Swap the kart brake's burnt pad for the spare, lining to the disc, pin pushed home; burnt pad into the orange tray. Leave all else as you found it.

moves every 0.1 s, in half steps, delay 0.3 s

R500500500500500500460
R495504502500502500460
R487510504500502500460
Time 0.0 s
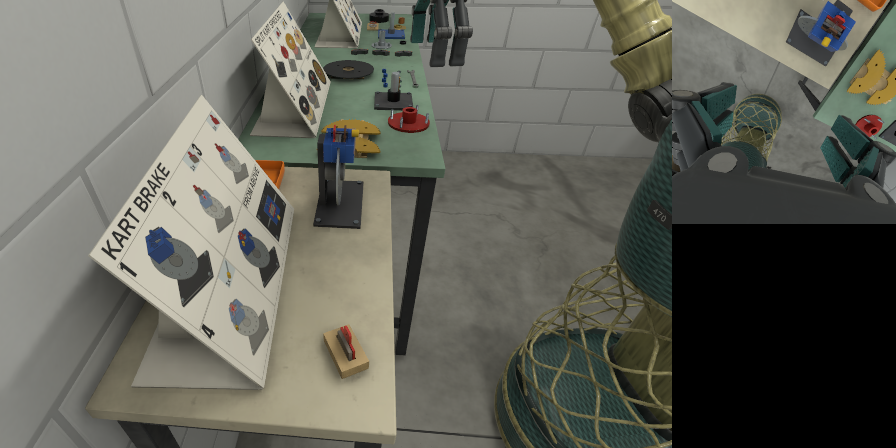C540 R540555424500600499489501599112e613499521

R473520509500504500460
R462530514500508500460
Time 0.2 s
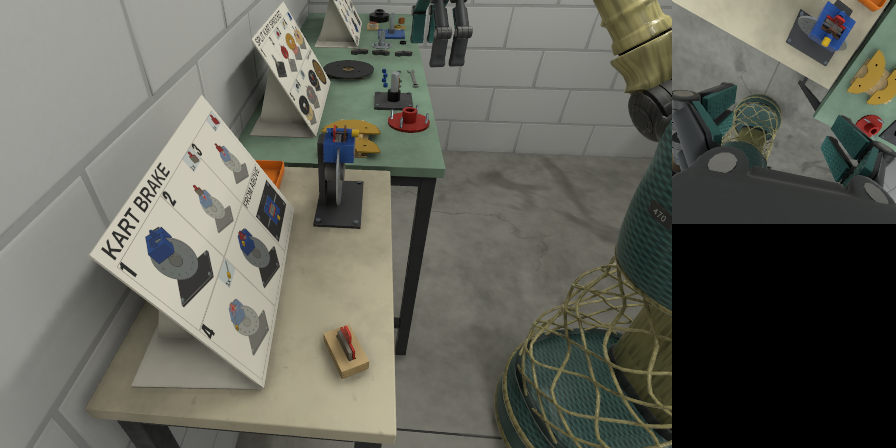C540 R540555424500600499489501599107e613499521

R448540519500512500476
R437550524502514501500e467522495
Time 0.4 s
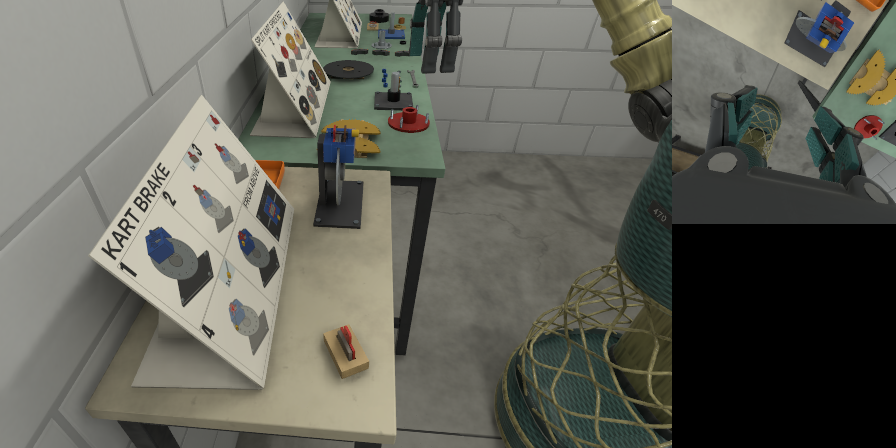C540 R538557425500600499490501599067e613500521

R432558524502514501500e462526495
R435564523500512500500e464526496
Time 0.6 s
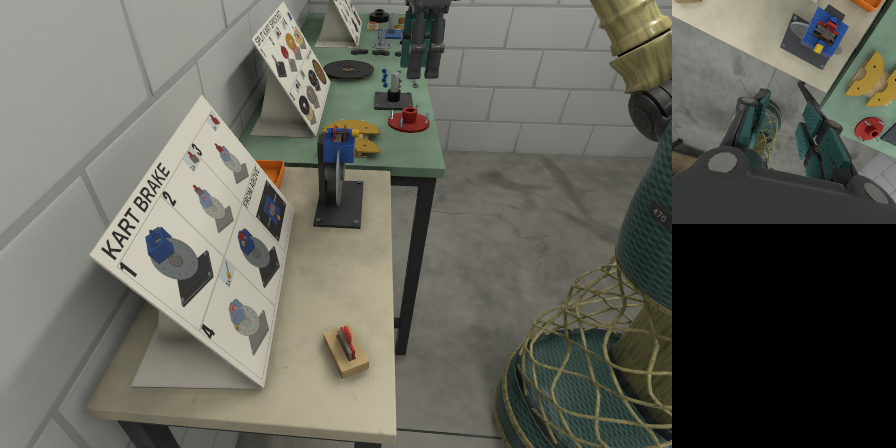C540 R533560427500600499494501600037e611501520

R447564521500510500500e469524496
R463560515501508503500e476522499
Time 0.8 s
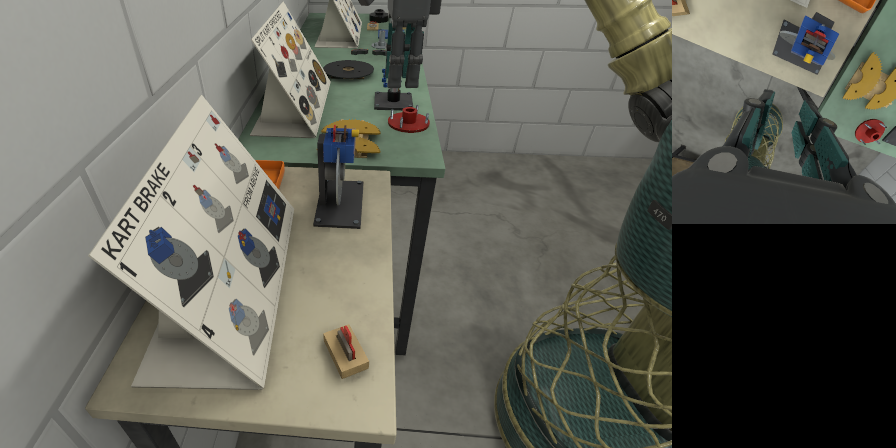C540 R526566430500600500499500600036e608503519

R478558509501506503500e479518501
R487554504e484516501
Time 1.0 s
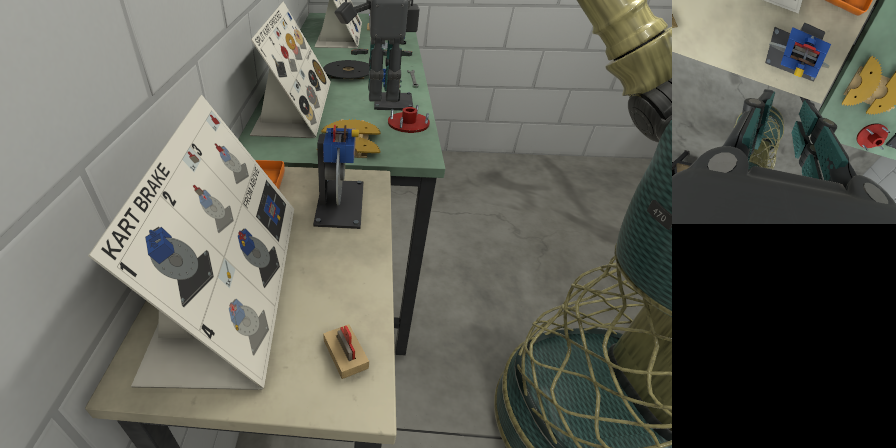C540 R519573432501600500503500600036e603506519

R493546501500502500500e487514500
R496532500
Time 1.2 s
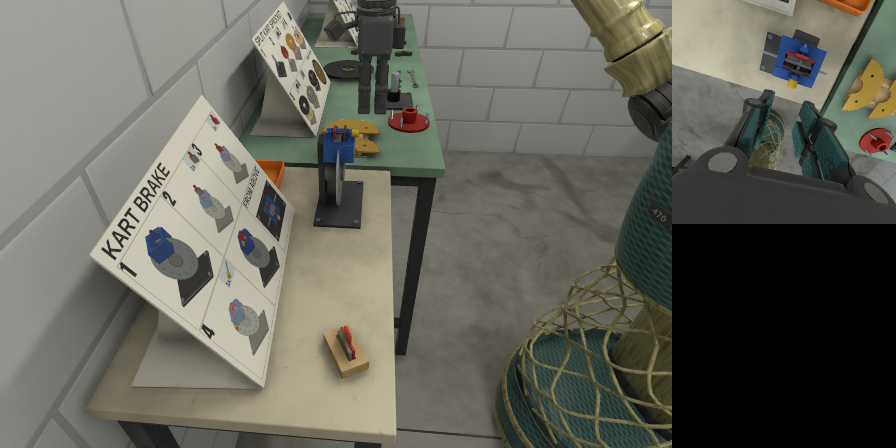C540 R515580434500600500506500600036e600508519

R500516500
hold
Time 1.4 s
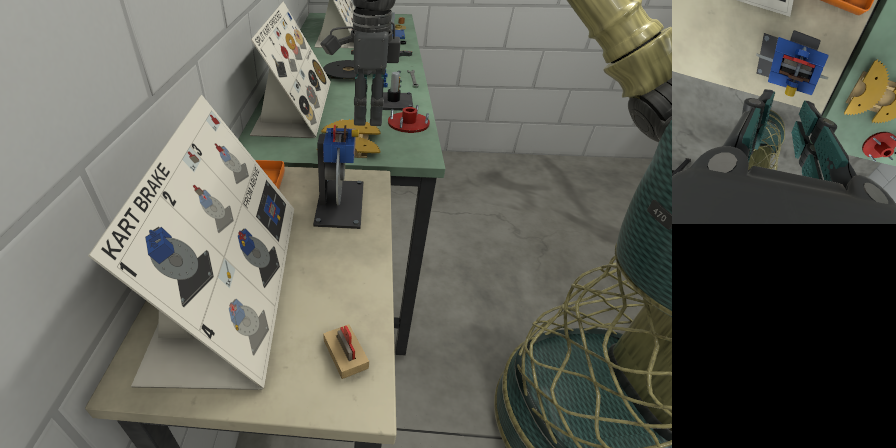C540 R514586434500600500507500600036e599510519

hold
hold
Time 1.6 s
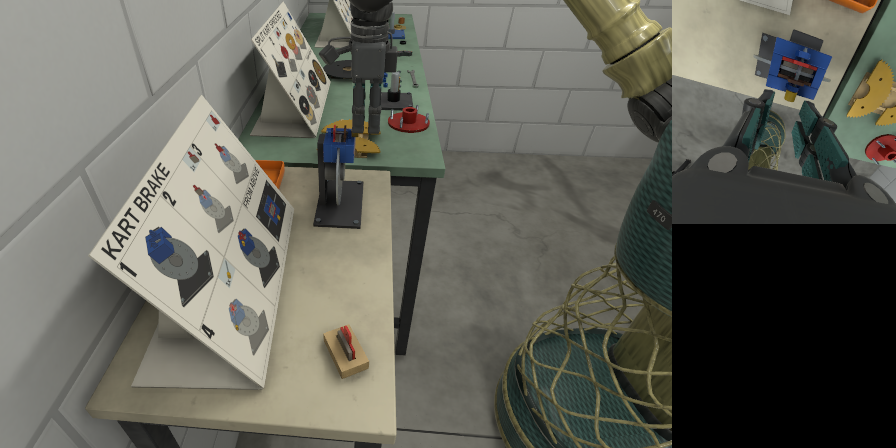C540 R514589434500600500508500600036e597511519

hold
R500500500
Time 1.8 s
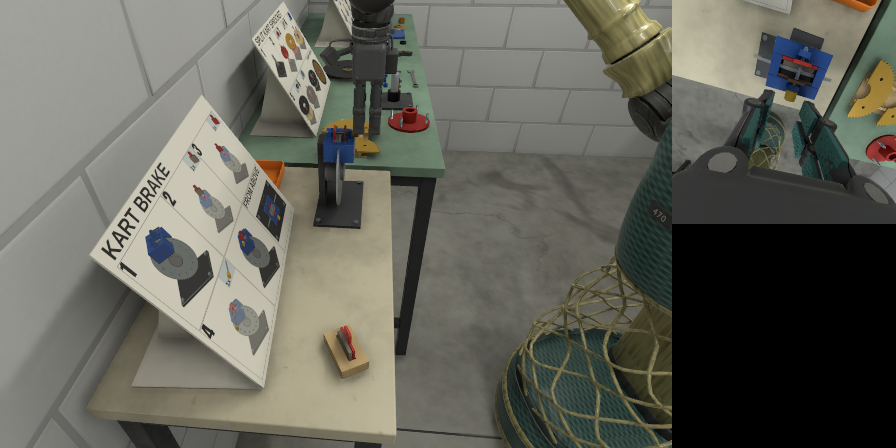C540 R514589434500600500508500600036e597511519

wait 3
R500508500
R498518504
R498522504
R501518503
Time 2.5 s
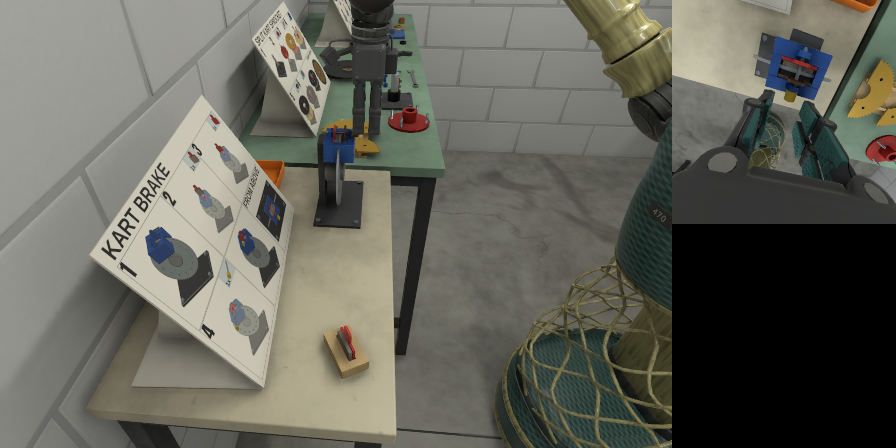C540 R514589434500600500508500600036e597511519

R502510501
hold
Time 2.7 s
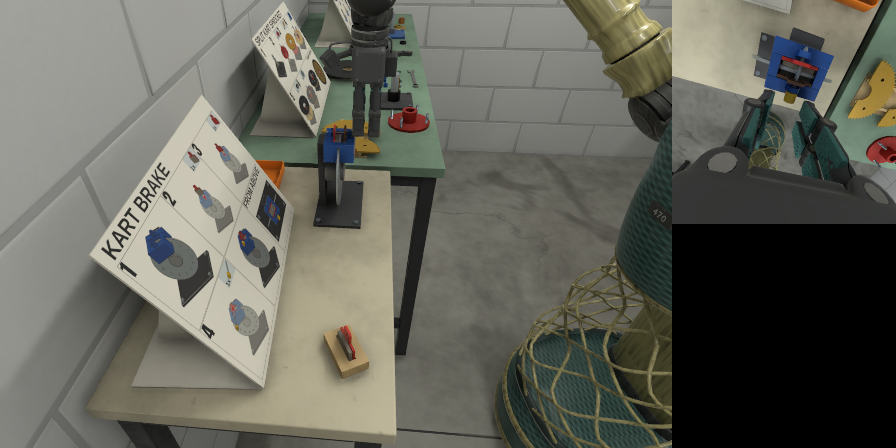C540 R514591435500600500508500600036e597512519

hold
R501500498500500500464
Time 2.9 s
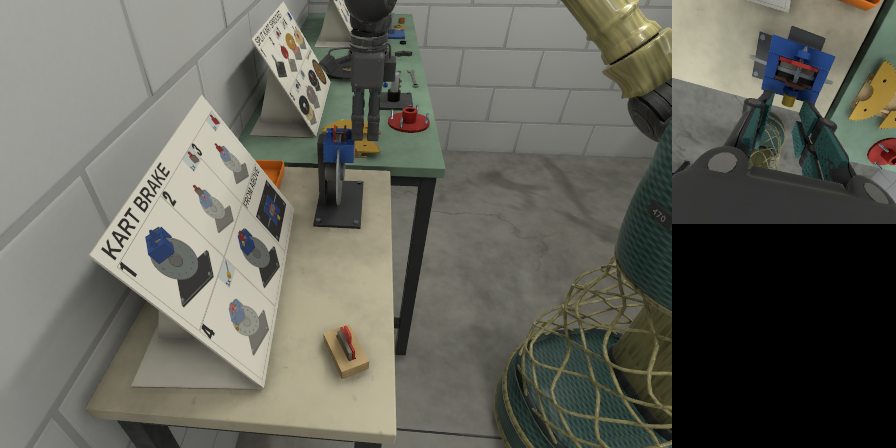C540 R514593435500600500508500600036e597512519

hold
hold
hold
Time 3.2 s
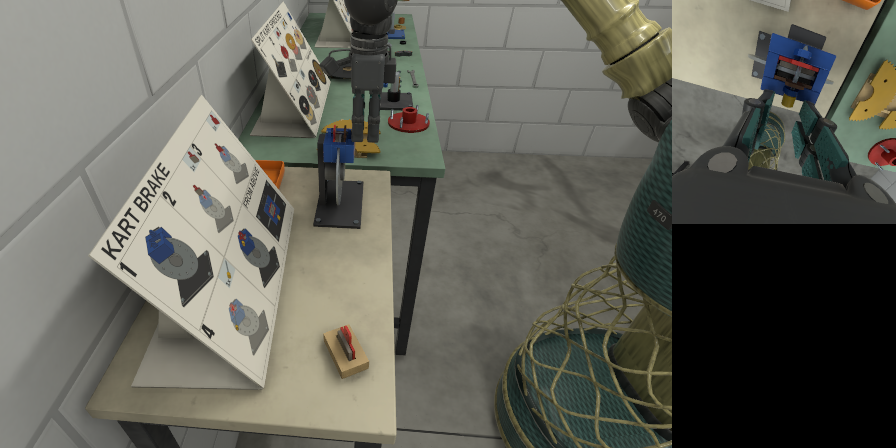C540 R514594435500600500508500600036e597512519

R500500500
hold
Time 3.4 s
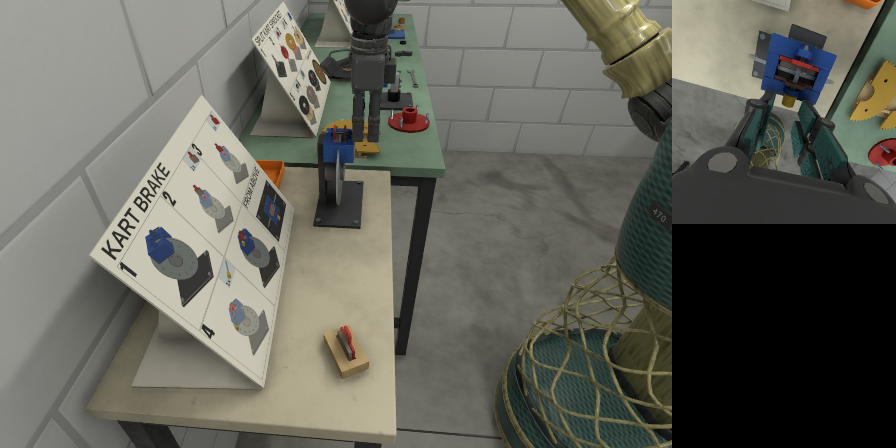C540 R514594435500600500508500600024e597512519

hold
R503498499
R508498497
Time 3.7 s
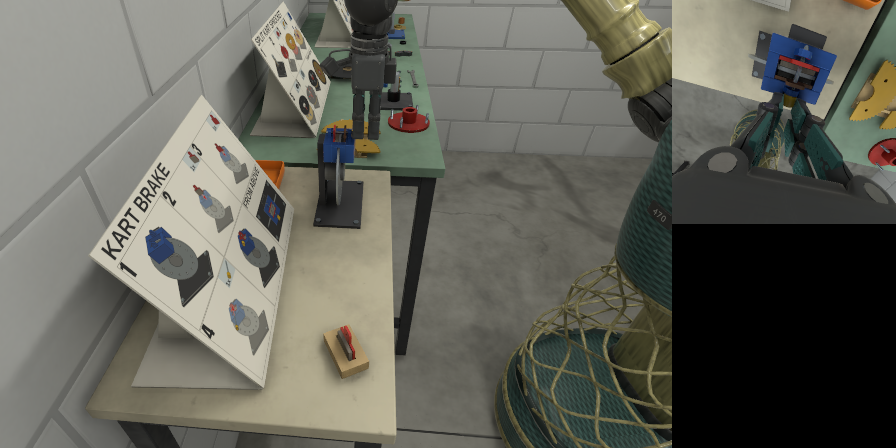C540 R514594435500600500508500600013e597512519

R519500498
R528500498e511498514
R538498496e514496516
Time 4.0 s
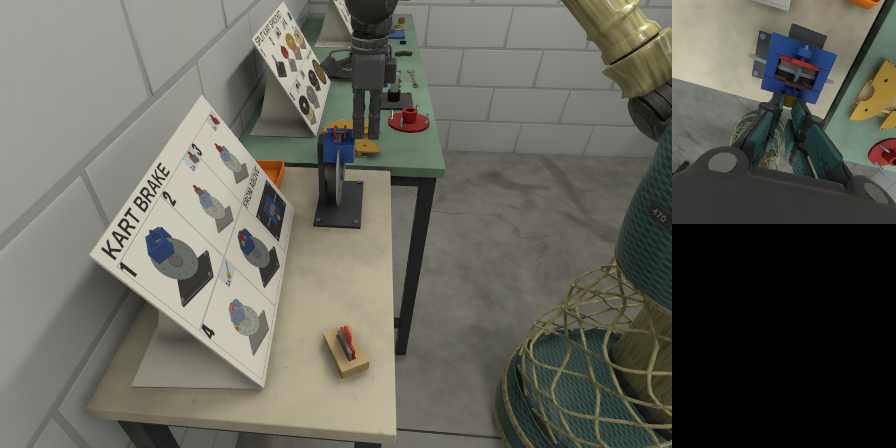C540 R514594435500600500508500600013e597512519

R542498496e519492516
R543500495e520492514
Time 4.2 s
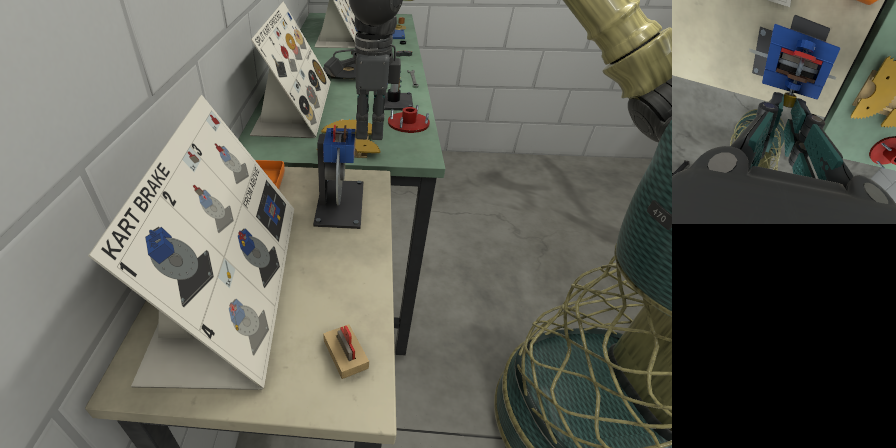C540 R516594435500600500508500600014e598512520

R541500494e518494513
R533504492
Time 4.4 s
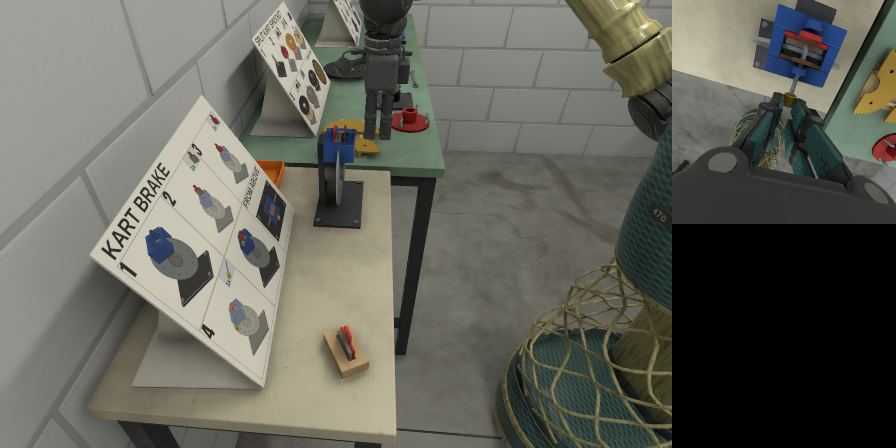C540 R521594434500600500508500600014e599511522

R527510487
R520524470
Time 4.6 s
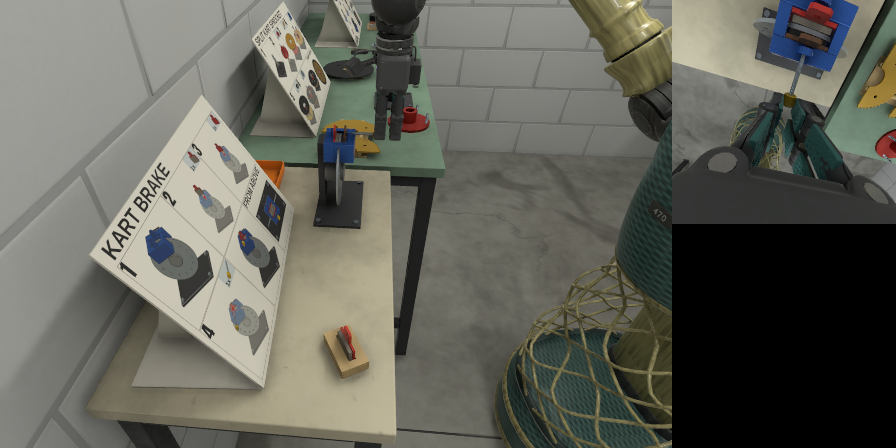C540 R525594434499600500508500600014e601510523

R513540451499500497500
R503554436500500496500e455510451
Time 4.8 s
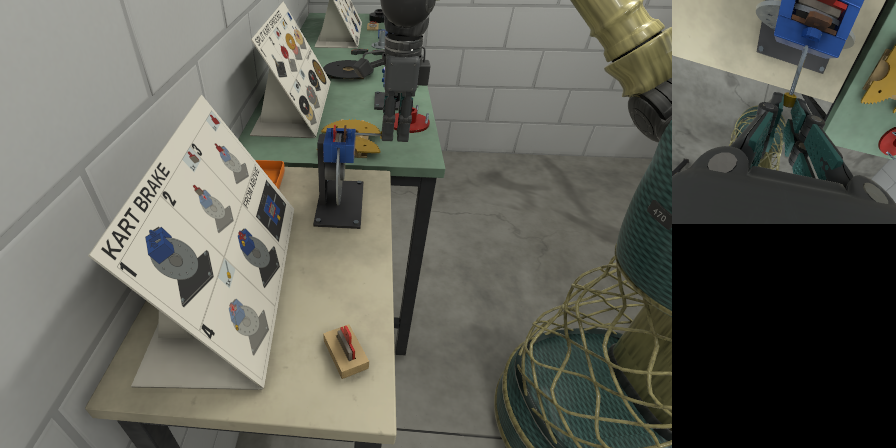C540 R529594433500600500508500600014e603510524

R491564428500500496500e443518440
R476570428498500495500e436524432
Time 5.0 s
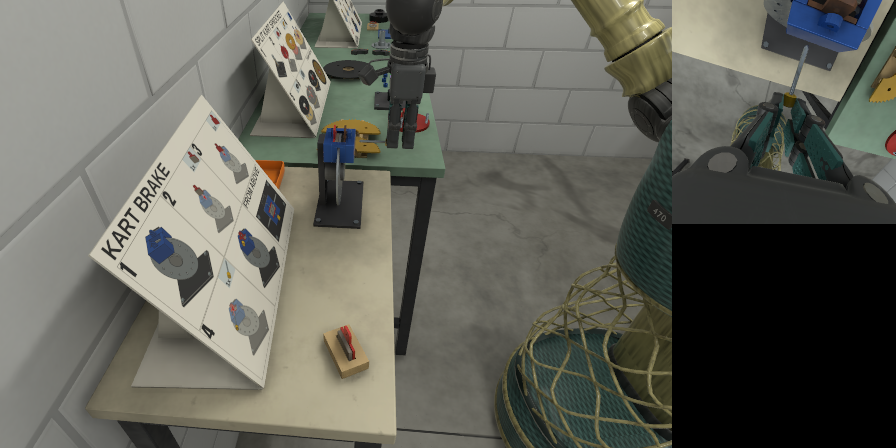C540 R531597429500600500508500600014e602509522

R461570427498500495500e434530427
R449568432e434538427
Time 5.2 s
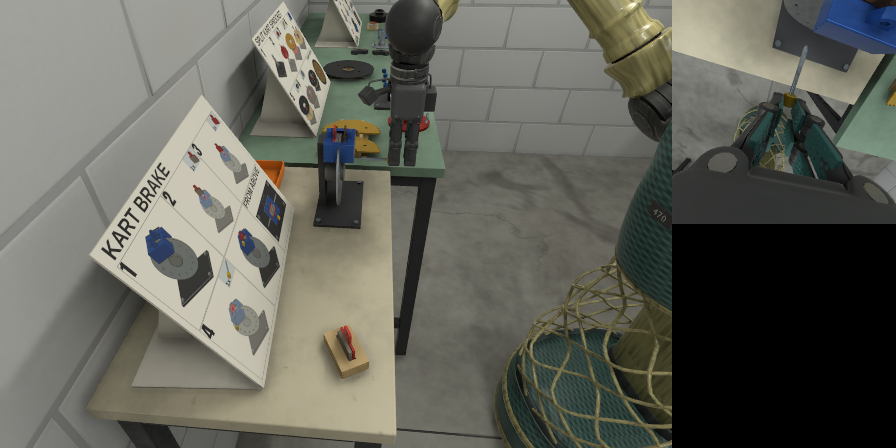C540 R531604422502600501508499600014e598510517

R443568436499500497500e436544430
R444564446497500496500e444546438
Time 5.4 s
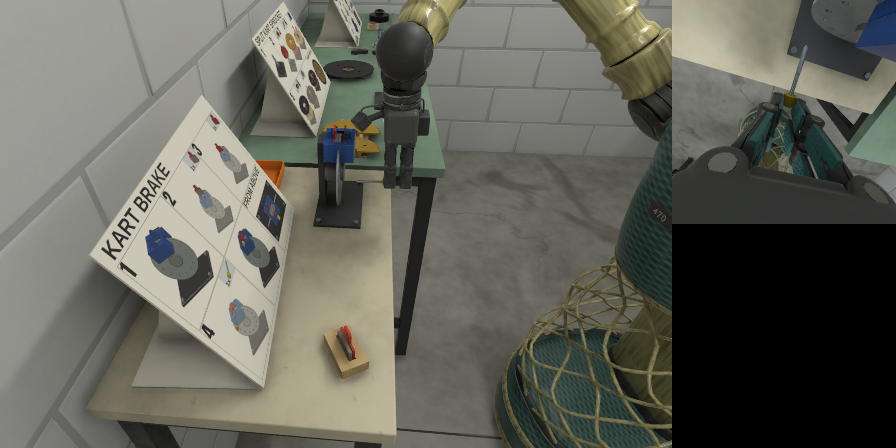C540 R528612414505600500508499600013e591512509

R451558455e453544447
R463548471e465536462
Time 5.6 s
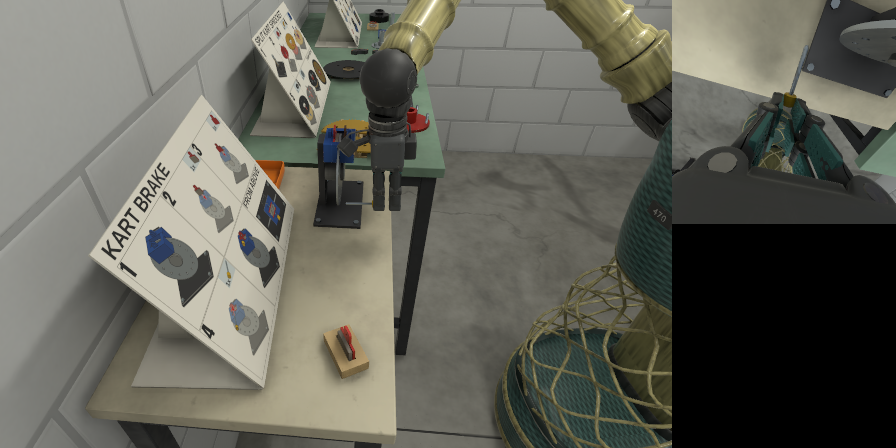C540 R522619407506600500508499600013e583516501

R476540481500500500500e474528476
R485532490
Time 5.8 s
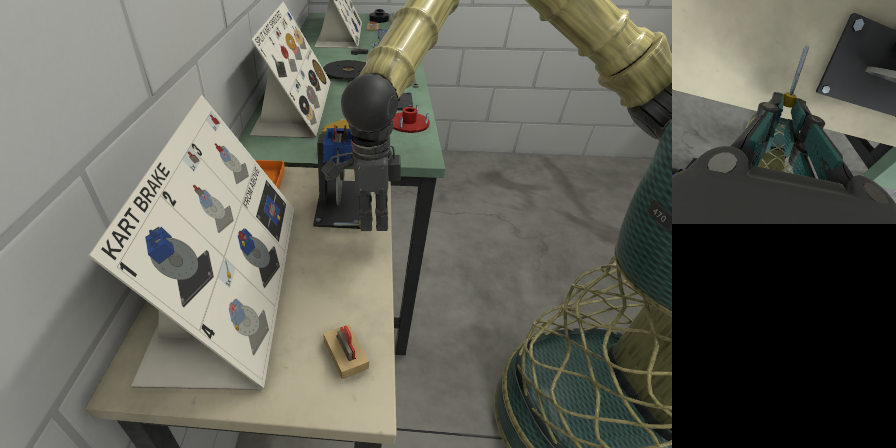C540 R516626401509600500508500600013e577521493

R494524495
R498512499
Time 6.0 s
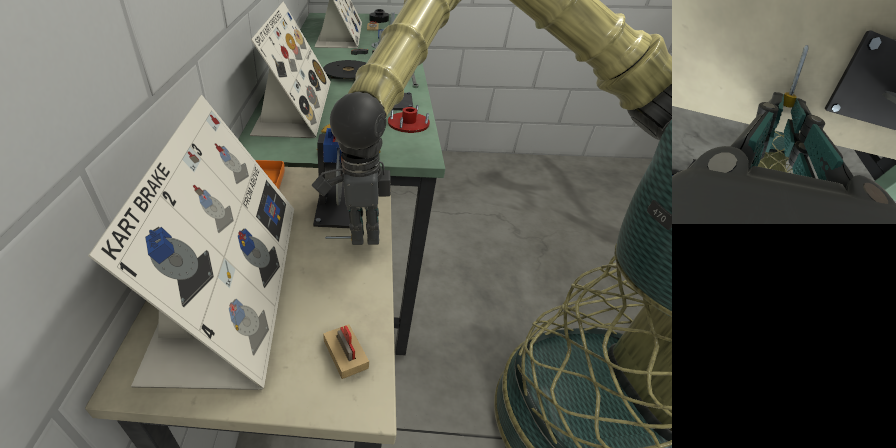C540 R513631398509600500508500600014e573526489

hold
hold
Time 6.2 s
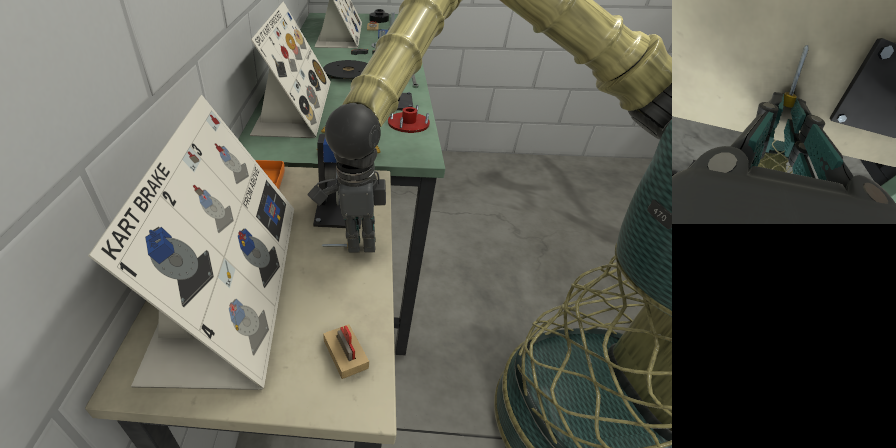C540 R511635397509600500508499600014e571528487

R500500500500500500522
hold
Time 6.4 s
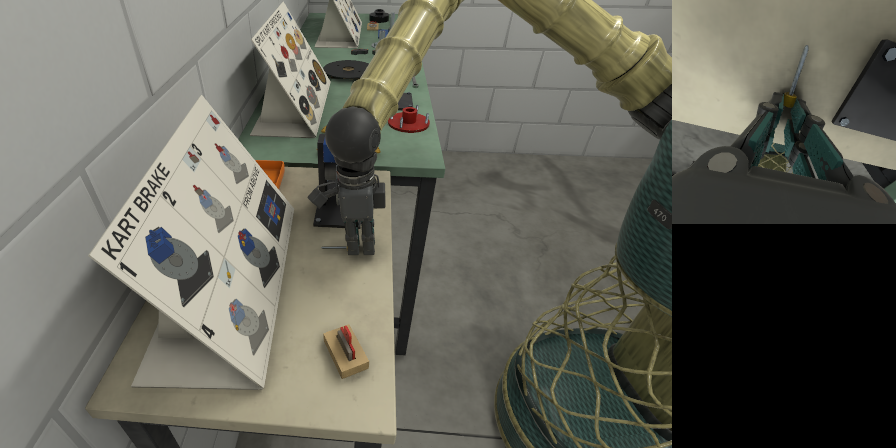C540 R511636397509600500508500600014e570528486

hold
hold
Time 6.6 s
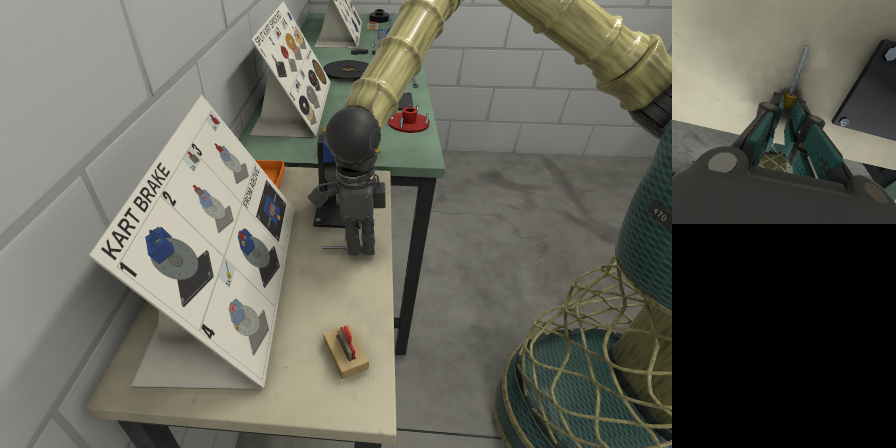C540 R511636397509600500508500600013e570528487

R500498500
R500488500
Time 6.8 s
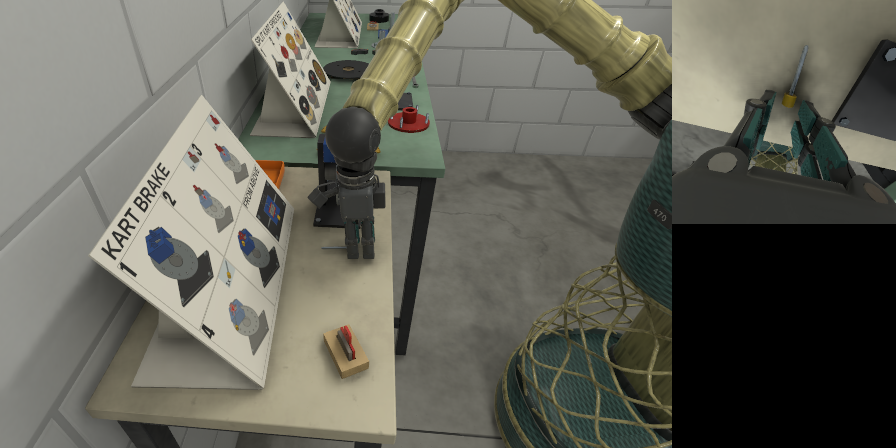C540 R511636397509600500508500600035e570528487

R500476500
R499458502
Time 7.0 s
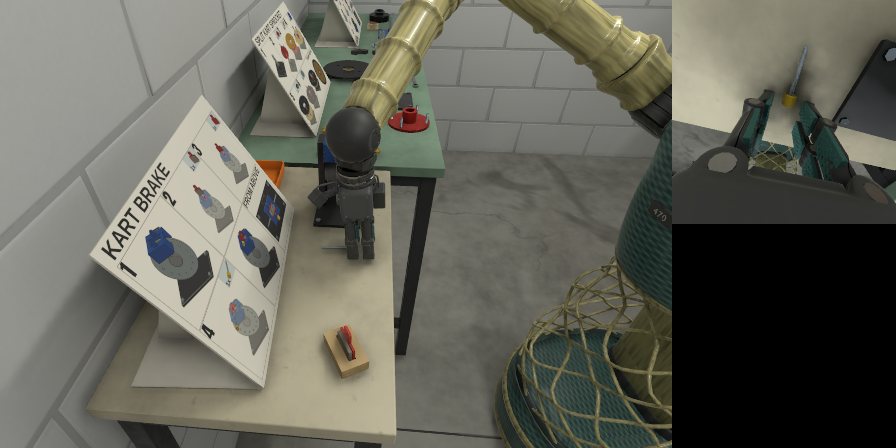C540 R511636397509600500508500600036e570528487

R496442504e516482513
R491426509499500502500e521478517
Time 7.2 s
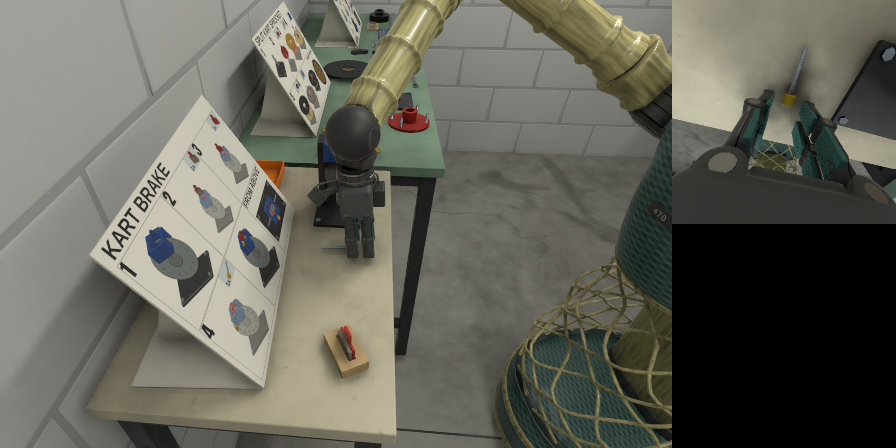C540 R511634397509600500508500600036e570528487

R487416516501500503500e525472517
R484408523501500503500e529466519
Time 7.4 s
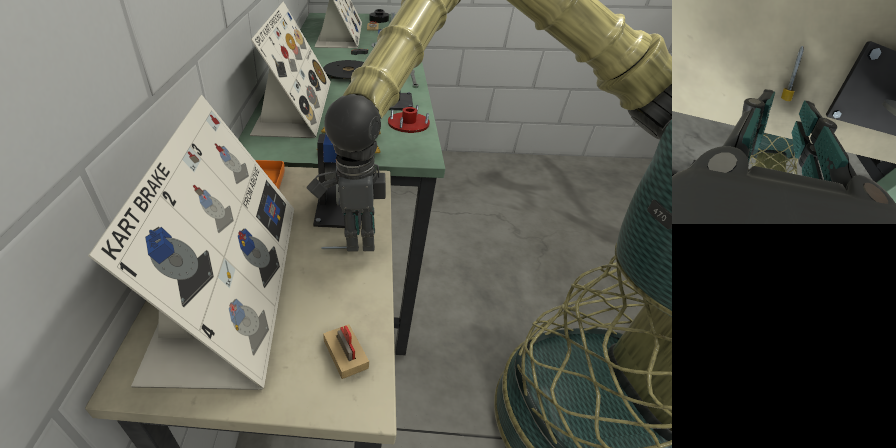C540 R511629397508600500508500600036e572526487

R483408530501500503500e527470522
R481408538500500504500e529472528
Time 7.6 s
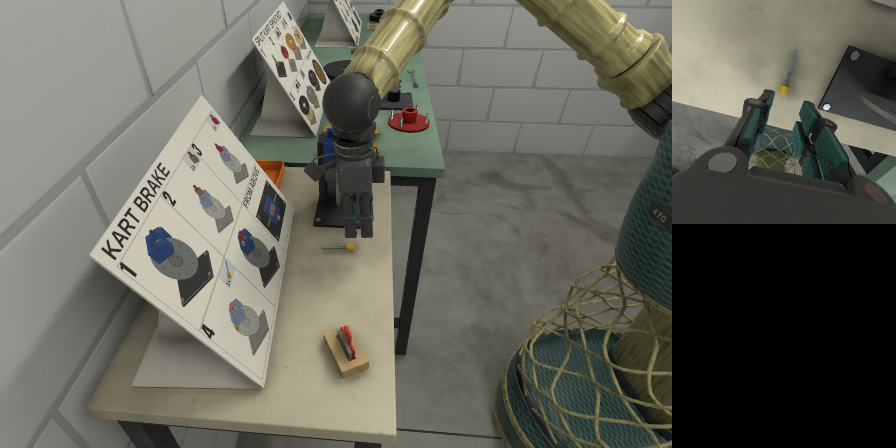C540 R510621399508600499508500600036e574524489

R481412547e530474529
R482416554501500503500e530478530
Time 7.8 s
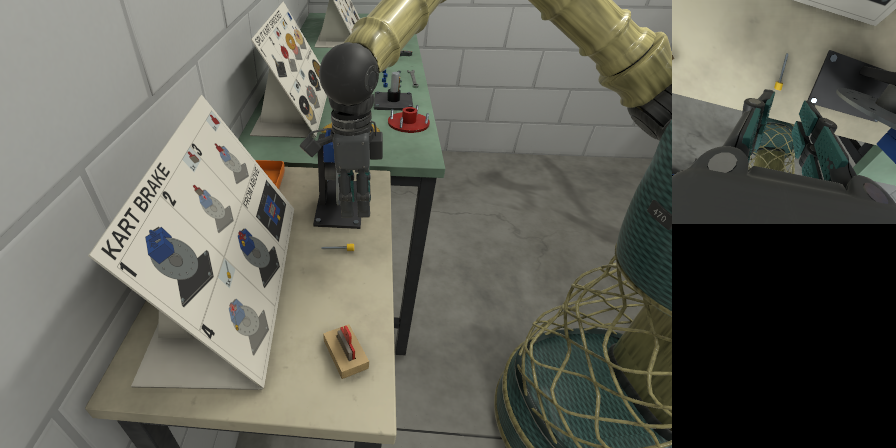C540 R508610402506600499508500600036e577520491

R480422562501500503500e529482537
R482434572501500503500e528488543
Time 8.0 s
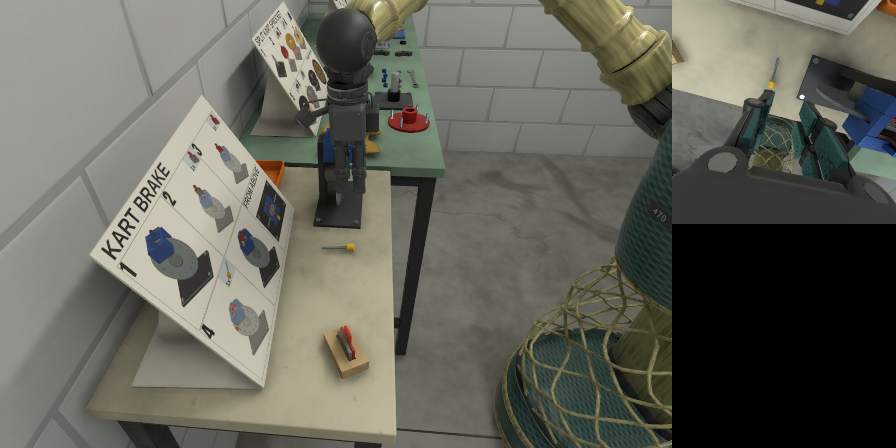C540 R506601406505600499508500600036e580517494

R480450580502500505500e526492546
R483484579e519504547
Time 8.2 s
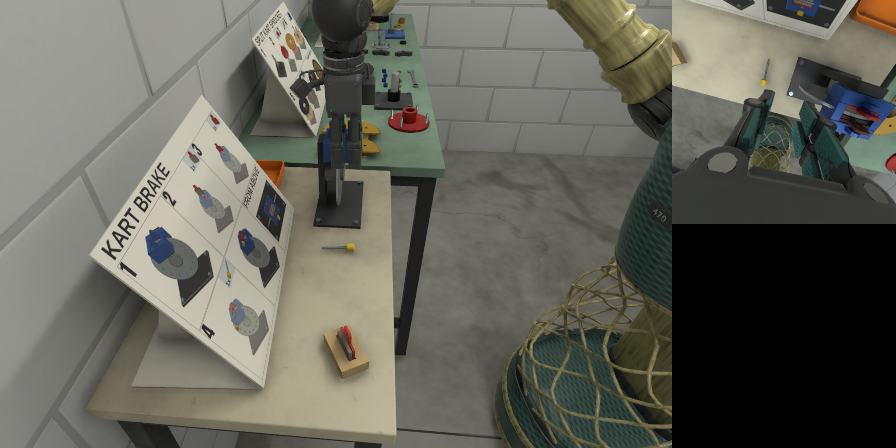C540 R504591412504600499508500600036e583515498

R485514571501500503500
R489534553
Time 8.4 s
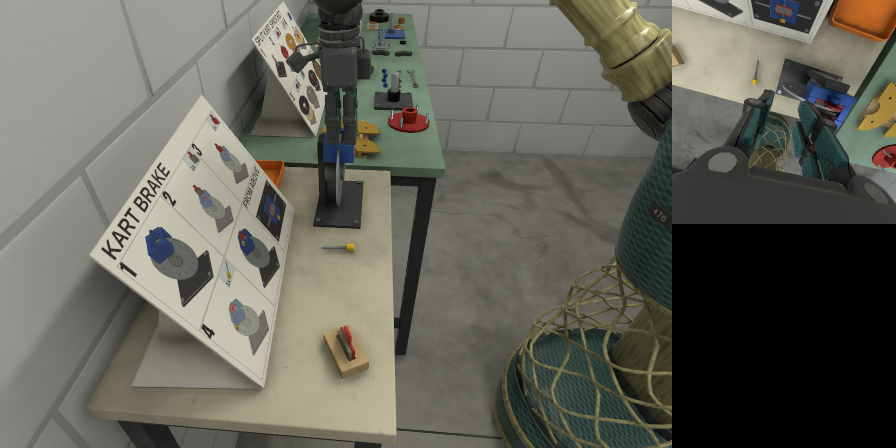C540 R502585421502600499508501600036e586513502

R495538533
R498534517502500501500
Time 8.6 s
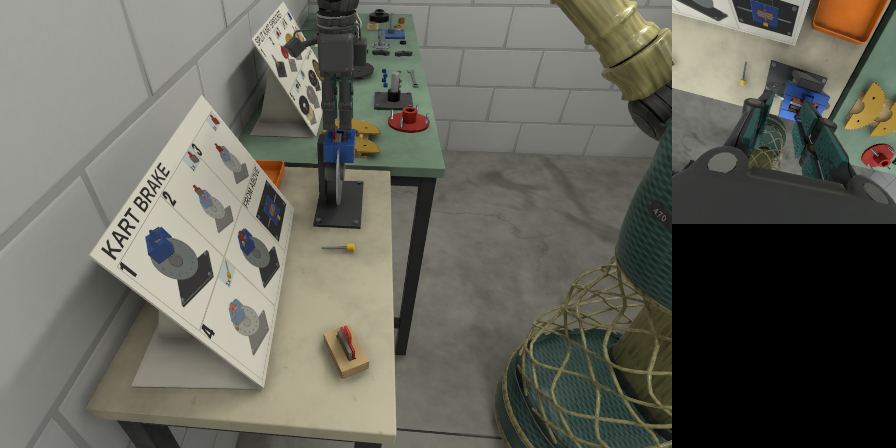C540 R500584429501600500508500600036e589514508

R499524506
R500512500
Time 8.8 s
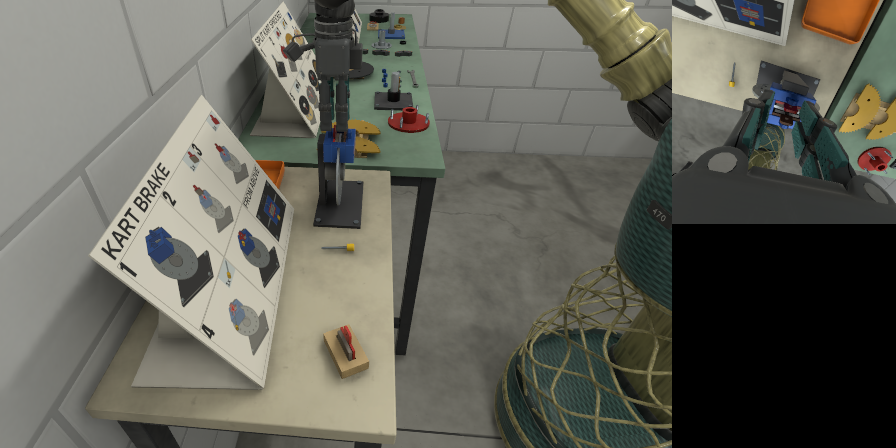C540 R499588434500600499508501600036e589515512

hold
hold
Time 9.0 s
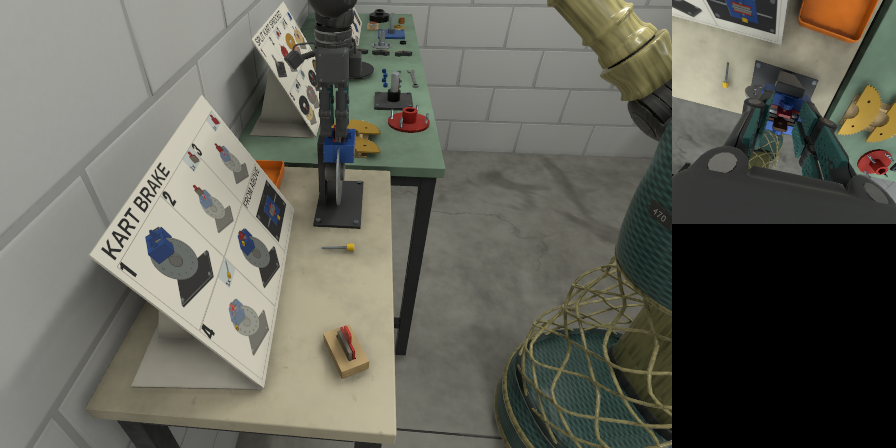C540 R498592436500600500508500600036e589516513

hold
hold
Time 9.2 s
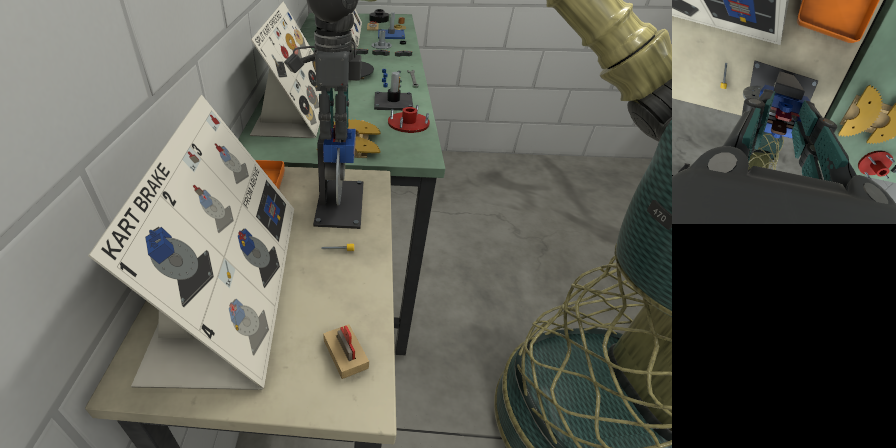C540 R498593436500600500508500600036e589517513

R501500498500500500464
hold
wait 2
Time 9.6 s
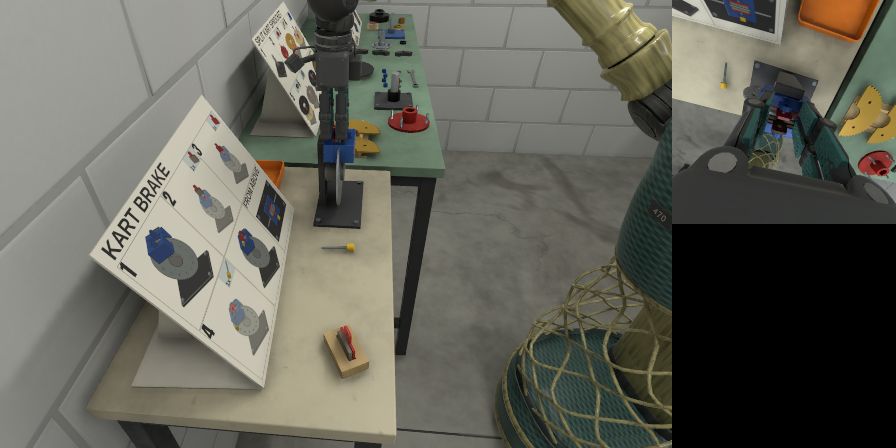C540 R498593436500600500508500600036e589516513

R502496501
R500486500e502502505
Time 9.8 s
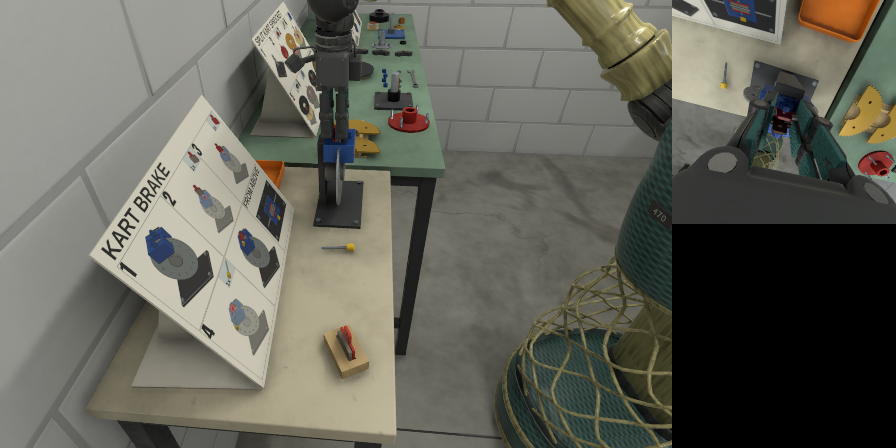C540 R498593436500600500508500600019e589516513

R500476500
R500468500
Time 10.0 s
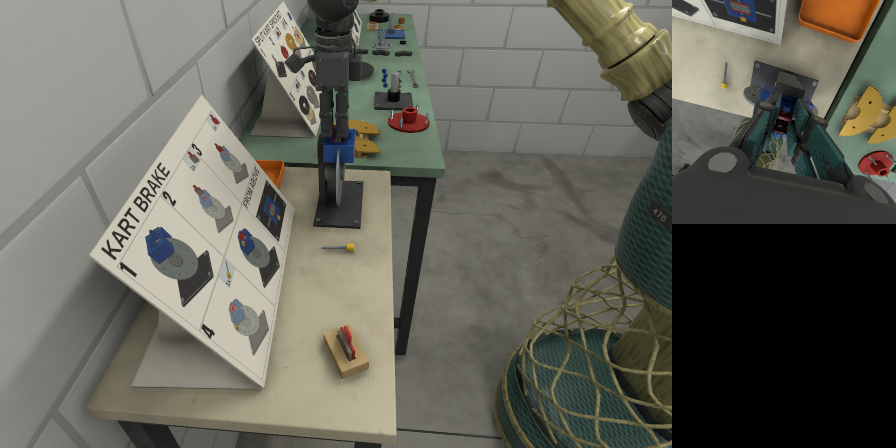C540 R498593436500600500508500600019e589516513

R501462498
R501454498
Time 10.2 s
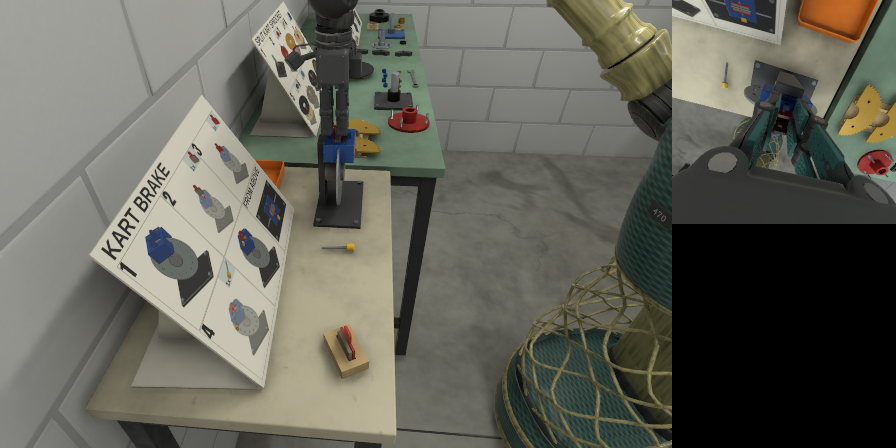C540 R498591436500600500508500600019e589517514

R496452500
R478452509500500504500e503494495
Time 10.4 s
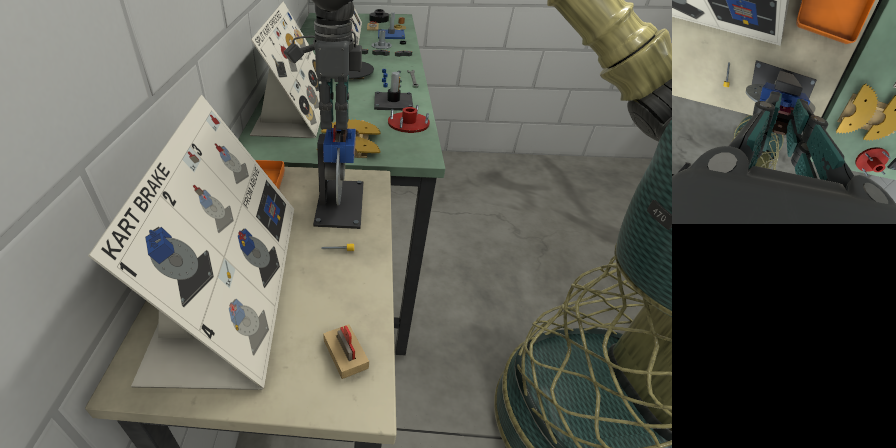C540 R498587436500600500508500600019e590516514

R455456518502500510500e498500495
R429478530501500516500e490508493
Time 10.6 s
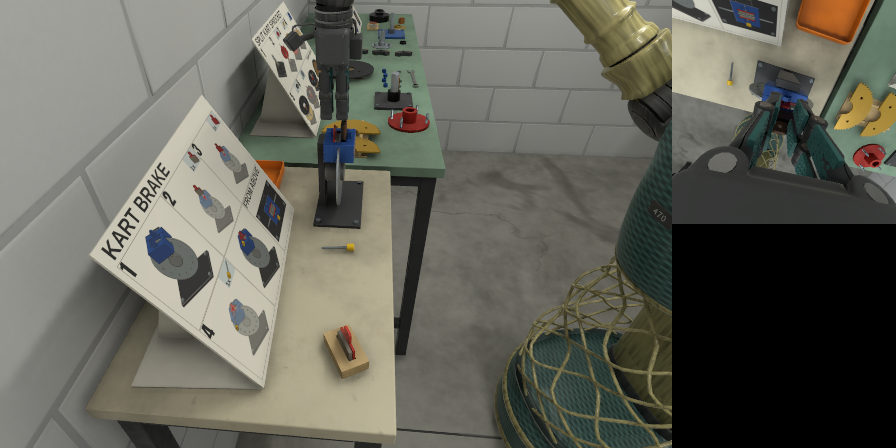C540 R498582436500600500508500600019e591514513

R412502537501500521500e483516494
R408528537503500521500e479522498
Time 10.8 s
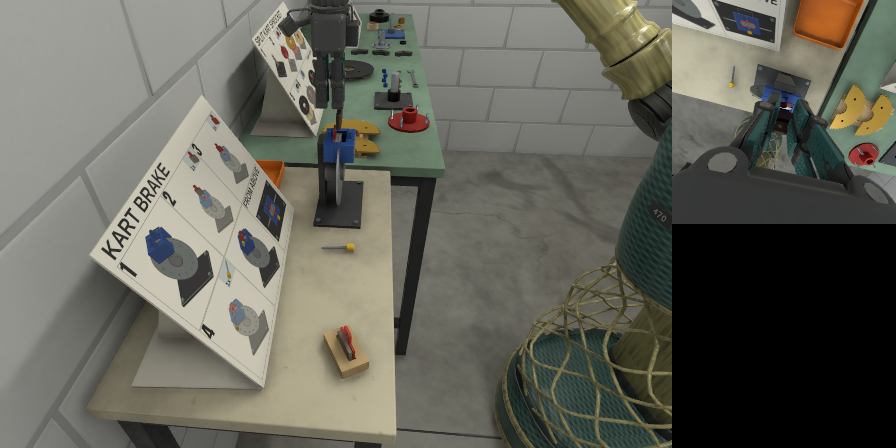C540 R495577437498600500508500600019e591513512

R411546536502500523500e477528502
R418558535502500523500e478530505
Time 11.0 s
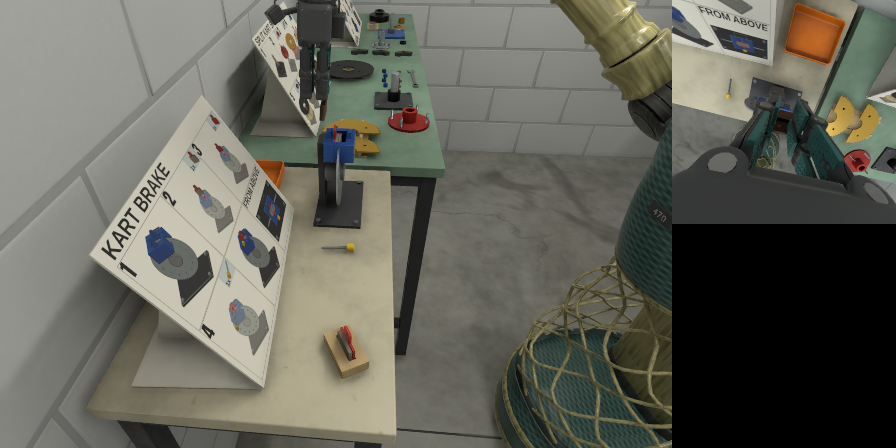C540 R487575441492600500508500600019e590514511

R424566536502500523500e479532507
R429572534502500523500e478534509
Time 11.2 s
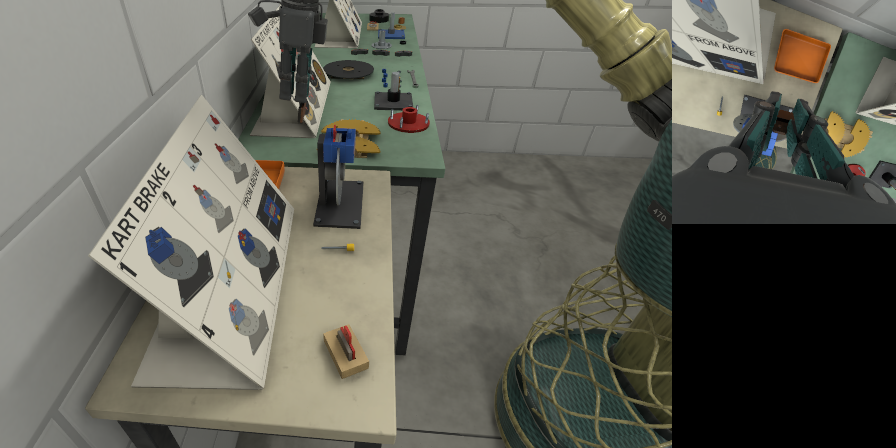C540 R477579445484599501508500600019e587516510

R433576531503500521500e479536510
R441578529503500521500
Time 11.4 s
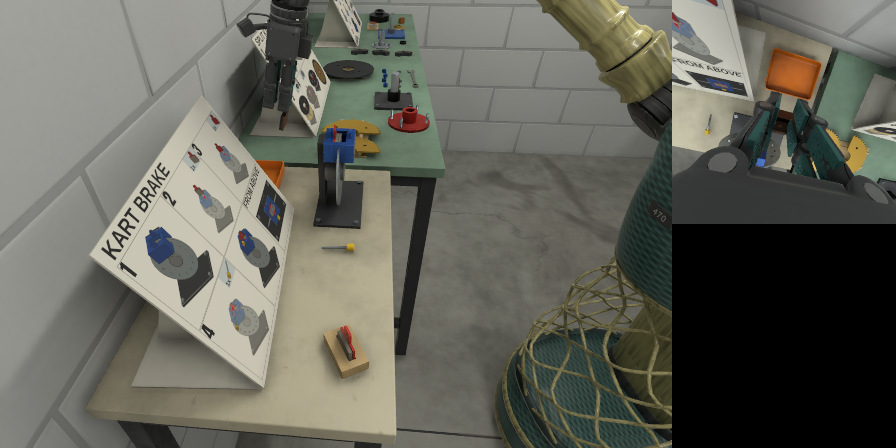C540 R468585449477597502508500600019e585520510

R449576526502500519500
R463568520501500516500
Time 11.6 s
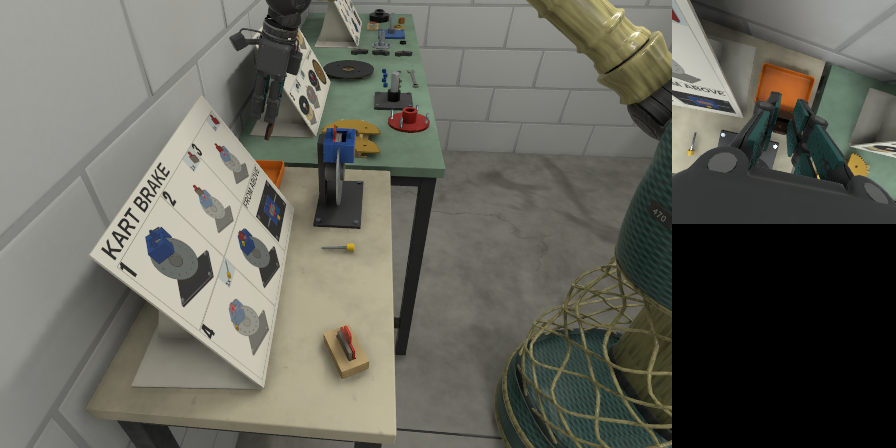C540 R460593453469595502508500600019e582524511

R476556513501498512500e488526510
R487544507
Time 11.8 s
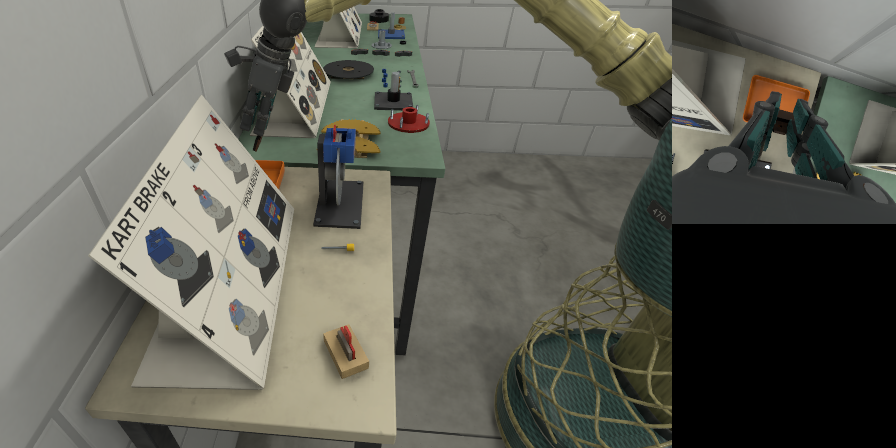C540 R454602456463593503508500600019e580527512

R496530503499500502500
R501514498
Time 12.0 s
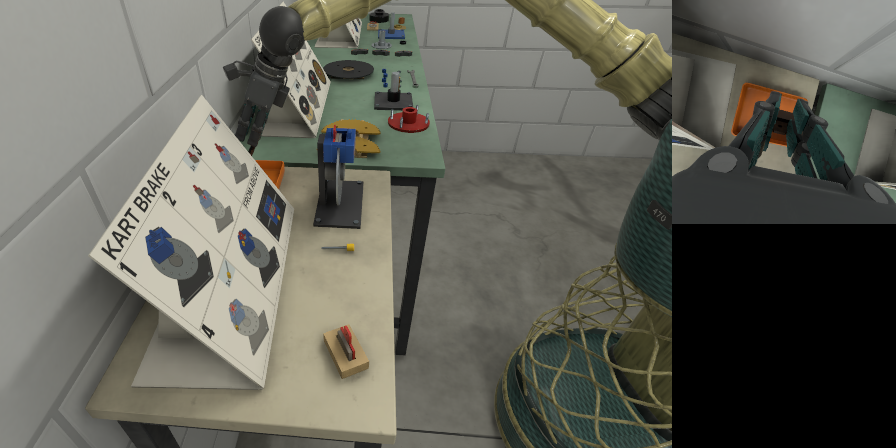C540 R451607457459591504508500600019e578530512

hold
R501498498
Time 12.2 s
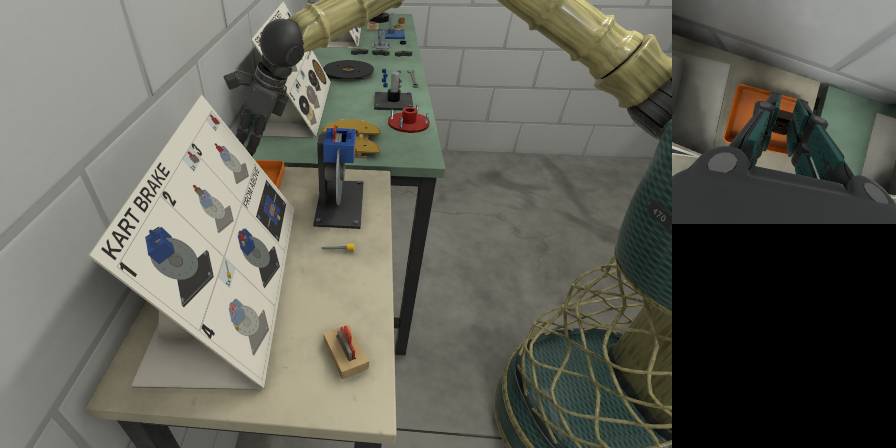C540 R449613459457590503508500600019e577533513

hold
R500502500
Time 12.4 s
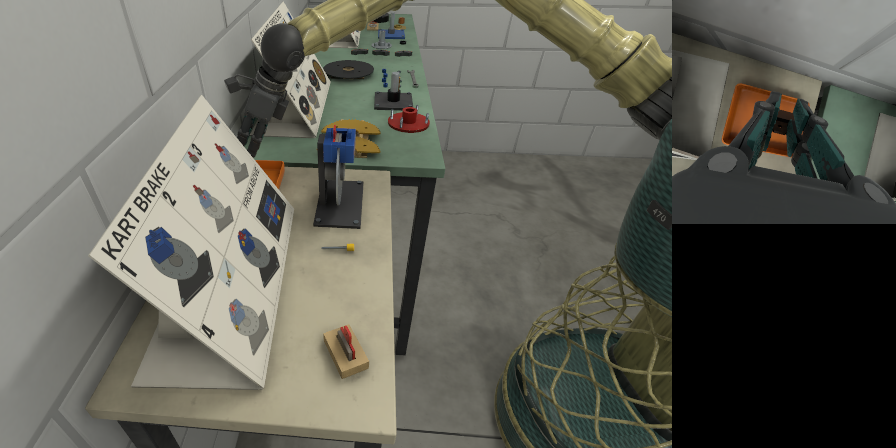C540 R449614458456590503508500600019e577533513

R501512498
R501524498
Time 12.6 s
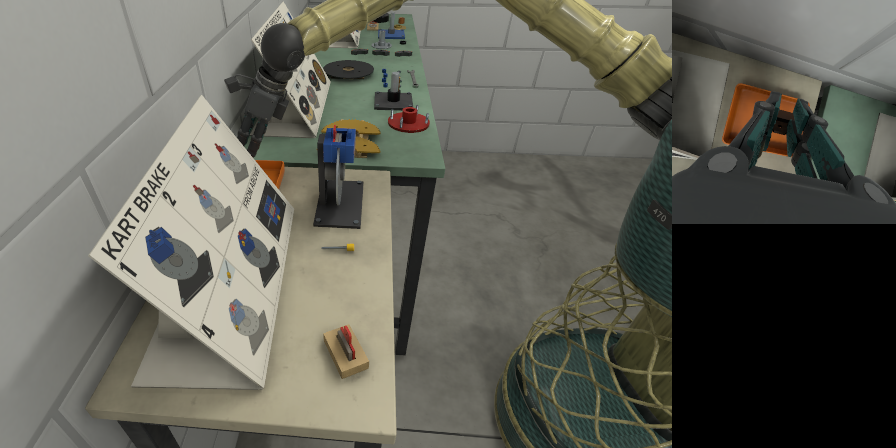C540 R449614458457590503508500600019e577533513

R501536498
R503540499
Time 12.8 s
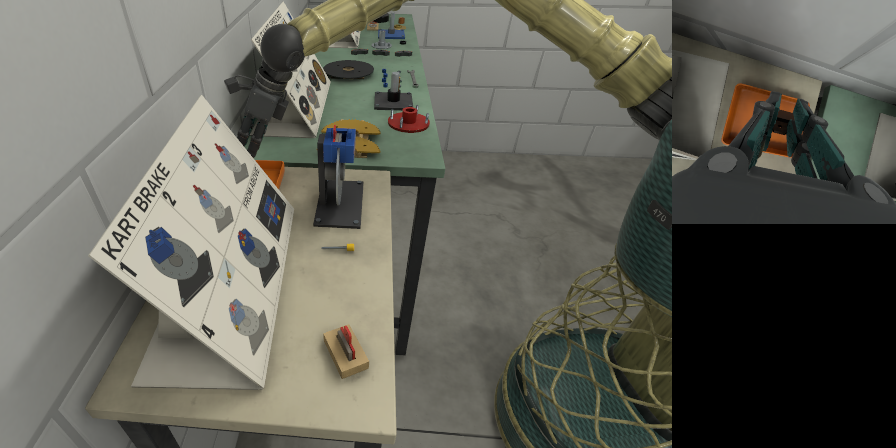C540 R449615458457590503508500600019e576533513

R509534500
R516528499e502506510
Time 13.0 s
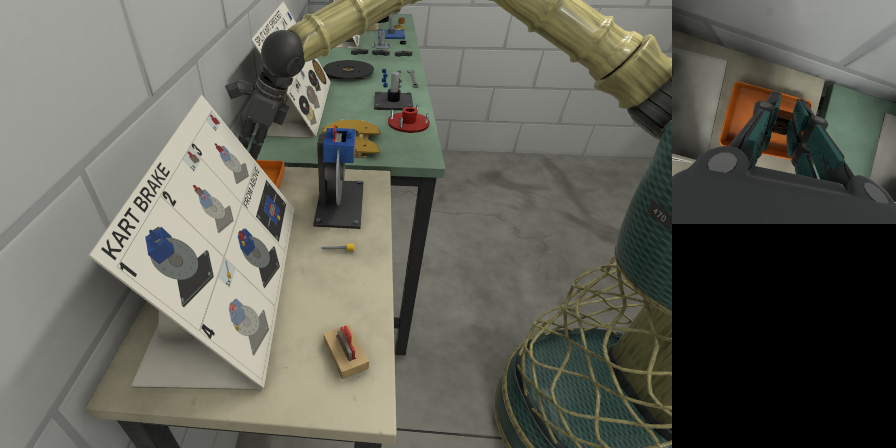C540 R449618458457590503508500600019e576534512

R521524497499500502500e505500512
R523526498e506498510
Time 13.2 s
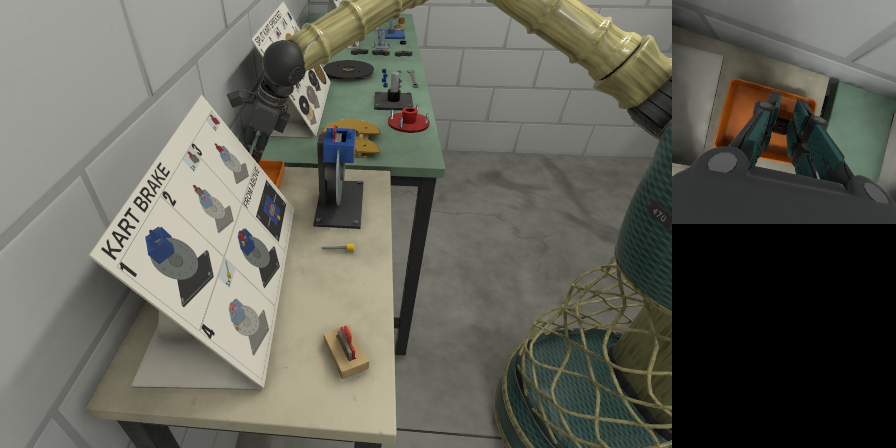C540 R449623458457590503508500600019e575535512

R519526498e502502505
R512522499e500504504
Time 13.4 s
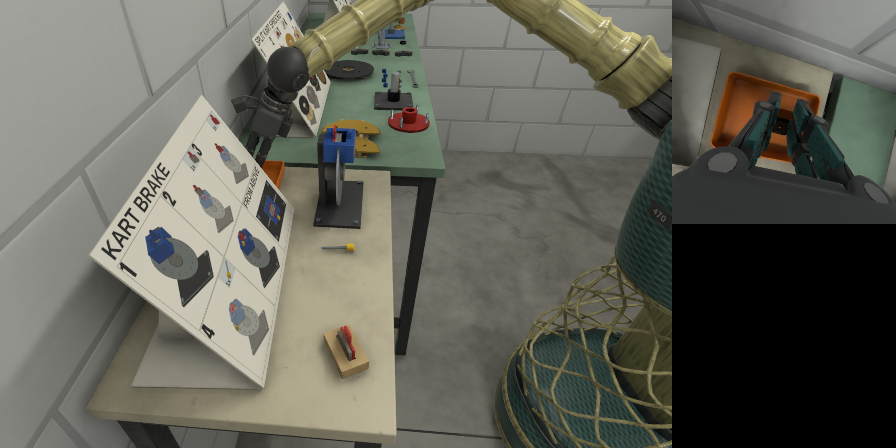C540 R451625458456590503508500600019e575536513

R507512499e499502502
R503504499e499502502
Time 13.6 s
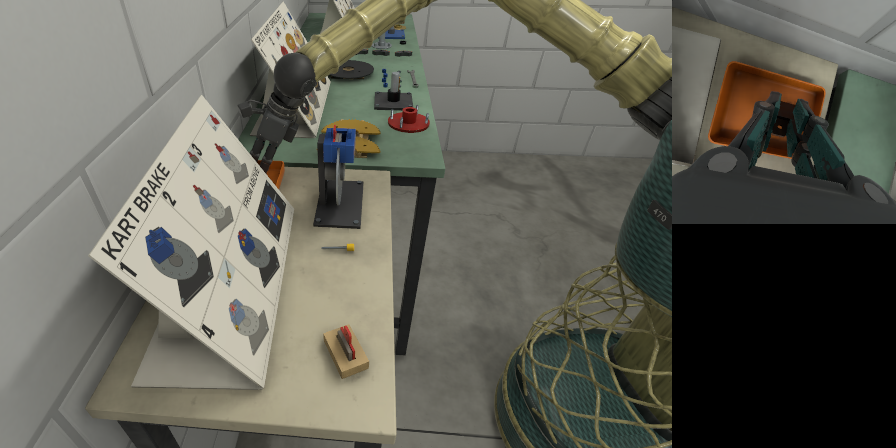C540 R453628458456590503508501600020e576535514

hold
hold
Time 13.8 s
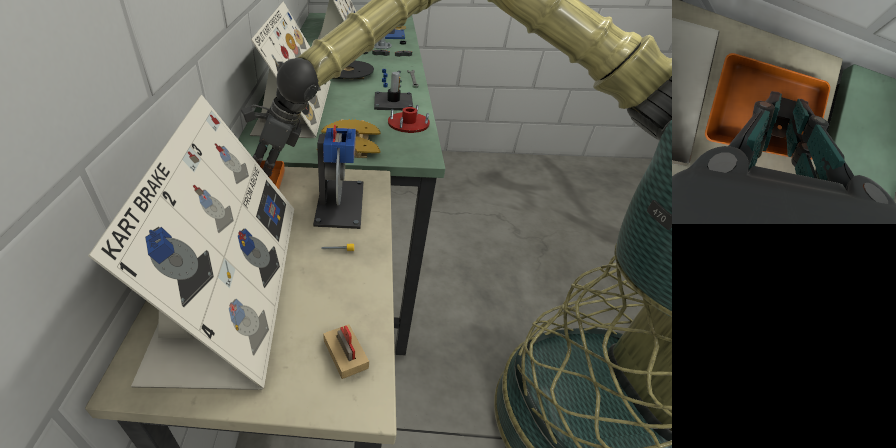C540 R454630458456590503508500600019e576535515

R500500500501500498516
hold
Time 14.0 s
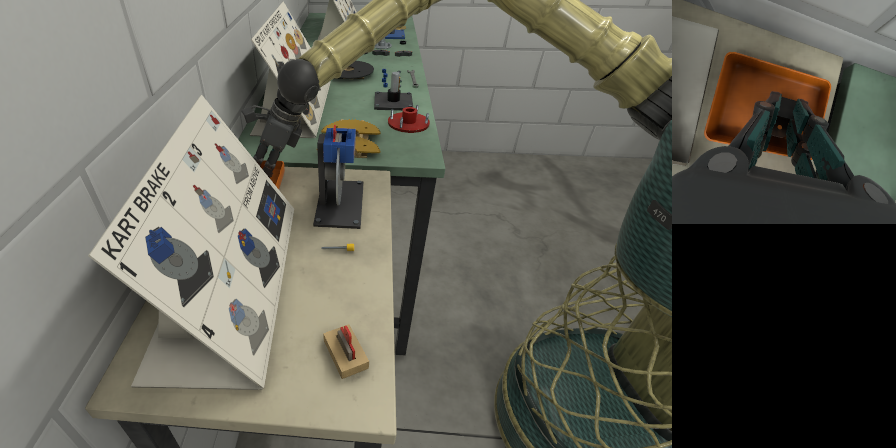C540 R455630458456590503508500600019e576536515

hold
hold
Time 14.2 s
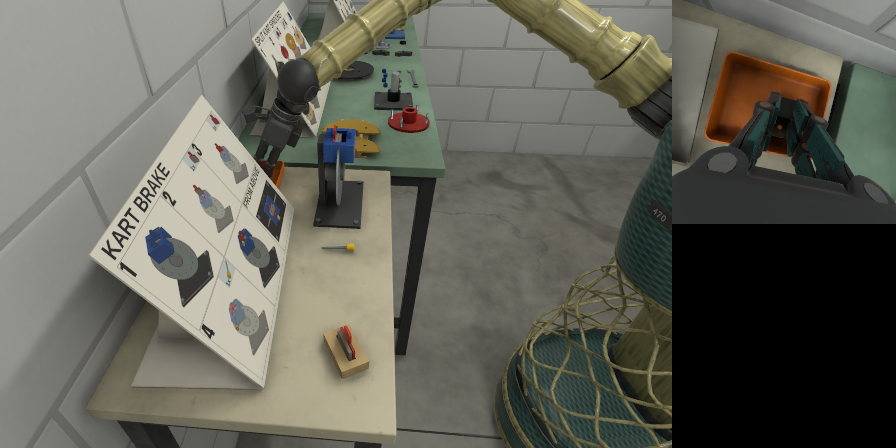C540 R455630458456590503508500600019e576536515

R501492498
R501480498
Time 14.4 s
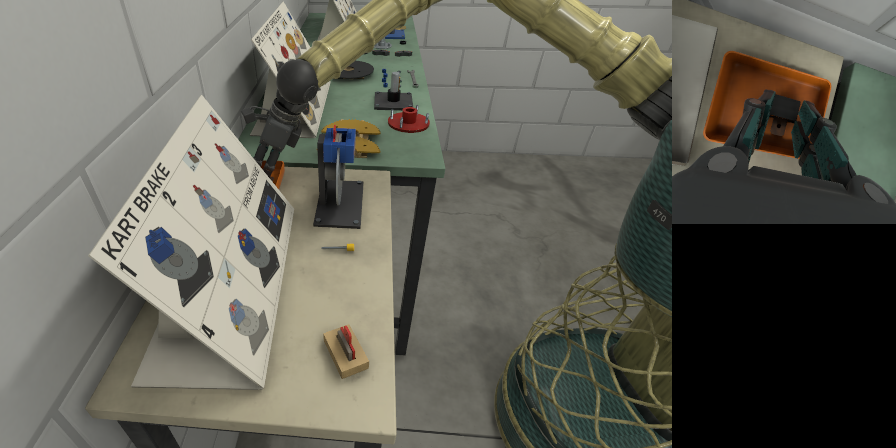C540 R454631458456590503508500600035e576536515

R504464496
R512448490500498500500
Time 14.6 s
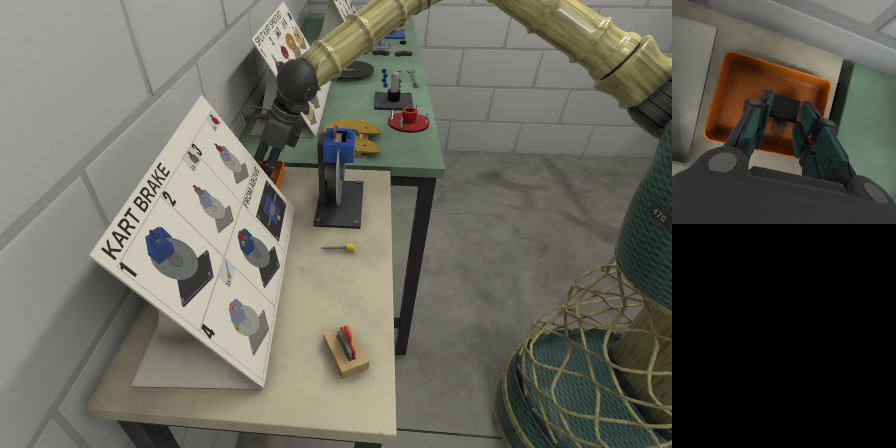C540 R455631458456590503508500600035e576536515

R526436479500496496500e521474508
R542428470499492493500e524470510
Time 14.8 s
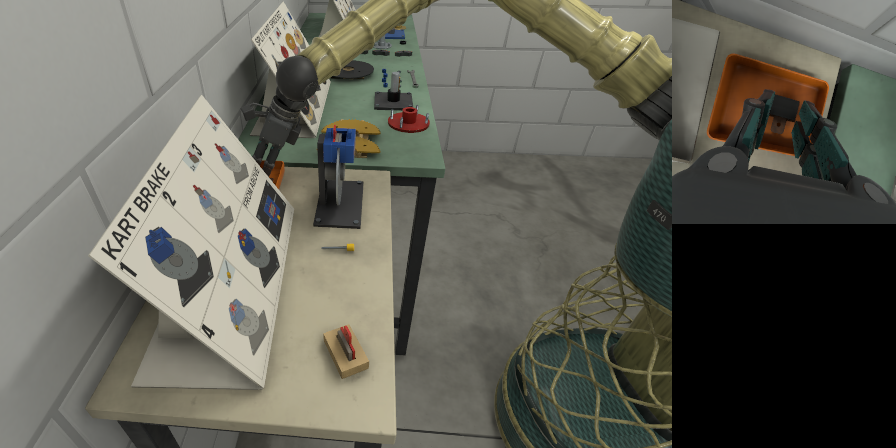C540 R455628458456590503508500600035e576535515

R549424460500490491500e526466506
R552422450500490491500e523466498
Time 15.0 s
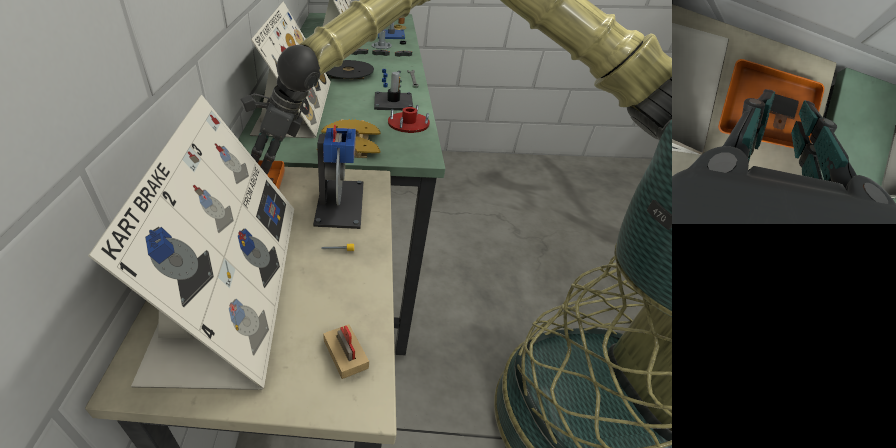C540 R456622456457590503507500600035e578532515

R551426438501490489500e517468488
R549432428501490489500e511470479
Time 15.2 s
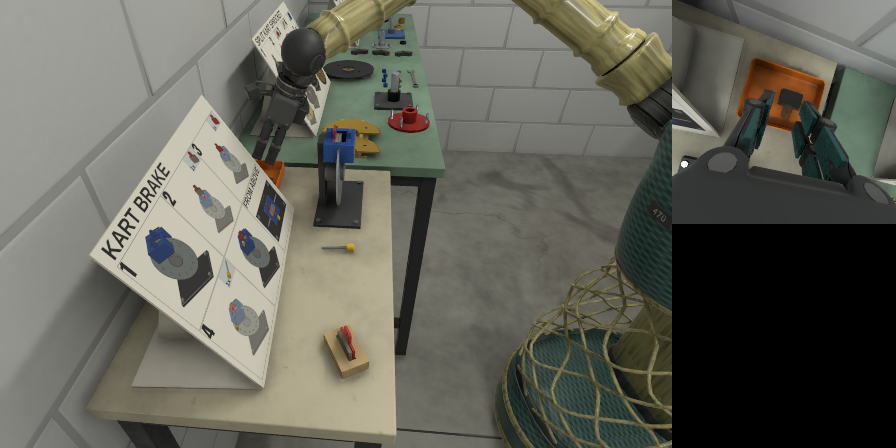C540 R461614453459591501504500600035e581529516

R546440422499488488500
R541448413500488487500
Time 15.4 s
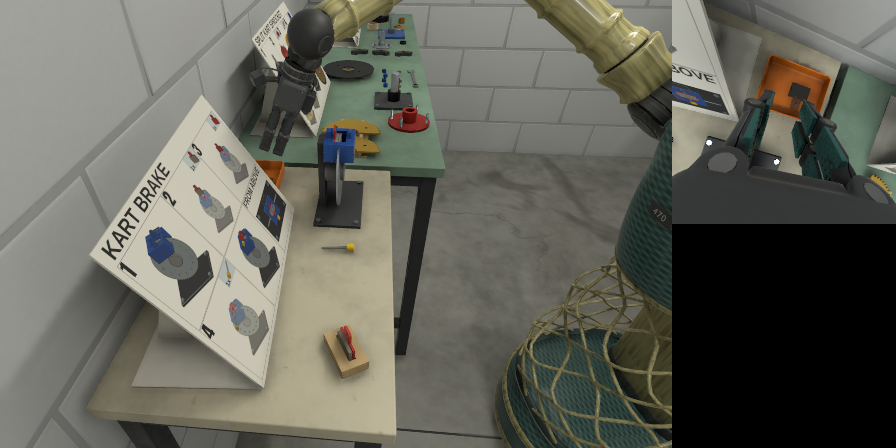C540 R467605447462592500500500600035e584525516

R535460403502488487500e487482445
R529472396501490489500e481490439
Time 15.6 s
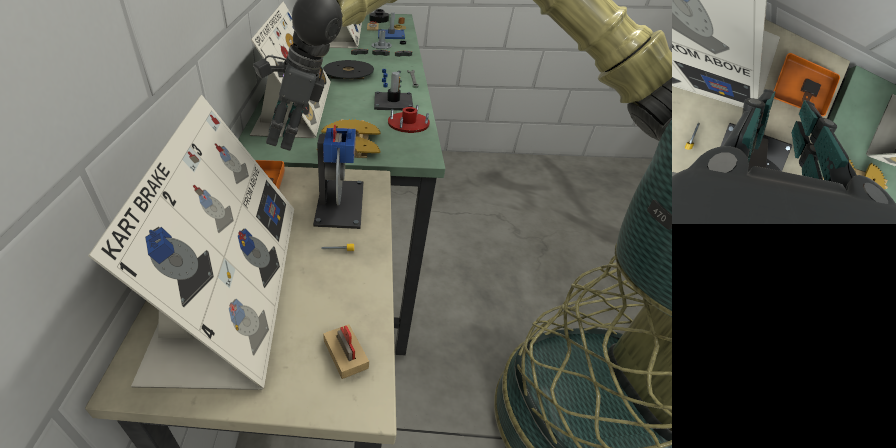C540 R472598440465594499496500600035e585522514

R525482396501490489500e478494436
R521488394501490489500e473498428
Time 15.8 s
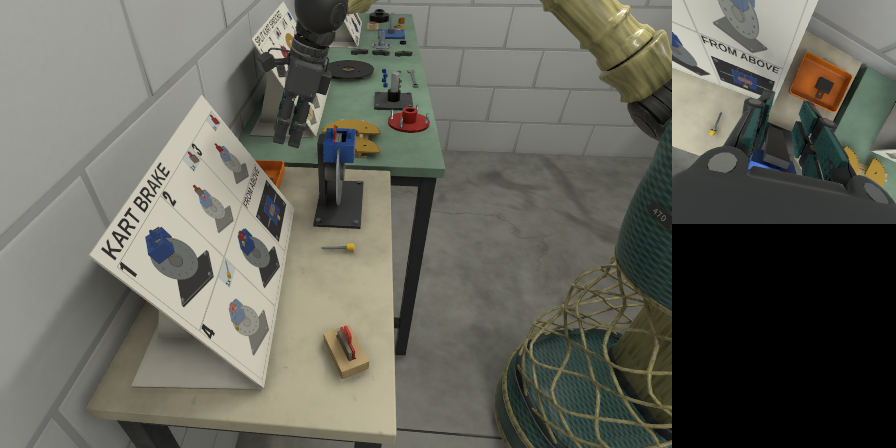C540 R477593430470595497491500600035e585519510

R518496393502490492500e473502424
R513502393502490492500e472506421
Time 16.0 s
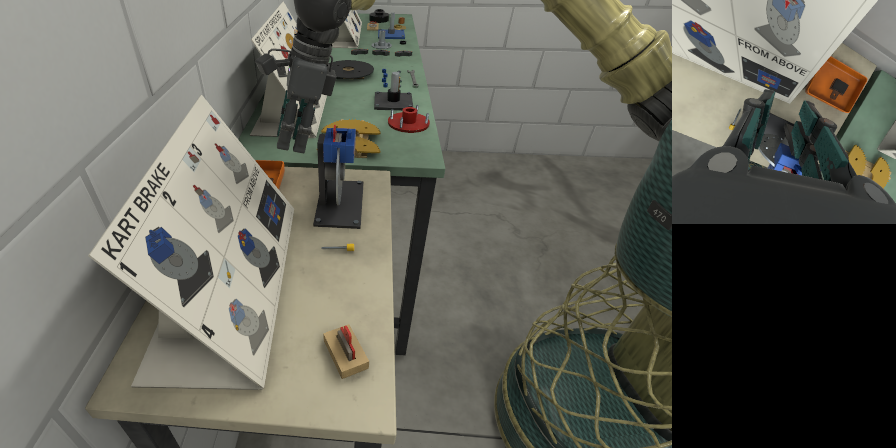C540 R480590419474596497488500599035e583517503

R515508394500490491500e473510420
R517512394500490491500e475514420
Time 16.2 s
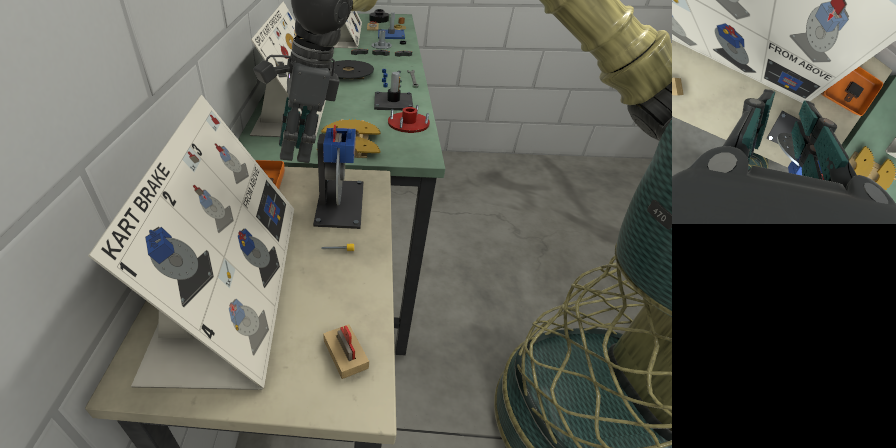C540 R482589407478597496484500599035e581517495

R520518396502490492500e475520420
R522522397502490492500e476522419
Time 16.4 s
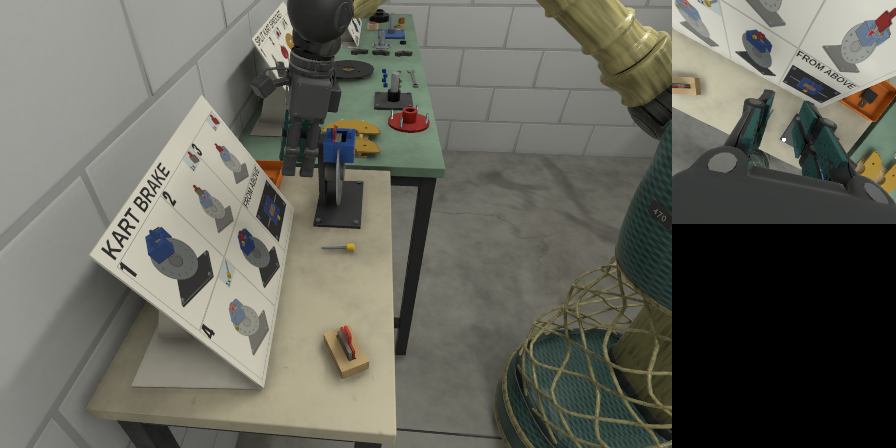C540 R483590396481598497480500598035e578518487

R524530398503490490500e478524420
R525536401502490492500e479528420
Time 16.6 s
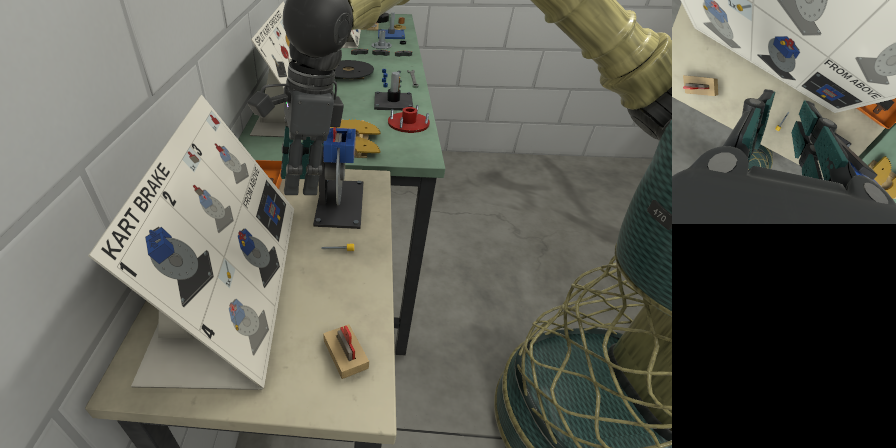C540 R485591387484599496477500597035e575519478

R526542403502488492500e481532421
R528546409502490492500e484534425
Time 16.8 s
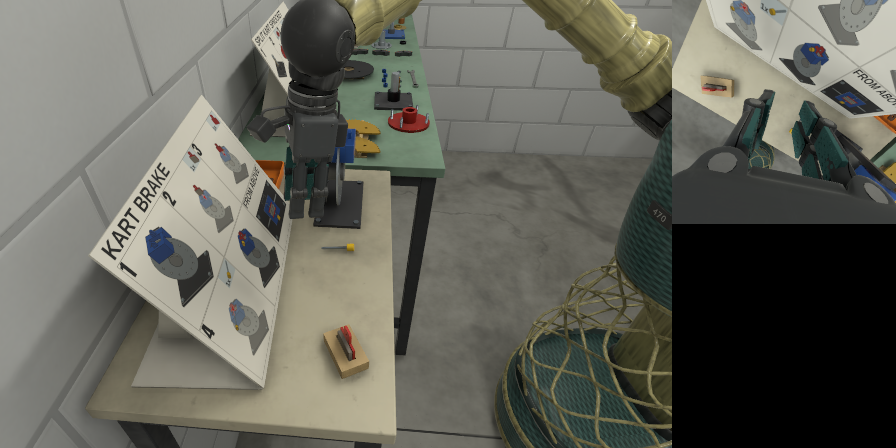C540 R488594373488599497473500596035e573521469

R528548413502490492500e485536428
R529552419504490493500e487538431
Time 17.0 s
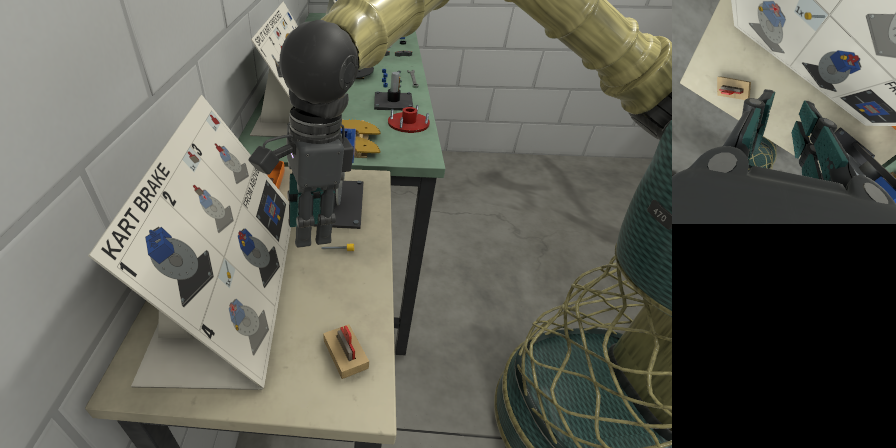C540 R491599362492600498469500595035e570524460

R524554434503492495500
R519552449502494496500
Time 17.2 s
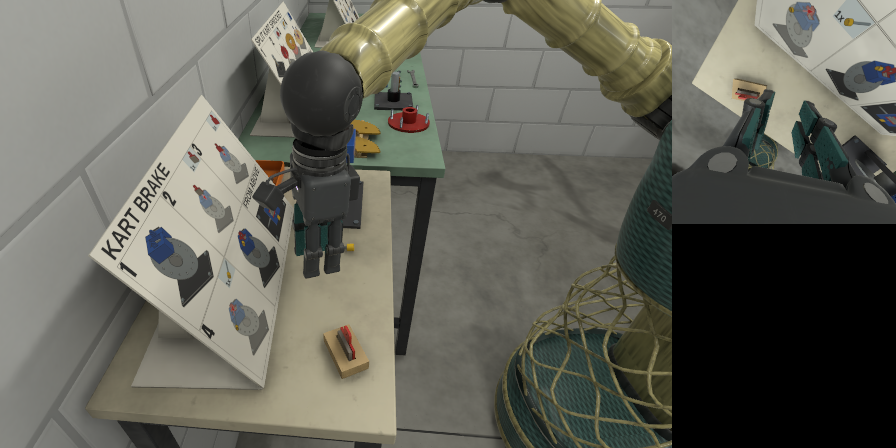C540 R494604352495600498465500594035e569528451

R512542470
R507530486499498497500
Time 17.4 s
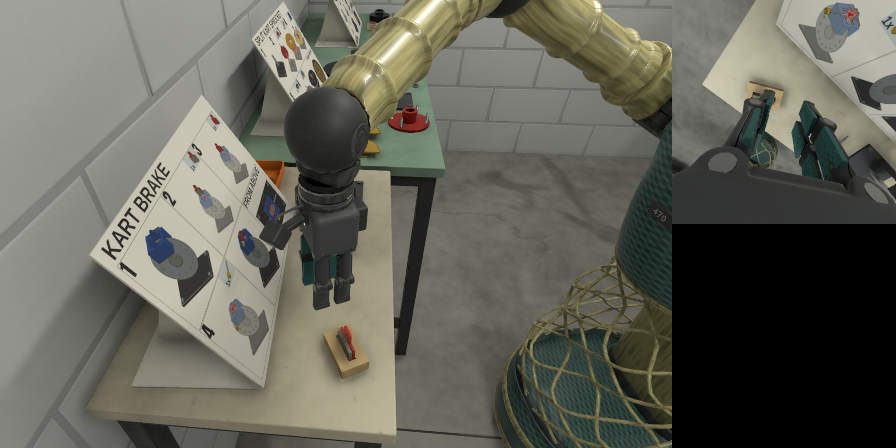C540 R497609344498600500462499592035e567532443

R502518496
R500508500
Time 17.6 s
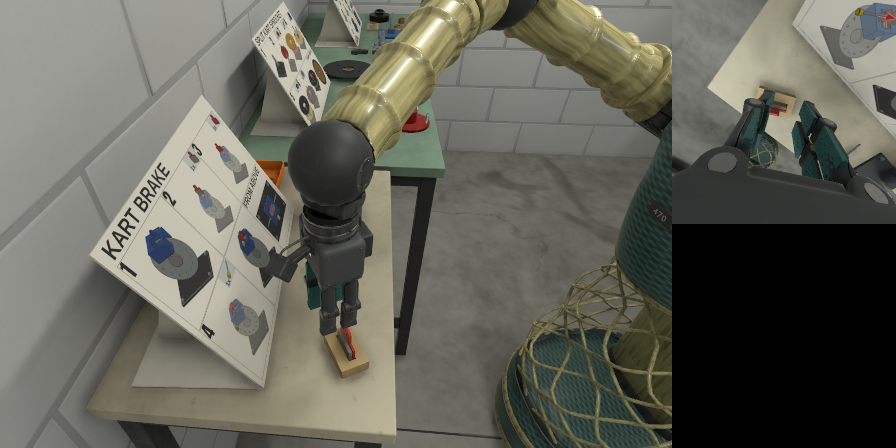C540 R499615339499600501460499592035e566536438

R500502500
hold
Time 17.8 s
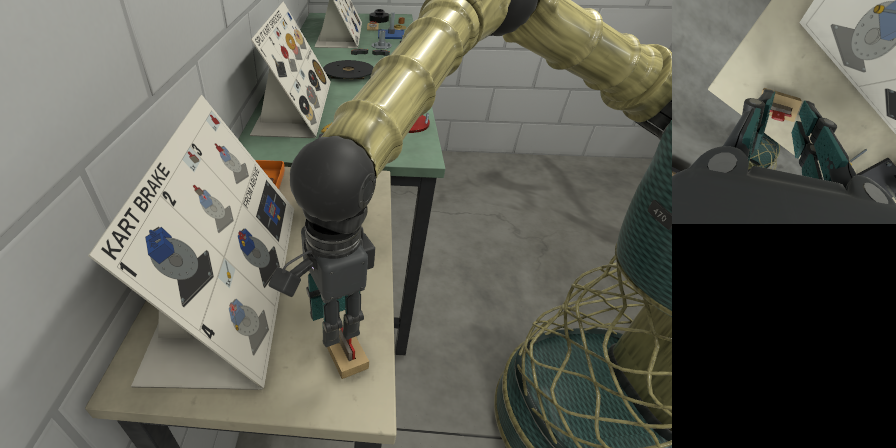C540 R499618338500600500459500591035e566537436

hold
R500500500
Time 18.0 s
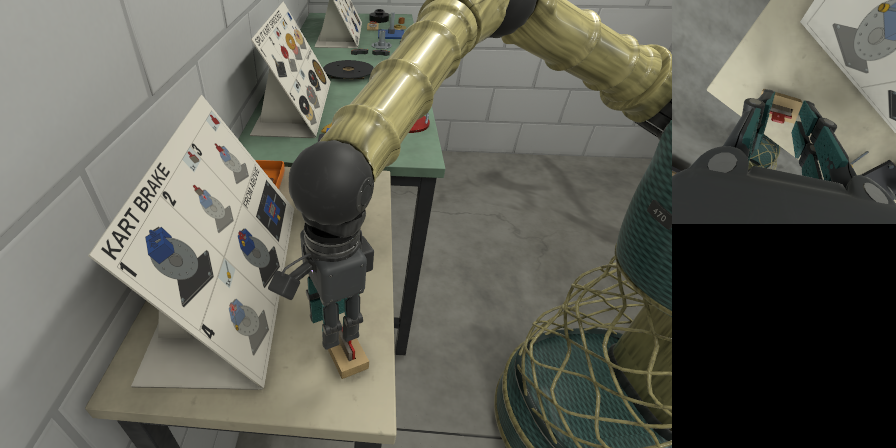C540 R499619338500600500459500591035e565538436

hold
hold
R501506498
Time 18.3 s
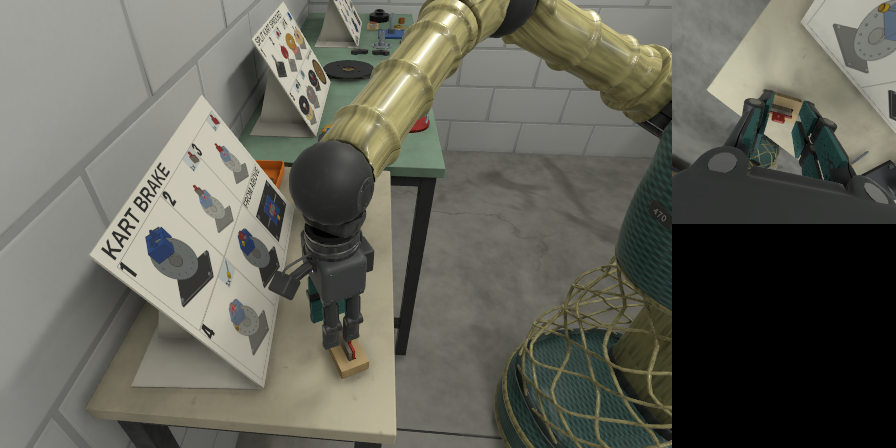C540 R499619338500600500459500591035e565538436

R502514496499502502500
R502524496
R502526496e494514499
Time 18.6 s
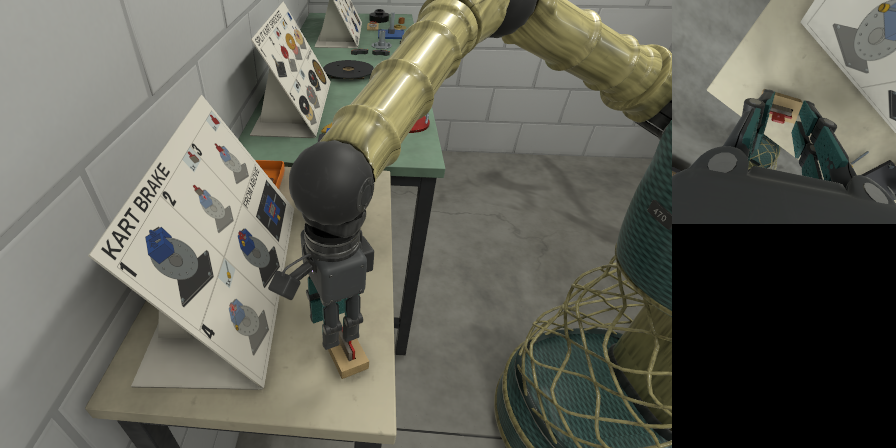C540 R499619338500600500460500591035e565538436

R501522498e492516498
R500516500
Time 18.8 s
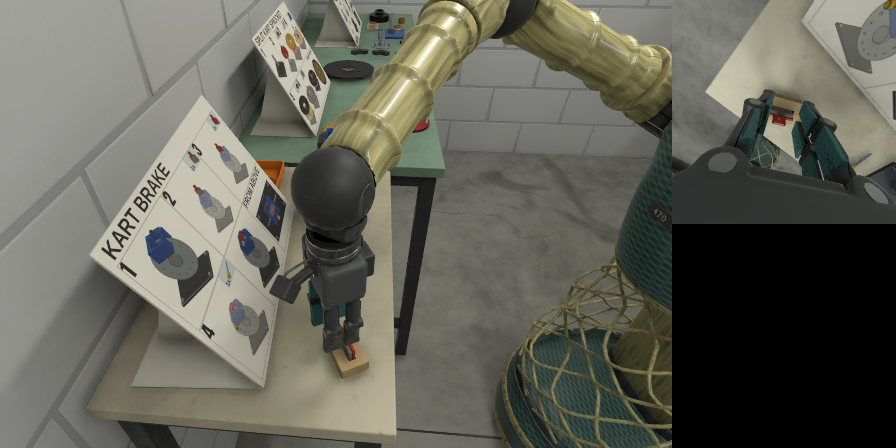C540 R499621338500600500460500592035e565538436

R502508501
hold
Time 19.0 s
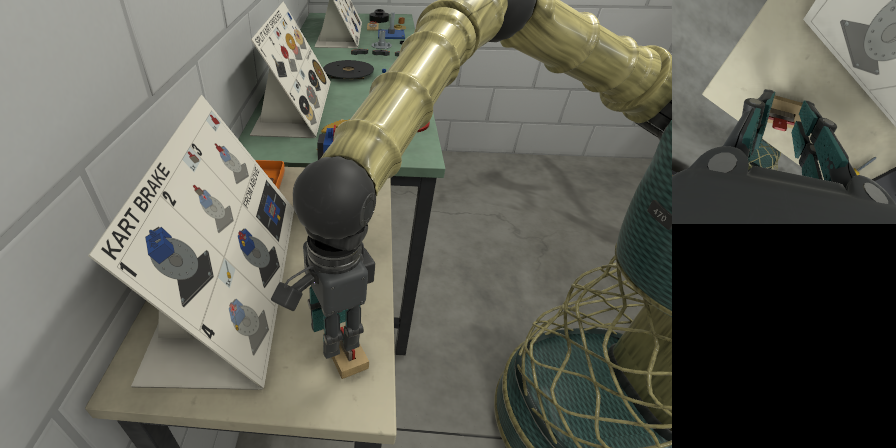C540 R500624337500600500460500592035e565540436

hold
hold
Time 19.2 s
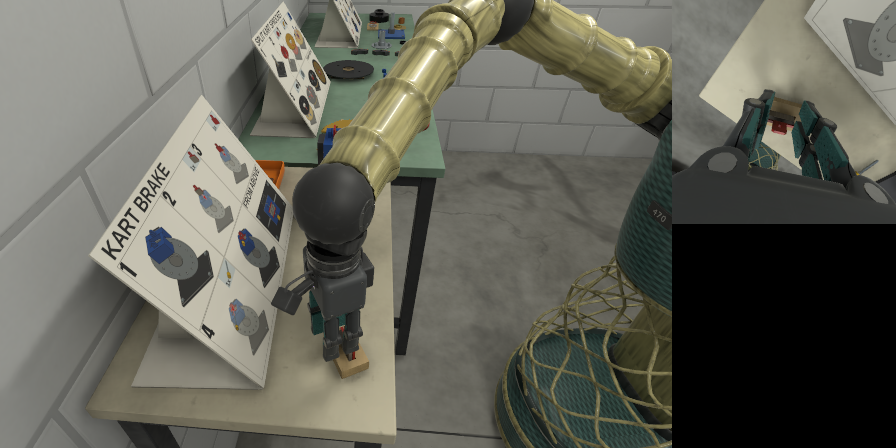C540 R500625337500600500460500592035e564541436

R500500500500500500465
hold
hold
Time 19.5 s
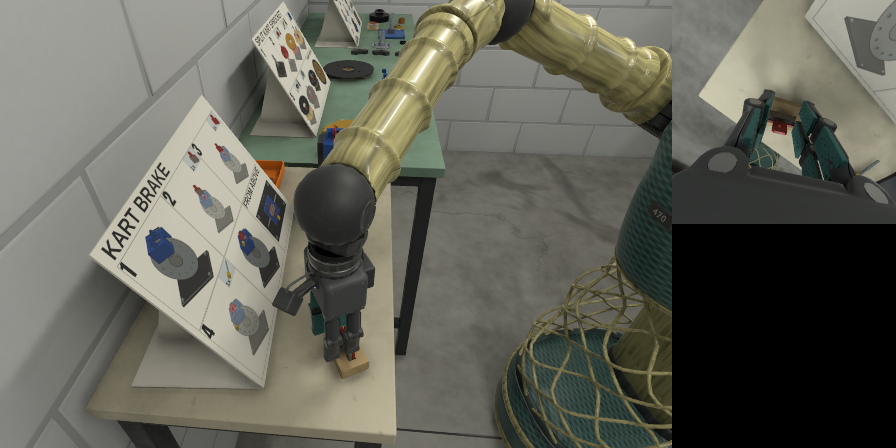C540 R500625337500600500460500592035e564541436

hold
hold
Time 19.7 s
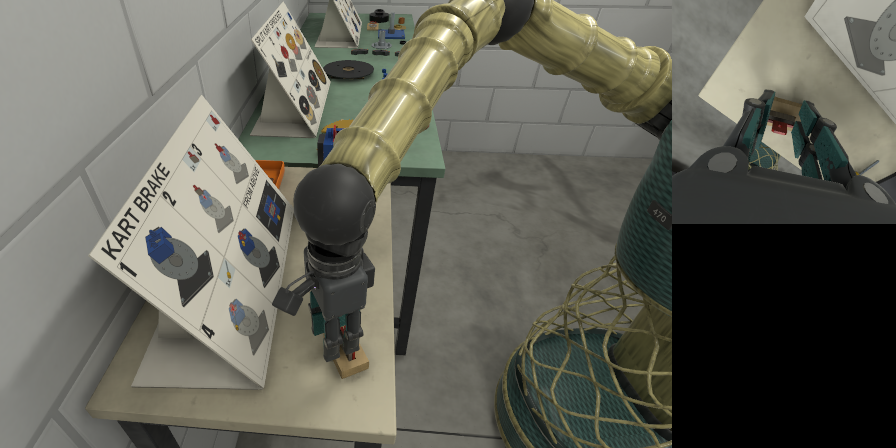C540 R500625337500600500460500592029e564541436

hold
R501492498
R501480498
R500466504
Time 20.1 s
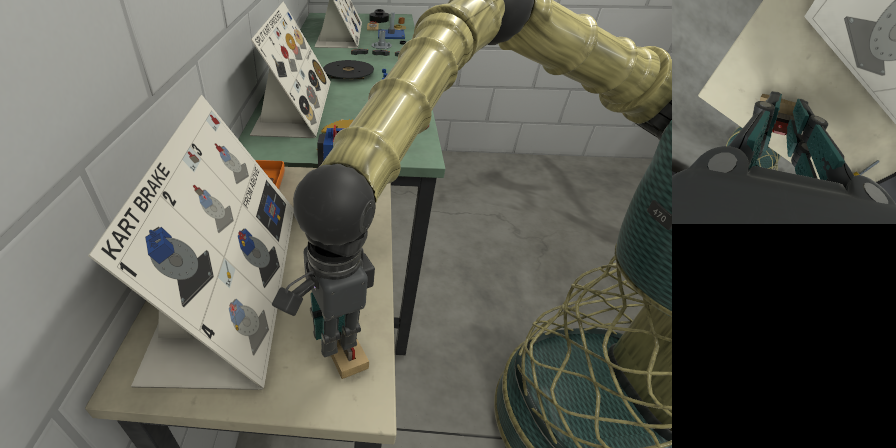C540 R500625337500600500460500592019e564541436

R500458513500502500500
R499450529501506498500
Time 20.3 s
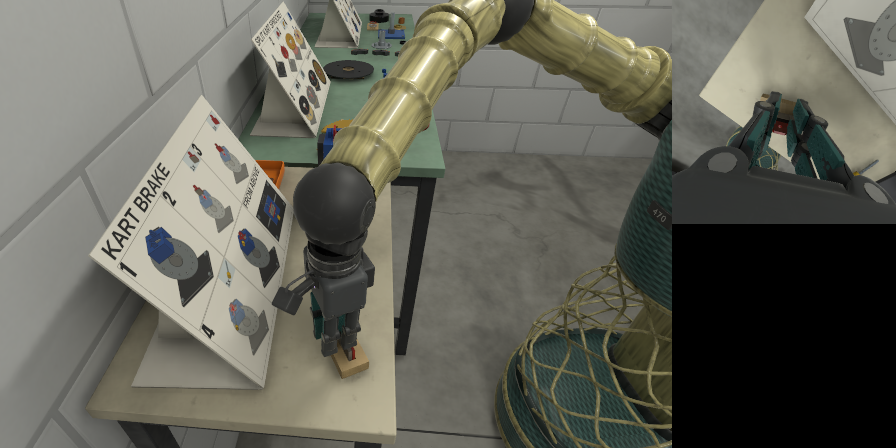C540 R500624337500600500460500592019e564541436

R500442545501508498500e509466540
R501436561500510500500e510462556
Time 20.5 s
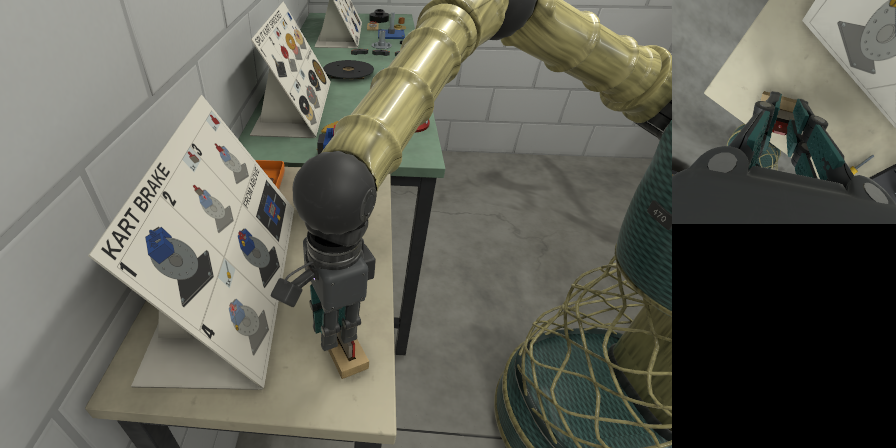C540 R500621338499600500460500592019e565539436

R498428575500512500500e516456566
R498428580501514498500e519456565
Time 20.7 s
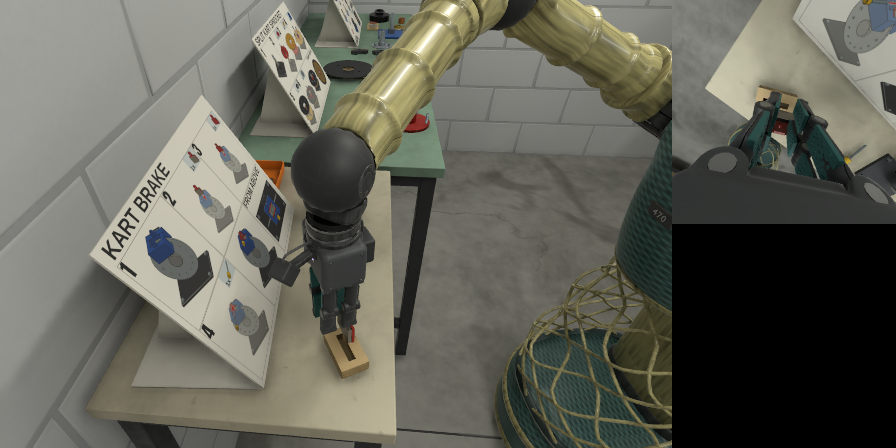C540 R499615342500600500463500593019e566536438

R497428581501514498500e521456566
R499430582501514498500e522460567
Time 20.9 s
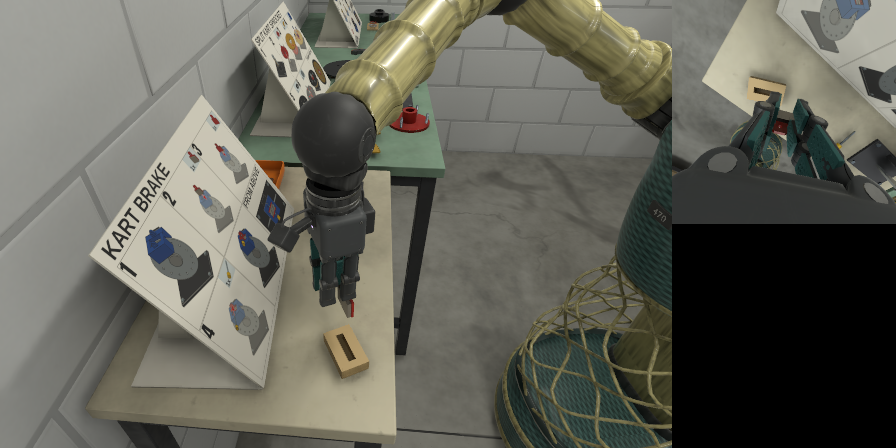C540 R499608349499600500467500594019e567531445

R499434587501514498500e524464568
R498436589502512501500e527466567
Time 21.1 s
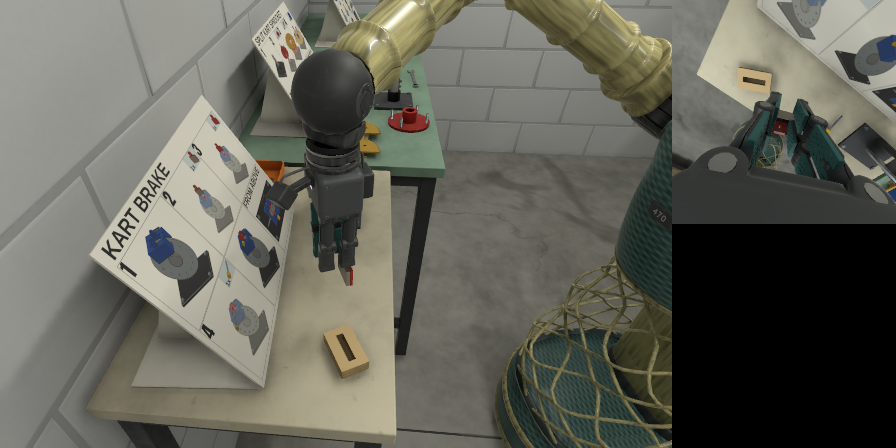C540 R499600358500600500472500596019e569527452

R500440589502512501500e527468567
R501444592501514498500e526472569
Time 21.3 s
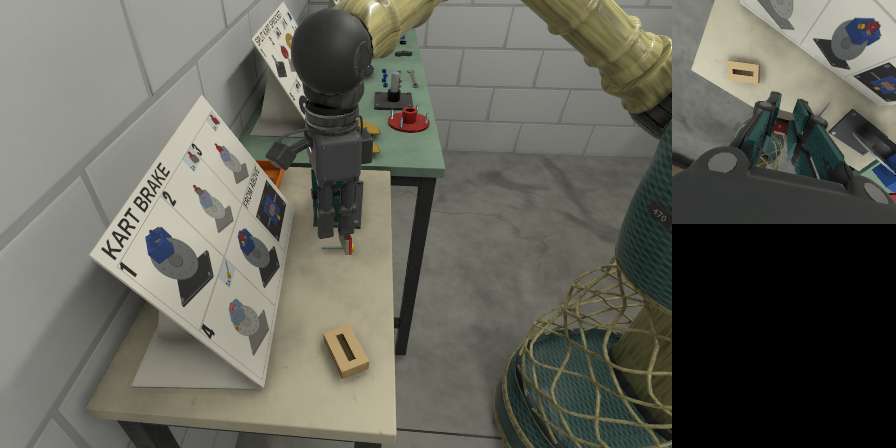C540 R499592367500600499477500597019e572522460

R499450596501514498500e528476570
R497458599501514498500e530480571
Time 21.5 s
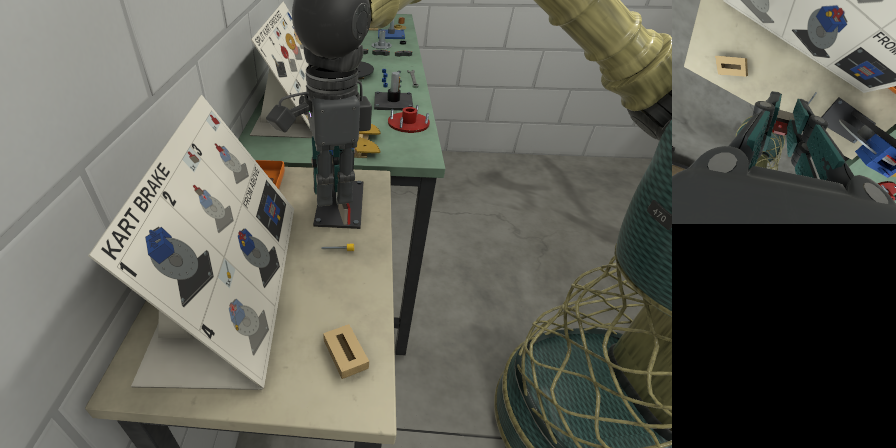C540 R499586377499600500481500598019e575518468

R498466602501514498500e529486572
R499472605500514500500e530488575
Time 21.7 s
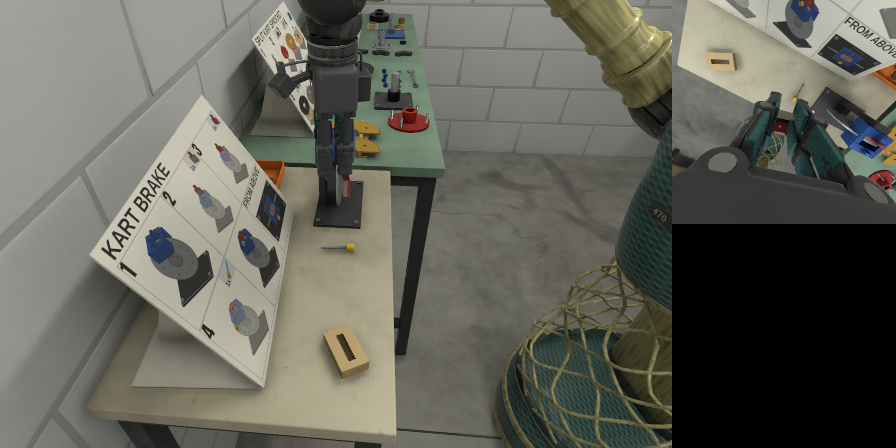C540 R499580387500600500486500599019e578515475

R501482606502512501500e531494573
R501492606503512499500e529498572
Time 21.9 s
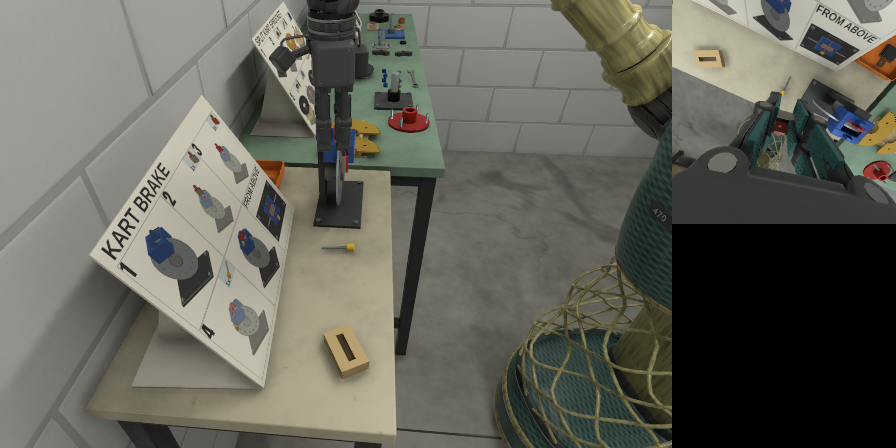C540 R498576398500600500492500600019e581513483

R502502599501514498500e526502569
R500510589501512498500e522506563
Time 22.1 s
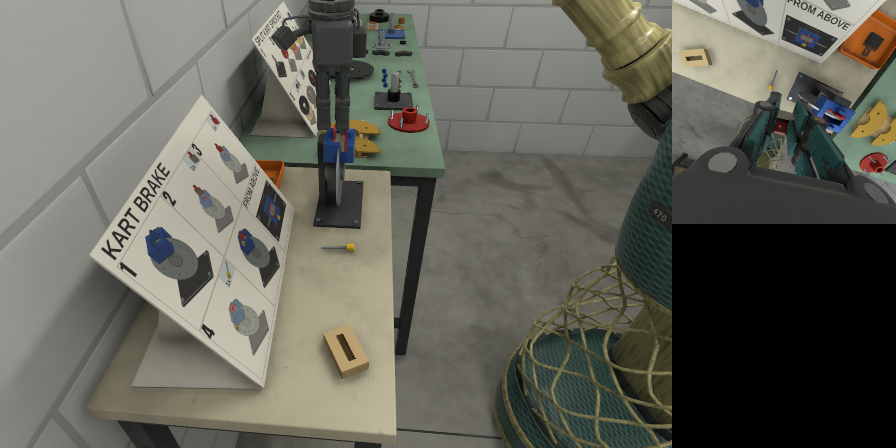C540 R498573409499600500497500600019e584511492

R502516572500508500500e518508549
R500518549500506500500e512508535
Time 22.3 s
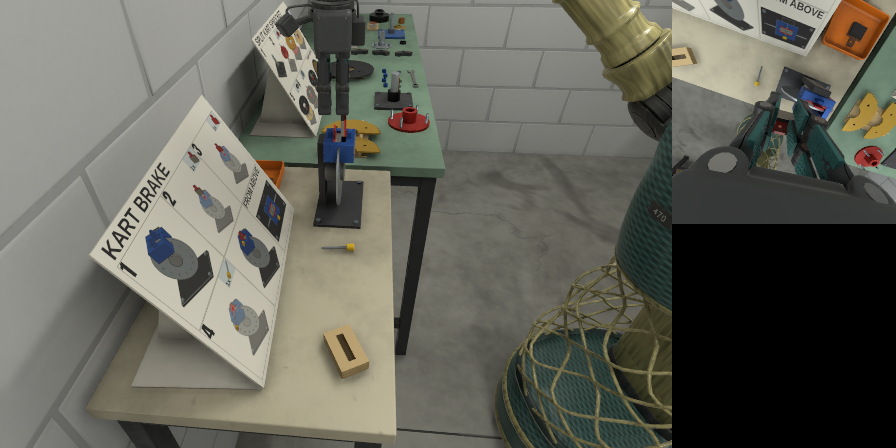C540 R498573421500600500501500600019e587511500

R500518527
R501514512
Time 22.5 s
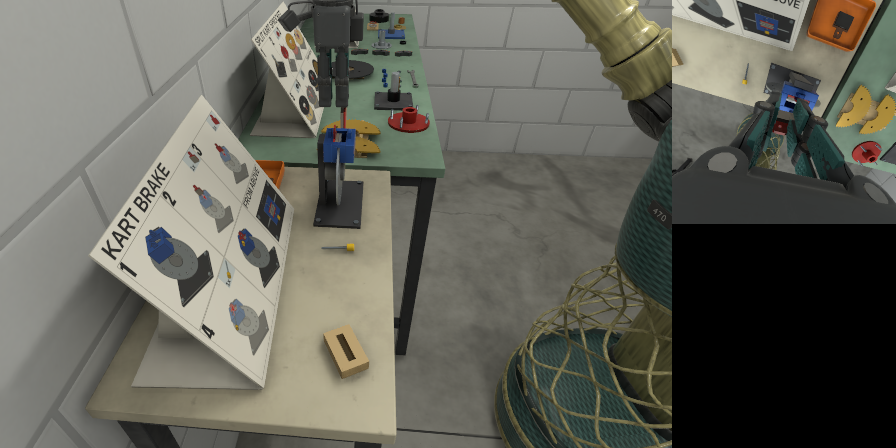C540 R498574430500600500505500600019e590512507

hold
hold
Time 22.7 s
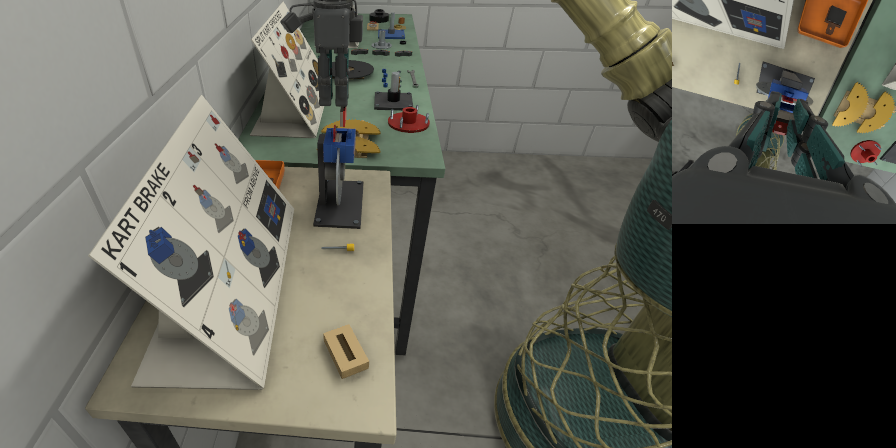C540 R498576435500600499507501600019e591513511

hold
hold
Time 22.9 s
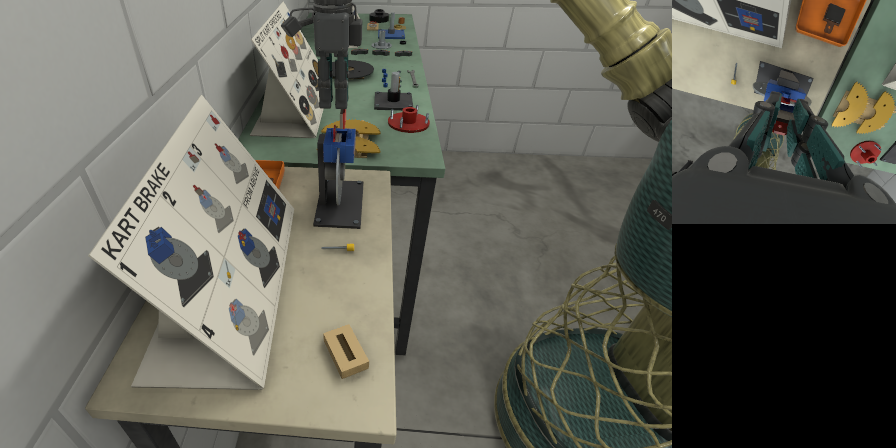C540 R498578436500600500507500600019e591513513

R500500500
hold
hold
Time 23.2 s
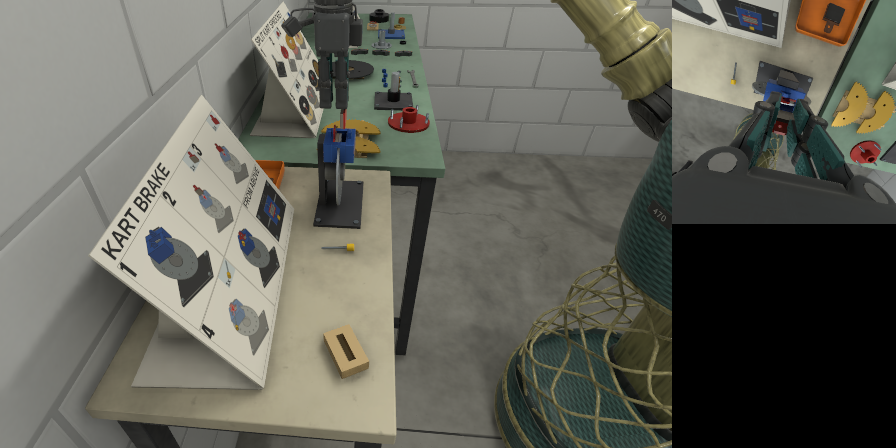C540 R498578436500600500508500600019e591513513

hold
hold
hold
R501498498
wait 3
R501502498500502500500
R501506498
R501510498
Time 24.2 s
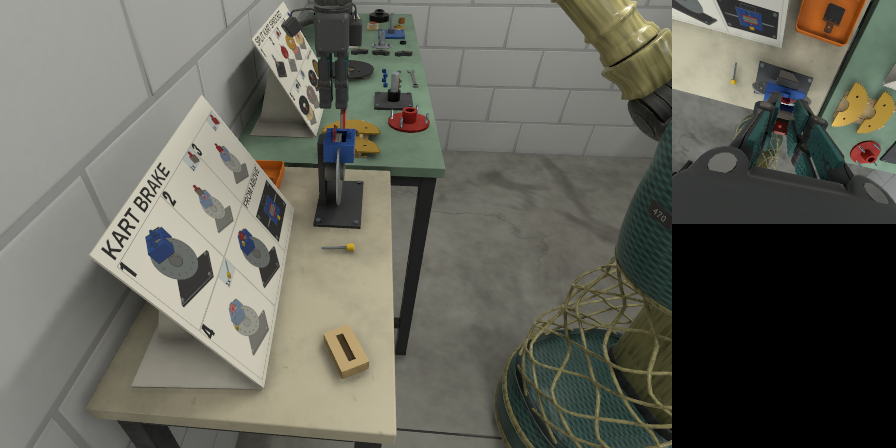C540 R498578436500600500507500600019e591513513

R501510498
R500510500
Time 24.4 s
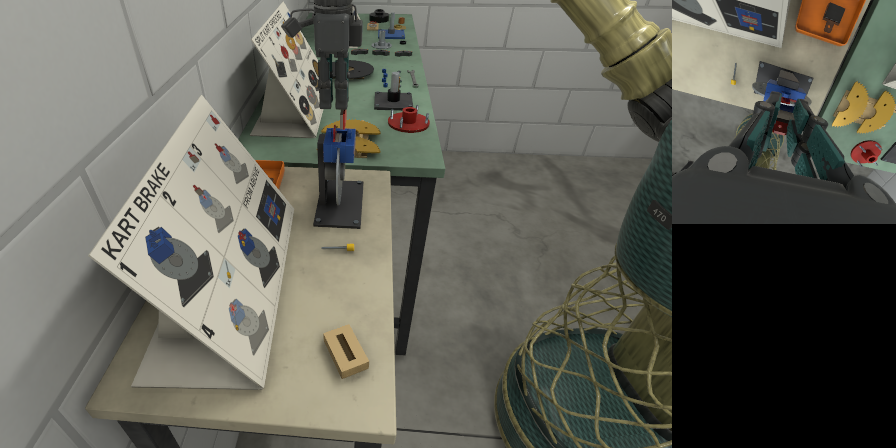C540 R498578436500600500508500600019e591513512

R500510500
R501510498
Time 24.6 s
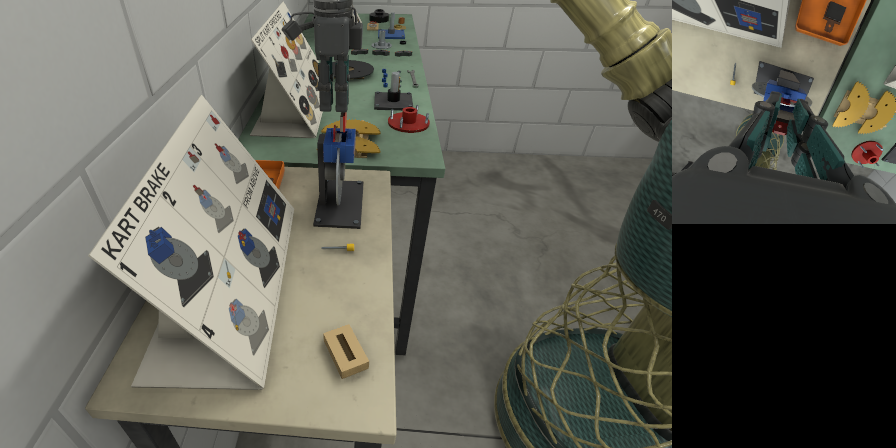C540 R498580436500600500508500600019e591513512

R503510499
R503510499
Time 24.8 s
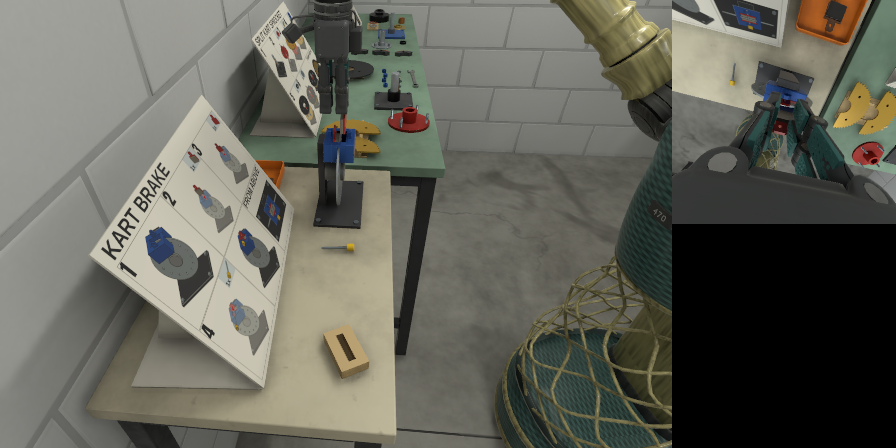C540 R498581436500600500508500600019e591514513

R500510500
R500510500
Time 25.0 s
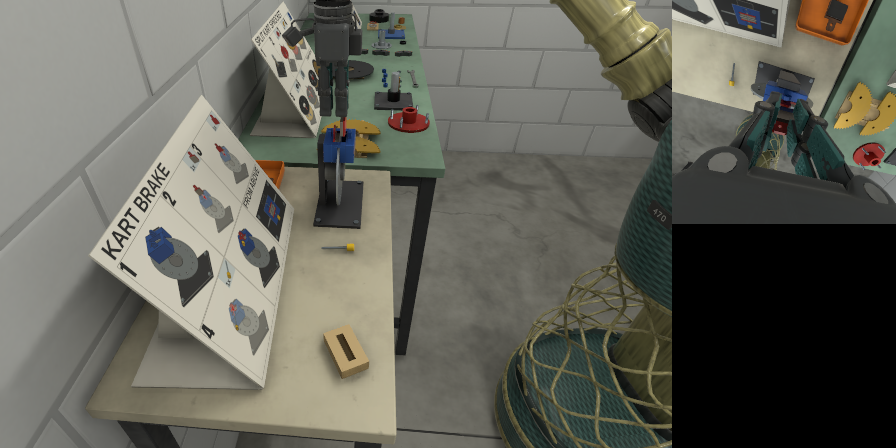C540 R498582436500600500508500600019e591514513

R503508499
R505504498
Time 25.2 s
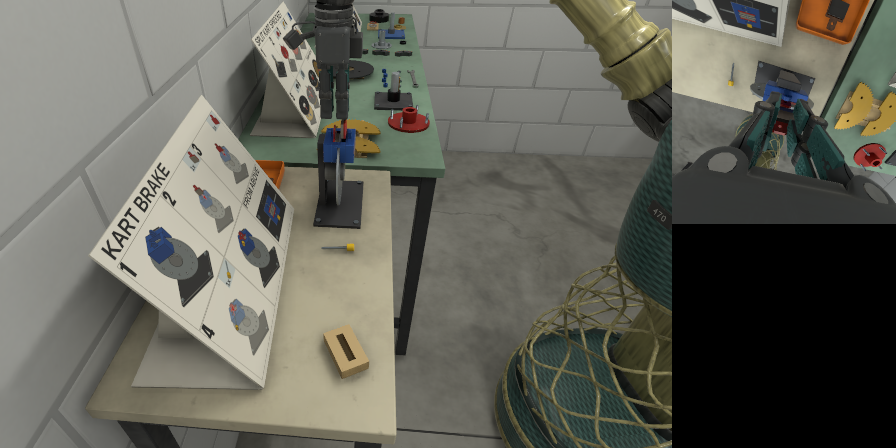C540 R499583436500600500508500600019e591514513

R505502498e498504504
R503504499e496506503
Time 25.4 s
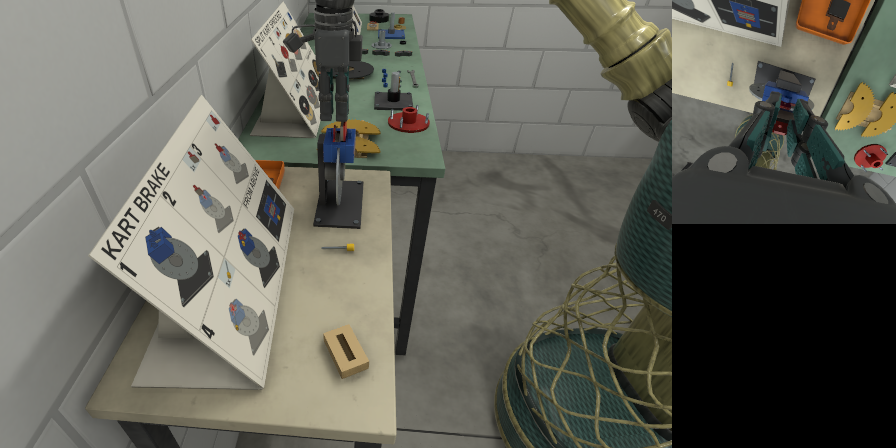C540 R498584436500600500508500600019e591515513

R500506500e497504501
R499508497e496504500
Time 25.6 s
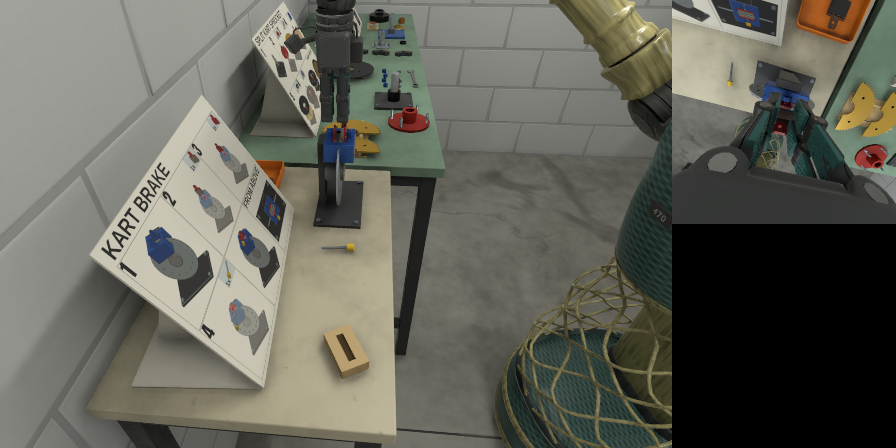C540 R499585436499600500508500600019e591514513

R501510498
R501510498
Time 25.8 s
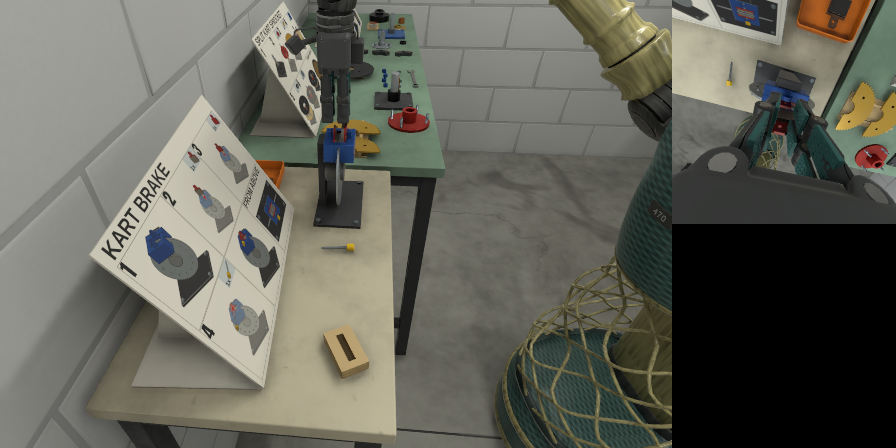C540 R499585436500600500508500600019e591515514

R498510499
R498510499
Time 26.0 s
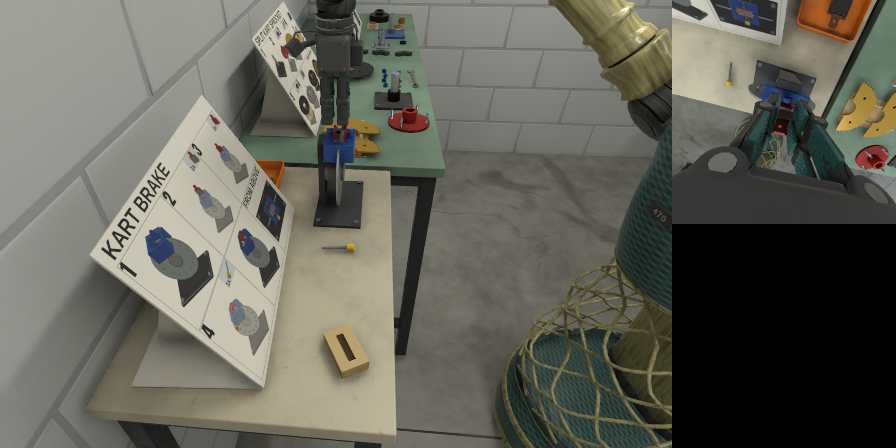C540 R499586436500600500508500600019e590516514

R501510498
R501510498
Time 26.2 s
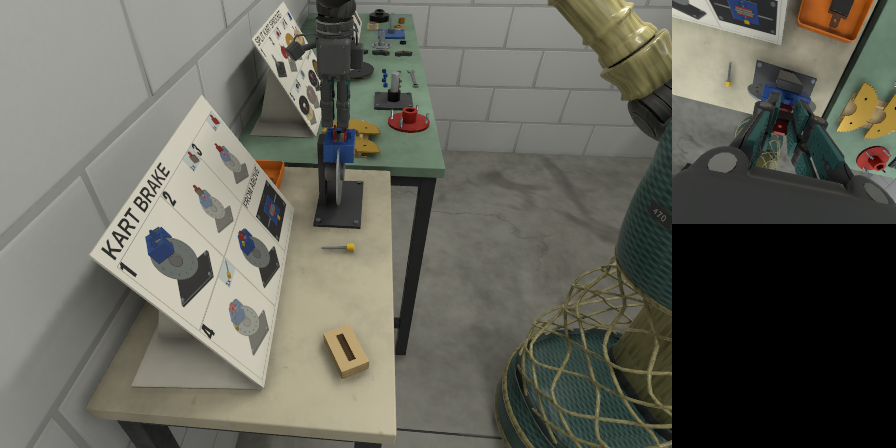C540 R499588436500600500508500600019e590516514

R501510498
R501510498
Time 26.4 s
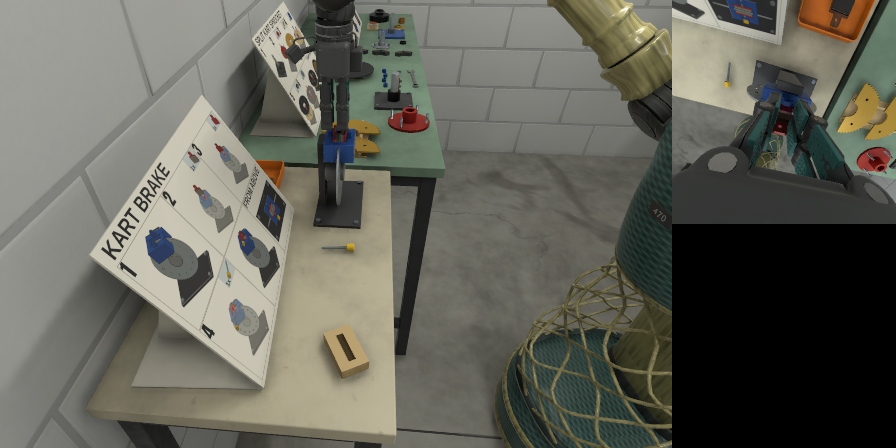C540 R499589436500600500508500600019e590516514

R501510498
R501512498
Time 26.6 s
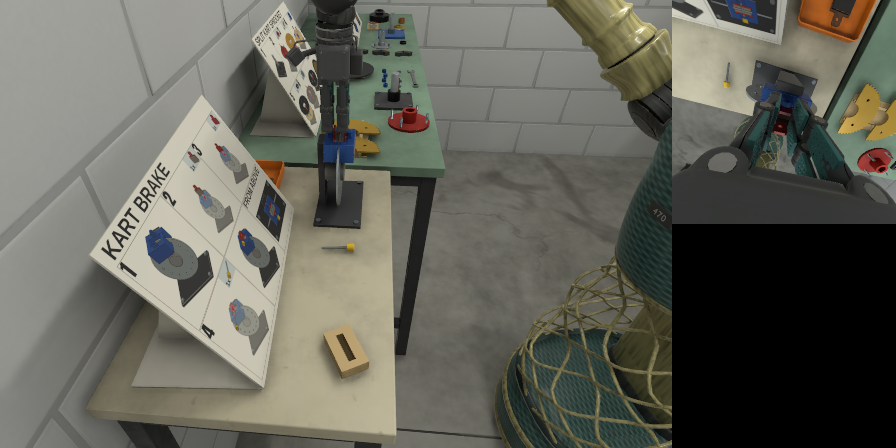C540 R499590436500600500508500600019e589516514

R501510498
hold
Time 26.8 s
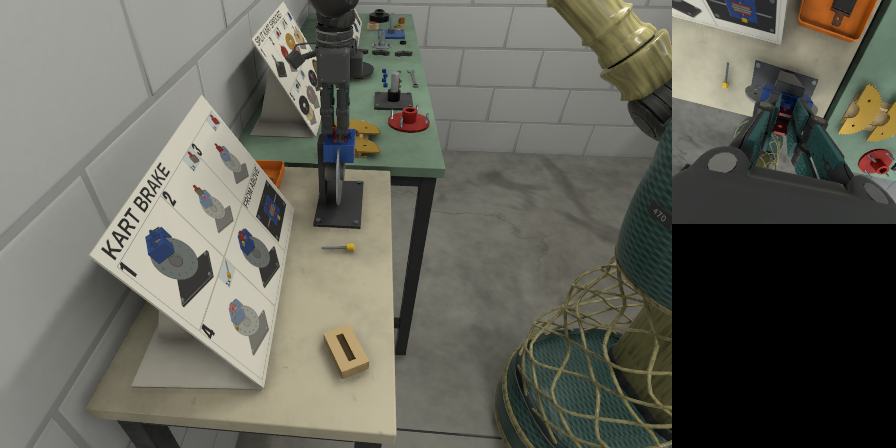C540 R499591436500600500508500600019e589517514

hold
R501500498502500501517
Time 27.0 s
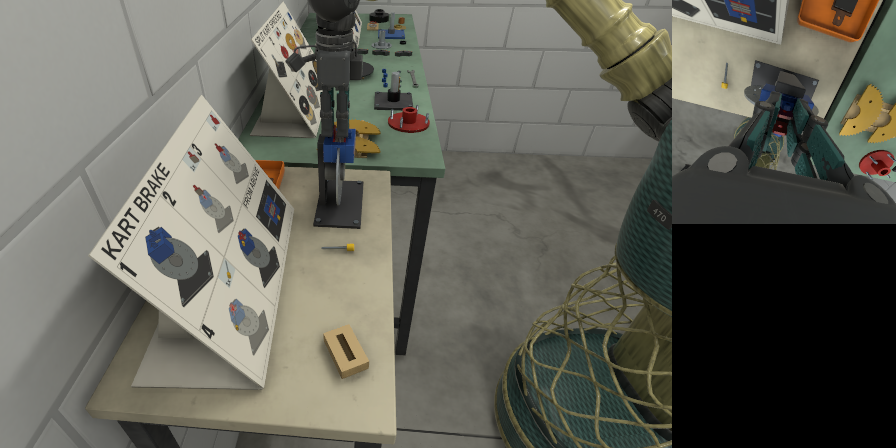C540 R499593436500600500508500600019e589517514

hold
hold
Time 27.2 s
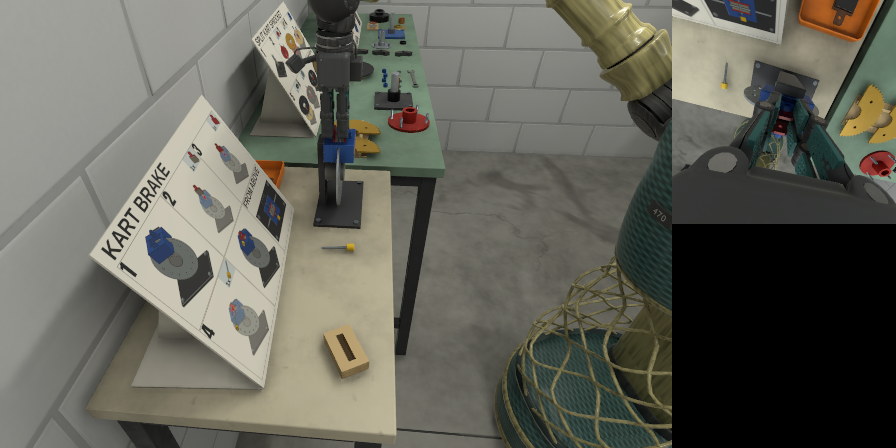C540 R499593436500600500508500600019e589517514

hold
hold
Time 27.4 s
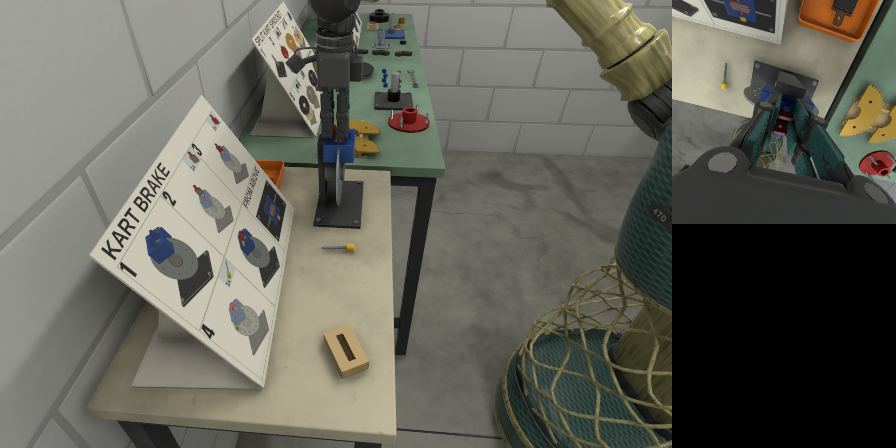C540 R499593436499600500508500600023e589517514

R500490500
R501478498e501500503
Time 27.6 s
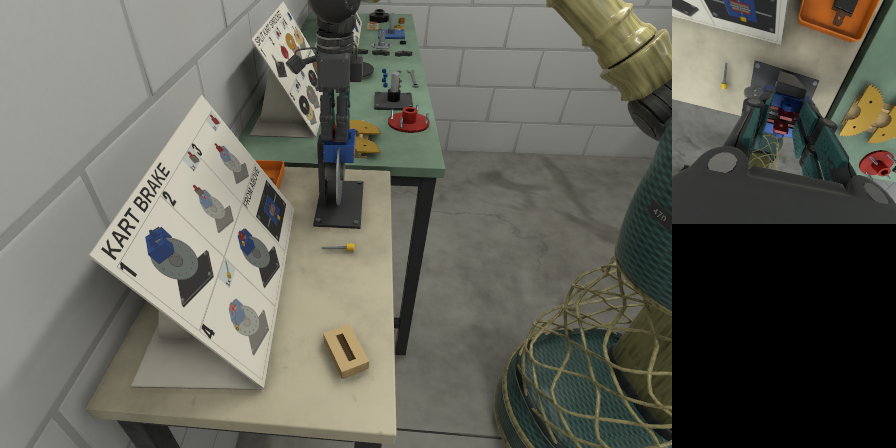C540 R499593436499600500508500600036e589517514

R504464488
R504456475
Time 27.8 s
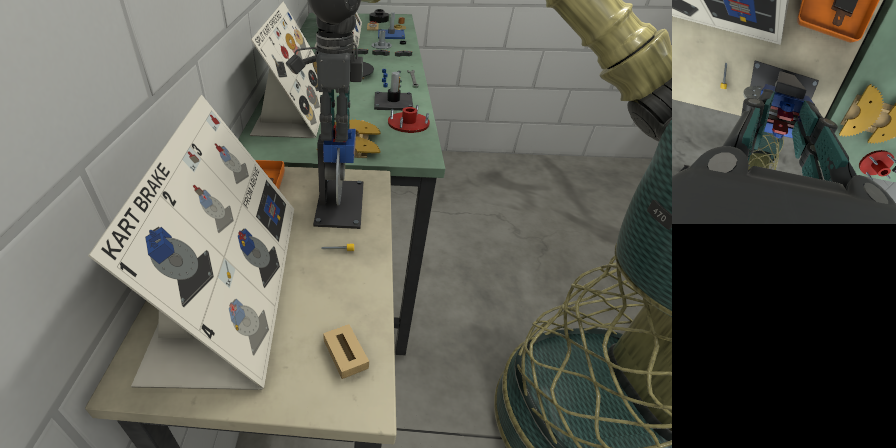C540 R499593436499600500508500600036e589517514

R509462446499500497500
R516476419500500496500e485488445
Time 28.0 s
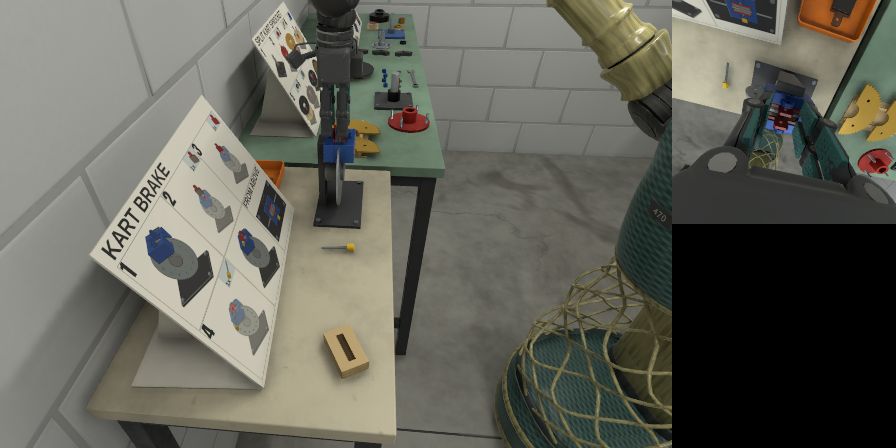C540 R499590435499600500508500600036e589517514

R519510409500500496500e477498444
R521542412500498496500e472504448
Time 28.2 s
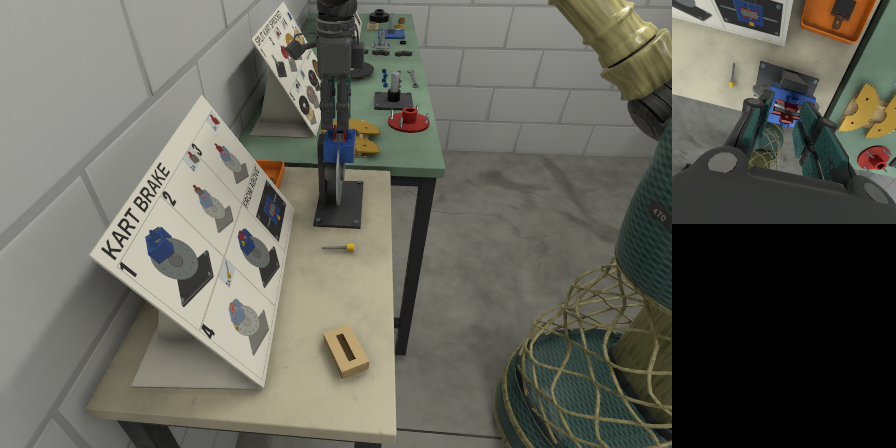C540 R499585432500600500508500600036e590515512

R524566425500498496500e470512456
R523580436498500495500e471518463
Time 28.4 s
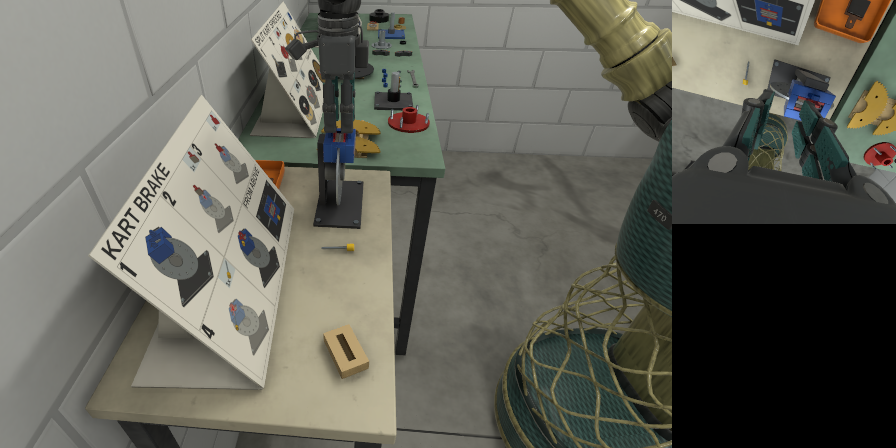C540 R501584422501600500508500600036e588513506

R522588446498500495500e470524470
R521594453e469530473
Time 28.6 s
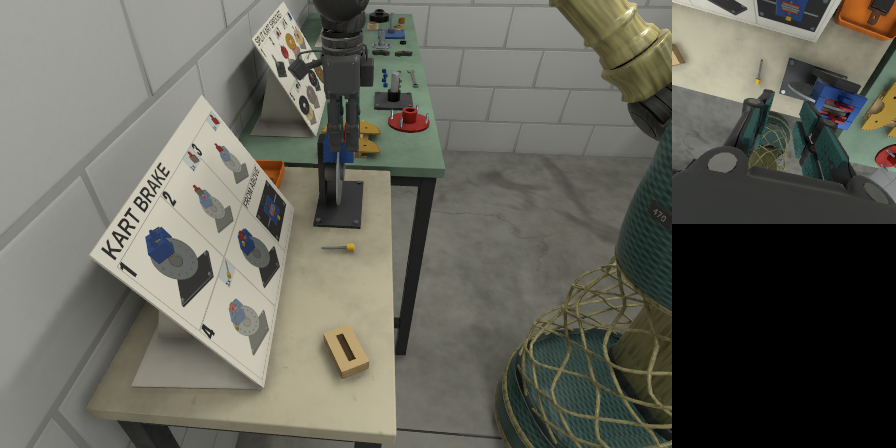C540 R504589413503600501507499600036e585514500

R519594462499498497500e470532479
R517594470499498497500e470534480
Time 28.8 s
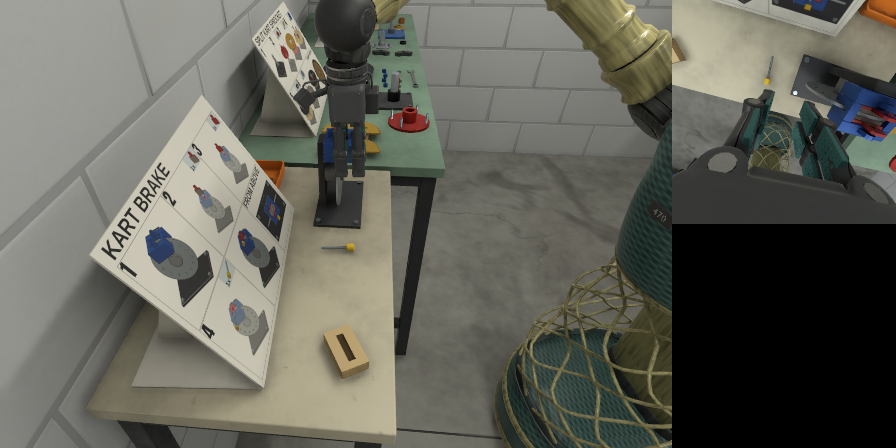C540 R506596408505600500507499600036e582515496

R512582481499500497500
R508570488499500497500
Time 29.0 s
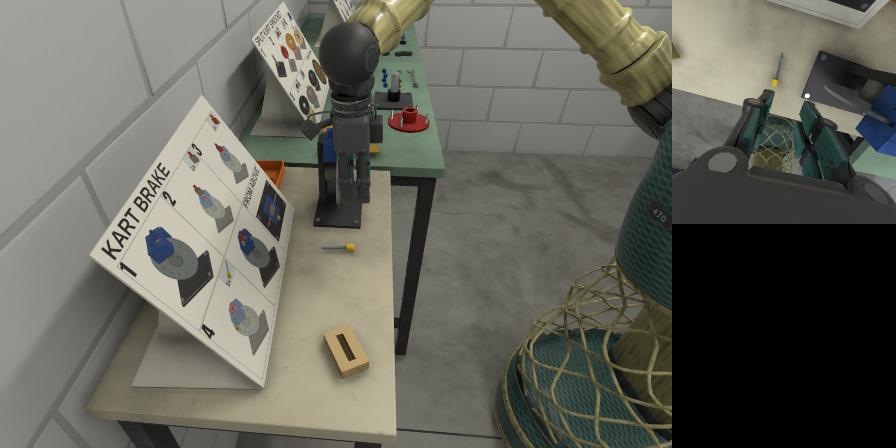C540 R509609402507600500507499600036e579519493

R505550494
R504532497
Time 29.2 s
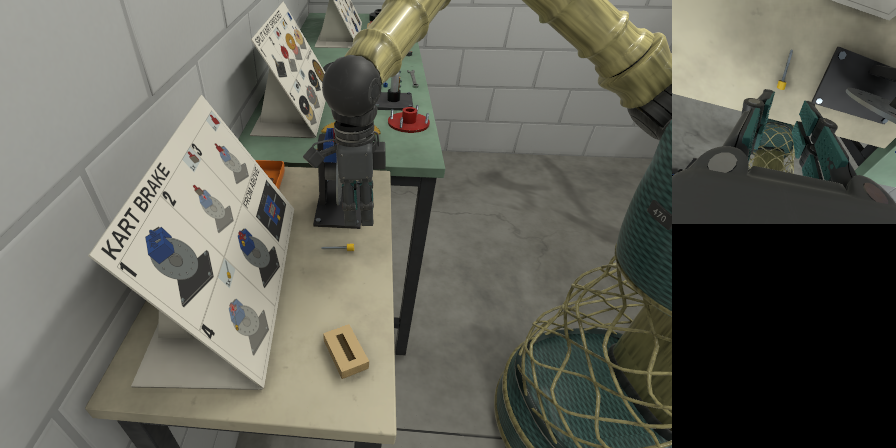C540 R510619399508600501507499600036e575522490

R501516498
hold
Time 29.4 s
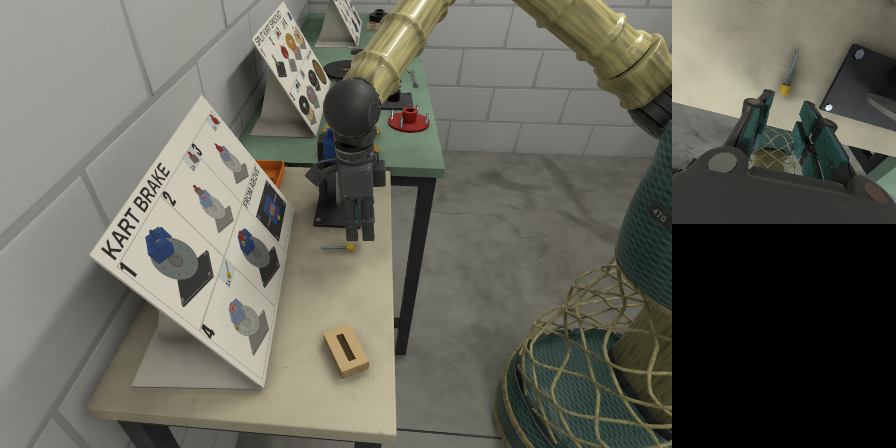C540 R511626398509600500507499600036e573525488

R500502500
hold
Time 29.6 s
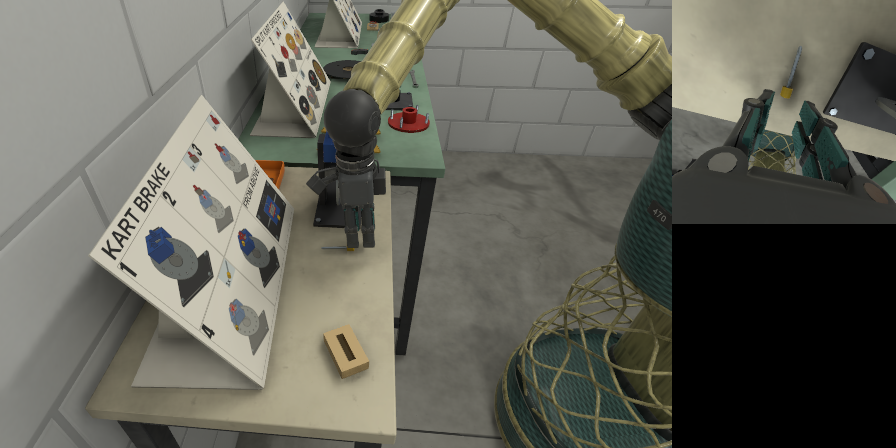C540 R511629398509600500507499600036e572526488

hold
hold
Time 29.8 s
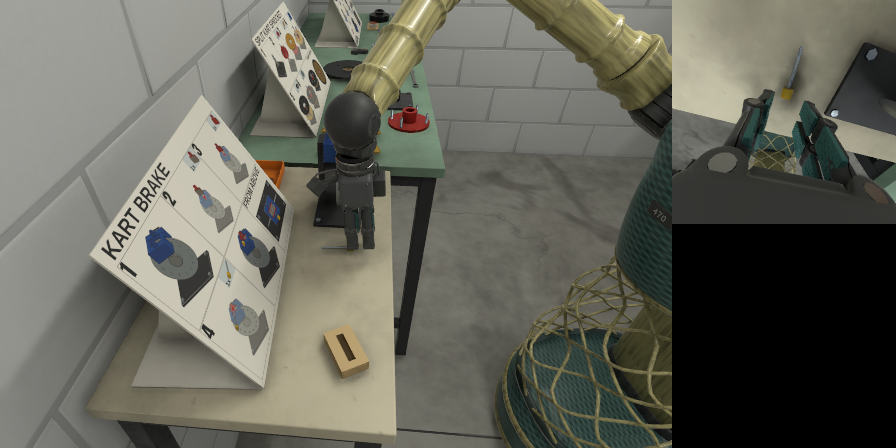C540 R511630397509600500507499600036e572526487

hold
R502512496
R502524496e490516502
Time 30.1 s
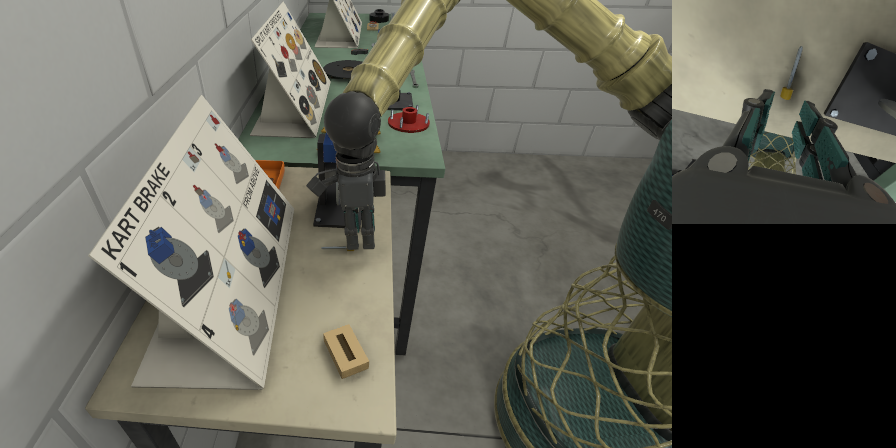C540 R511630398509600500507499600036e572526488

R499528497498502499500e489518504
R498522499e494510499
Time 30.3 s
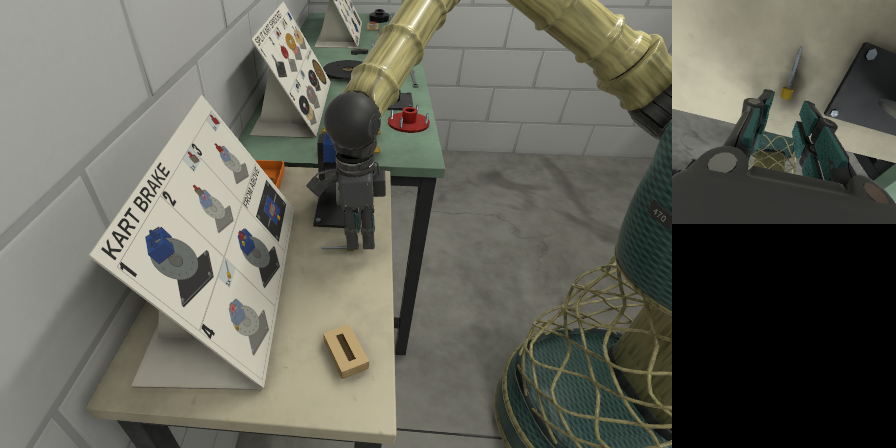C540 R511630398509600500507499600036e572526488

R501512498e496506498
hold
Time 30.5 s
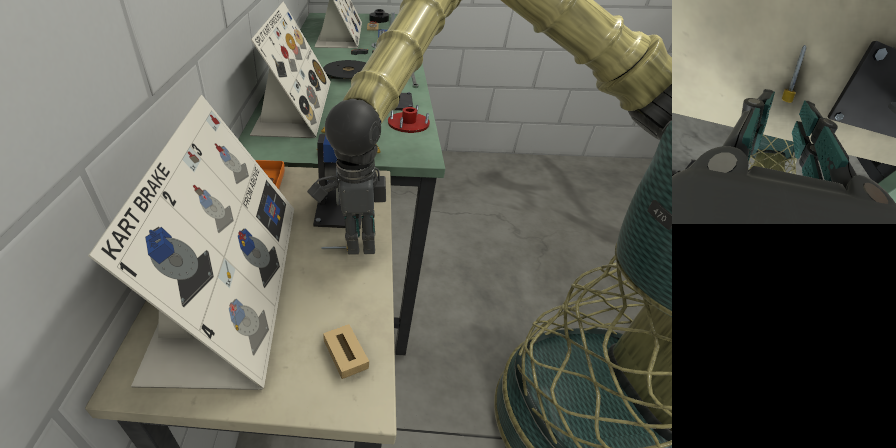C540 R511633397509600500507499600036e571528487

hold
hold
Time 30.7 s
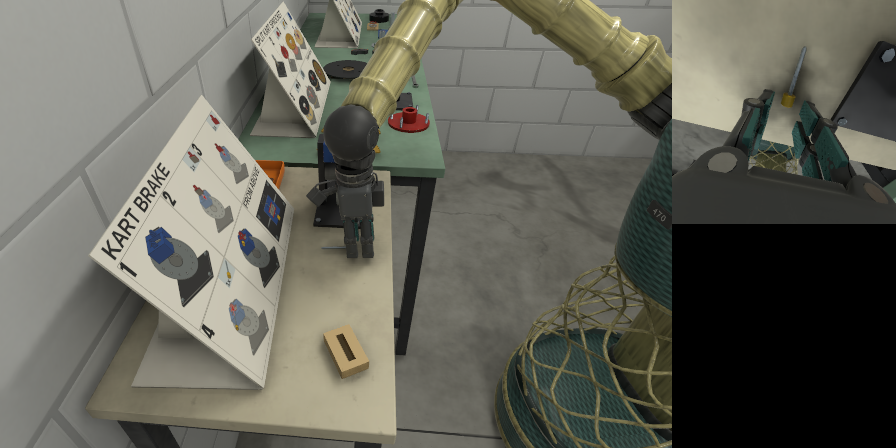C540 R511635397509600499507500600036e570529487

hold
R500500500500500500464
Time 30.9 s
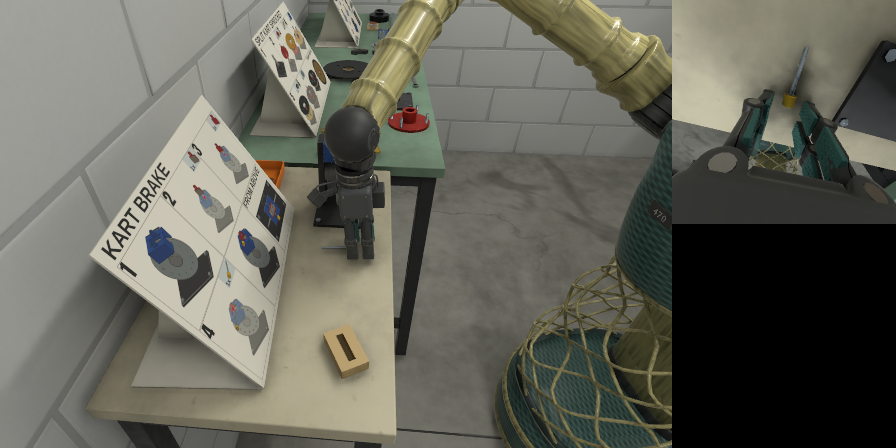C540 R511635397509600499507500600036e570530487

hold
hold
hold
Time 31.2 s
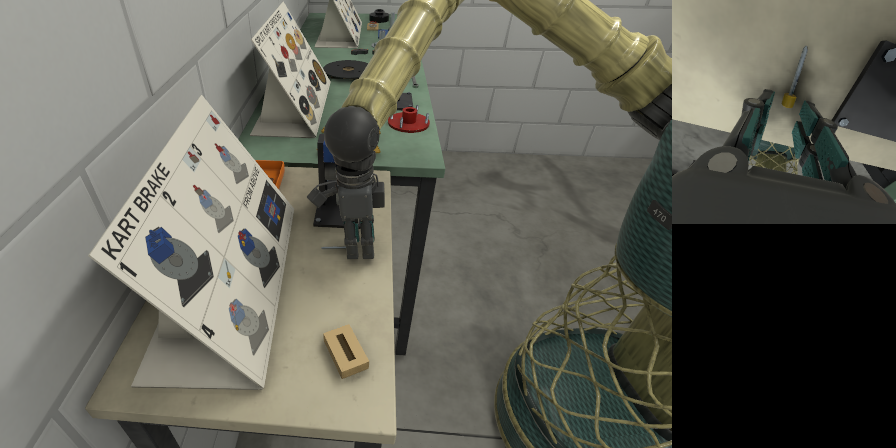C540 R511635397509600499507500600036e570530487

hold
hold
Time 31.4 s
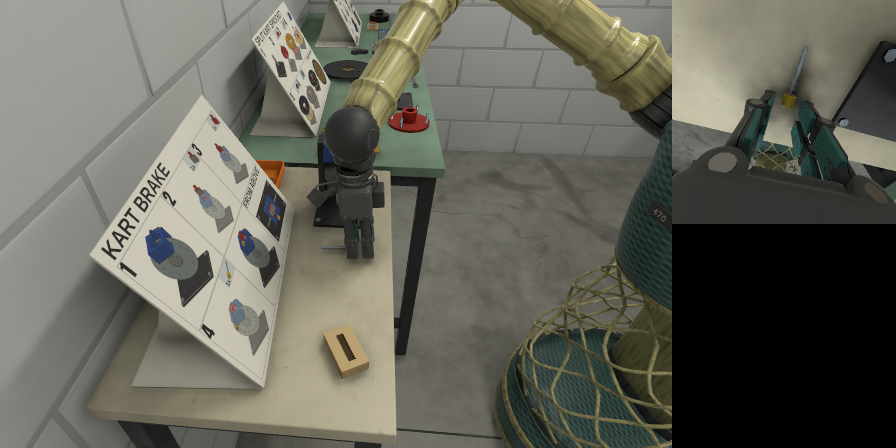C540 R511635397509600499507500600024e570530487

R501498498
R503488499
R504474502
R515462510501500503500
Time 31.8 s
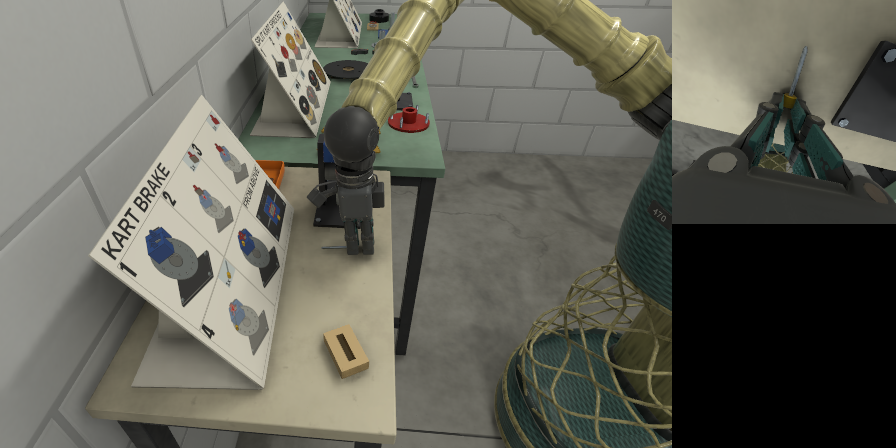C540 R511635397509600499507500600013e570530487

R531452518e530466530
R547442530501500503500e539460546
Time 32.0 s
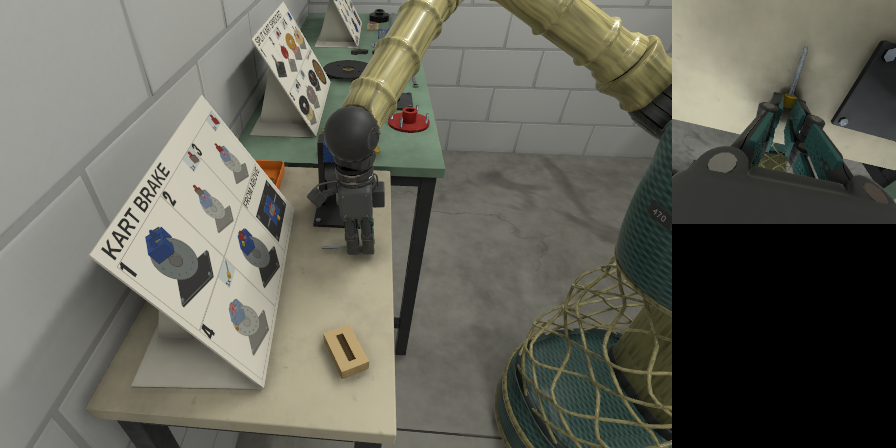C540 R511635397509600499507500600013e570529488

R555438543501500503500e551454559
R558434554501500503500e558454567
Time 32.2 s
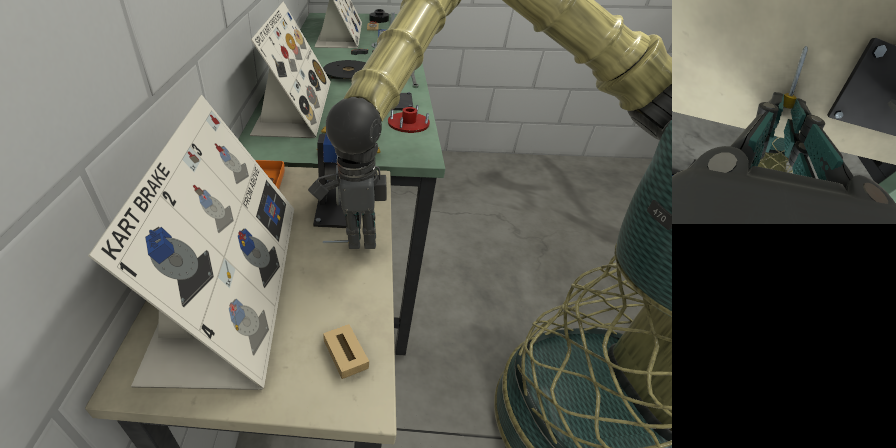C540 R512631398508600499508500600013e572526489

R557434560501500503500e563460571
R549434567501500503500e566466573
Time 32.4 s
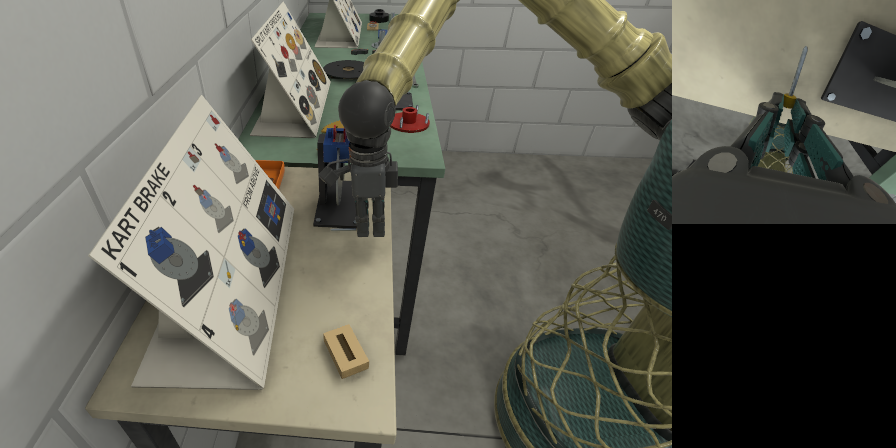C540 R517625401507600500508500600013e576522494

R540434571501500503500e564472572
R524434572501500503500e559480570
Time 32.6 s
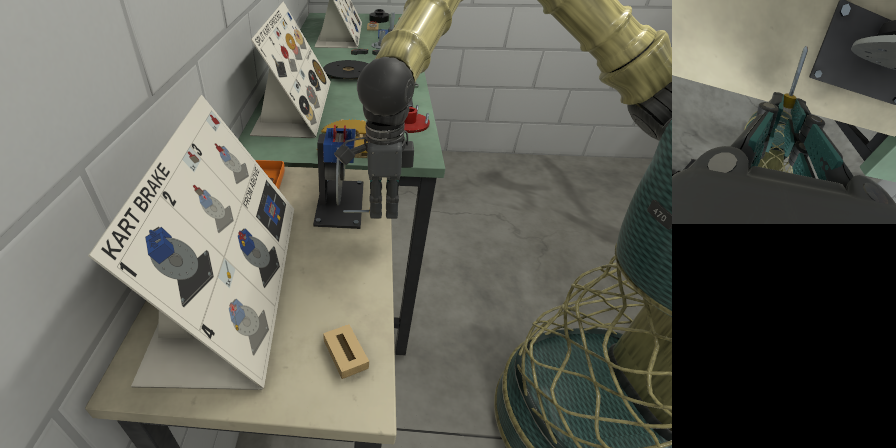C540 R523618407505600499508500600013e583517501

R509438572503500504500e550488561
R493450559
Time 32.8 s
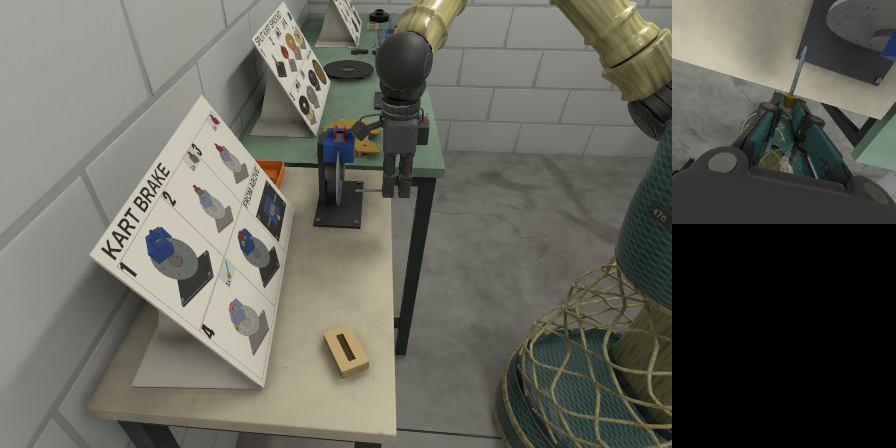C540 R529611414503600499507500600013e590513509

R481460547502500501500
R480474530
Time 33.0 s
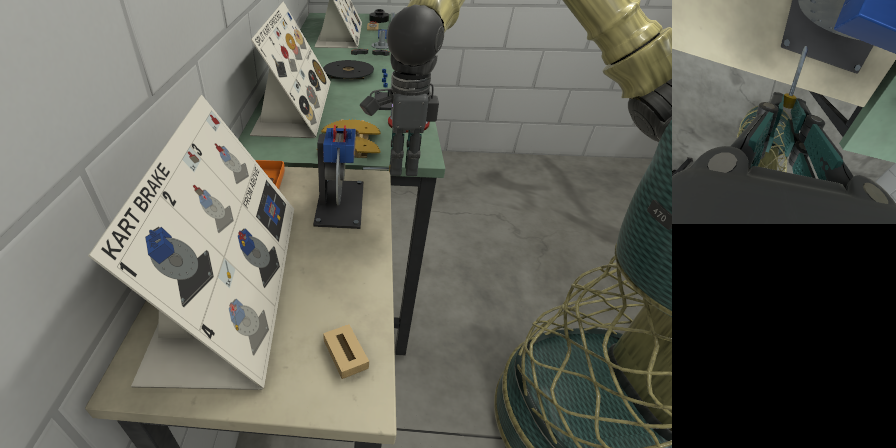C540 R532603422501600499507501600013e597511517

R483484516
R490494506
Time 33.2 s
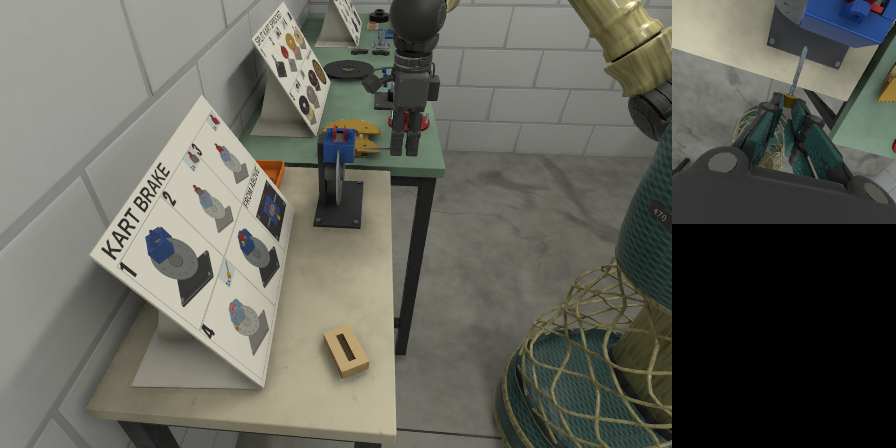C540 R532597429500600500507500600013e601510523

hold
R498500499
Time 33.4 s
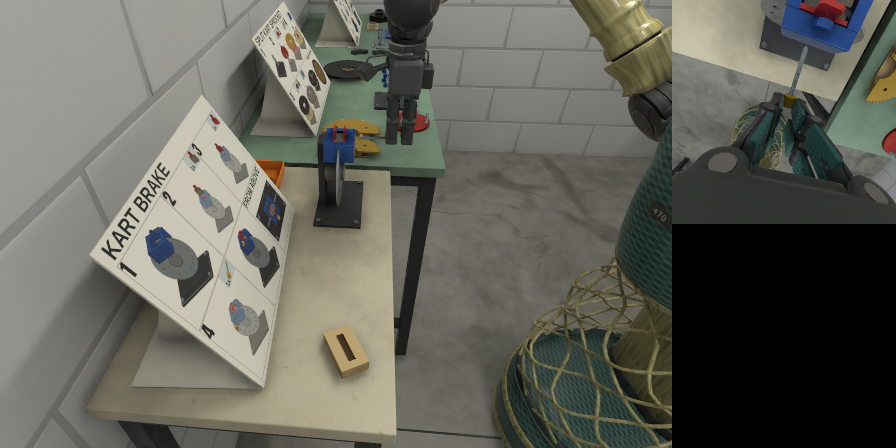C540 R529594432500600500507500600013e603510524

R500498500
hold
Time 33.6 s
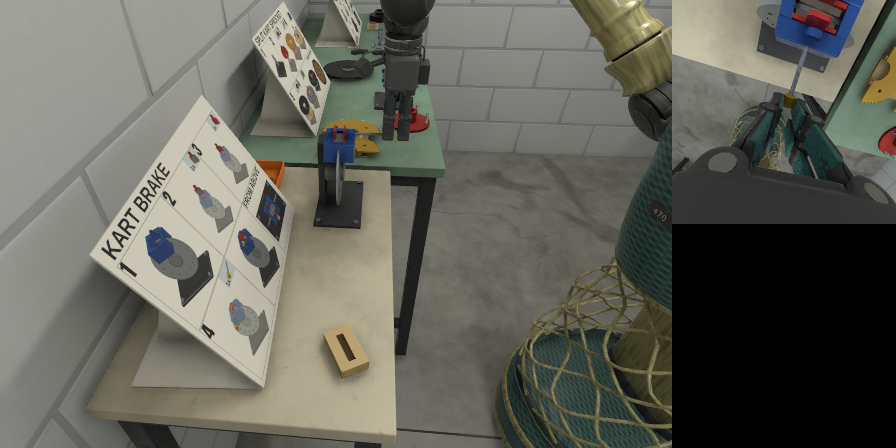C540 R528594433500600500507500600013e603510524

hold
hold
R498500499501502503500
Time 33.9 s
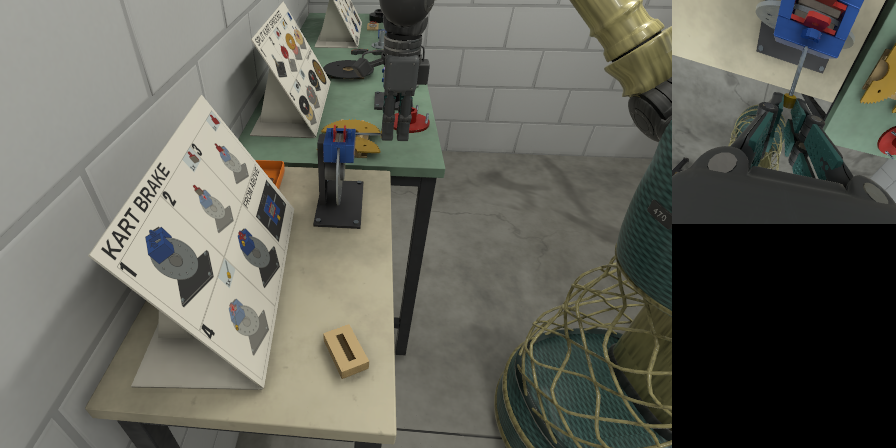C540 R528594433500600500507500600013e603510524

R494500499
R491500500
R488502501499500502500
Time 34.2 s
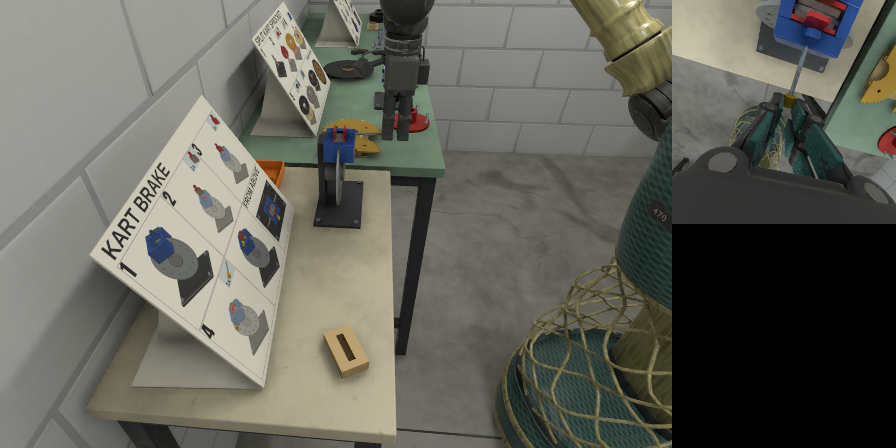C540 R528594433500600500508500600013e603510524

R488500501
R488498501e493508501
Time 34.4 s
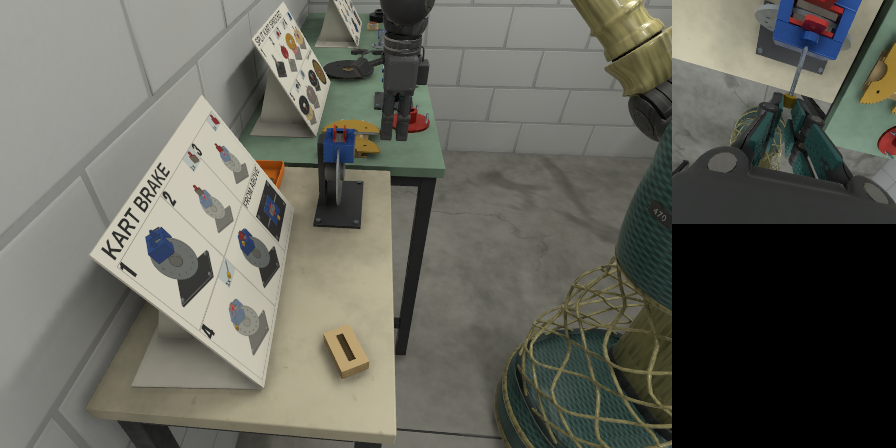C540 R527594433499600500508500600013e603510524

R489498499
R489500499
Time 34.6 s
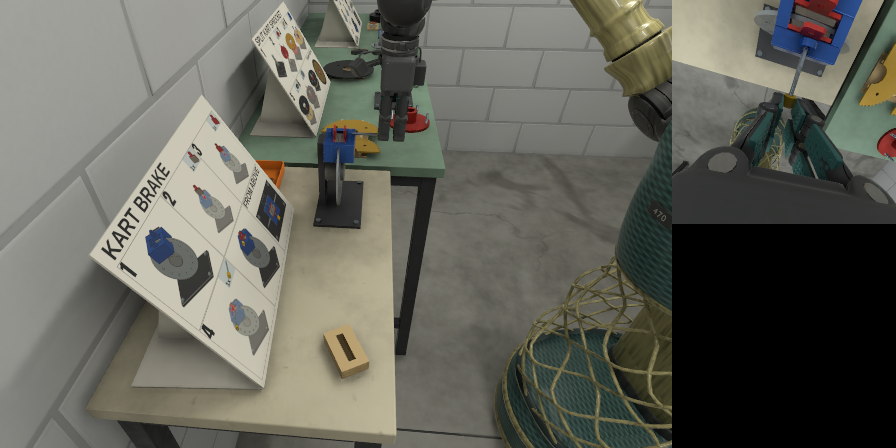C540 R526594434499600500508500600013e602510524

R489500499
R489500499
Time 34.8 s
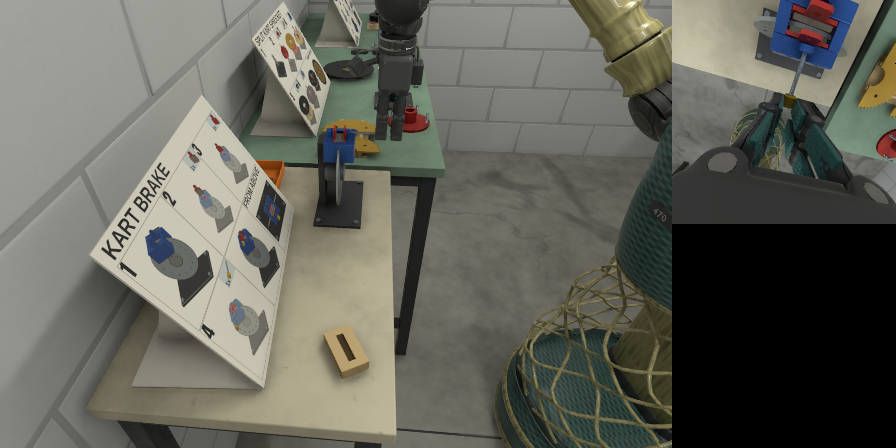C540 R524594434498600500508500600013e602511524

R488500501
R488500501
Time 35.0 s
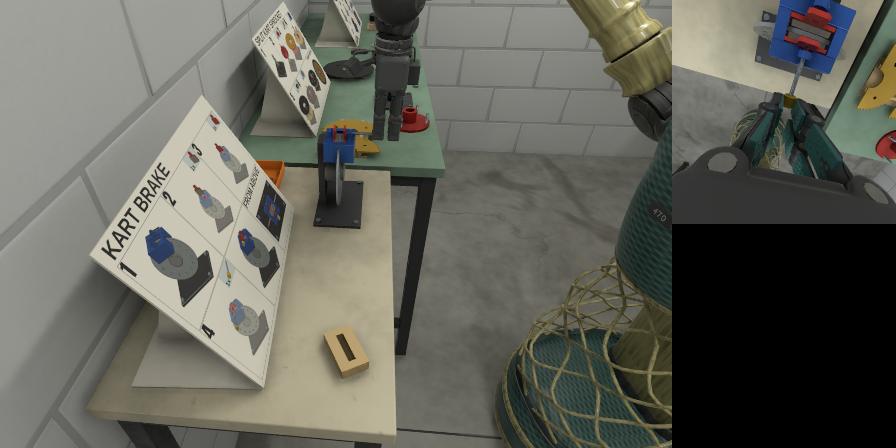C540 R523594434498600500508500600013e601511524

R489500499
R489500499
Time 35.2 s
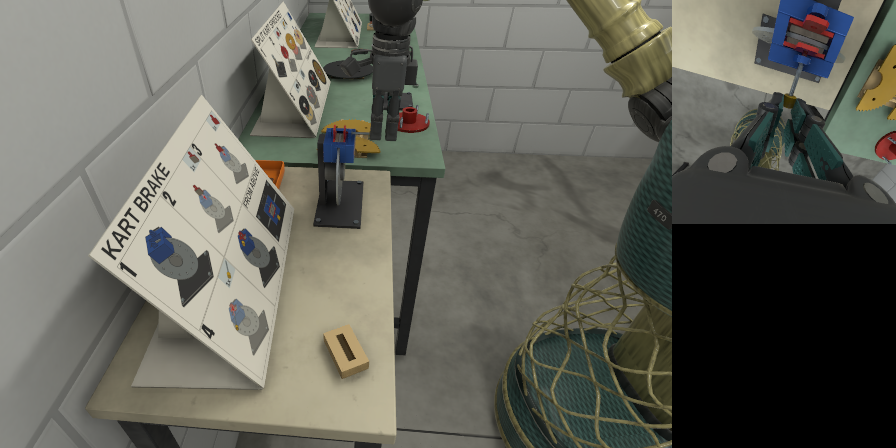C540 R522594434498600500509500600013e600511523

R489500499
R488498501
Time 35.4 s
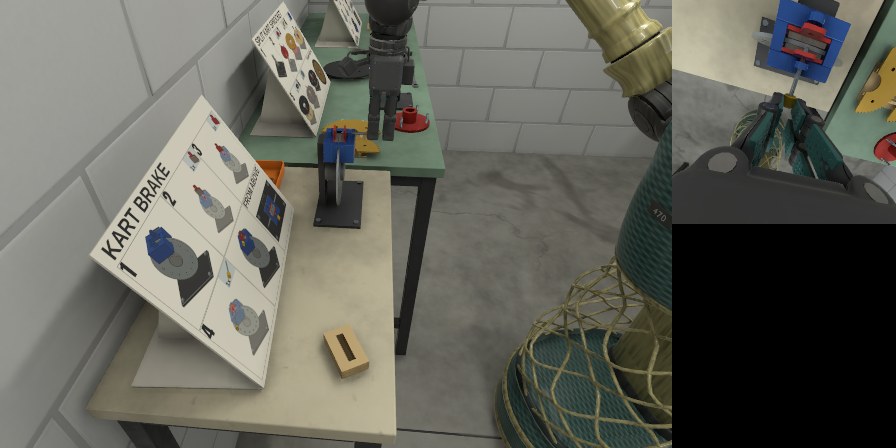C540 R521594434498600500508500600013e600511523

R488498501
R491500500
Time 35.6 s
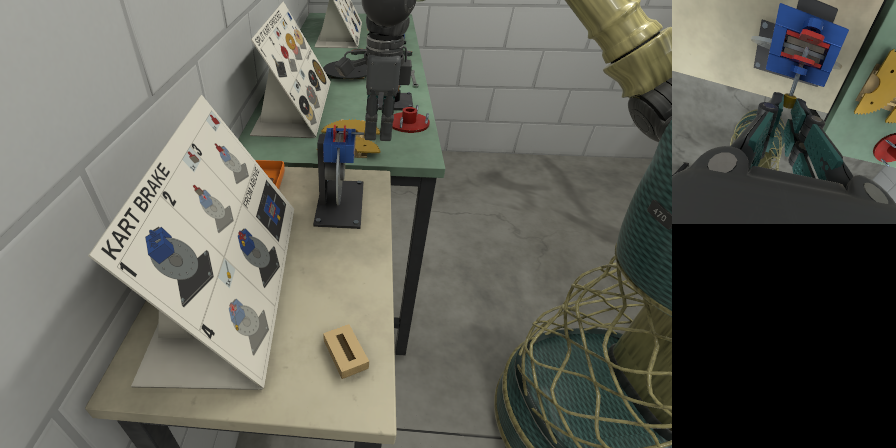C540 R519594434498600500508500600013e599511522

R491500500
R488500501
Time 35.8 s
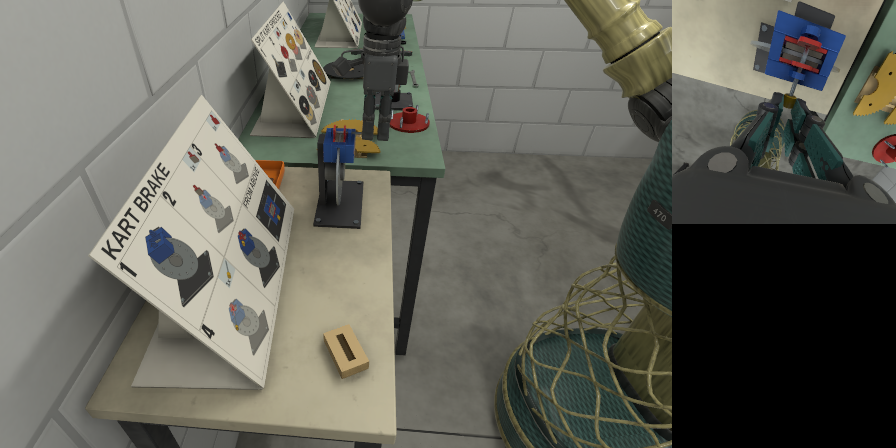C540 R518594434498600500508500600013e599512522

R488498501
R488500501e492508498
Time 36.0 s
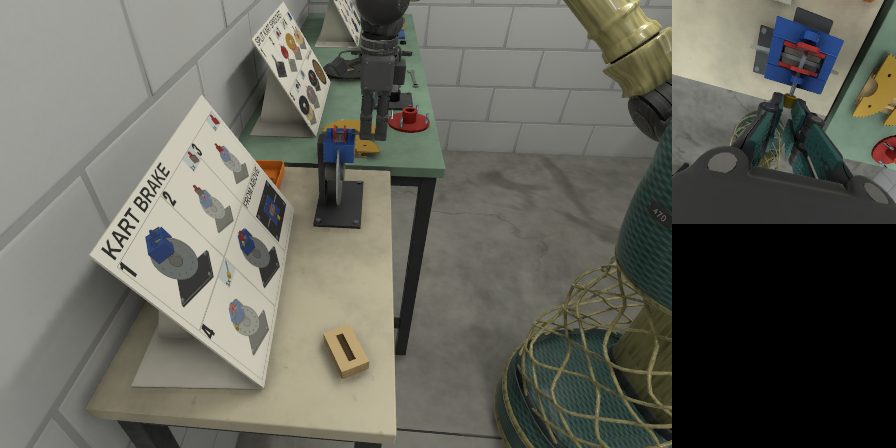C540 R517594434498600500508500600013e598512521

R489500499
R489500499
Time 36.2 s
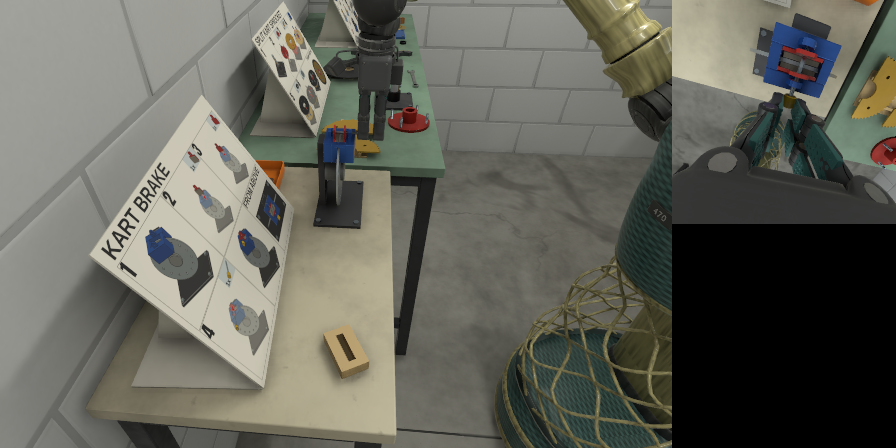C540 R516594434498600500508500600013e598512521

R492498498
hold
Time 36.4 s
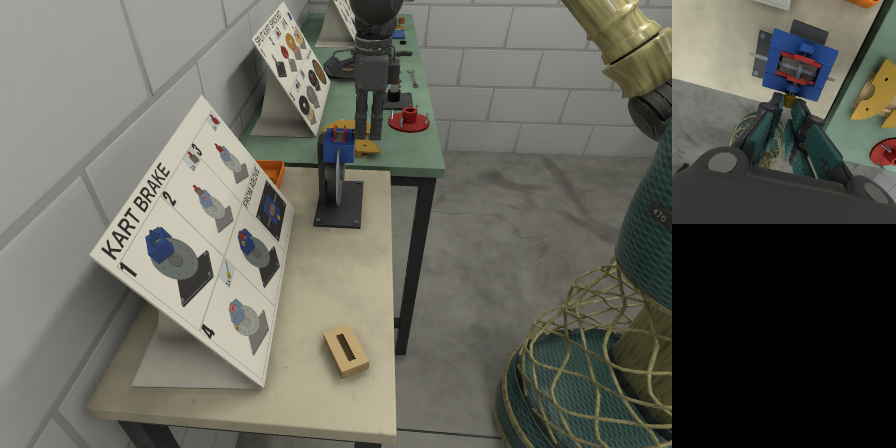C540 R515594435498600500508500600013e597513520

hold
R498498499500500500522
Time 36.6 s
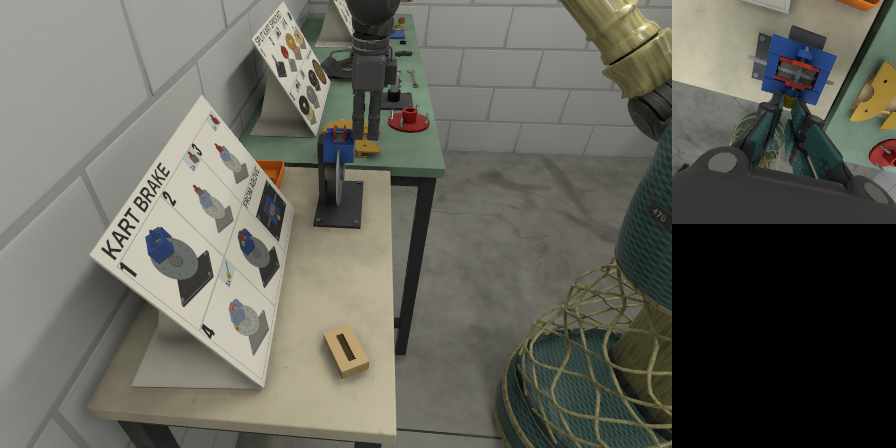C540 R513594435499600500508500600013e596513520

hold
hold
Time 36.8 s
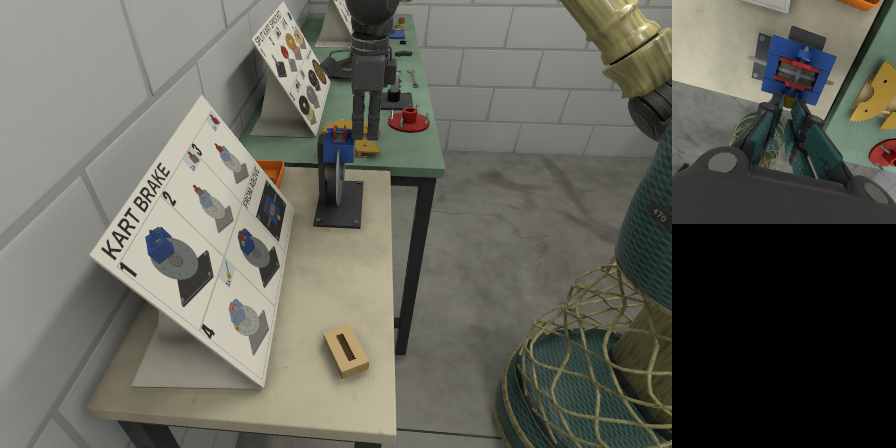C540 R513594435499600500508500600013e596513520

hold
R500496500
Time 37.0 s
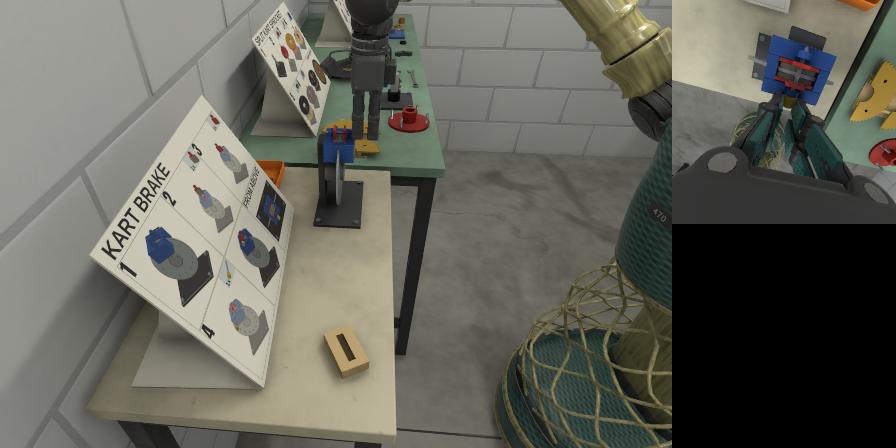C540 R513594435499600500508500600018e596513520

R500486500
R503470499
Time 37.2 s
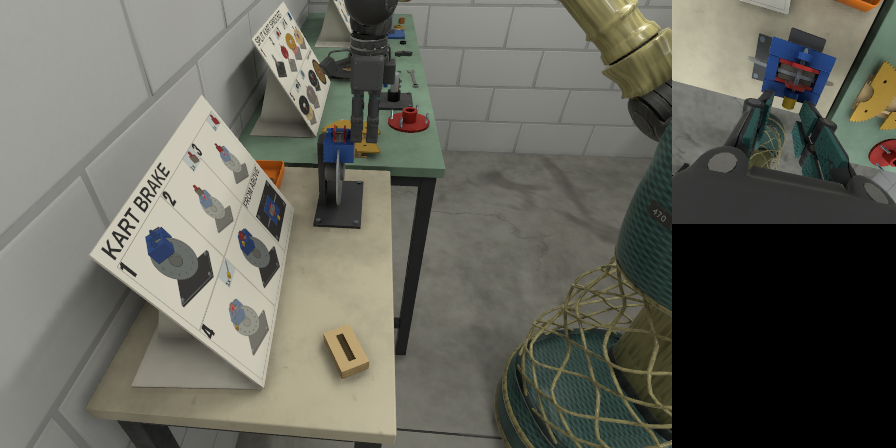C540 R513594435499600500508500600036e596513520

R505452498e513488502
R511440496e517484502
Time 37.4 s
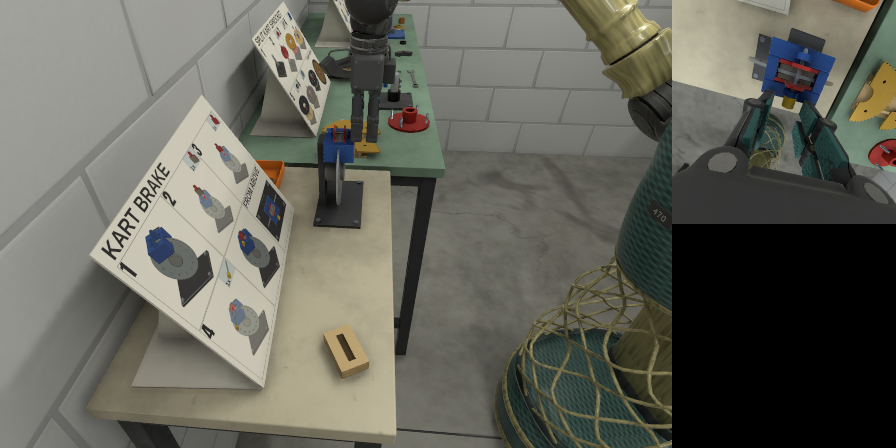C540 R513593435499600500508500600036e596513520

R520428496e526478502
R526424497e530474502
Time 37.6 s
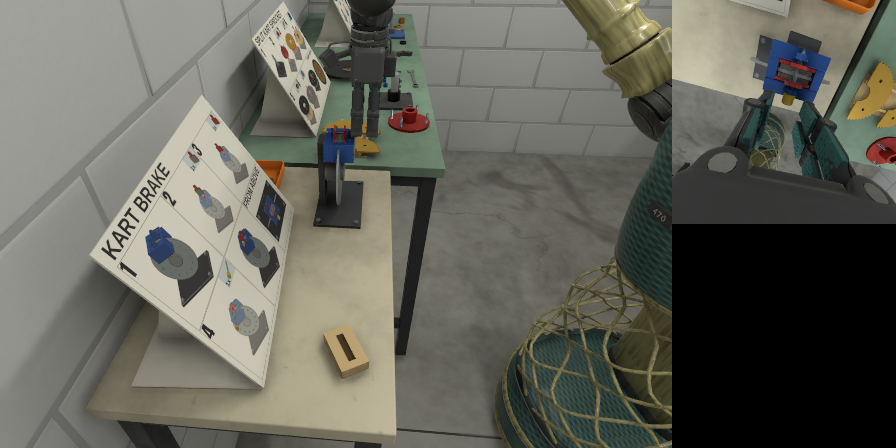C540 R513589435499600500508500600036e597512519

R526430497e528478503
R522444495e521482502
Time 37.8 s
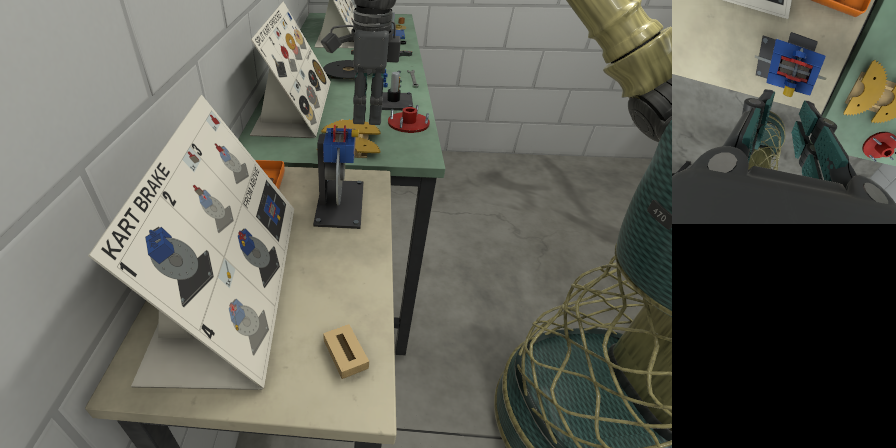C540 R515582434499600500508500600036e599510520

R514464498e515488501
R509476500e509492500
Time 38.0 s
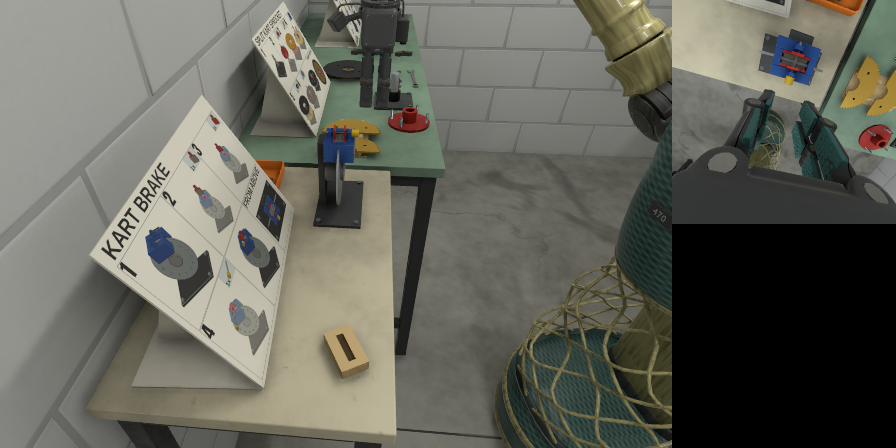C540 R518574434498600500508500600036e602508520

hold
R501498498
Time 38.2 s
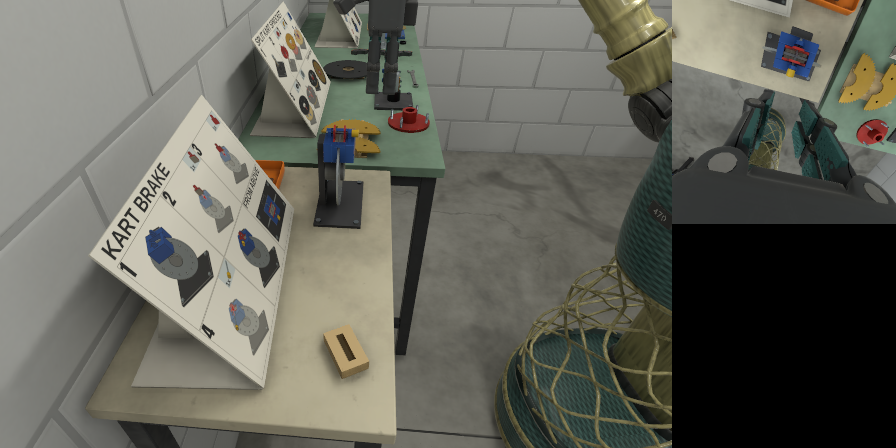C540 R520568434498600500508500600036e605506520

hold
hold
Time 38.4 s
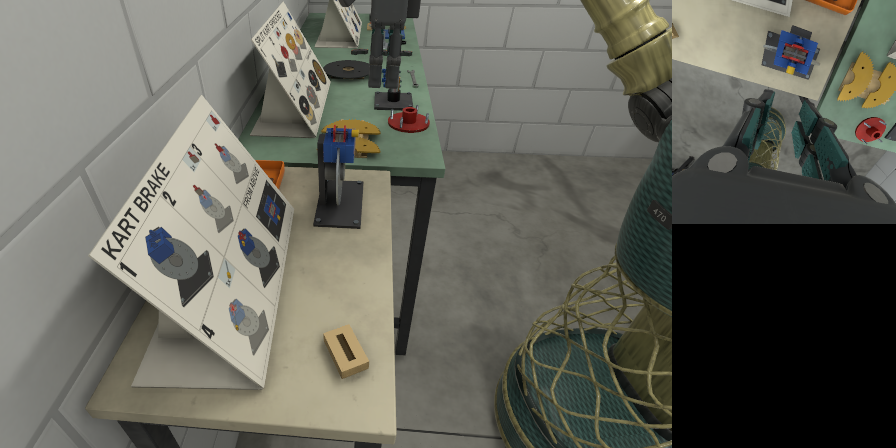C540 R521566434499600500508500600036e606505520

hold
hold
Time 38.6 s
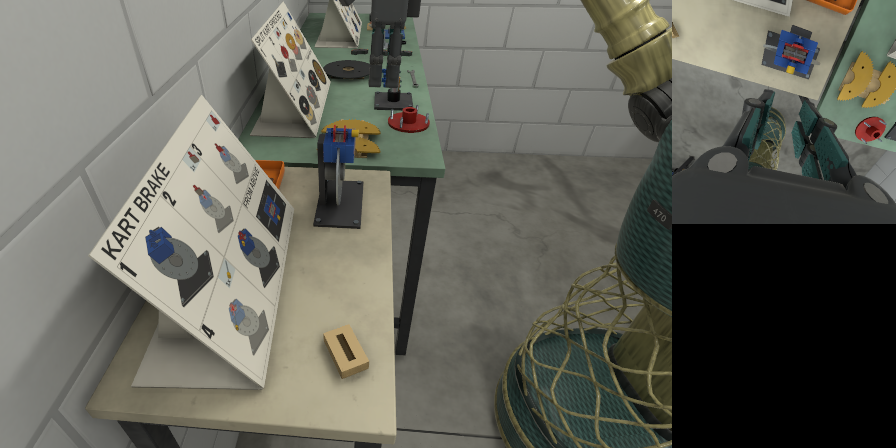C540 R521566434499600500508500600036e606504520

hold
hold
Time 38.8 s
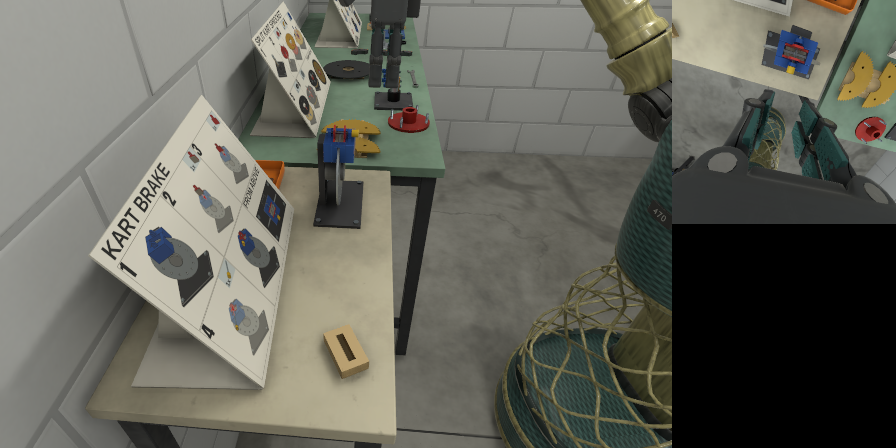C540 R521566434499600500508500600036e606504520

hold
hold
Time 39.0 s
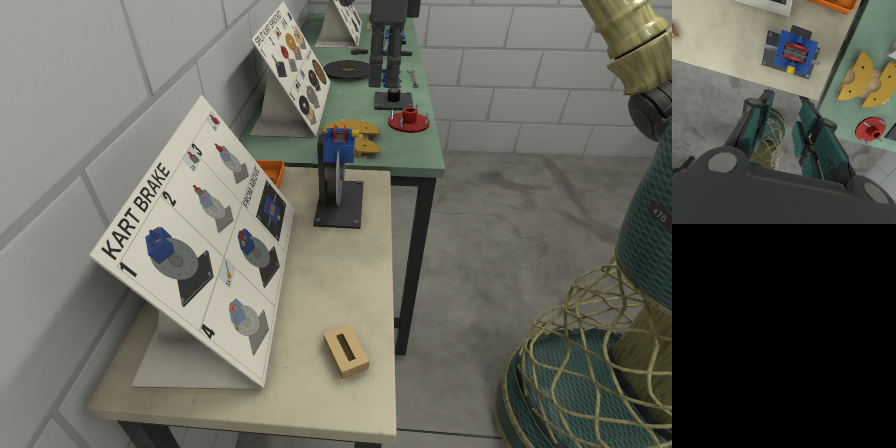C540 R521566434499600500508500600036e606504520

hold
hold
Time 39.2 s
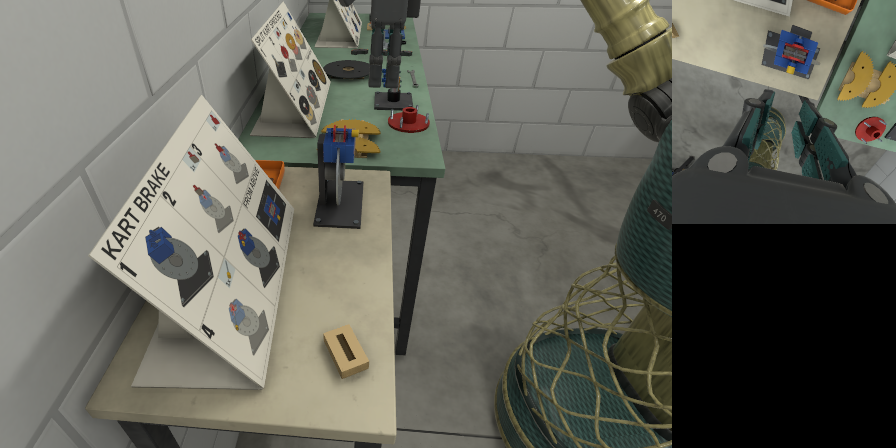C540 R521566434499600500508500600036e606504520

hold
hold
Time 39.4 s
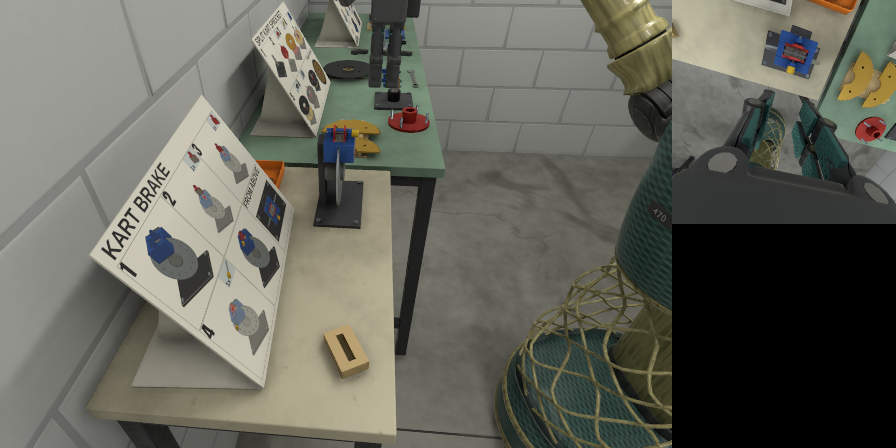C540 R521566434499600500508500600036e606504520

done
